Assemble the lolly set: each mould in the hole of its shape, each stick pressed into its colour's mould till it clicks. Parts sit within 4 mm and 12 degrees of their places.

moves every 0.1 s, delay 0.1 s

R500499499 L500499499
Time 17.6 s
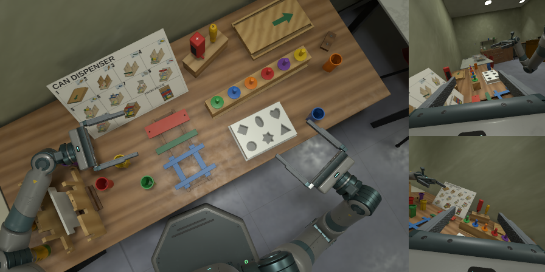C580 R563734288428507569568485572128e606806208 L439745294594507534533505406128e346755193

R500498499 L500498499
R500494499e500495501 L500494499e501495501
R500488499e500489500 L500488499e501489501
R500480498e499481500 L500481498e501482501
R500474498e500475500 L500474498e501476501
R500468498e502470502 L500468498e500471501
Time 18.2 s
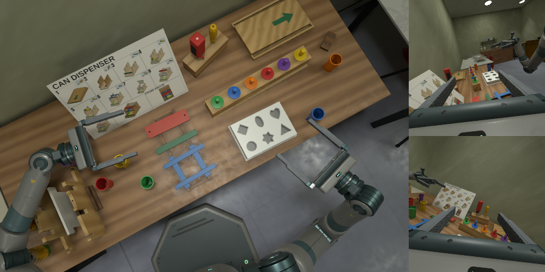C580 R563730288428507569568485572128e607804208 L439741294594507534533505406128e346753193

R500465499e504467504 L500464499e500468502
R500464499e504467504 L500464499e500468502
R500467499e502469503 L500467499e500469501
R500469499e501470502 L500469499e500471501
R500471499e499472501 L500471499e501472501
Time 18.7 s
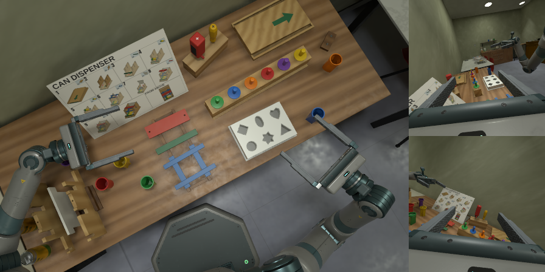C580 R563717288428507569568485572128e608791209 L439728294594507534533505406128e345741194

R500471499e499472500 L500471499e501472501
R500470498e499471501 L500470499e501472501
R500469498e500471501 L500470498e501471501
R500470498e499471500 L500471498e501472501
R500470499e499471500 L500471498e501471500
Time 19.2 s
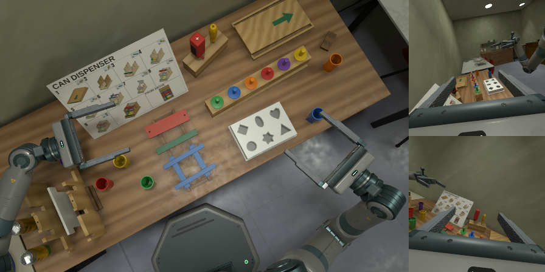C580 R563706288428507569568485572128e608780209 L439716294594507534533505406128e345729194

R500469499e500470500 L499469499e501471501
R500470499e500470500 L499469499e501470501
R500469498e500470501 L500469499e500470501
R500470498e500471501 L500470499e501471501
R500470498e499472501 L500470498e501472501
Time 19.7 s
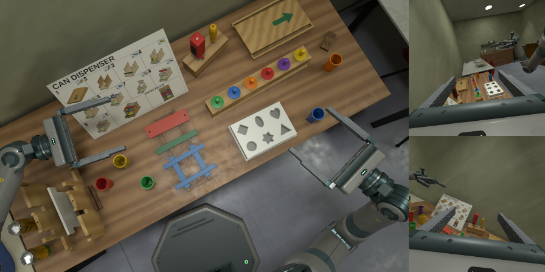C580 R563694288428507569568485572128e608768208 L439705294594507534533505406128e345717194

R499470499e499471501 L500470498e501472501
R499471499e498471500 L500471498e501472501
R500473499e496473498 L500473499e501472501
R500478498e494477496 L500478499e501476500
R500485498e496484497 L500485499e501483500
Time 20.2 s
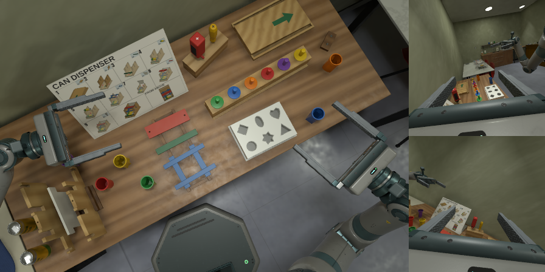C580 R563683288428507569568485572128e607757208 L439694294594507534533505406128e345706193

hold
R500496499
L500497499
hold
hold
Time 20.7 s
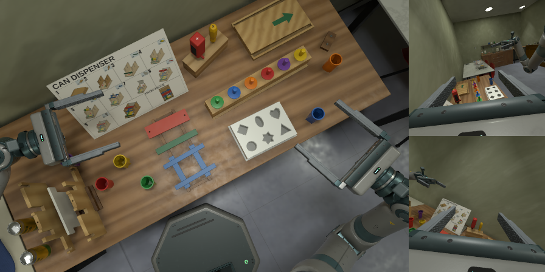C580 R563681288428507569568485572128e606753207 L439691294594507534533504406128e346702193

hold
R491505498500499500500
R481513498499497499492
R466524497497493498500
R454532496495488496494
R445539494494484495500
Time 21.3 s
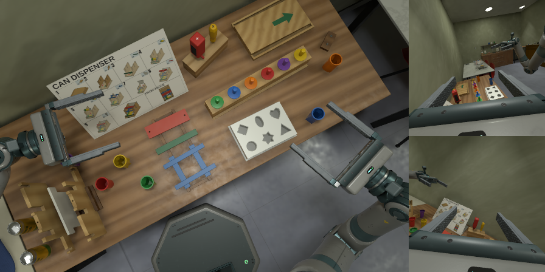C580 R559684288426508567566486574120e604754207 L439691294594507534533505406128e346702193

R441543492493482493492
R440545491493481493500
R439546489493481492493
R439547488494480492500e485506511
R440547487494480491492e484505514
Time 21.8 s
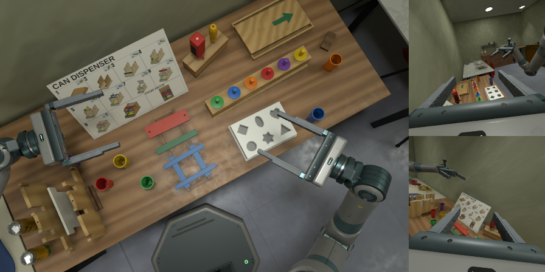C580 R536701286414520547546488588098e599757207 L439691294594507534533505406128e346702193

R441547487495480491500e484505517
R442547486495480490493e484504519
R442548485496480490500
R443547484496480490500
R443548483496480490500
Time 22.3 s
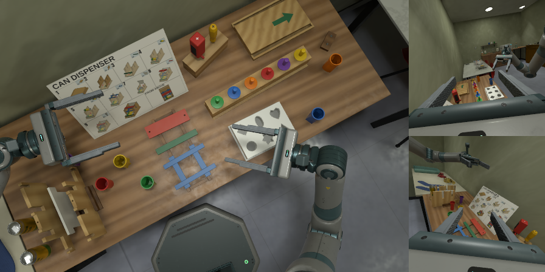C580 R512719282408533521519491598083e592760213 L439691294594507534533505406128e346701193

R444548483497481490500
R445548482498481489500e472505526
R446548481499481489500e469505526
R447547480499480489500e466504527
R447547480499480489500e465503526
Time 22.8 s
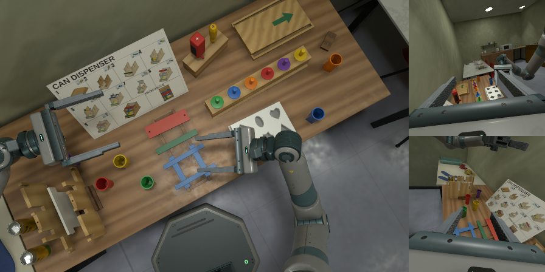C580 R490739275411546495491494599083e583761221 L439691294594507534533505406128e346701193

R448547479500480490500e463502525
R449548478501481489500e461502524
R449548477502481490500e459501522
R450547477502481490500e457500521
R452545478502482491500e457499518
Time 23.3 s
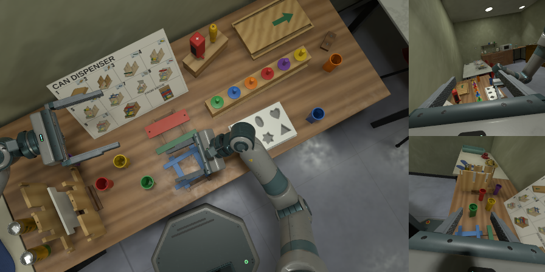C580 R469758267423557472464498593083e568763231 L439691294594507534533505406128e345701193

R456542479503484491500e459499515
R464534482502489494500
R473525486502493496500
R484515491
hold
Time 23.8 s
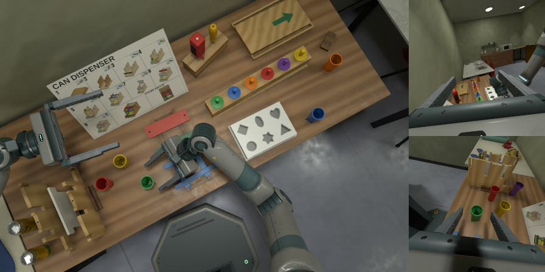C580 R452774260436566459446500584083e554763235 L438691294594507534533505406128e345701193

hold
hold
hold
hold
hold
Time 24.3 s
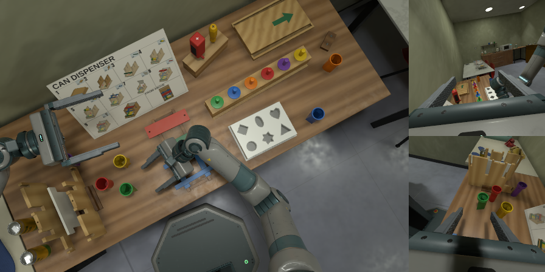C580 R450776259437566459445500584083e552763235 L438691294594507534533505406128e345701193

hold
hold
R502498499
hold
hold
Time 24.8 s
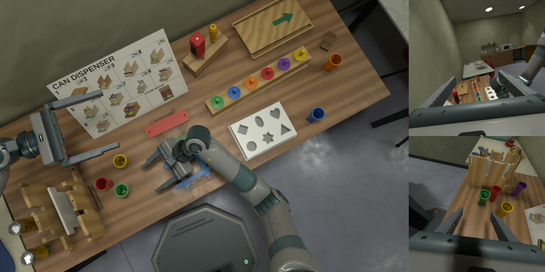C580 R450776259437566459445500584083e552763235 L438691294594507534533505406128e345701193

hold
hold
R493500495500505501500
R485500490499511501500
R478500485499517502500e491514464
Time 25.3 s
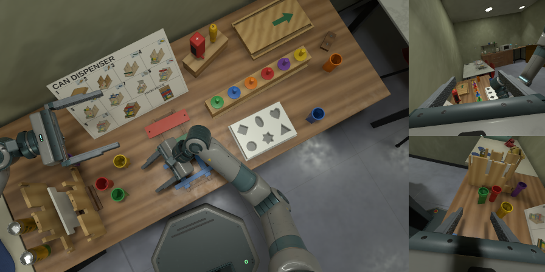C580 R450776259437566460446500584083e553763235 L438691294594507534533505406128e345701193

R474499483499521503500
R473500482499523503500
R473500483499524504500
R473500484499524504500
R474500484499524504500
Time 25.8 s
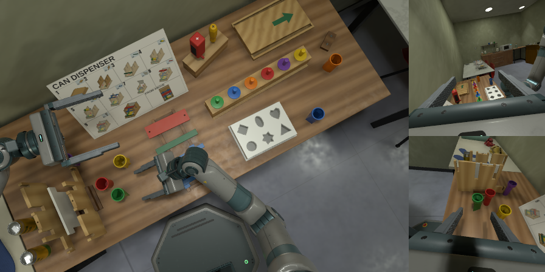C580 R440776252426564477470500595083e549769218 L438691294594507534533505406128e345701193

R474499484499524504500e477508436
R475499484500524504500
R476499485500522503500
R480499486500518502500
R487499491500512502500
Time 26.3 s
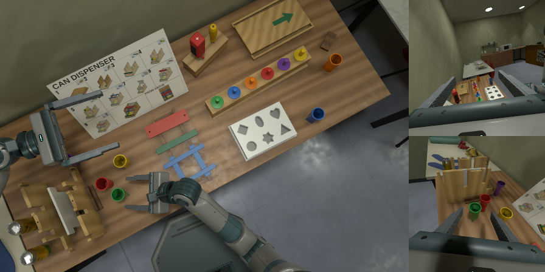C580 R429776246420560501502501600083e541772193 L438691294594507534533505406128e346701193

R493499495
hold
hold
hold
hold
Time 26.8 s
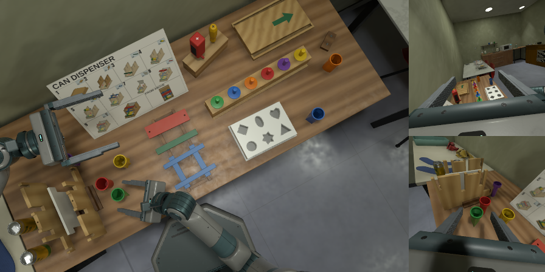C580 R426776244419558510513501599083e537771184 L438691294594507534533505406128e346701193

hold
R497505500
R491512501
R484519502501500500500
R479524503
R478525503
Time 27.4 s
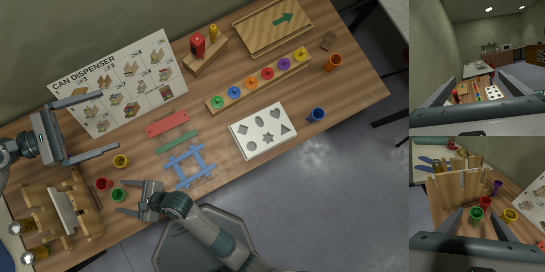C580 R422780245419558510512500599083e536771184 L438691294594507534533505406128e346701193

R478523502
R482519501
R487514501
R493509501
hold
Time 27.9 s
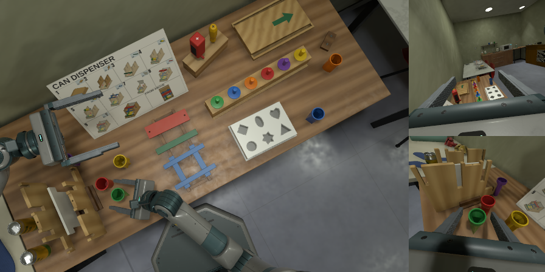C580 R414789246419558510512500599083e532771185 L438691294594507534533505406128e346701193

hold
hold
R501498499500501500460
R501498499500500499460
R501499499500500500479
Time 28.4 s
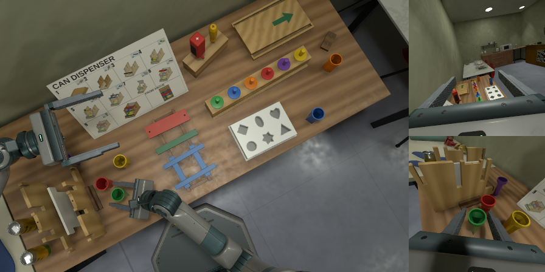C580 R414790246419558510513500599049e531771186 L438691294594507534533505406128e346701193

R501499500500500500500
R501498500
R502489500e494499499
R505479501
R517471506
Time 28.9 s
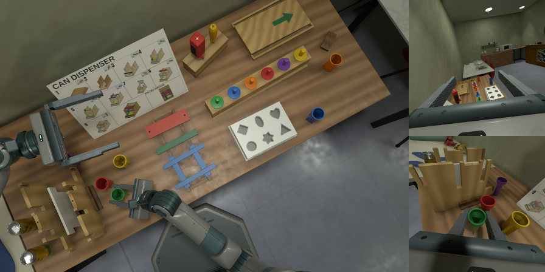C580 R414788246420559510513500599046e531771185 L438691294594507534533505406128e346701193

R532468512
R549471518500499500500
R560476522e538505523
R567482525500498500500e546504525
R570486526500498500500e550501524
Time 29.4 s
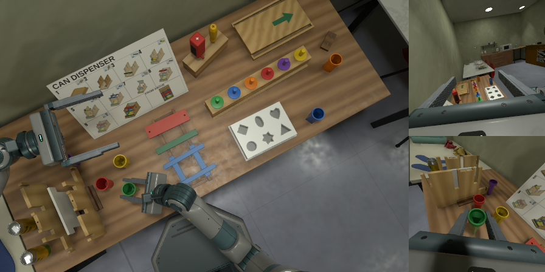C580 R426778251420559510513500599046e537772190 L438691294594507534533505406128e346701193

R571489526500498500500e555499525
R571491527500498500500e558496523
R572493527e559493522
R572494527500498500500e560490520
R572496527e560487518
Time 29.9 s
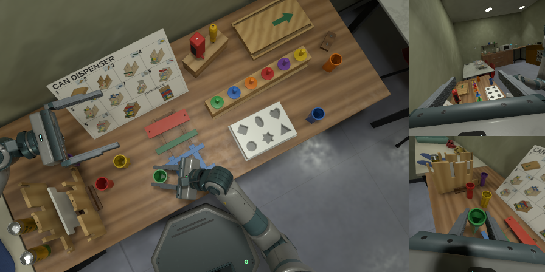C580 R456774262420559508510500600046e559771198 L438691294594507534533505406128e345701193

R572496527e560485516
R572497527500499500500e558482514
R572498527500498500500e556480512
R572499527
R571499528
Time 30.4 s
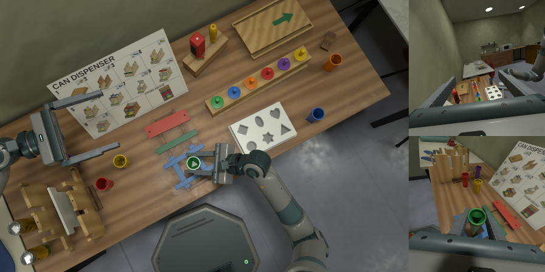C580 R485773273419559506508500600046e583765204 L439691294594507534533505406128e346701193

R572499528500499500500
R572499527500499500500e543477508
R572499527501498500500e538477507
R571500527e533478508
R571501527e531477510
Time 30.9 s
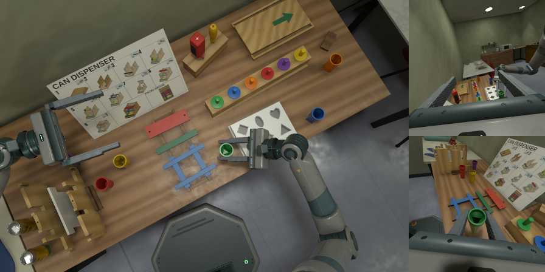C580 R513773284419559504505500600046e602756207 L439691294594507534533505406128e346701193

R571501527500499500500e529478512
R571502527e526478513
R571502527500499500500e523478516
R571503527500498499500e521478518
R570503526e518479521
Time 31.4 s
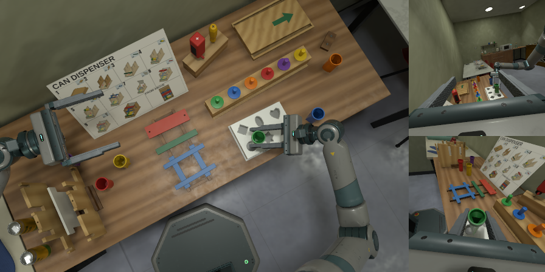C580 R541774296419558503504500600046e613747210 L439691294594507534533505406128e345701193

R567505525
R561507523
R548509518
R534509512
R520507506 L499499498
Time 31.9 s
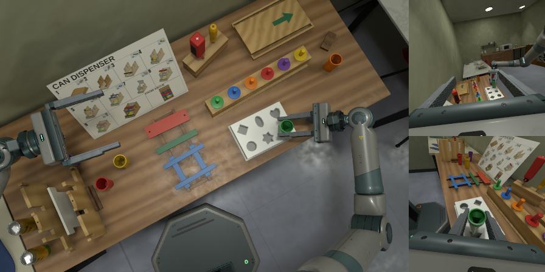C580 R565777305419558502502500600046e619739218 L439691294594507534533505406128e346701193

hold
R503501500500499500500
R500499499
hold
hold
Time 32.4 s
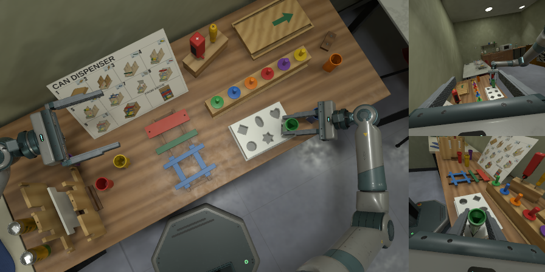C580 R569779306419559501502500600046e620738220 L439691294594507534533505406128e345701193

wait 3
R498499498
hold
hold
R499498498
R499498498
hold
hold
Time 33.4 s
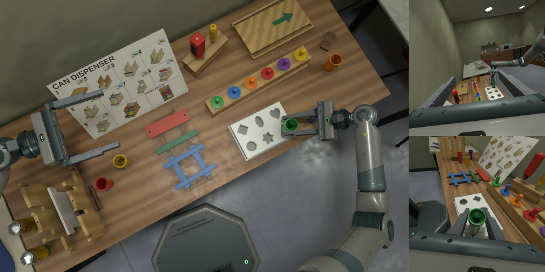C580 R568778306419559501502500600046e620738220 L439691294594507534533505406128e345701193

R499500499
R499502499501501500500
R500505499
R500509499
R500512499
R499515499
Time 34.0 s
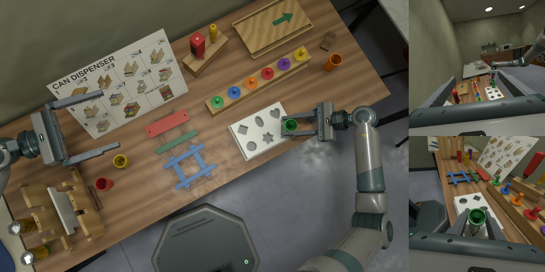C580 R568781306419558502502500600046e620739219 L439691294594507534533505406128e345701193

R499517499
R499517499
R500514499
R500511499
hold
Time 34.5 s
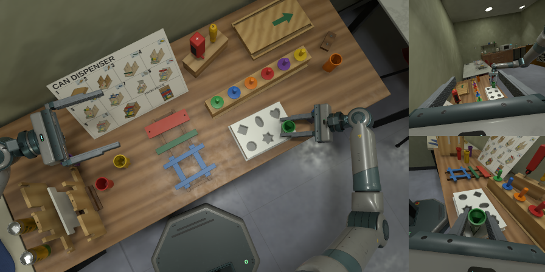C580 R568787306419558502502500600046e618740220 L439691294594507534533505406128e345701193

hold
hold
hold
R499499499500500500514
hold
hold
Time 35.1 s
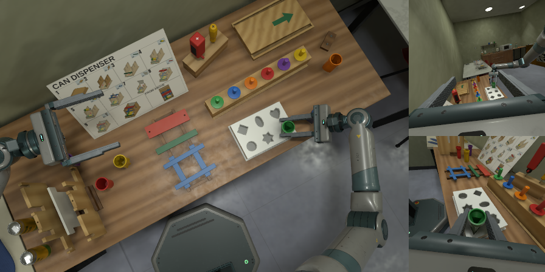C580 R568788306419559502502500600046e617741220 L439691294594507534533505406128e345701193

hold
R501497498
R508490498
R515482498e506493502
R519475498
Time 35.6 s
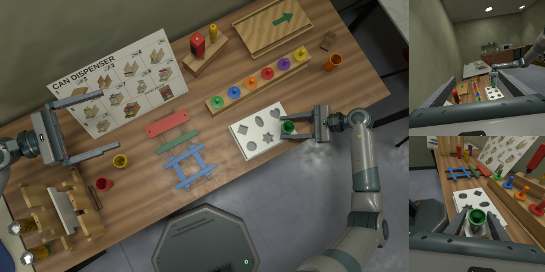C580 R569788306419558502502500600060e618740220 L439691294594507534533505406128e345701193

R516473497
R500474495
R480477493500500500503
R457481491
R441486489500499500500e488514496
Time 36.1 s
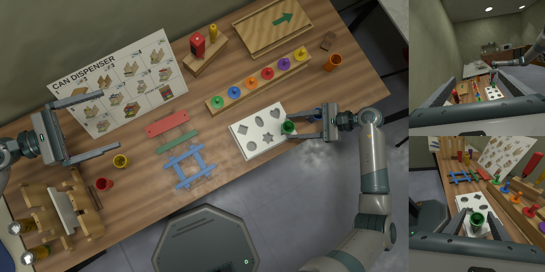C580 R571778305419559502503500600063e621737219 L439691294594507534533505406128e346701193

R431489488500499500503e482518498
R427491488500499500506e478520501
R426492488500499500500e477520504
R425493488500499500503e475520507
R425493488e472520509
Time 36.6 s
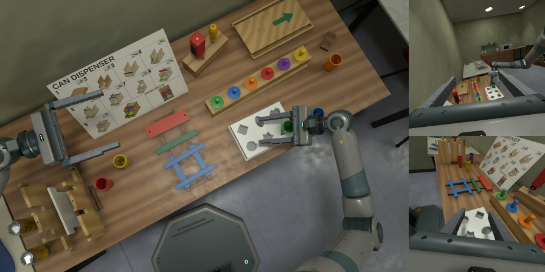C580 R544775301420560501501500600073e615743217 L439691294594507534533505406128e346701193

R425494488500499500503e469519511
R425494488e466519513
R426495488501498500503e464519515
R425495488e461520516
R426496488501498500503e458519517
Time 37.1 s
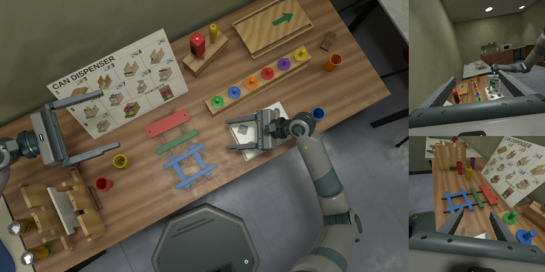C580 R514773297420560500500500600078e604751221 L439691294594507534533505406128e346701193

R426496488500499500500e455519517
R426497488500499500500e452517516
R425497488500499500500e449517516
R425498488e446515515
R425498488e444514515
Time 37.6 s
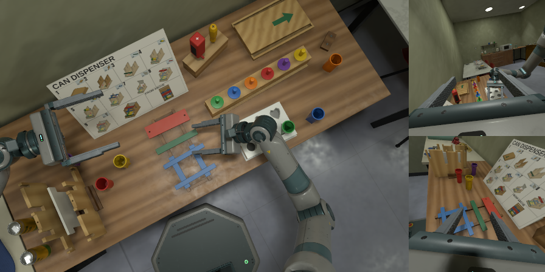C580 R485772292420560498498500600081e586758227 L439691294594507534533505406128e345701193

R426499488500499500503e442512513
R426499488e441509512
R426500488500499499500e440507511
R426500488501499499500e439505510
R426500489e439503509
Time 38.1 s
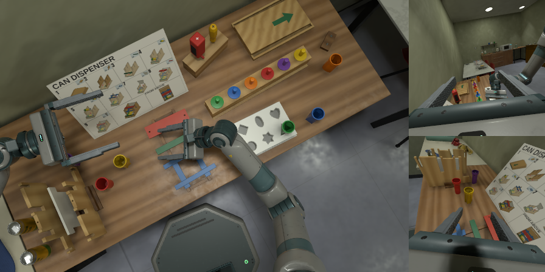C580 R455772288421561497496500600084e564763231 L438691294594507534533505406128e345701193

R426500488501499500500e439500507
R426501488500499500500e439497506
R427501488e439495505
R427502488500499500500e439493505
R427502489501499500500e439490504
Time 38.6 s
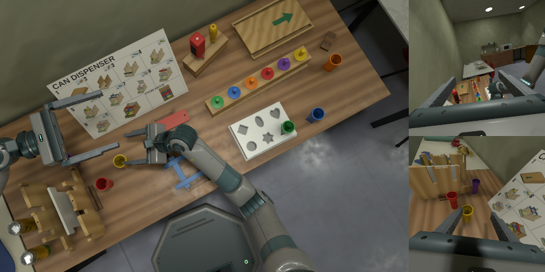C580 R425773284421561496495500600084e540763234 L438691294594507534533505406128e345701193

R427502489501499500500e439487503
R427503488501499499500e440484503
R428503488e440481502
R430503489500499500500e444479504
R435503490500499500500e454476513
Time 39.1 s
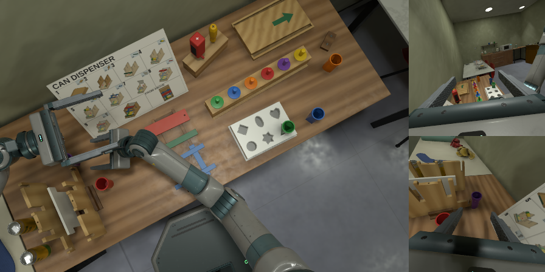C580 R396775279422562495493500600084e517758235 L438691294594507534533505406128e345701193

R446502491e468476520
R460501494e479479523
R477501497e489485517
hold
R498499499
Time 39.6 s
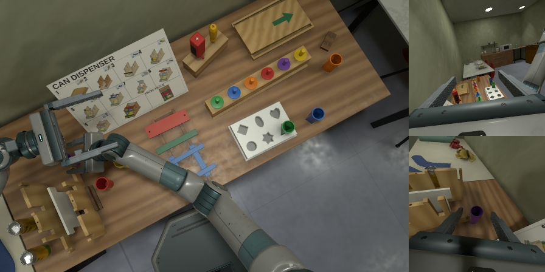C580 R377776277422562494492500600084e504750241 L438691294594507534533505406128e345701193

hold
hold
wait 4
R503499501
hold
hold
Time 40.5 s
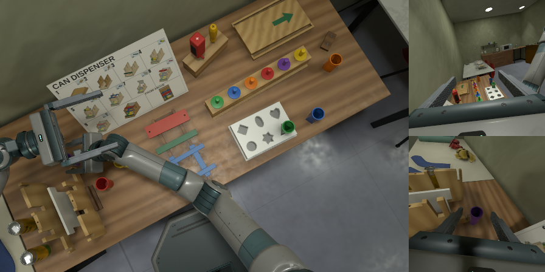C580 R377776277422562494492500600084e504750242 L438691294594507534533505406128e345701193

hold
hold
R497505499
R492511499
R484519498
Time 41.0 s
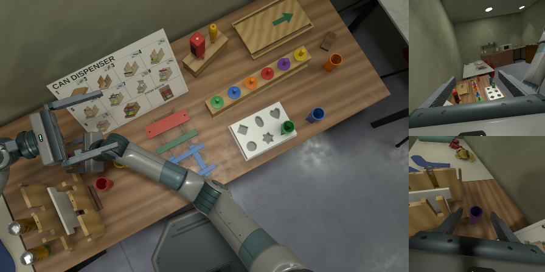C580 R377777277422562494492500600084e504750242 L438691294594507534533505406128e345701193

R480524497e485488506
R478525497e483486507
R480524498
R484519498
R488514498
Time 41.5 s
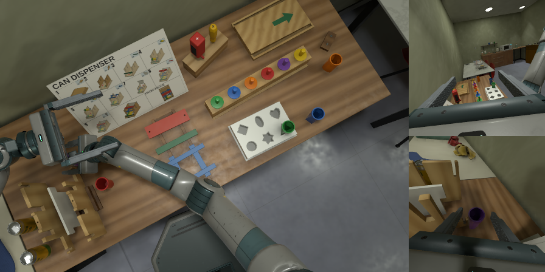C580 R368787276422562494492500600084e499746243 L438691294594507534533505406128e345701193

R493508499
hold
hold
hold
hold
R502498499500500500460
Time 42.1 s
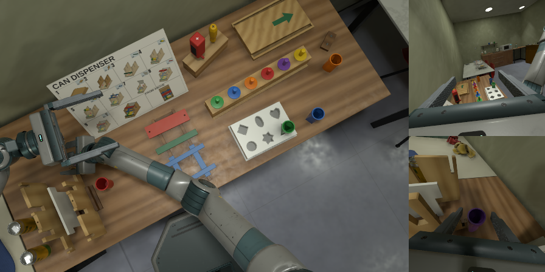C580 R366790276422562494492500600084e495744242 L438691294594507534533505406128e345701193

R502498499500500500460
R502498499500500500478
hold
R501493499
R501484499
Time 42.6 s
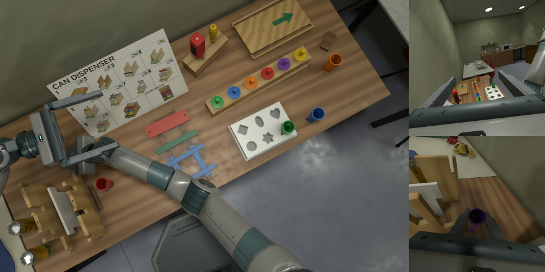C580 R366790276422562494492500600046e495744242 L438691294594507534533505406128e345701193

R501470500
R502456500e505491519
R507449501e510491523
R518450503
R534457505500501500500
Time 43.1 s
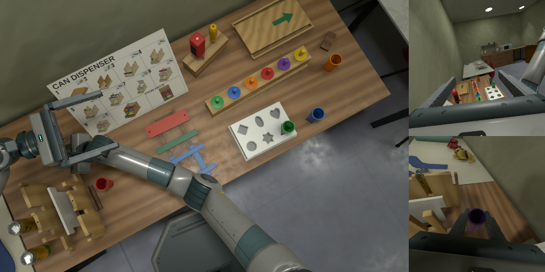C580 R366777277422562495493500600046e497743246 L438691294594507534533505406128e345701193

R550465510500502501500
R562474512499503501500
R570481514499504501500
R573488515499504500500e559517506
R574492515500504500500e560515503
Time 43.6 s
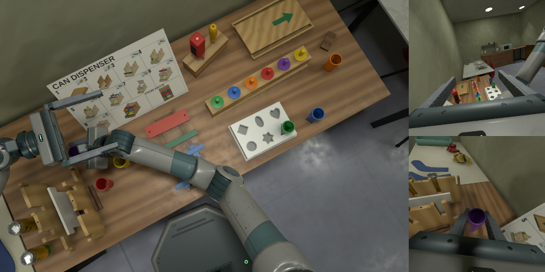C580 R387765281421562497497500600046e513747253 L438691294594507534533505406128e345701193

R574495515500504500500e561513501
R575498515500504500500e563511501
R575499516500504500500e564509500
R576501516500504500500e564506498
R575502516500504500500
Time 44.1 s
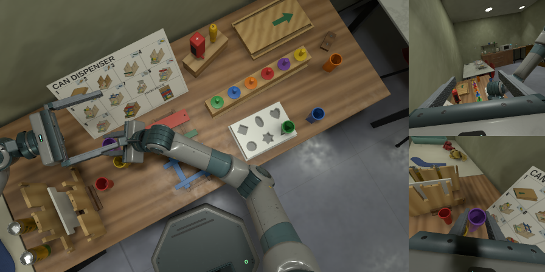C580 R415763287421562502503500600046e538753253 L438691294594507534533505406128e345701193

R575503516500504500500
R575504515500504500500
R575504516500504500500
R574504516500505500500
R574505516500505500500
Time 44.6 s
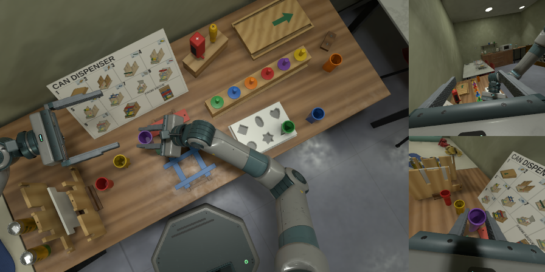C580 R445765294422562507508500600046e565753251 L438691294594507534533505406128e345701193

R574505515500504500500e561488484
R574505515500504500500
R574505515500504500500
R573506516500505500500
R573507516500504500500
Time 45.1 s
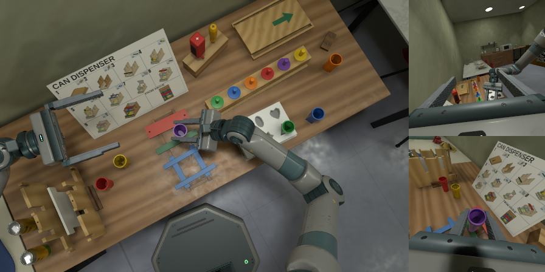C580 R474767300422562511514500599046e590748244 L439691294594507534533505406128e345701193

R573507515500504500500
R573507515500504500500
R574507515500505499500
R574507515500505499500e542474479
R573508515500505500500
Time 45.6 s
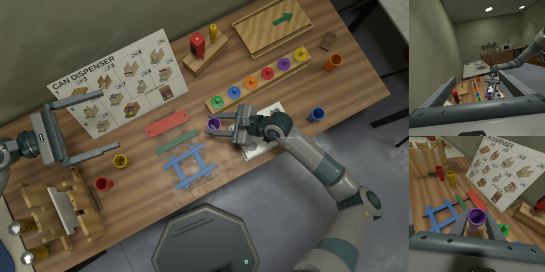C580 R503770307423562516520500598046e612738236 L439691294594507534533505406128e345701193

R573509515500505500500
R572509516500505500500
R570510515
R566511514500503500500
R555512511
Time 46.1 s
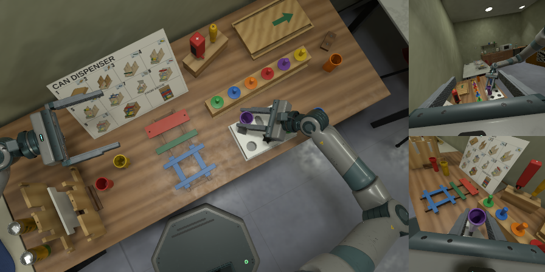C580 R531774313424562520526500597046e626728227 L439691294594507534533505406128e345701193

R542513508500502499500
R526511505
hold
R505502500
hold
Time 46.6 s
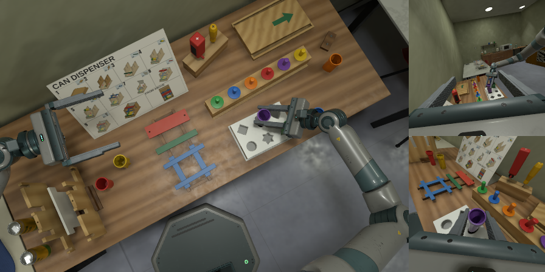C580 R545779316425562522528500596046e629725224 L439691294594507534533505406128e345701193

hold
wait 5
R498499498
hold
R498499498
hold
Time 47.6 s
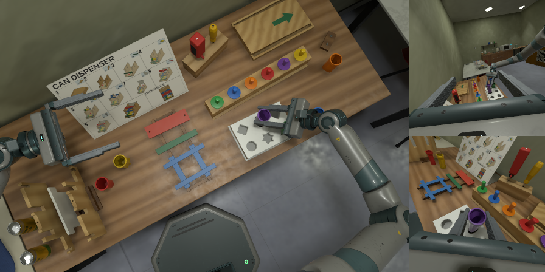C580 R545779316425562522528500596046e629725224 L439691294594507534533505406128e345701193

hold
R499500498501501500500
R500502498502502500500
R500505498
R500508499
R500512499
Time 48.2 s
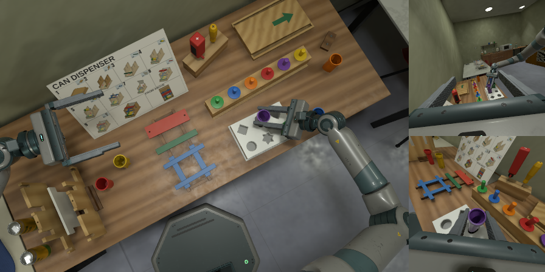C580 R545780316425562524530499596046e630726223 L439691294594507534533505406128e345701193

R500515499e490513499
R500516499e490513499
R499516499
R499514499
R499511499
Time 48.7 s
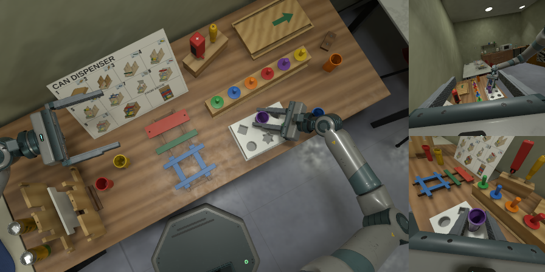C580 R545786316425562524530499595046e627730222 L439691294594507534533505406128e345701193

hold
hold
hold
hold
R500499498500500500514
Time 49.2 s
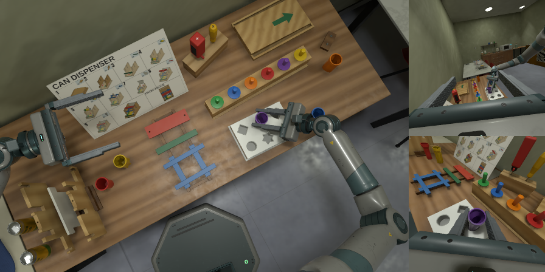C580 R545789316425562524530499595046e625732221 L439691294594507534533505406128e345701193

hold
hold
R500499499
R501498499
R507490497
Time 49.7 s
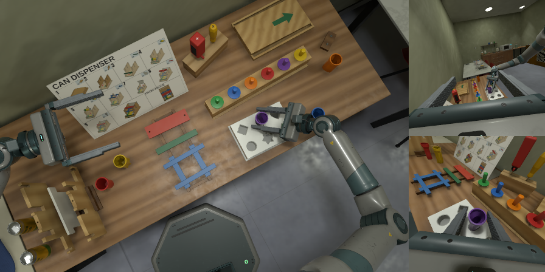C580 R545789316425562524530499595060e626732221 L439691294594507534533505406128e345701193

R515481495
R528469494500501500500
R540460496500503500508
R550455503500509500500
R556456511500515500506
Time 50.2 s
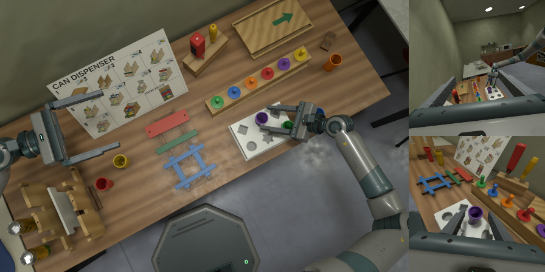C580 R554779315426562525532499595067e631725219 L439691294594507534533505406128e345701193

R557463520500519501500
R557470526500520501507
R558479534500521501500
R561487540500521500503
R562495545500522500500
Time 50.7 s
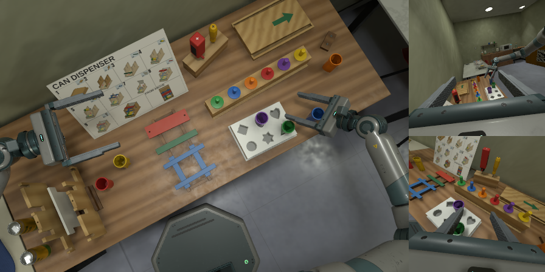C580 R577767324434562543554500584084e639715213 L439691294594507534533505406128e346701193

R563501548501523500500
R562506550501523500500
R561509551501524500500e491505522
R560512552500524499500e489506528
R558514552500524499500e486507531
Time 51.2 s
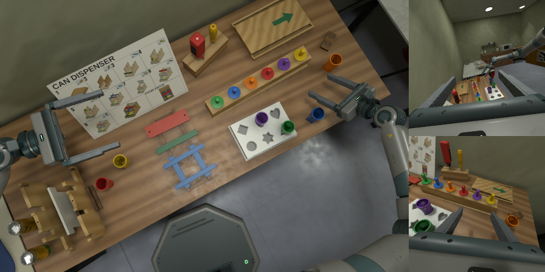C580 R601768344449561561577500564084e639714217 L439691294594507534533505406128e345701193

R555516551500523499500e484508534
R551516547501521500500e482508536
R542515539501516500500e481508533
R532511529500511499500e482507529
R519507517500506499500e487505521
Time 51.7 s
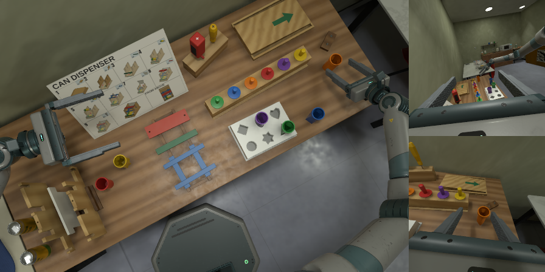C580 R622775363467561572591501541084e632718230 L439691294594507534533505406128e345701193

hold
hold
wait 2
R499498499
hold
hold
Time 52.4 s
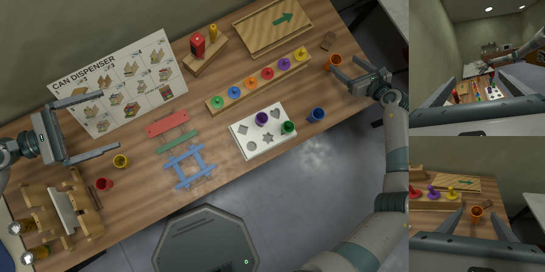C580 R625777366471561573593500537084e630719234 L439691294594507534533505406128e345701193

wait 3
R498503504
R496510510
R494518517
R492523521
R491524522
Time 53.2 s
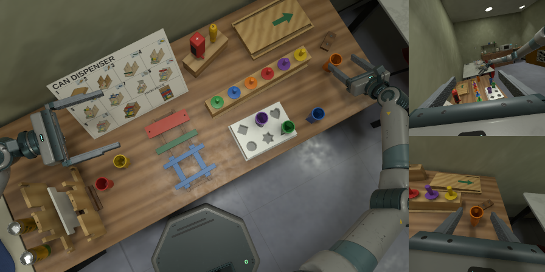C580 R625779369470561573593500537084e626720238 L439691294594507534533505406128e345701193

R490523520
R492518516
R494514511
R496508506
hold
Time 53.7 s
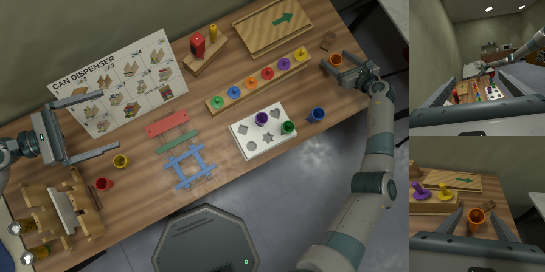C580 R622788377470561573593500537084e616724249 L439691294594507534533505406128e345701193

hold
hold
hold
R499498499500500500460
R499498499500500500460
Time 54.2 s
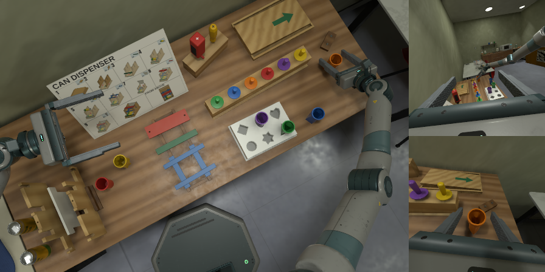C580 R621790378471561573593500537080e614725250 L439691294594507534533505406128e345701193

R499498499500500500479
hold
R499492498
R499483498
R496472495
R489466489
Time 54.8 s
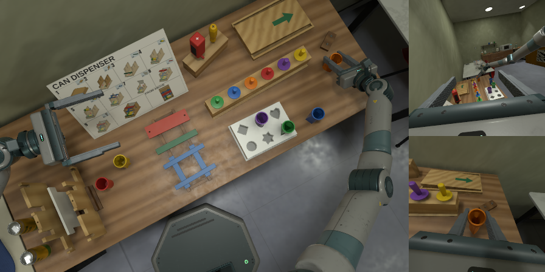C580 R621788378471561573593500537047e615724250 L439691294594507534533504406128e345701193

R479464480500499500500
R467467470e535487462
R457474461500498500500
R448480455
R443485451501497501500e527486462
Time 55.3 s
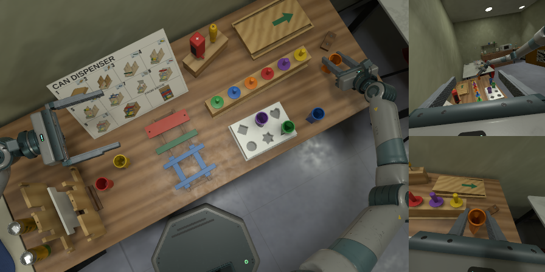C580 R613776370471562573593499537047e628719237 L439691294594507534533505406128e345702193

R440491449e519494464
R439495447500497501500e509507464
R440497447500497501500
R440499448
R442501448500498501500
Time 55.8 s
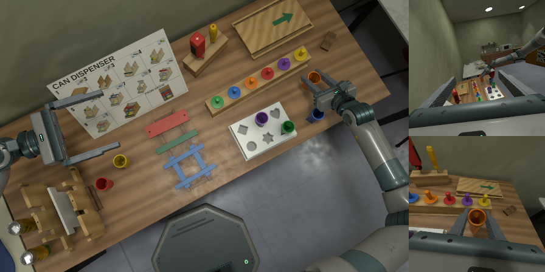C580 R591773351469562572592499540047e636717222 L439691294594507534533505406128e345701193

R444503450
R448506453500498500500
R456509461
R467512471
R479511482e488517489
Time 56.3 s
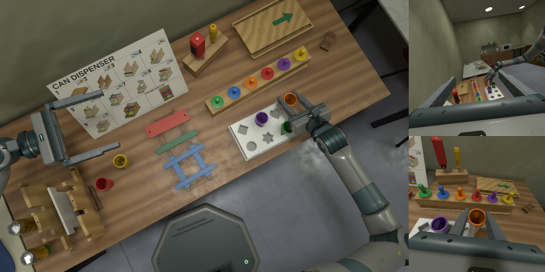C580 R569775332467562572591500542047e629731207 L439691294594507534533505406128e346701193

R489507490e494508495
Re498503500
hold
hold
R500499499
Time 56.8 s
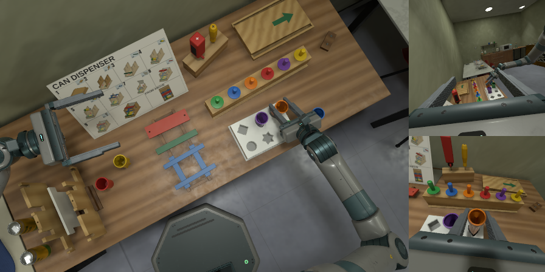C580 R564778328467562571591500543047e626736204 L439691294594507534533505406128e346701193

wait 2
R500499499
hold
R500500499501500500500
R500502499501501500500
R500506499
R500509499
R500513499
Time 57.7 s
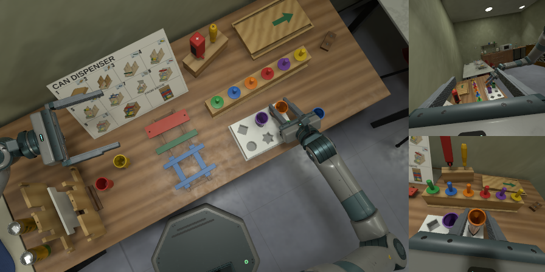C580 R564780328467561572591499542047e626737204 L439691294594507534533505406128e345701193

R500515499
R500517499
R500516499
R500514499
R500511499
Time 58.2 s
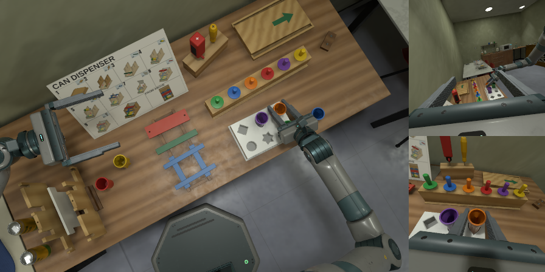C580 R564786328467561572591499542047e623739203 L439691294594507534533505406128e345701193

R500507499
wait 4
R500499498500500500513
hold
hold
hold
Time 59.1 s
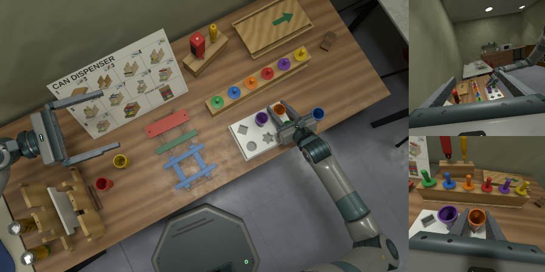C580 R564789328467561572591499542047e622740202 L439691294594507534533505406128e345701193

hold
hold
R501494496
R504486489e509491494
R508479483
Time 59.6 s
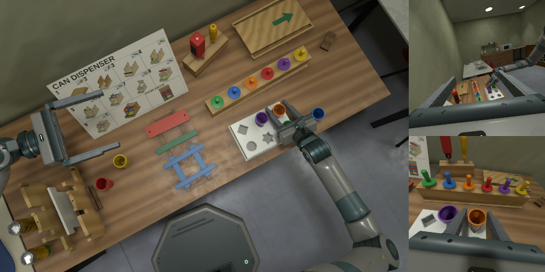C580 R564789328467561572591500542060e623740202 L439691294594507534533505406128e346701193

R512474479
R521475478499501499511
R532477480496504498500
R546482482491508497520
R559485485487512496500e524468496
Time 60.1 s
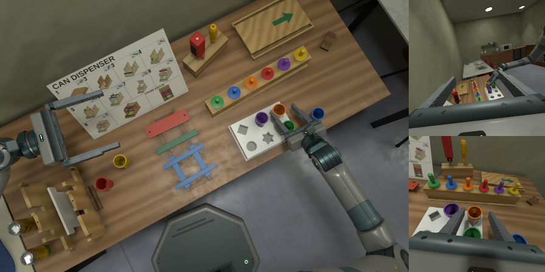C580 R570780321469562572591499541071e629733196 L439691294594507534533505406128e346701193

R567489487485514495500e525465501
R569492489484515495500
R562494490486513496500
R550495493489510497500
R535496494492507498500
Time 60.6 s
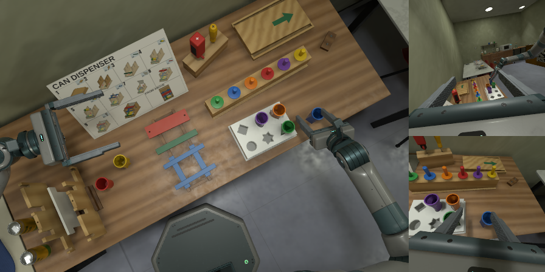C580 R595776316484576563597500525084e638720195 L439691294594507534533505406128e346702193

hold
R509498498
hold
hold
hold
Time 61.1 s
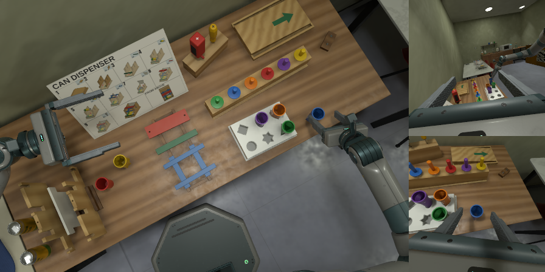C580 R604775315489581558598500519084e641716196 L439691294594507534533505406128e346701193

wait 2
R498506502
R497513506
R496522511
R496527515
R497530516
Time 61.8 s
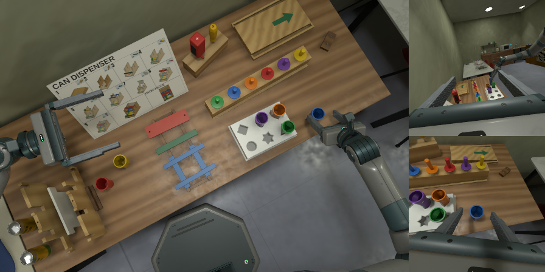C580 R603779317489581558598500519084e640718197 L439691294594507534533505406128e346701193

R497528515501499499500e491512517
R497523512
R497517509
R498510505500500500500
hold
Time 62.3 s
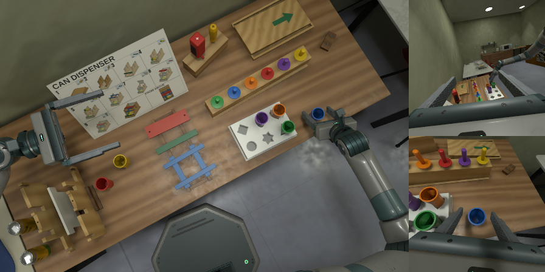C580 R602790323489581558598499519084e636723203 L439691294594507534533505406128e346701193

hold
hold
R500498499500500500460
R500498499500500500460
R500498499500500500463
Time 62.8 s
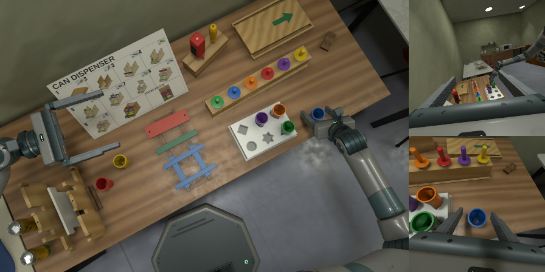C580 R602791323489581558598500519080e636724204 L439691294594507534533505406128e346701193

hold
R500497498
R499488498
R499477497
R496462492501498500500
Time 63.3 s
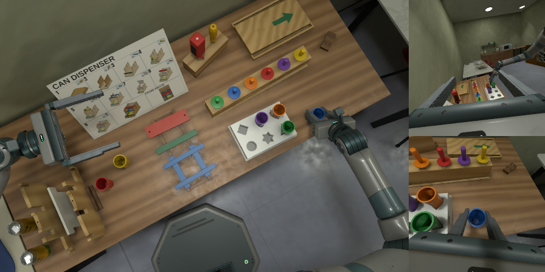C580 R602791323489581558598500519046e636723204 L439691294594507534533505406128e346701193

R493454484500497500500
R486458469500495500500
R480469456500494500500
R475483443500493500500e505494457
R471491436500493500500e501498451
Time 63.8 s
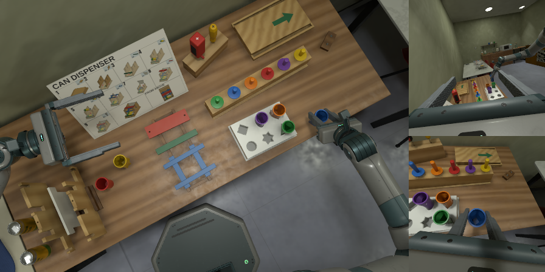C580 R599776316487581558597500523046e640717198 L439691294594507534533505406128e346701193

R466496437500493500500e498501454
R462498444500493500500e494505462
R454499458500493500500e492511479
R448500473500494501500e490516498
R440500491500494501500
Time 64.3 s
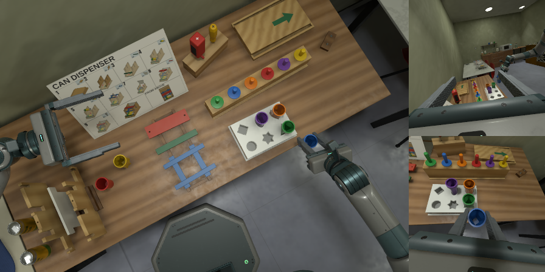C580 R585774293482580556595499532046e639718181 L439691294594507534533505406128e346701193

R434499505500493501500
R431499518500492500500
R430499527499492500500
R431499532500492500500
R432500534500492500500
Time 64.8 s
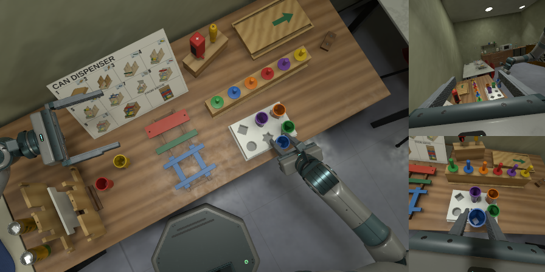C580 R560775295477581554591499540046e632729195 L439691294594507534533505406128e346702193

R436503533500493501500
R441507530500493501500
R455511523
R469513515
R484511507
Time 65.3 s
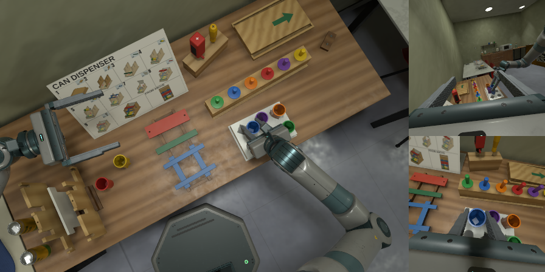C580 R536777308471581552587500549046e617742218 L439691294594507534533505406128e345701193

R493506502
hold
hold
hold
hold
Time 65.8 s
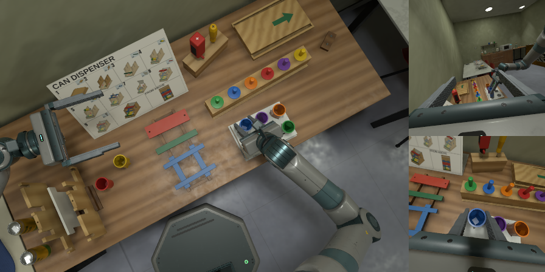C580 R532780310471581551587500550046e613744220 L439691294594507534533505406128e345701193

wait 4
R501499499
hold
hold
R501501499500499499500
R501503499
R500506499
R500509499
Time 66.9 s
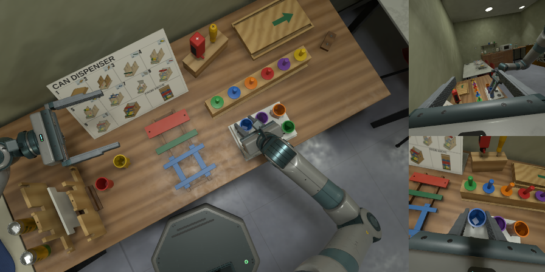C580 R532781310471581551587499550046e614744220 L439691294594507534533505406128e345701193

R500512499
R500515499
R500516499
R500516499
R500514499
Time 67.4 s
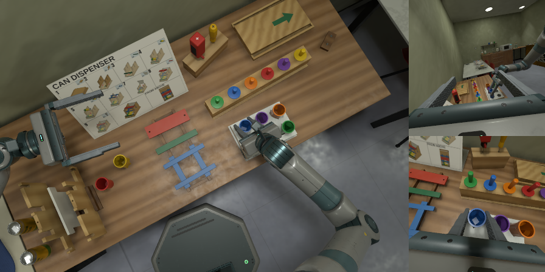C580 R532786310471581551586499550046e613745218 L439691294594507534533505406128e345701193

R501511499
R500507499
hold
hold
hold
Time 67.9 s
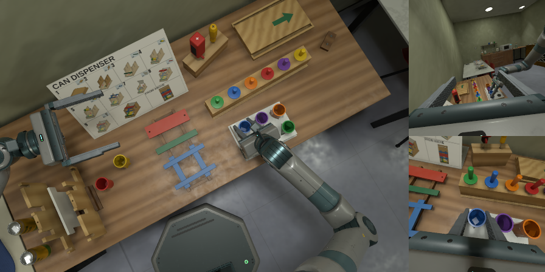C580 R532790310471581551586499550046e612747216 L439691294594507534533505406128e345701193

hold
R501499499500500500514
hold
hold
R500499499
R501494496
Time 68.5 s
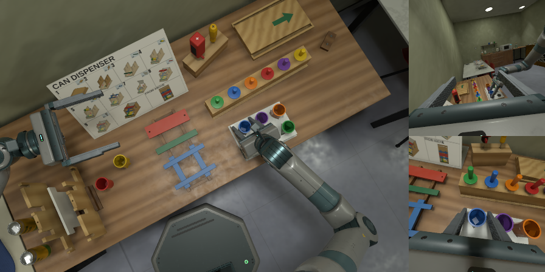C580 R532790310471581551586499550060e612747216 L439691294594507534533505406128e345701193

R504485492
R505475487
R504467484e513488502
R493466482500498500503e507491507
R476469481501495501500e497498513
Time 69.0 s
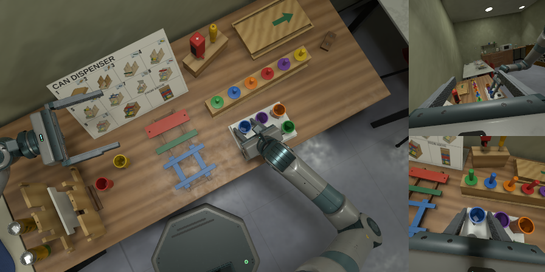C580 R533784307471581551586499550060e615745216 L439691294594507534533505406128e345701193

R456475481501490501505
R440481483502485502500
R431485483503481502505
R427488483503479503500
R425490481503478503505
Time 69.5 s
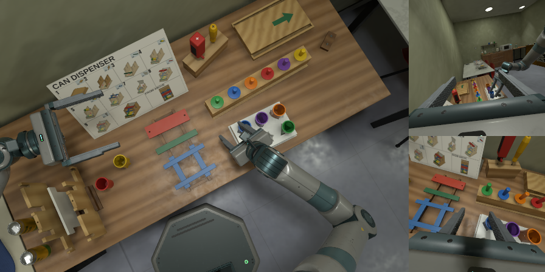C580 R517775301463579548579499561072e610746223 L439691294594507534533505406128e346701193

R425492480503478503500
R425494478502478504504
R426495477502478504500
R427496475502478504503
R428496473502478504500
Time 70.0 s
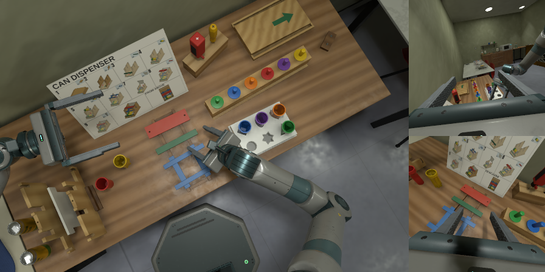C580 R488772293447576538558499582081e594752232 L439691294594507534533505406128e345701193

R428498471502478504500
R429499470501477504500
R430500468501478504500
R431501467501478504500
R431501466501478505500
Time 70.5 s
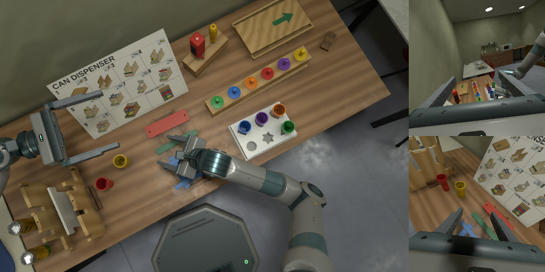C580 R459772282435573521531499595084e577756240 L438691294594507534533505406128e345701193

R432503464500478505500
R434504463500478505500
R435505462500478504500
R437505463500479504500
R441505464500480504500
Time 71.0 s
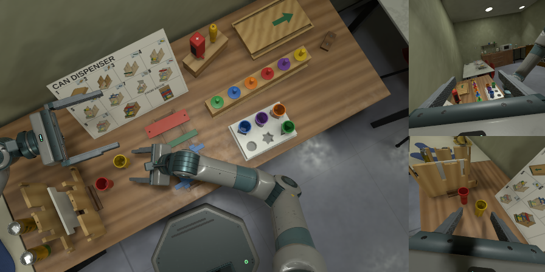C580 R432774269427569501501500600084e558757246 L438691294594507534533505406128e345701193

R449505467499484503500
R460504473500489503500
R473503481
R486502490500498501500
hold
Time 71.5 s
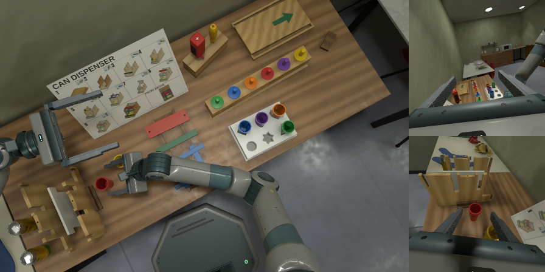C580 R412776257426566486481500598084e542756248 L438691294594507534533505406128e345701193

R500499499
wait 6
R502499500
hold
hold
R497505499
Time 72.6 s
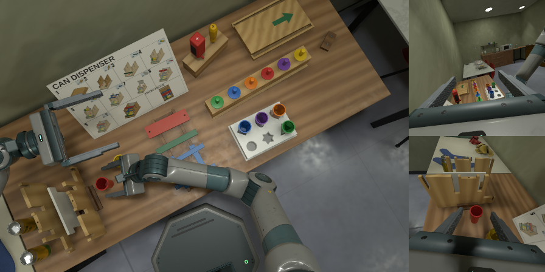C580 R411776256426565485480500598084e540756248 L438691294594507534533505406128e345701193

R491511498
R484520496
R480524495
R479526494
R480525495
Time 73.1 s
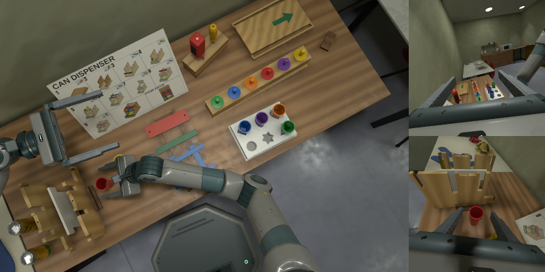C580 R406782255426565485480500598084e537757246 L438691294594507534533505406128e345701193

R483520495500500500500
R488516497
R493509498
hold
hold
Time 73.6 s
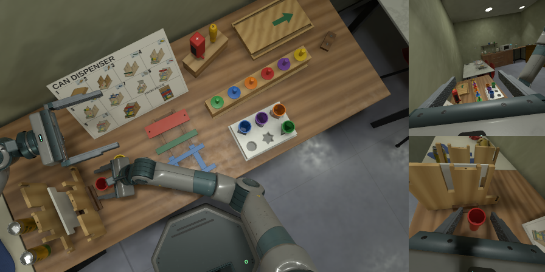C580 R400790254426566485480500598084e532758243 L438691294594507534533505406128e345701193

R501499499
R501499499500500500460
R501499499500500500460
R501499499500500500473
hold
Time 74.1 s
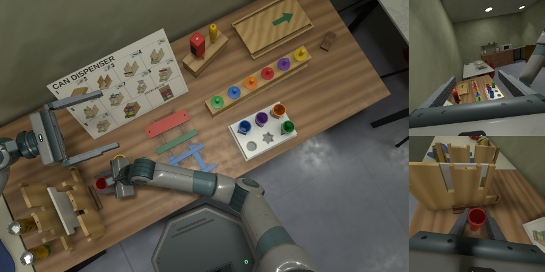C580 R400790254426566485480500598046e531758243 L438691294594507534533505406128e345701193

R502497500
R502489500e498499501
R505479501e500498503
R517470504500502500500
R531466508500505500500
R549469513500509500500
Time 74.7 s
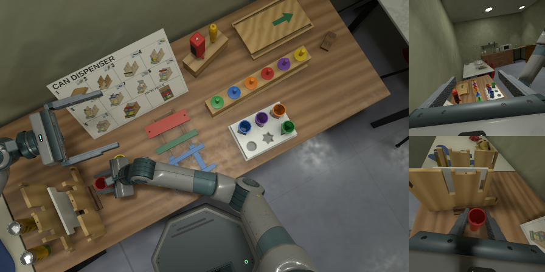C580 R401785254426566485481500598045e532758244 L438691294594507534533505406128e345701193

R561474517500512500500
R569481520500514500500
R572486521500515500500
R574489521500515500500
R574492521500515501500
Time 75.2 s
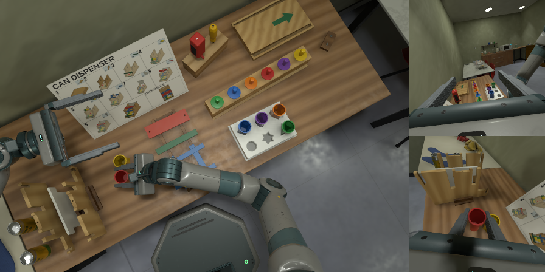C580 R420776260425566495494500600045e552759243 L438691294594507534533505406128e345701193

R575494521500515501500
R575496521500515500500
R576496522500515500500
R575497522500515500500
R575498521500515500500
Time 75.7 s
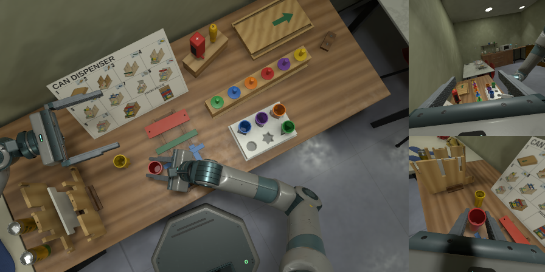C580 R453773270425566512517500599045e579758235 L438691294594507534533505406128e345701193

R575499521500515500500
R576500521500515500500
R576500521500515500500
R576501521501515500500
R576501521501516499500
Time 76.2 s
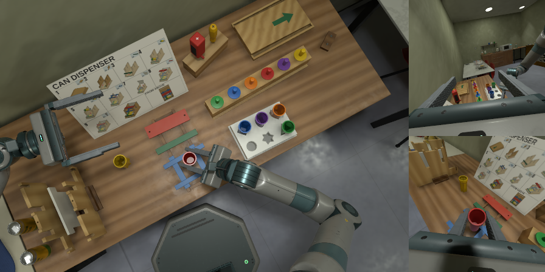C580 R482773278429565527536501593045e605749224 L439691294594507534533505406128e345701193

R576502521501516499500
R576502521500516500500
R576503521500515500500
R575504521500515500500
R571505519501514499500e534464473
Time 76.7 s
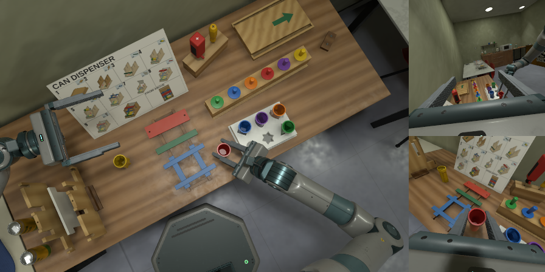C580 R512774287437566541555501583045e625735211 L439691294594507534533505406128e346701193

R565508517501512499500
R551510513501508499500
R536511509500505500500
R521508505
hold
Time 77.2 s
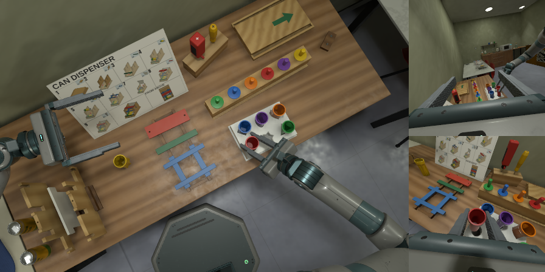C580 R536778293443565550566500575045e637722203 L439691294594507534533505406128e346701193

hold
hold
hold
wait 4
R498499498
hold
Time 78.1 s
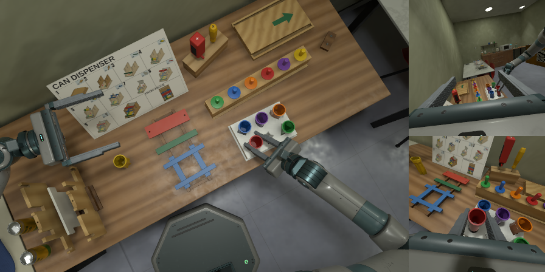C580 R539779294444566550567501574045e638721203 L439691294594507534533505406128e346701193

hold
hold
hold
R499500498
R499502498501500499500
R499506498
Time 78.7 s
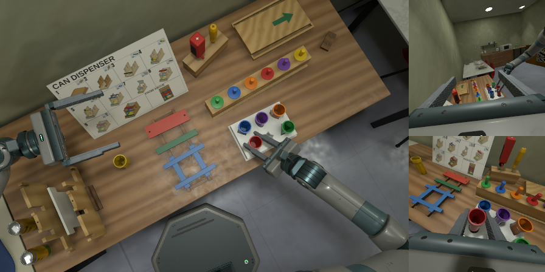C580 R538779294444566550567501574045e637721202 L439691294594507534533505406128e346701193

R500509498
R500513498
R500515499
R500517499
R500516499
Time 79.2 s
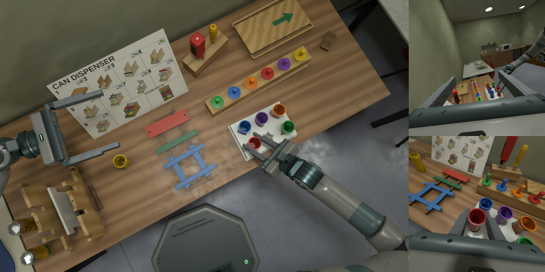C580 R538783294444566551567500574046e636724201 L439691294594507534533505406128e346701193

R500514499
R500511499
R500507499
hold
hold
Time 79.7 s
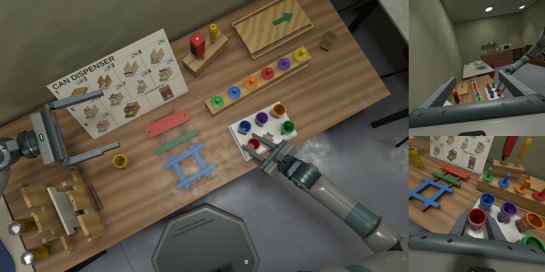C580 R538789294444566551567499574045e634727200 L439691294594507534533505406128e346701193

hold
R500499499500500500515
hold
hold
hold
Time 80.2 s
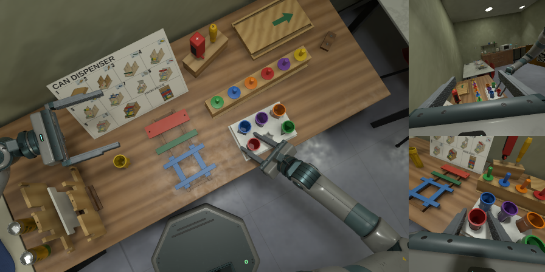C580 R538789294444566551567500574060e634727200 L439691294594507534533505406128e346701193

R501497498
R505490494
R509482489e513482496
R511476486
R508473484
R493475485500498500500
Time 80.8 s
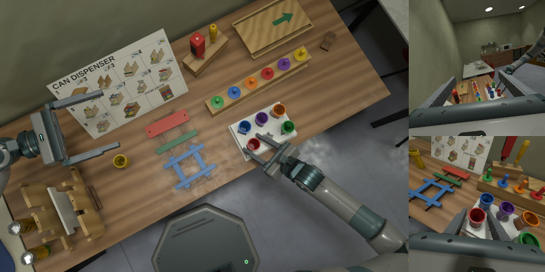C580 R540785292444566551567500574060e637722199 L439691294594507534533505406128e346702193

R474479486500495500506
R453485488500490500500
R438490490500484501505e483518542
R429494491500480501500e477520554
R425496492500478500506e472522560
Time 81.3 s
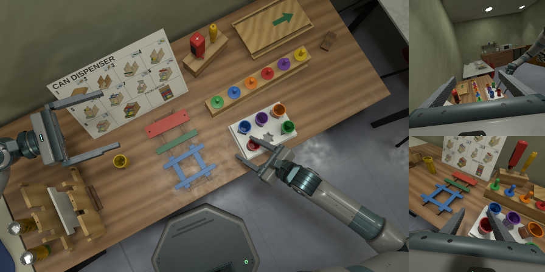C580 R532778287442566547563499578072e636724202 L439691294594507534533505406128e346702193

R424497492500478500500e464526559
R424498491500477500505
R423498491500477500500
R423498491500477500500
R423498492500477501500
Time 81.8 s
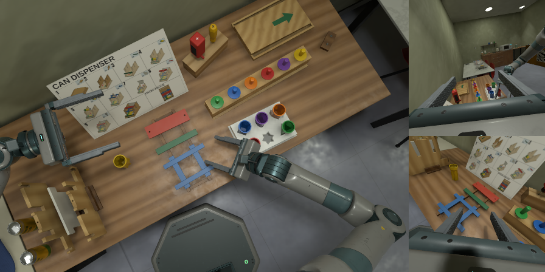C580 R500777284429566527535499594082e622734224 L439691294594507534533505406128e346701193

R424497492500477501500
R425497491500477500500
R425497491500477500500
R426497491500478500500
R426498491500478500500
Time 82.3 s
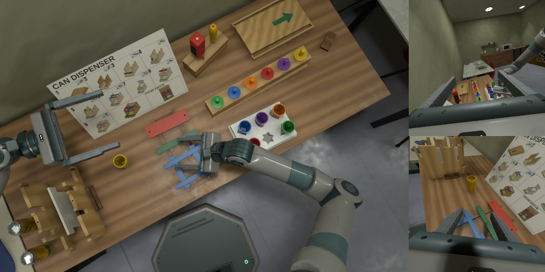C580 R470777281424565504505500600082e598744243 L439691294594507534533505406128e345701193

R427497492500478500500
R427497492500478500500
R431497492500479500500
R436498492500481500500
R447498494500486500500
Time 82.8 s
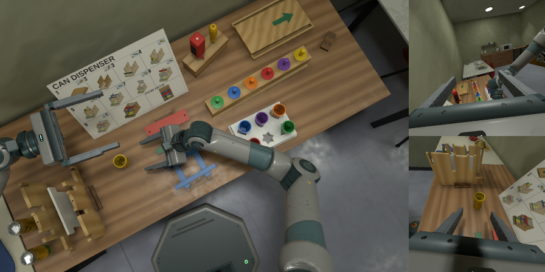C580 R441776278427565481475500597082e568746259 L438691294594507534533505406128e345701193

R460498496
R476498497500496500500
hold
R497499499
hold
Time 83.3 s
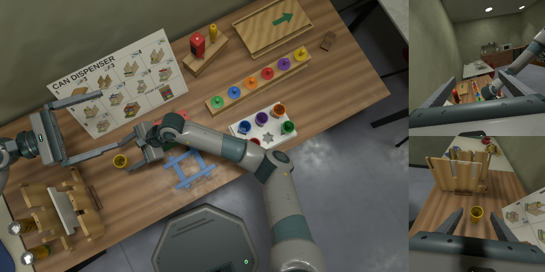C580 R425776277430565471462500593082e551744265 L438691294594507534533505406128e345701193

hold
hold
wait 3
R503499500
hold
hold
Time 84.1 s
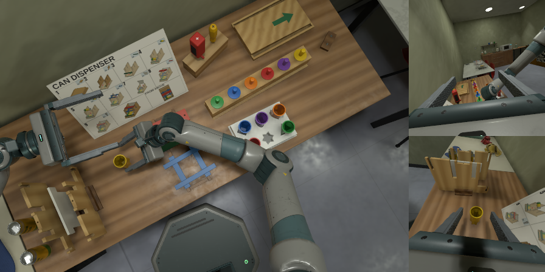C580 R425776277430565471463500593082e551744265 L438691294594507534533505406128e345701193

hold
hold
R497505497
R492512495
R486521492
R482525491
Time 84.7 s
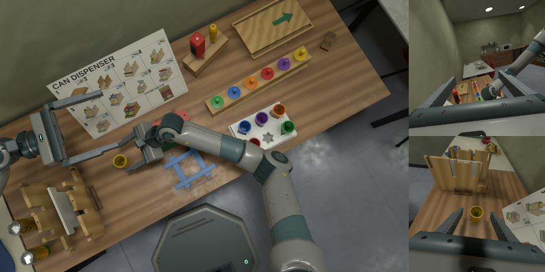C580 R424778276430565471462500593082e550744264 L438691294594507534533505406128e345701193

R481526491
R482524492501501501500
R485520493
R489515494
R493509496500500500500
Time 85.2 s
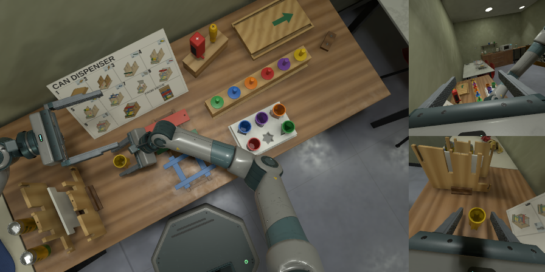C580 R417788273429565472463500593082e544747260 L438691294594507534533505406128e345701193

R497504498
hold
hold
hold
R501499499500500500460
hold
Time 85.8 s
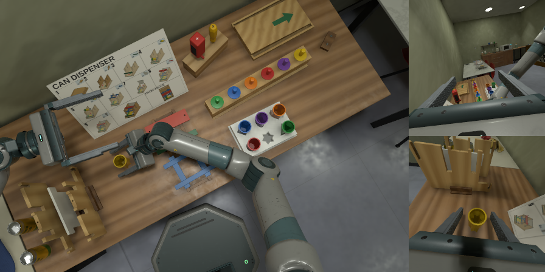C580 R415790273430565472463500593082e542748260 L438691294594507534533505406128e345701193

hold
hold
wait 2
R502493500
R502484500
R510472502501502500500
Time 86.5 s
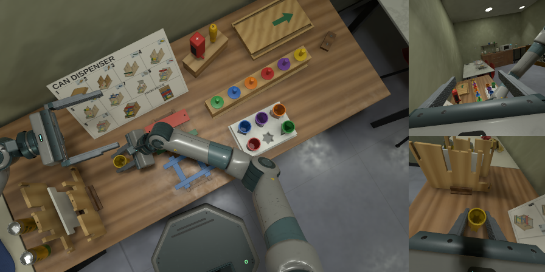C580 R415789273430565472463500593046e542748260 L438691294594507534533505406128e345701193

R522462504500506500500e524496506
R538458508500510500500e540498502
R552459510500514501500
R561462512500517501500
R566467513500519501500
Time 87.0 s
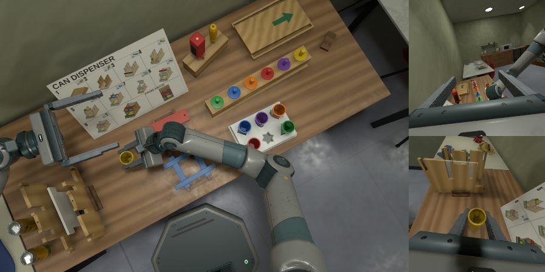C580 R427775276427565480474499596046e553747261 L438691294594507534533505406128e345701193

R568470514499520500500
R569473515499521500500
R570475515500521500500
R571477515500520500500
R571478514500520500500
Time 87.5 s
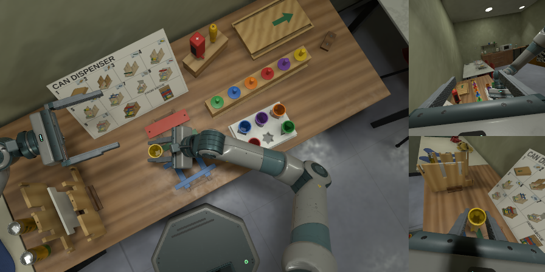C580 R454764282424565501502500600046e579745255 L438691294594507534533505406128e345701193

R572479515500520500500
R572480515500520500500
R573480515500520500500
R573481515500521500500
R573482514500521500500
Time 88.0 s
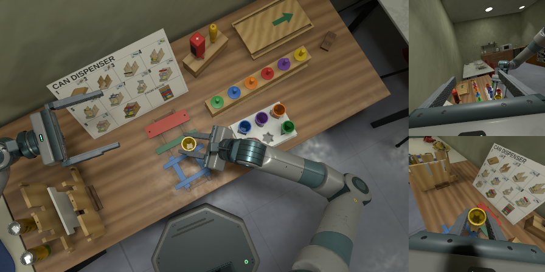C580 R482756288427565522529500596046e605738245 L439691294594507534533505406128e345701193

R574484515501521500500
R575486515501521500500
R575490515501520500500
R576493514500521500500
R575498514500520499500e536473451
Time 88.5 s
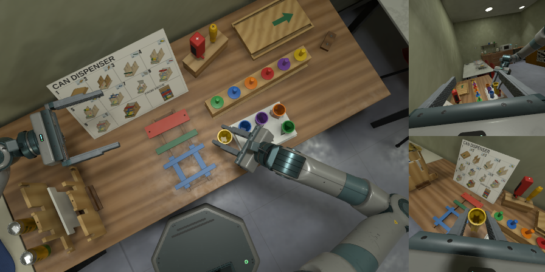C580 R512751294436565541554500584046e628724231 L439691294594507534533505406128e345701193

R576503514500521499500e524490443
R574512514500521499500e514503439
R572521513500521499500e507511439
R565531512501520499500e498519444
R556540510501520499500e489528449
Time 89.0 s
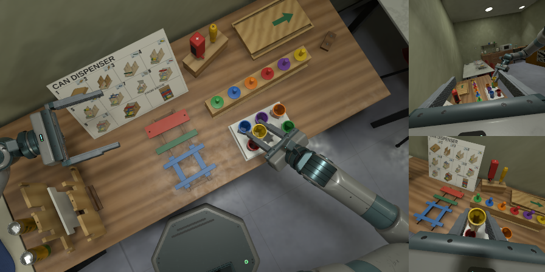C580 R540754300449565557575501566046e639717209 L439691294594507534533505406128e346701193

R544548507500518499500
R532554505500516500500
R521552503500513500500
R511543501
R505529499
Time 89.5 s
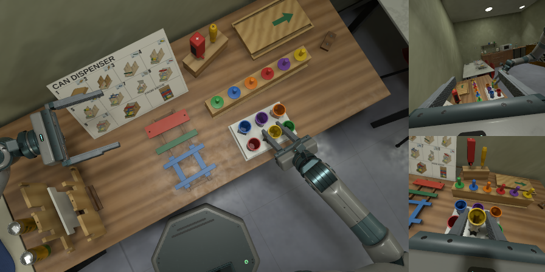C580 R556773303463565567588500548046e633729191 L439691294594507534533505406128e346701193

hold
R501506499
R500501499
R500500499
hold
hold
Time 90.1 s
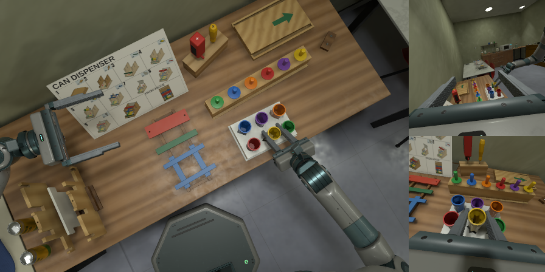C580 R556779303465565567589500546046e629734188 L439691294594507534533505406128e346701193

hold
hold
hold
R499499499
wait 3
R499500498
R499502498
R499505498e498502501
R499509498e497503501
R499513499e496504500
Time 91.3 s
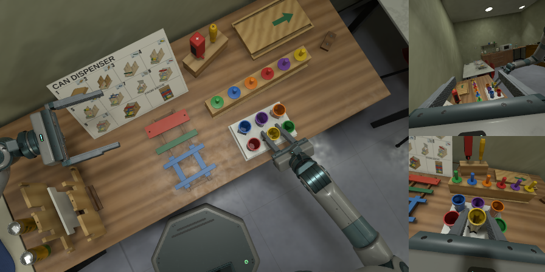C580 R556780303465565567589500546046e628735187 L439691294594507534533505406128e346701193

R500516499e495506499
R500516499e494506499
R500516499e494506499
R500514499e495506499
R500511499e496505500
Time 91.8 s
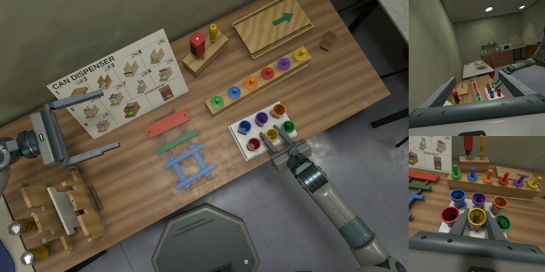C580 R556786303465565567589500546046e626736187 L439691294594507534533505406128e346701193

Re497503500
hold
hold
hold
hold
R500499499500500500514
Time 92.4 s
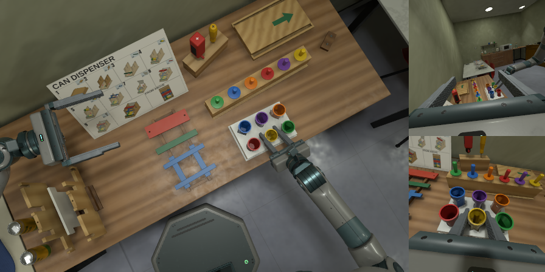C580 R556789303465565567589500546046e625737186 L439691294594507534533505406128e346701193

hold
hold
hold
R501495496
R504487490
R507478485
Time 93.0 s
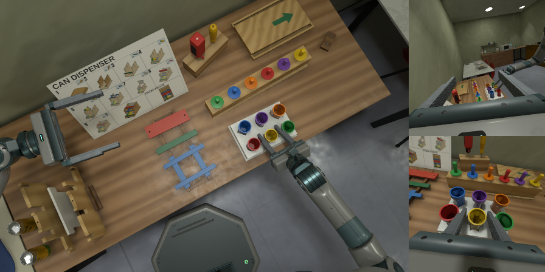C580 R556788303465565567589500546060e625737186 L439691294594507534533505406128e346701193

R510471482e515481488
R508467489500500500497e516481497
R503466503e514485512
R496468521501499500500e510491532
R489471538501498500500e505496550
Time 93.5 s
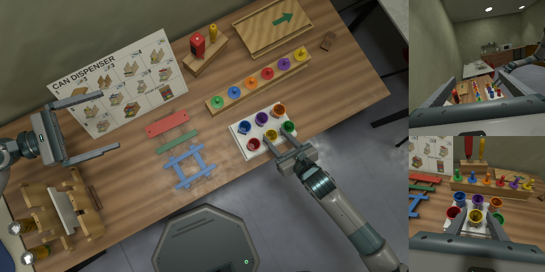C580 R559777299465565567589500546057e631731183 L439691294594507534533505406128e346701193

R484476551501497500494e500499563
R481481559e494501569
R480488563500497500500
R480493565501497501500
R480499563501497501500
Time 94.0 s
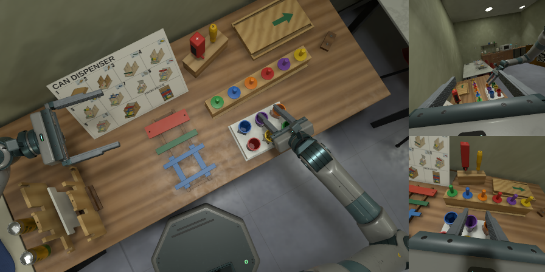C580 R552770321462565566587500549051e630730206 L439691294594507534533505406128e346701193

R481503560501497501500
R483505552
R486505542501498500500
R490504528
hold
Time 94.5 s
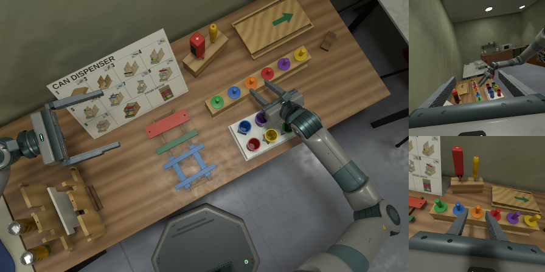C580 R545771343460564566585500552051e622733227 L439691294594507534533504406128e345701193

hold
hold
R500499499
hold
hold
hold
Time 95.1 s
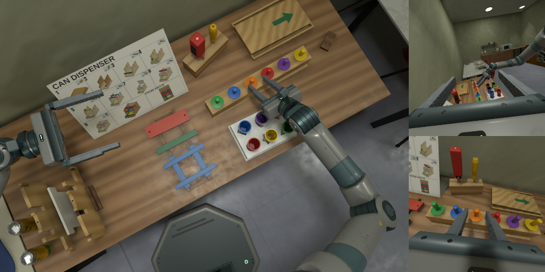C580 R544772345459563566585500553051e620734230 L439691294594507534533505406128e345701193

hold
R497506504
R494514510
R490522516
R488526519
R488523517500500500500
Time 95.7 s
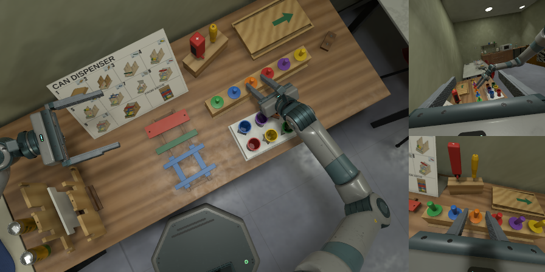C580 R543777349459563566585500553051e617736232 L439691294594507534533505406128e345701193

R490519513
R494511507
hold
hold
hold
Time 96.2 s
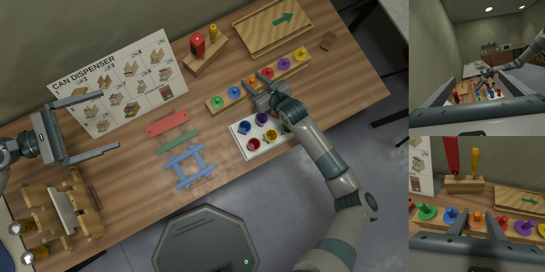C580 R540783353459564566585500553051e611739235 L439691294594507534533505406128e345701193

R499499499500500500460
R499499500500500500460
R499499499500500500460
R500498499
R500497499
R501488499
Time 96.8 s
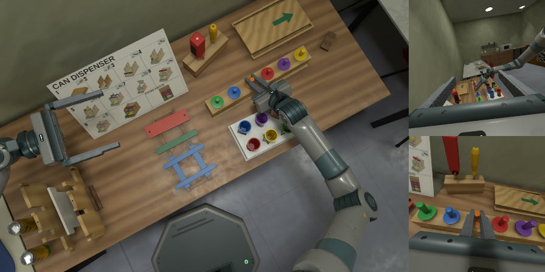C580 R539783353459564566585500553016e610740235 L439691294594507534533505406128e345701193

R500476499
R500462499
R501452498e512482512
R505451494
R510455488500501500500
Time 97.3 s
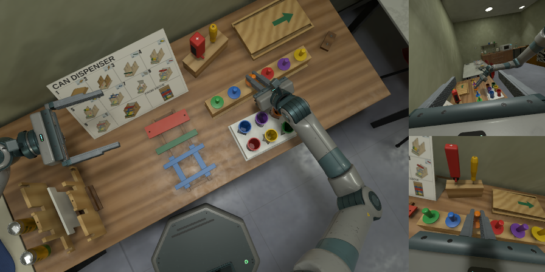C580 R540774353460564566585500552016e613737237 L439691294594507534533505406128e345701193

R520463477500502500500
R529469467500504500500
R539477456500504500500
R545483449500505500500
R546491447500505500500
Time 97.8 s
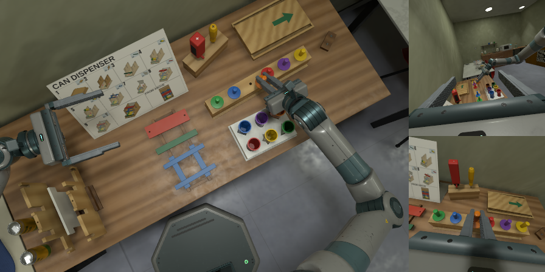C580 R548759345462564567587500550016e624728231 L439691294594507534533505406128e345701193

R543497450500505500500
R534505462
R523511474
R513510486
hold
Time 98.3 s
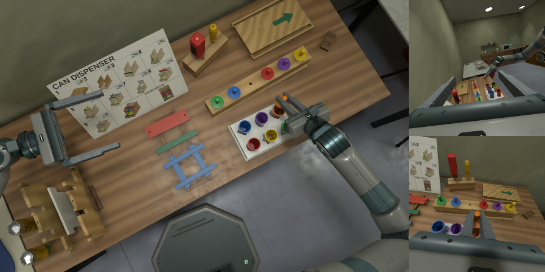C580 R563759327465564569589500545016e635722211 L439691294594507534533505406128e346701193

R502502497
hold
hold
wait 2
R500501499
R500504499500501501500
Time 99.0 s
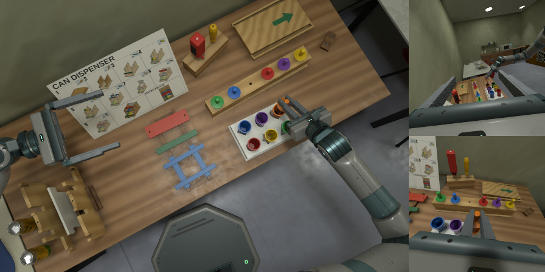C580 R565761326465564569589500545016e635723209 L439691294594507534533505406128e346701193

R500513499e496506498
R500522498e494510496
R499530498501500500500e492513495
R499534498
R500530499
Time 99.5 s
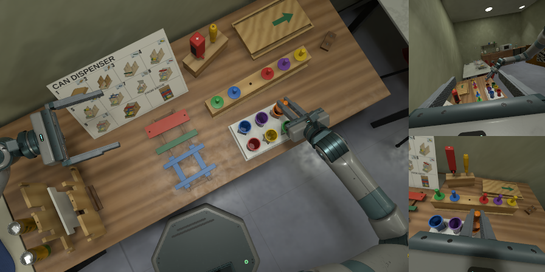C580 R565767326465563569590501544016e634725207 L439691294594507534533505406128e346701193

R500524499
R500517499
R500513499
R500511498
R499510498
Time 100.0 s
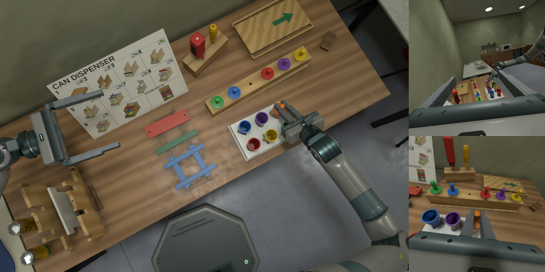C580 R565777326465563570590501544016e631730205 L439691294594507534533505406128e346701193

R500509498
R500510498499500500500
R500510499
hold
R500507499
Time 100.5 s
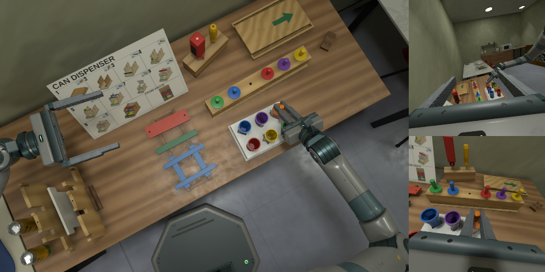C580 R565778326465562570590500544016e630731205 L439691294594507534533505406128e346701193

R500503498
R500498498
R500494498
R500493498
hold
hold
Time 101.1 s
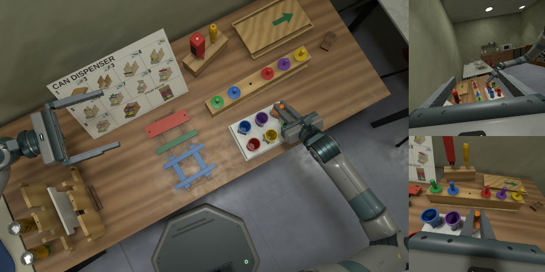C580 R565777326465563569590501544016e631731205 L439691295594507534533504406128e346702193

hold
hold
hold
R500502499
R500505499
hold
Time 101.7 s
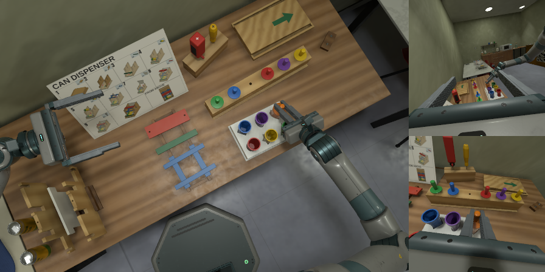C580 R565777326465563569590501544016e631730205 L439691294594507534533505406128e345701193

R500503498500500500524
hold
hold
R500499499
R500497498
R503490493
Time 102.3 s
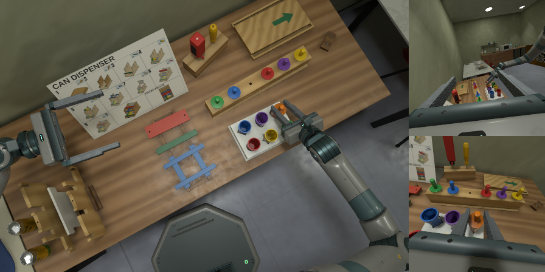C580 R565778326465563569590501544040e630731205 L439691294594507534533505406128e346701193

R506483487e511487493
R509477484
R510475488500500500503
R511479502
R512485519500500500506
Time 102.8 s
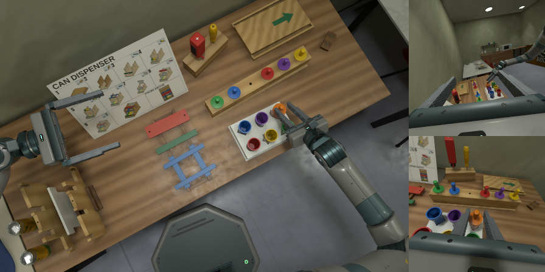C580 R567772322465563569590501544043e634726202 L439691294594507534533505406128e346702193

R513492539
R513498554e499486549
R513501565501500500500e494487557
R514503569
R513504567
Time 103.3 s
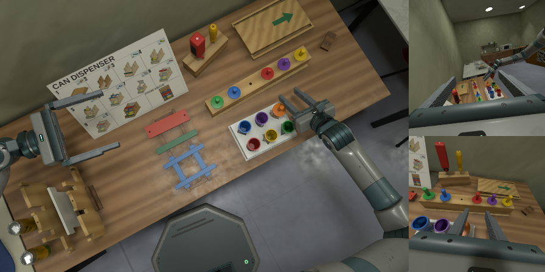C580 R572770337465563569590501544049e636720215 L439691294594507534533505406128e346701193

R512504562501500499503
R509503551
R507502539
R503500524
hold
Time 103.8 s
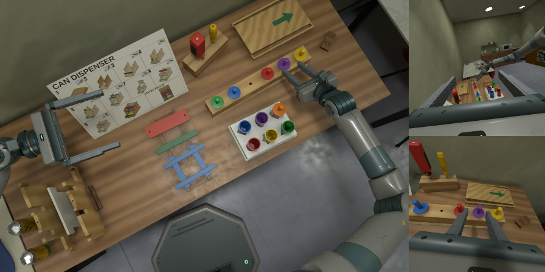C580 R576772360465563569590500545052e629719234 L439691294594507534533504406128e345701193

hold
R500499499500501500500
hold
hold
hold
R496506505
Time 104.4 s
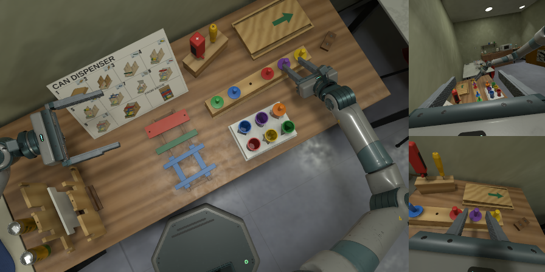C580 R577772363466563570590500544052e628719236 L439691294594507534533505406128e345701193

R493513511
R490521517
R489525520
R490523518
R491518515
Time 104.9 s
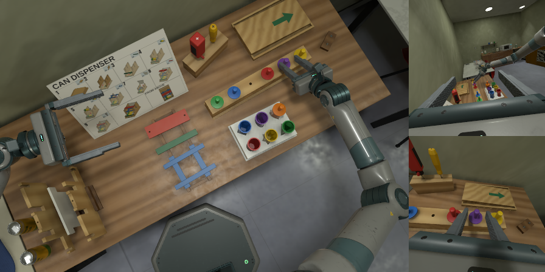C580 R574778368466563570590500544052e622724240 L439691294594507534533505406128e345701193

R495510508
R497505503
R499501500
hold
hold
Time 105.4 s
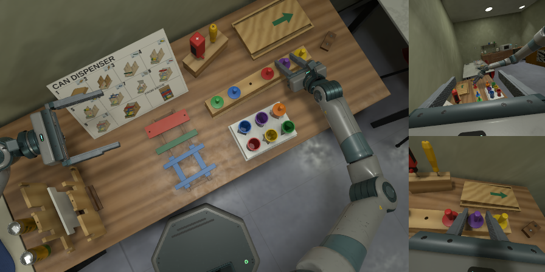C580 R572783372466563570590500544052e617727243 L439691294594507534533505406128e345701193

R500498499500500500460
R500498499501500500460
R500498499501500500468
hold
R499497498500500500500
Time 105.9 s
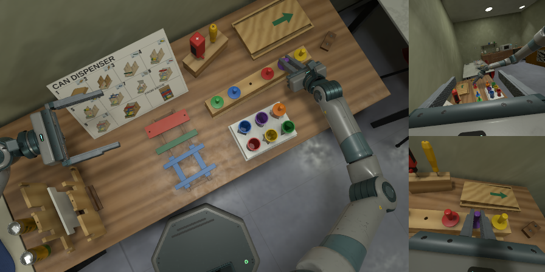C580 R572783372466563570590500544016e617727243 L439691294594507534533505406128e345701193

R499489498
R500478498
R500464499
R499455498
R497453493500499500500
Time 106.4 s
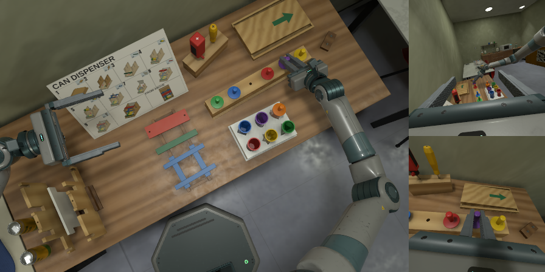C580 R572778372466563570590500544016e619725243 L439691294594507534533505406128e345701193

R493457485
R487464471500498500500
R481470457500497500500
R476476445500496500500
R472482437500495500500
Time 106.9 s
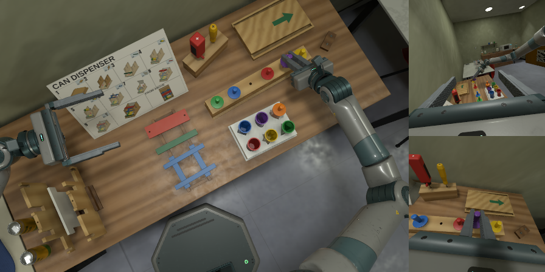C580 R570762366465563570589500545016e627718240 L439691294594507534533504406128e345701193

R470487434500495500500
R468490432500494501500
R468493431500495501500
R469496431500495501500
R471500435500495500500
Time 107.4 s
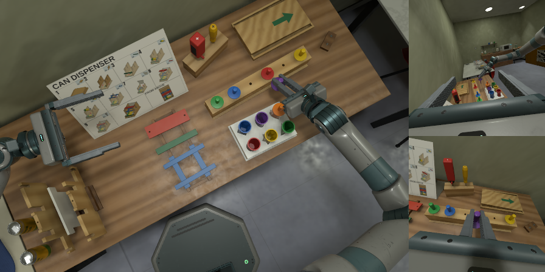C580 R558757341461563567586500551016e635716226 L439691294594507534533505406128e346701193

R474503441500496500500
R480508455500497500500
R486511469
R492509483
hold
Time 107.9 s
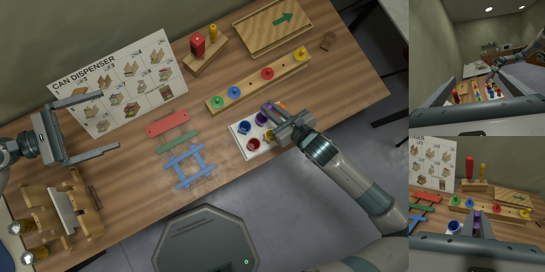C580 R549758321458563566584500554016e635722213 L439691294594507534533505406128e346701193

hold
hold
hold
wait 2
R500501499
R500504499500500501500
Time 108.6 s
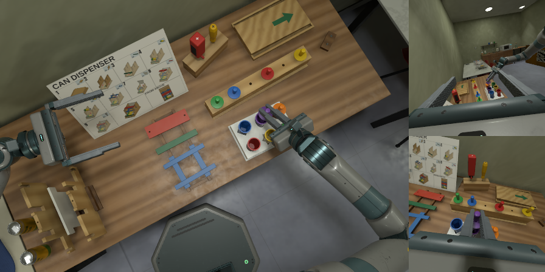C580 R548760318457563565584500555016e634723211 L439691294594507534533505406128e346701193

R500513498
R500523498e495508497
R500531498e493512496
R499534499e491514496
R500531499e491514496
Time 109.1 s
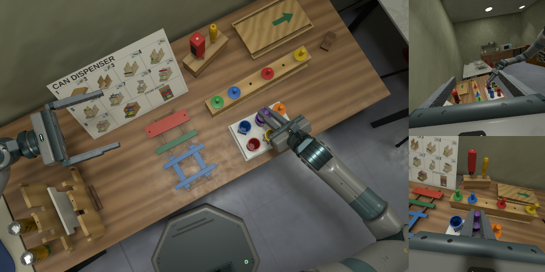C580 R548768318457562565584501555016e633725210 L439691294594507534533505406128e346701193

R500524499e492511497
R500517498e494508498
R500512498e495506499
R500510498e495506500
R500510499e495505500
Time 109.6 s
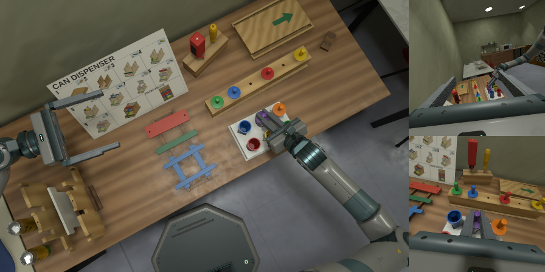C580 R548777318457562565584501555016e631730208 L439691294594507534533505406128e345701193

R500509499e496505500
R500510499e496504501
R500510498e496505501
Re497503501
R500507498
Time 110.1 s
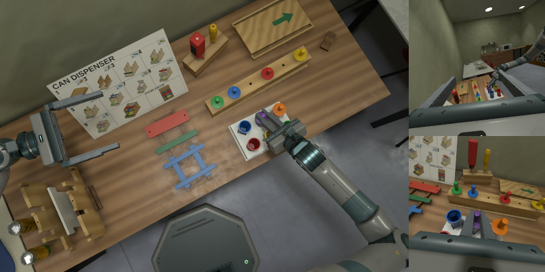C580 R548778318456561566584500555016e630731207 L439691294594507534533505406128e346701193

R500503498
R500498498
R500494498
R500493498
hold
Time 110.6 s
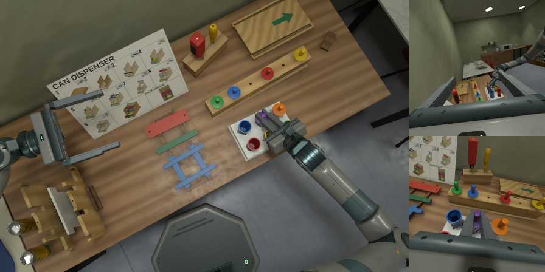C580 R548778318457562566584500555016e630731207 L439691294594507534533504406128e346702193

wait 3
R500499499
hold
hold
R500502499
R500505499
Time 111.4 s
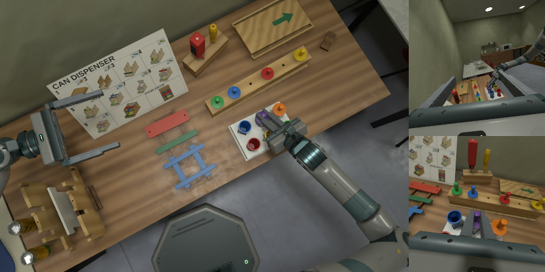C580 R548776318457562565584501555016e631730208 L439691294594507534533505406128e346701193

R500506499
R500503499500500500524
hold
hold
hold
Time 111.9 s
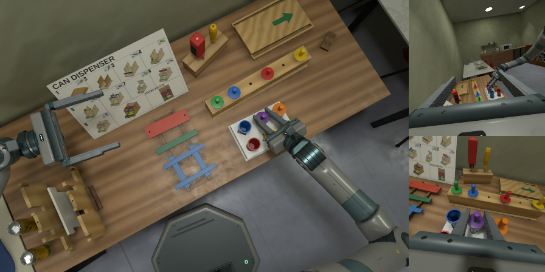C580 R548778318457562565584501555040e630730207 L439691294594507534533505406128e346701193

R501498498
R504492493
R507484488
R508478484
R505476484500499500503
R495479490
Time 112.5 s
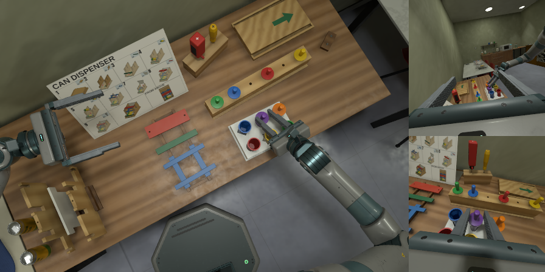C580 R550774315457562565584501555041e633728205 L439691294594507534533505406128e346701193

R481485498500498499506
R464491508499495499500
R451497516499492499503
R442501522499490499500e472517555
R438504524499489499500
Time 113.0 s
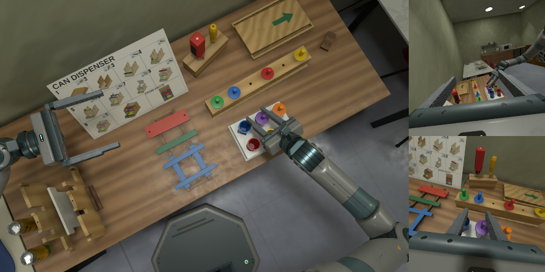C580 R539769316454563562580501560052e631729211 L439691294594507534533505406128e346701193

R439504524499489499500
R443504522499490499500
R453503518499492499500
R464502514499494499500
R478501508
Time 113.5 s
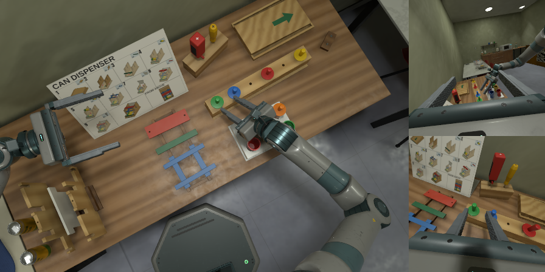C580 R517772325447565555572500569052e617736230 L439691294594507534533505406128e345701193

hold
hold
R499499499
hold
hold
hold
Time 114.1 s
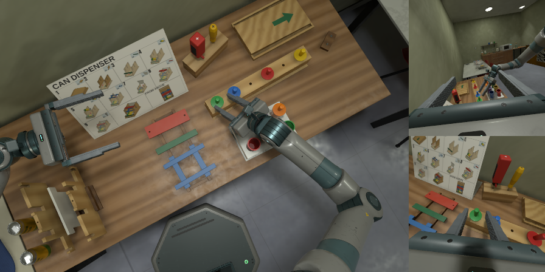C580 R513772327446566553570500571052e612738235 L439691294594507534533505406128e345701193

R496506503
R491514508
R486522512501500500500
R484526515
R485524514
R488519511
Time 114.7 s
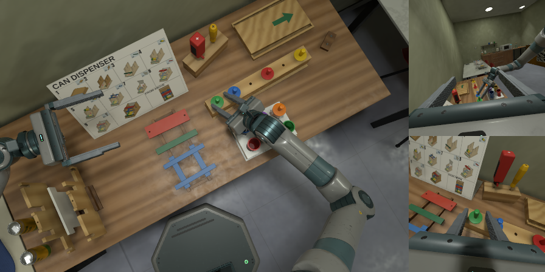C580 R510778331446565553570500571052e607742236 L439691294594507534533505406128e345701193

R492511506
hold
R499501500
hold
R500499499500500501460
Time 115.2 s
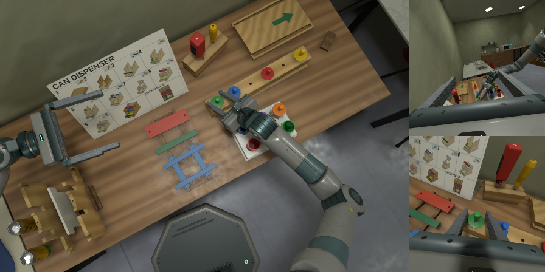C580 R506783334446565554570500571052e603744237 L439691294594507534533505406128e345701193

R500499499500500501460
R500499499500500500460
hold
hold
R500499499500500500468
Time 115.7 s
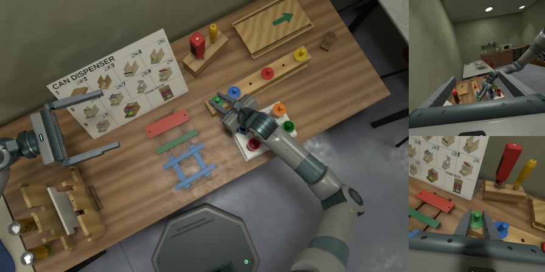C580 R506783334446565553570500571018e603744237 L439691294594507534533505406128e345701193

hold
hold
R501497499
R501489499
R501477499
R500461499
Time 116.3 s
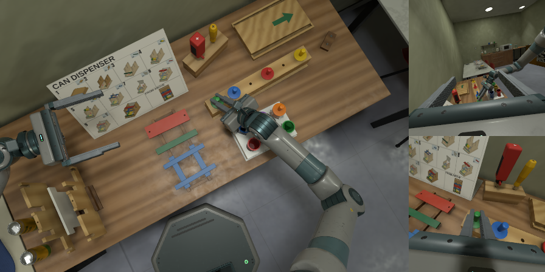C580 R507782334446565553570500571016e603744237 L439691294594507534533505406128e345701193

R501449497
R505446491500501500500
R512450482500502500500
R522463468500504500500e527485487
R532476457500505500500e536485472
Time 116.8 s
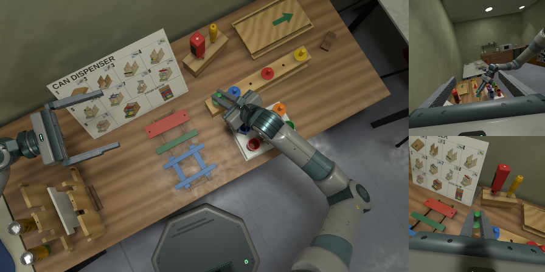C580 R508765332447565554571500570016e607739241 L439691294594507534533504406128e345701193

R542486452500506500500e544482460
R550491453500506500500e548478453
R558493461500507500500e551469451
R565494468500507500500e551462450
R570494478500507500500e549456451
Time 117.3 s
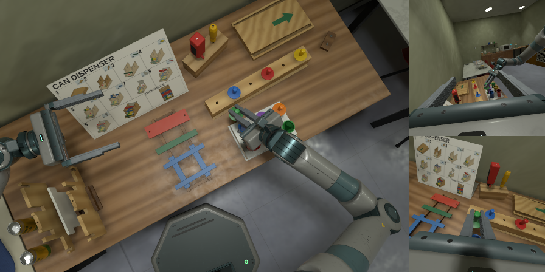C580 R524759315451565558576500564016e624732226 L439691294594507534533505406128e345701193

R573494485500507500500e544454452
R575494492500507500500e537456454
R575496496501507499500e530460455
R572499499501507499500e522467459
R566503500501506499500e515474464
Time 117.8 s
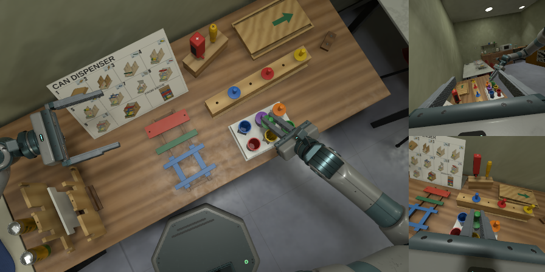C580 R552757309456565562582501557016e641714206 L439691294594507534533505406128e346702193

R551509500500505499500e509484474
R535512500e505492483
R518510499e502498492
R508506499e500501497
Re500501499
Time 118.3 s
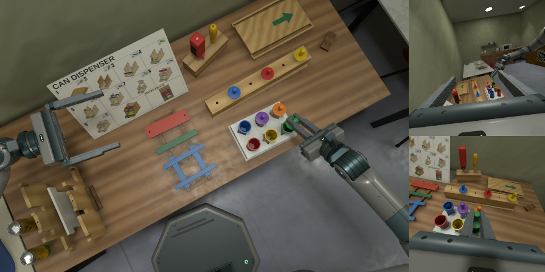C580 R572760309460565565585500553016e645707195 L439691294594507534533505406128e346701193

hold
R500499499
hold
hold
R500501499
R500504499501500501500
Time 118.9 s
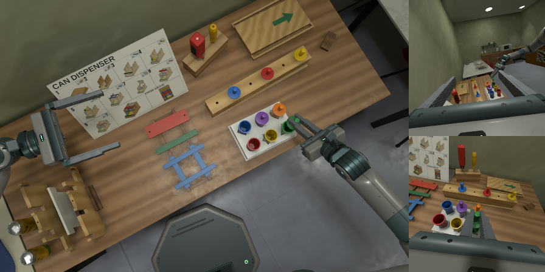C580 R572761310460565565585500552016e645707195 L439691294594507534533505406128e346701193

R499513498
R499522498e495510500
R499529498
R500532499
R500529499
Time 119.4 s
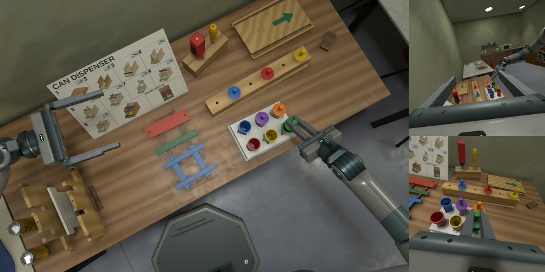C580 R572768309460564565585500552016e644710194 L439691294594507534533505406128e346701193

R500524499
R500517498
R500513498
R500510499
R499509499
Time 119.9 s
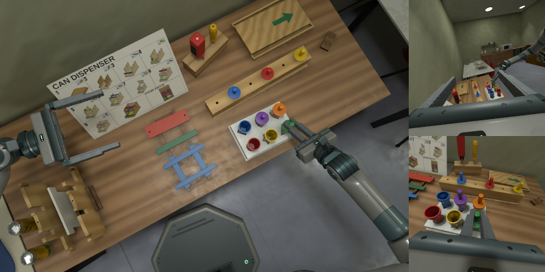C580 R572777309460564565585500552016e642714194 L439691294594507534533505406128e346701193

R500509499
R500510498e498504503
R500510498e499503504
hold
R501506498
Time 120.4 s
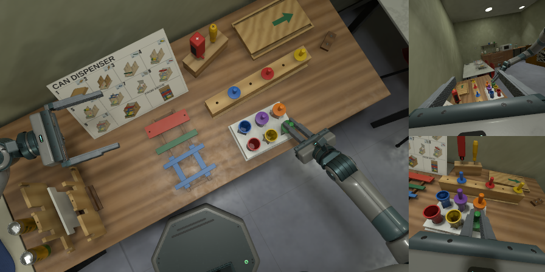C580 R572778310460563566585500552016e641715194 L438691294594507534533505406128e346701193

R501502498
R501498498
R501494498
R500493498
hold
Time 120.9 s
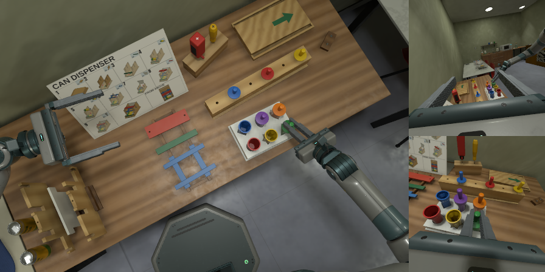C580 R572777310460564565585500552016e642715194 L439691294594507534533504406128e346702193

hold
hold
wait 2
R500502499
R500504499
R500504499
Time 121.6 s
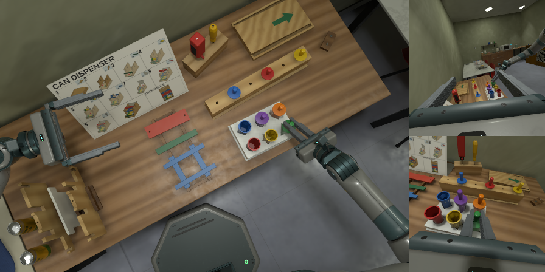C580 R572776310460564565585500552016e642714194 L439691294594507534533505406128e346702193

R500502498500500500524
hold
hold
R500499499
R501498498
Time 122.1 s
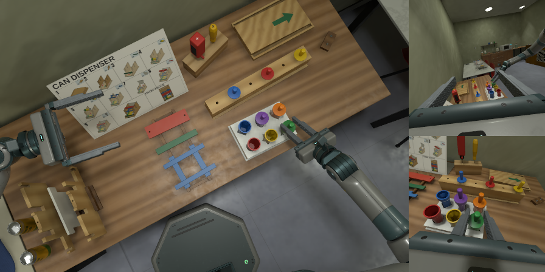C580 R572778309460564565585500552040e642715194 L439691294594507534533505406128e346702193

R504490493
R507482487
R507474483e509480487
R504470484500500500503e509480489
R492470495
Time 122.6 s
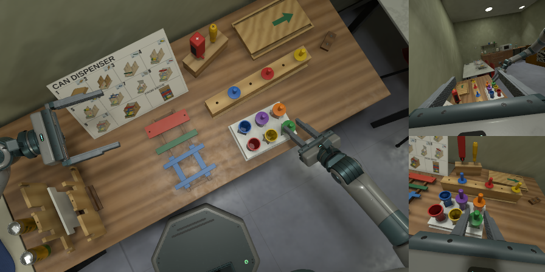C580 R574773306460564565585500552040e643711191 L439691294594507534533505406128e346702193

R478473508500499500505
R462479522500497499500
R451485532500496499504e489514558
R447492536500496500500e486512567
R447497537500496500500e482514566
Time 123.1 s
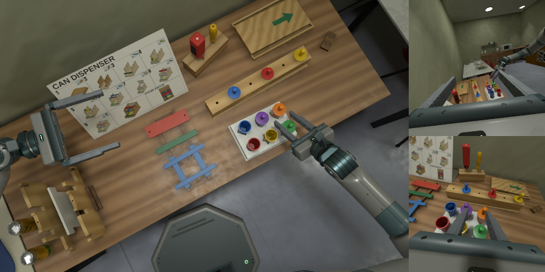C580 R563764312458565564584500555052e643712199 L439691294594507534533505406128e346702193

R449503535500496500500e476521560
R449507535500496500500e468529555
R448511535500496500500
R447514535500496500500
R450516532500496500500
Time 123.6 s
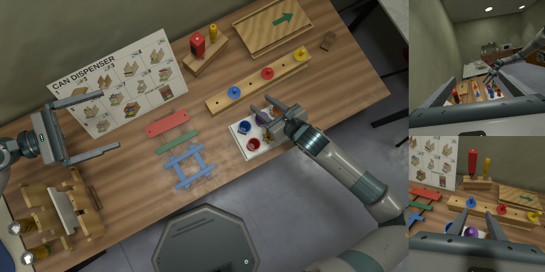C580 R543767327456565562581500558052e633721222 L439691294594507534533505406128e345701193

R458514527500496500500
R470510519
R482505510
R492502504
hold
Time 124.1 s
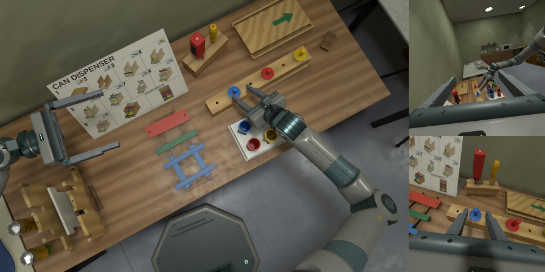C580 R529772336453565560579500562052e620732234 L439691294594507534533504406128e345701193

hold
hold
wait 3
R497506503
R493514508
R488523514
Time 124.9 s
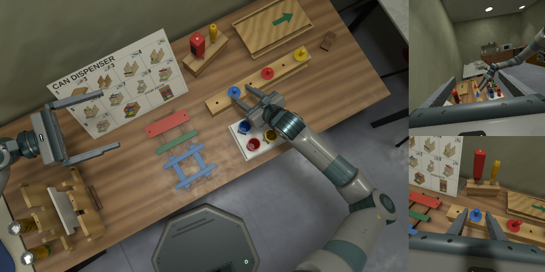C580 R529772336453565560579500562052e619732234 L439691294594507534533505406128e345701193

R486526517
R486524516
R489519512
R493511507
hold
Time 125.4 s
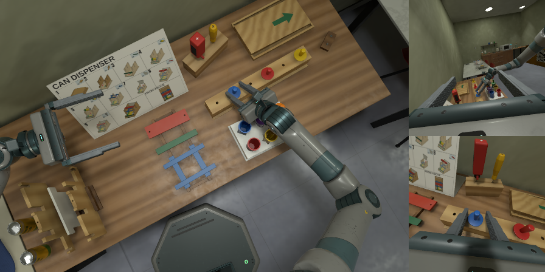C580 R524781343453565559579500562052e611738237 L439691294594507534533504406128e345701193

hold
hold
R500499499500500501460
R500499499500500501460
R500499499500500500460
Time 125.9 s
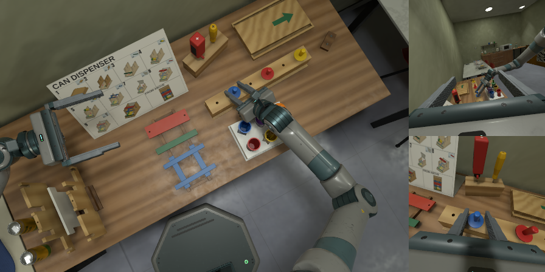C580 R523783343453565560579500562032e609739238 L439691294594507534533505406128e345701193

R500499499501500500483
R500497499
R500489499
R500477499500500500500
R500463499e508486512
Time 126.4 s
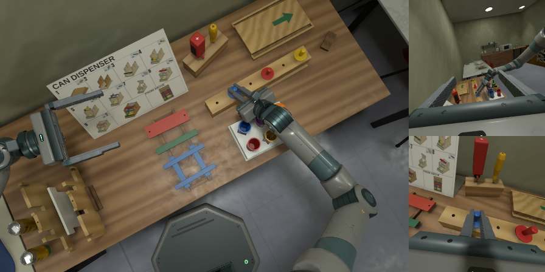C580 R523782343453565560579500562016e610739237 L439691294594507534533505406128e345701193

R500453498
R501451493500498500500
R503455486500496500500
R506463472500494500500
R509469459500492500500
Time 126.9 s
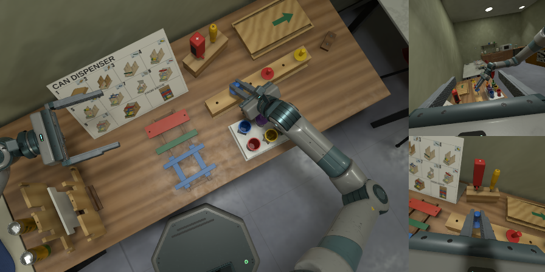C580 R524765341452565559577500563016e614732241 L439691294594507534533505406128e345701193

R513476445500490500500
R515482435500488500500
R516490433500487500500
R514497436500488500500e541453471
R510506451499491500500
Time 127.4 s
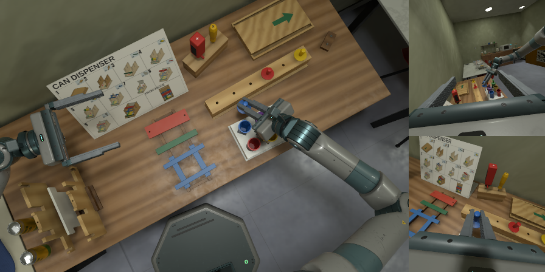C580 R529757322445565553569500572016e631719232 L439691294594507534533505406128e345701193

R506511466499494500500
R503511482
hold
hold
hold
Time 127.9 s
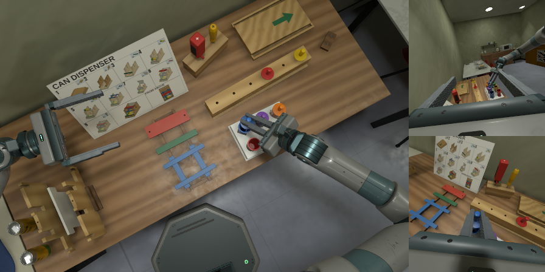C580 R531761309441565548563500578016e638710225 L439691294594507534533504406128e346701193

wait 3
R500501498
R500504498501500501500
R500513498
R500522498
R500530499
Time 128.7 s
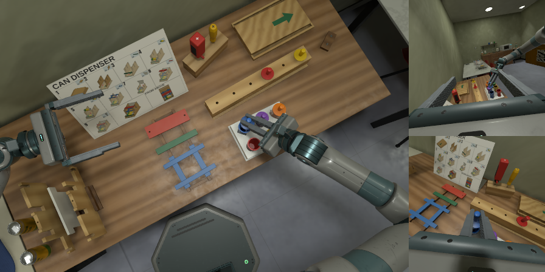C580 R532762309441565548563500578016e638711224 L439691294594507534533505406128e345701193

R499533498
R500530499
R500524498
R500517499
R500512499
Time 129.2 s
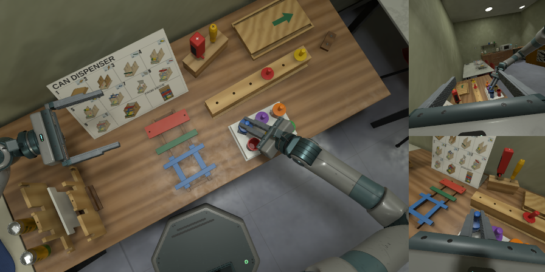C580 R532773309440564548563500578016e635718221 L439691294594507534533505406128e345701193

R500510499
R500510499
R500509499
R500510499
R500510499
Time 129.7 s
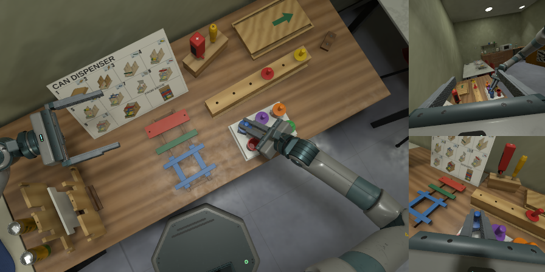C580 R531778309440564548563500578016e634720220 L439691294594507534533505406128e346701193

hold
R501506498
R501502498e500498504
R501498498
R501494498
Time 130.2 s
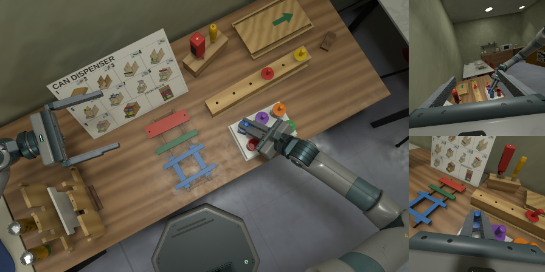C580 R531778309440563549563500578016e634720220 L439691294594507534533505406128e346702193

R500493498
hold
hold
hold
hold
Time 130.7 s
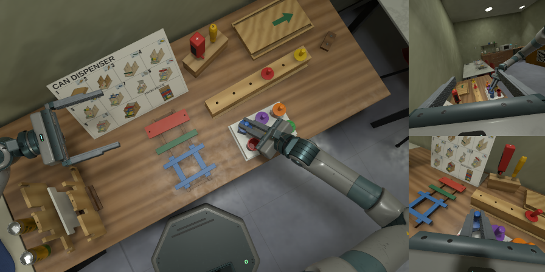C580 R531776309440564548563500578016e635719221 L439691294594507534533505406128e345701193

hold
R500502499
R500505499
hold
R500503499500500500524
hold
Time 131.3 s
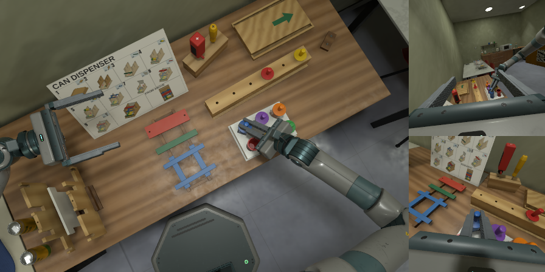C580 R531778309440564548563500578016e635719221 L439691294594507534533505406128e345701193

hold
R500499499
R501497498
R506490494
R513481490
R521469488500501500500
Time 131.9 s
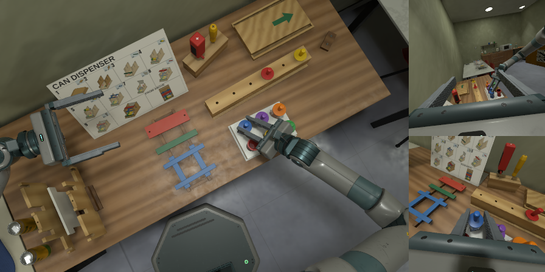C580 R532777308440564548563500578040e635719221 L439691294594507534533505406128e346701193

R527461491500502500503
R530459504500506500500e520458498
R533463520500510500505
R539473536500515500500
R547483547501518500503
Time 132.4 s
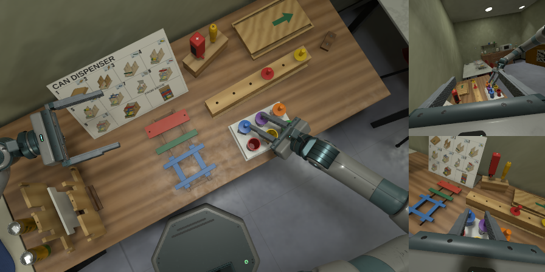C580 R543763309444564552568501573046e643704218 L439691294594507534533505406128e346701193

R554494552501519500500e497507500
R558500554501520500500e495511503
R559505554501521500500e493513506
R559509554501521500500e489520508
R558511555501521500500e485524512
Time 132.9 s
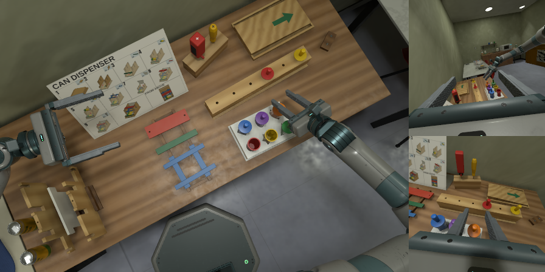C580 R565761330459564565585501553049e643705218 L439691294594507534533505406128e345701193

R556512556501521500503e481528516
R551513559501521499500
R546515561500521499500
R536515563501520499500
R526515562501519500500
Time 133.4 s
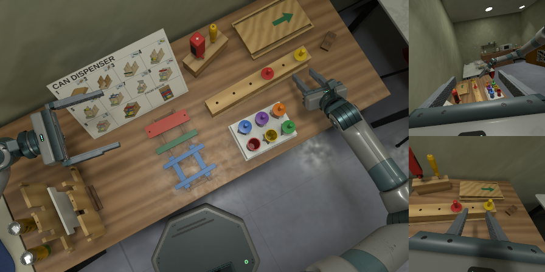C580 R586767354478564574596501528052e636715225 L439691294594507534533505406128e345701193

R514513553501514500500
R506510541500510500500
R501505525
hold
hold
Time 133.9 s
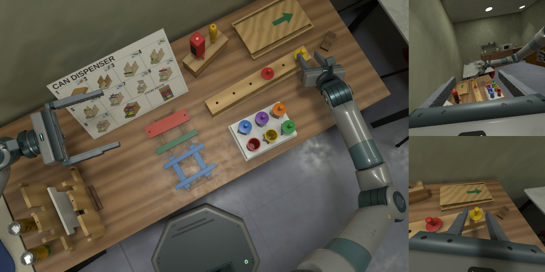C580 R591772372490564576599501512052e622726238 L439691294594507534533504406128e345701193

hold
hold
R499499499
hold
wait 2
R498505505
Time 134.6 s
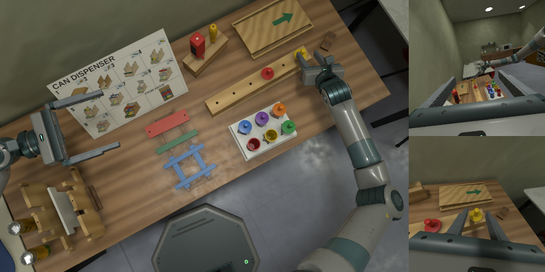C580 R591772373491564577599500512052e621726239 L439691294594507534533505406128e345701193

R497513512501500499500
R496522519
R496525522
R497523520501500500500
R497518516
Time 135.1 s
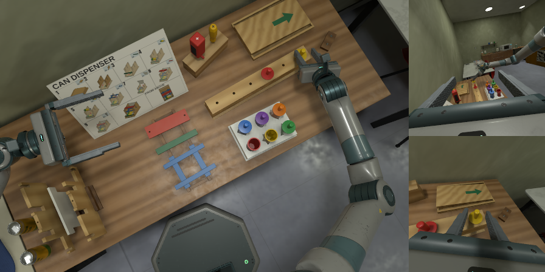C580 R590778378491563577599500512052e616729243 L439691294594507534533505406128e345701193

R499510509
R499504504
hold
hold
hold
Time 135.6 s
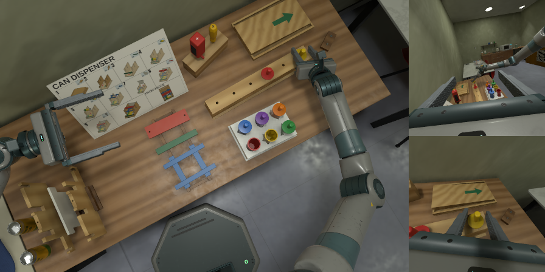C580 R590783382491563577599500512052e612731246 L439691294594507534533505406128e345701193

R500498498500500500460
R500498498500500500460
R500498498500500500460
R499499499500500500483
R499497499
R499488499
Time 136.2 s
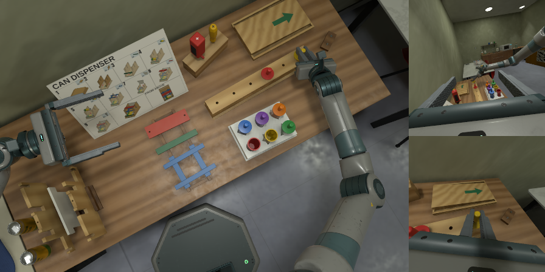C580 R590783382491563577599500512016e612731246 L439691294594507534533505406128e345701193

R500476499
R500459498
R500448496
R500446488500498500500
R502451477500495500500
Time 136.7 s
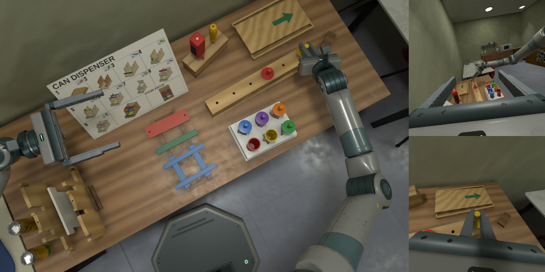C580 R590773382491563577599500512016e615727246 L439691294594507534533505406128e345701193

R504464460500492500500
R505476446500490500500
R500486435500488500500e543476451
R495491430500487500500e532492445
R487493427500486500500e523501443
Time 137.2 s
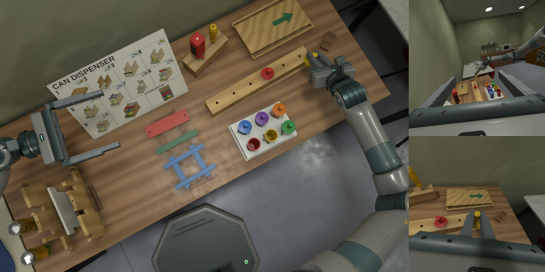C580 R591760365483563576597500523016e630717235 L439691294594507534533505406128e345701193

R481494426500486500500
R474494427500486500500
R467494428500486500500
R461495430500486500500
R456495433500485500500
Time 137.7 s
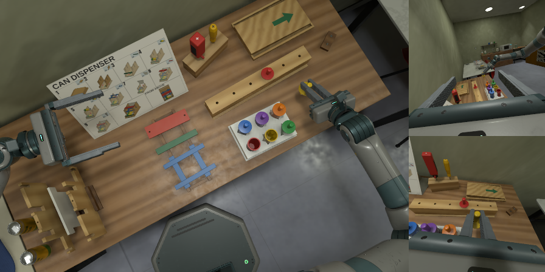C580 R582757337469563571592499540016e639716213 L439691294594507534533505406128e345701193

R453496435500485501500e506498466
R451497436500485501500e505497470
R452499439500486501500e502500473
R454503443500488500500e500503477
R463508454500491500500e497506482
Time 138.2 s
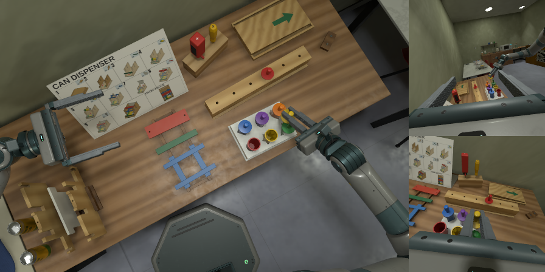C580 R566756314457563565583499555016e641716198 L439691294594507534533505406128e346701193

R473512467500494500500e496508486
R485511481e495508492
R493507490
hold
hold
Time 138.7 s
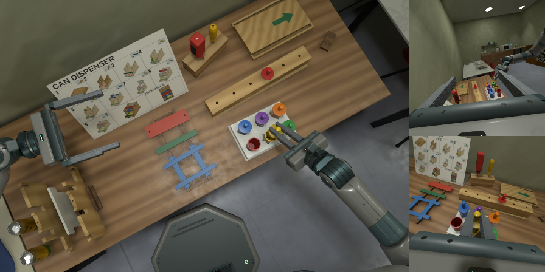C580 R556760302452563561578499562016e639719192 L439691294594507534533505406128e346701193

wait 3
R500501499499500501500
R500504499
R499514499
R499523499
R500531499
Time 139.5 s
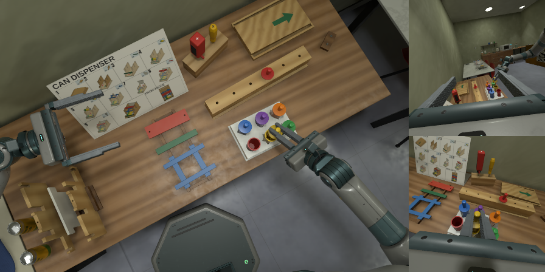C580 R556762301451563561578501562016e639719192 L439691294594507534533505406128e346701193

R500533499
R500530498
R500525498
R500518498
R500513499e499502502
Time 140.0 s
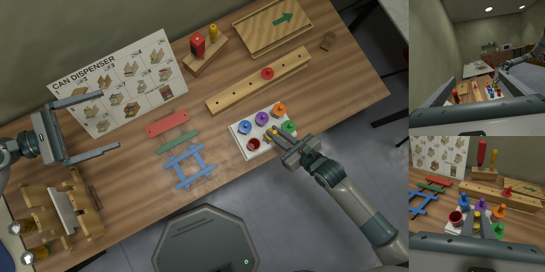C580 R556773302451563561578501562016e636724190 L439691294594507534533505406128e346701193

R500510499e499501503
R500509499e499501503
R500509499e498503502
R500510498e497504501
R500510498e497504502
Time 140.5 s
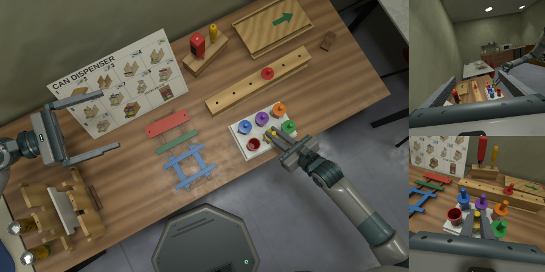C580 R556778302451562561578500562016e635725190 L439691294594507534533505406128e346701193

Re498504502
R500507498
R500503498
R500498498
R500494498
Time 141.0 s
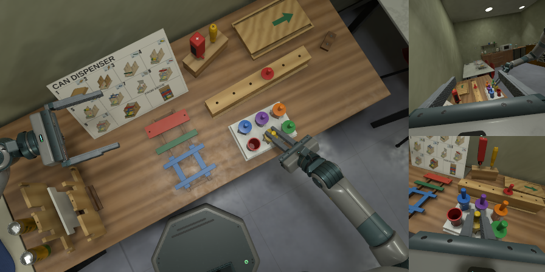C580 R556778302451562562578500562016e635725190 L438691294594507534533505406128e346702193

hold
hold
hold
hold
R500498499
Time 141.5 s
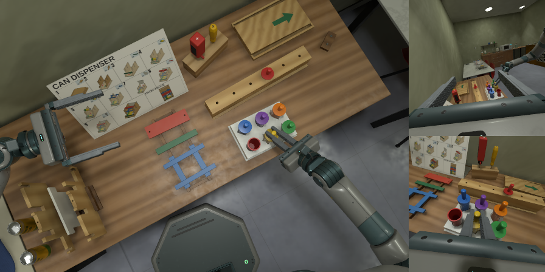C580 R556777301451563561578501562016e636725190 L439691294594507534533505406128e345702193

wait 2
R500502499
R500505499
hold
R500503499500500500524
hold
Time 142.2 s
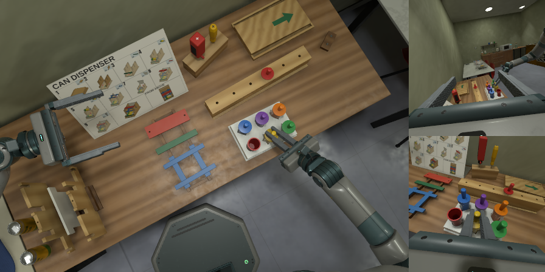C580 R556778301451563561578501562016e635725190 L439691294594507534533505406128e346702193

hold
hold
R501497498
R504490493
R509482488
R512474486
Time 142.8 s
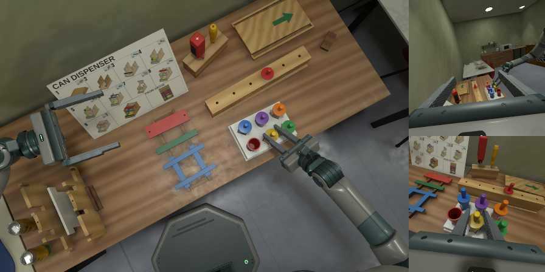C580 R556777301451563560578501562040e636725190 L439691294594507534533505406128e346702193

R514470489500500500503
R512471506500502500500
R509474525500504500505e504494522
R504479546500507500500e495508540
R501485560500509499504e488516553
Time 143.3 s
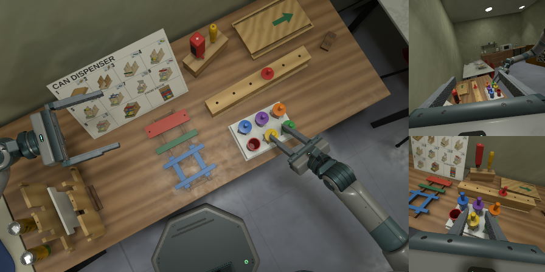C580 R561767300452563561579501561048e640718188 L439691294594507534533505406128e346702193

R499492569499511499500e480524560
R498498573499512499500e474527562
R498505573499512499500e468529561
R498510573500512499500e464529559
R498514569500512499500
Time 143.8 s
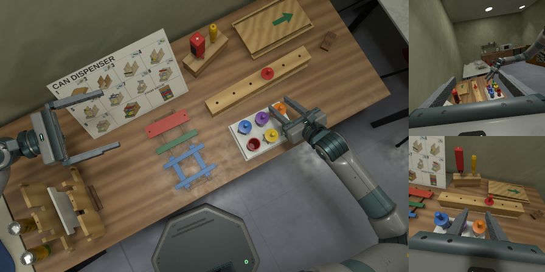C580 R561765327461564566587501550052e633726210 L439691294594507534533504406128e346701193

R498516564500511499500
R498514552500509500500
R498512539500506500500
R498507523
R499503511
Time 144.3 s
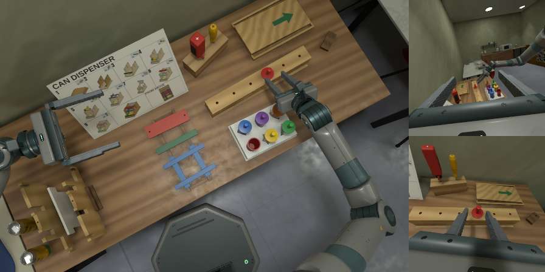C580 R560771351471565570593501538052e619735228 L439691294594507534533504406128e345701193

hold
hold
R500499499
hold
hold
R498506504
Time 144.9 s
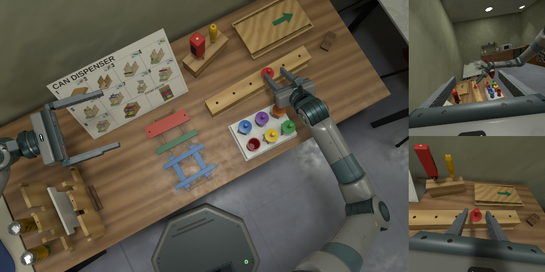C580 R560772354472565571593501536052e617736230 L439691294594507534533505406128e345701193

R495514510500501499500
R493522517
R491526520
R492524518
R493519514
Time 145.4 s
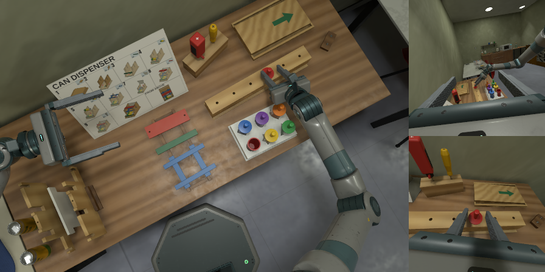C580 R558779360473565571593500536052e612739234 L439691294594507534533505406128e345701193

R496511508
hold
hold
hold
hold
R499499499500500500460
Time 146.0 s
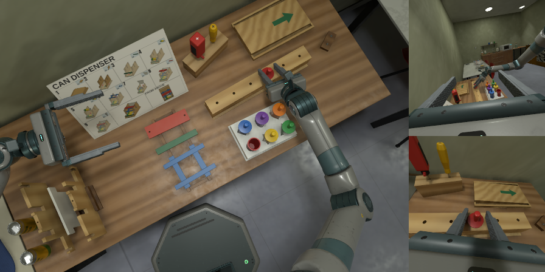C580 R557783363473565571593500536052e608741236 L439691294594507534533505406128e345701193

R499499499500500500460
R500499499500500500460
R500499499501500500483
hold
hold
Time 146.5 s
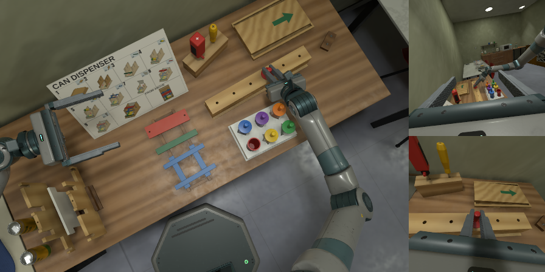C580 R557783363473565571593500536016e608741236 L439691294594507534533505406128e345701193

R500493499
R500483499
R500469499
R500456499
R498449493500498500500
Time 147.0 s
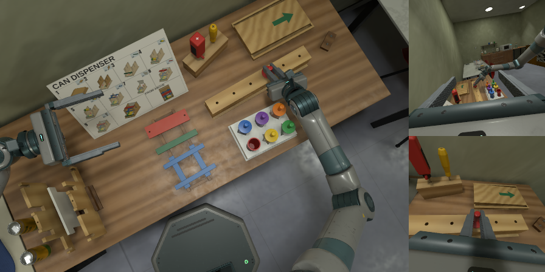C580 R557778363473564572593500536016e609740236 L439691294594507534533505406128e345701193

R496449483500496500500
R492452469500492500500
R488456453500488500500
R485459441500485500500
R483464432499483500500
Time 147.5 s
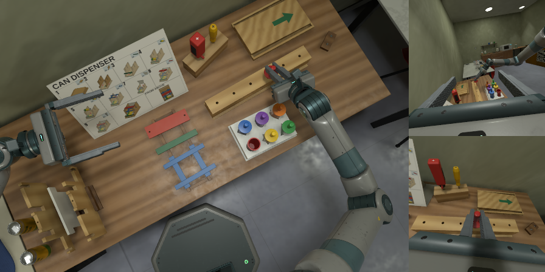C580 R554759353467564569590499543016e618733236 L439691294594507534533505406128e345701193

R482467429499482500500
R481470427499482500500e538464471
R480473426500482500500e535466469
R480476424500482500500e530470467
R481482425500482500500e524477466
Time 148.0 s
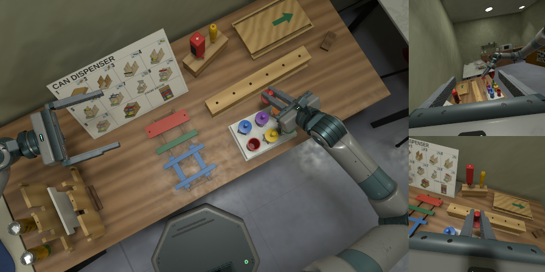C580 R548747326453565560578499562016e633720224 L439691294594507534533505406128e346701193

R482490428500483501500e517485465
R484501435499484501500
R486512443499486501500
R489524454500487500500
R491536464500488500500
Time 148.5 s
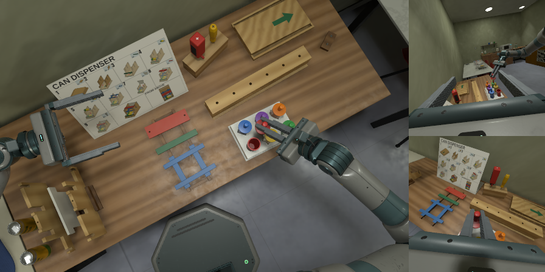C580 R542745302442565549564500577016e640714209 L439691294594507534533505406128e346701193

R494540475500490500500e501503485
R496537485500493500500e499503492
R499527492
R499515496
hold
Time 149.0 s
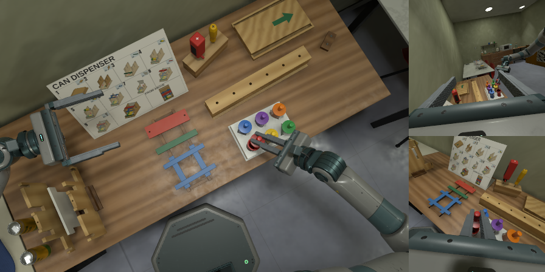C580 R539760293436565541554500584016e640716202 L439691294594507534533505406128e346701193

hold
R500499499
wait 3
R500501499
R500504499
R500513499499500500500
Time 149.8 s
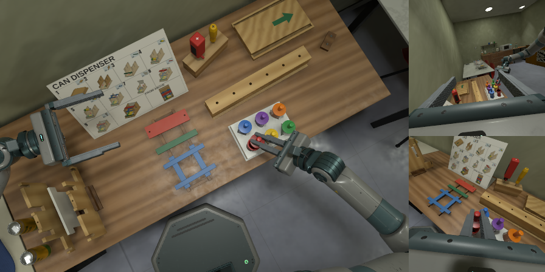C580 R539761292436565541554500584016e640716202 L439691294594507534533505406128e346701193

R500522499
R500531498
R500534498
R500531498
R500524499
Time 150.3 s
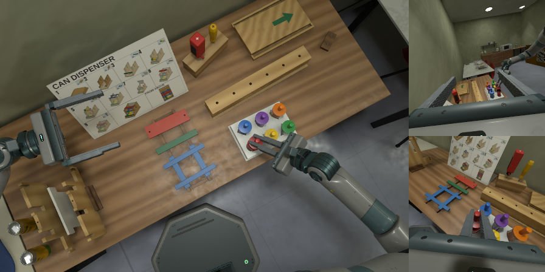C580 R539771292436565541554500584016e638720201 L439691294594507534533505406128e346701193

R500517499
R500513499
R500510499
R500510499
R500509498
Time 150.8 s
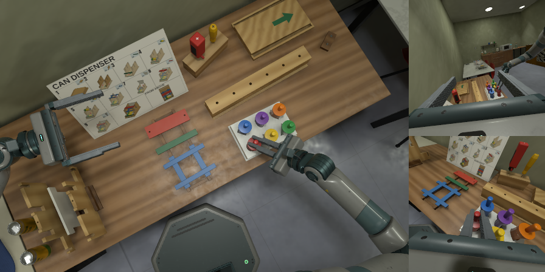C580 R539777292436565541554500584016e636723200 L439691294594507534533505406128e346701193

R500510498
R500510499
hold
R500507499
R500503499499500499500
R500498498
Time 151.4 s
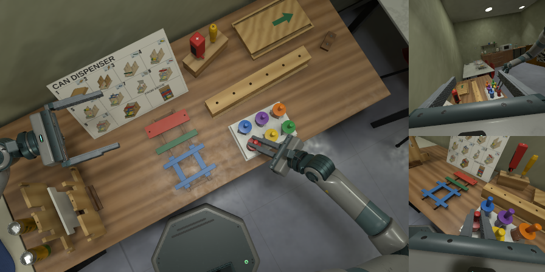C580 R539778292435564541554500584016e636724199 L439691294594507534533505406128e346701193

R500494498
R500493498
hold
hold
hold
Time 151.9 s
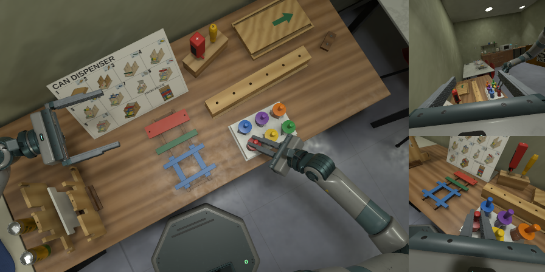C580 R539777292436565541554500584016e636723200 L439691294594507534533505406128e346701193

hold
hold
R500502499
R500505499
R500505499
R500503499500500500524
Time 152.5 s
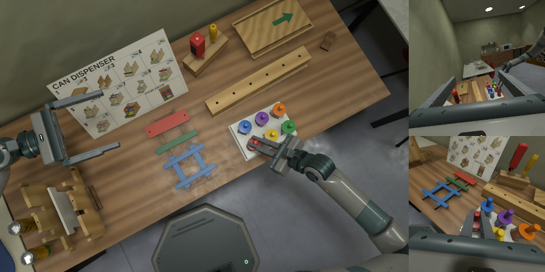C580 R539777292436565541554500584016e636723199 L439691294594507534533505406128e346701193

hold
hold
hold
R501498498
R505492496e507490500
R511483492
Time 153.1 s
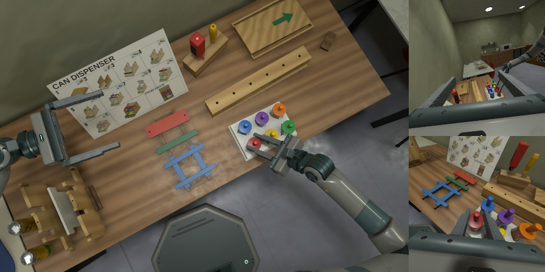C580 R539778292436565541554500584040e636724199 L439691294594507534533505406128e346701193

R518472487
R524462484
R527453481
R528447480
R526447481e509480468
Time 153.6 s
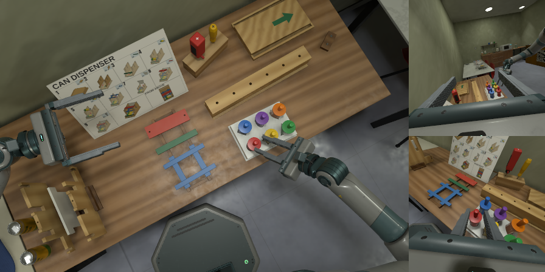C580 R546767288436565541554500584040e643713195 L439691294594507534533505406128e346701193

R524450483e499499465
R520458486e491515469
R515468489e489520477
R509480493e491516487
hold
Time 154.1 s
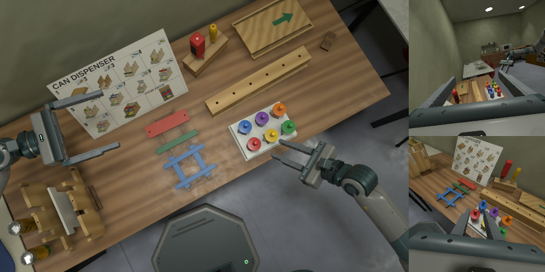C580 R555749282436565541554500584040e643710182 L439691294594507534533505406128e346702193

hold
hold
hold
hold
hold
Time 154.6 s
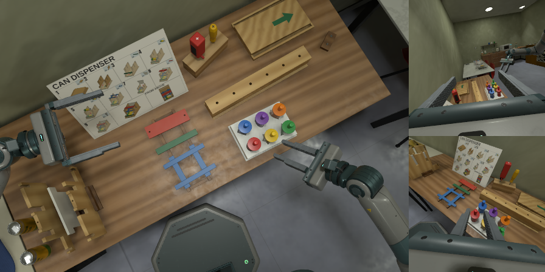C580 R556747281436565541554500584040e642713180 L439691294594507534533505406128e346701193

hold
hold
hold
hold
hold
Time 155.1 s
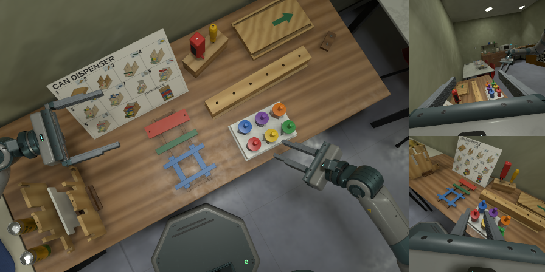C580 R557747281436565541554500584040e642713180 L439691294594507534533505406128e346701193

done
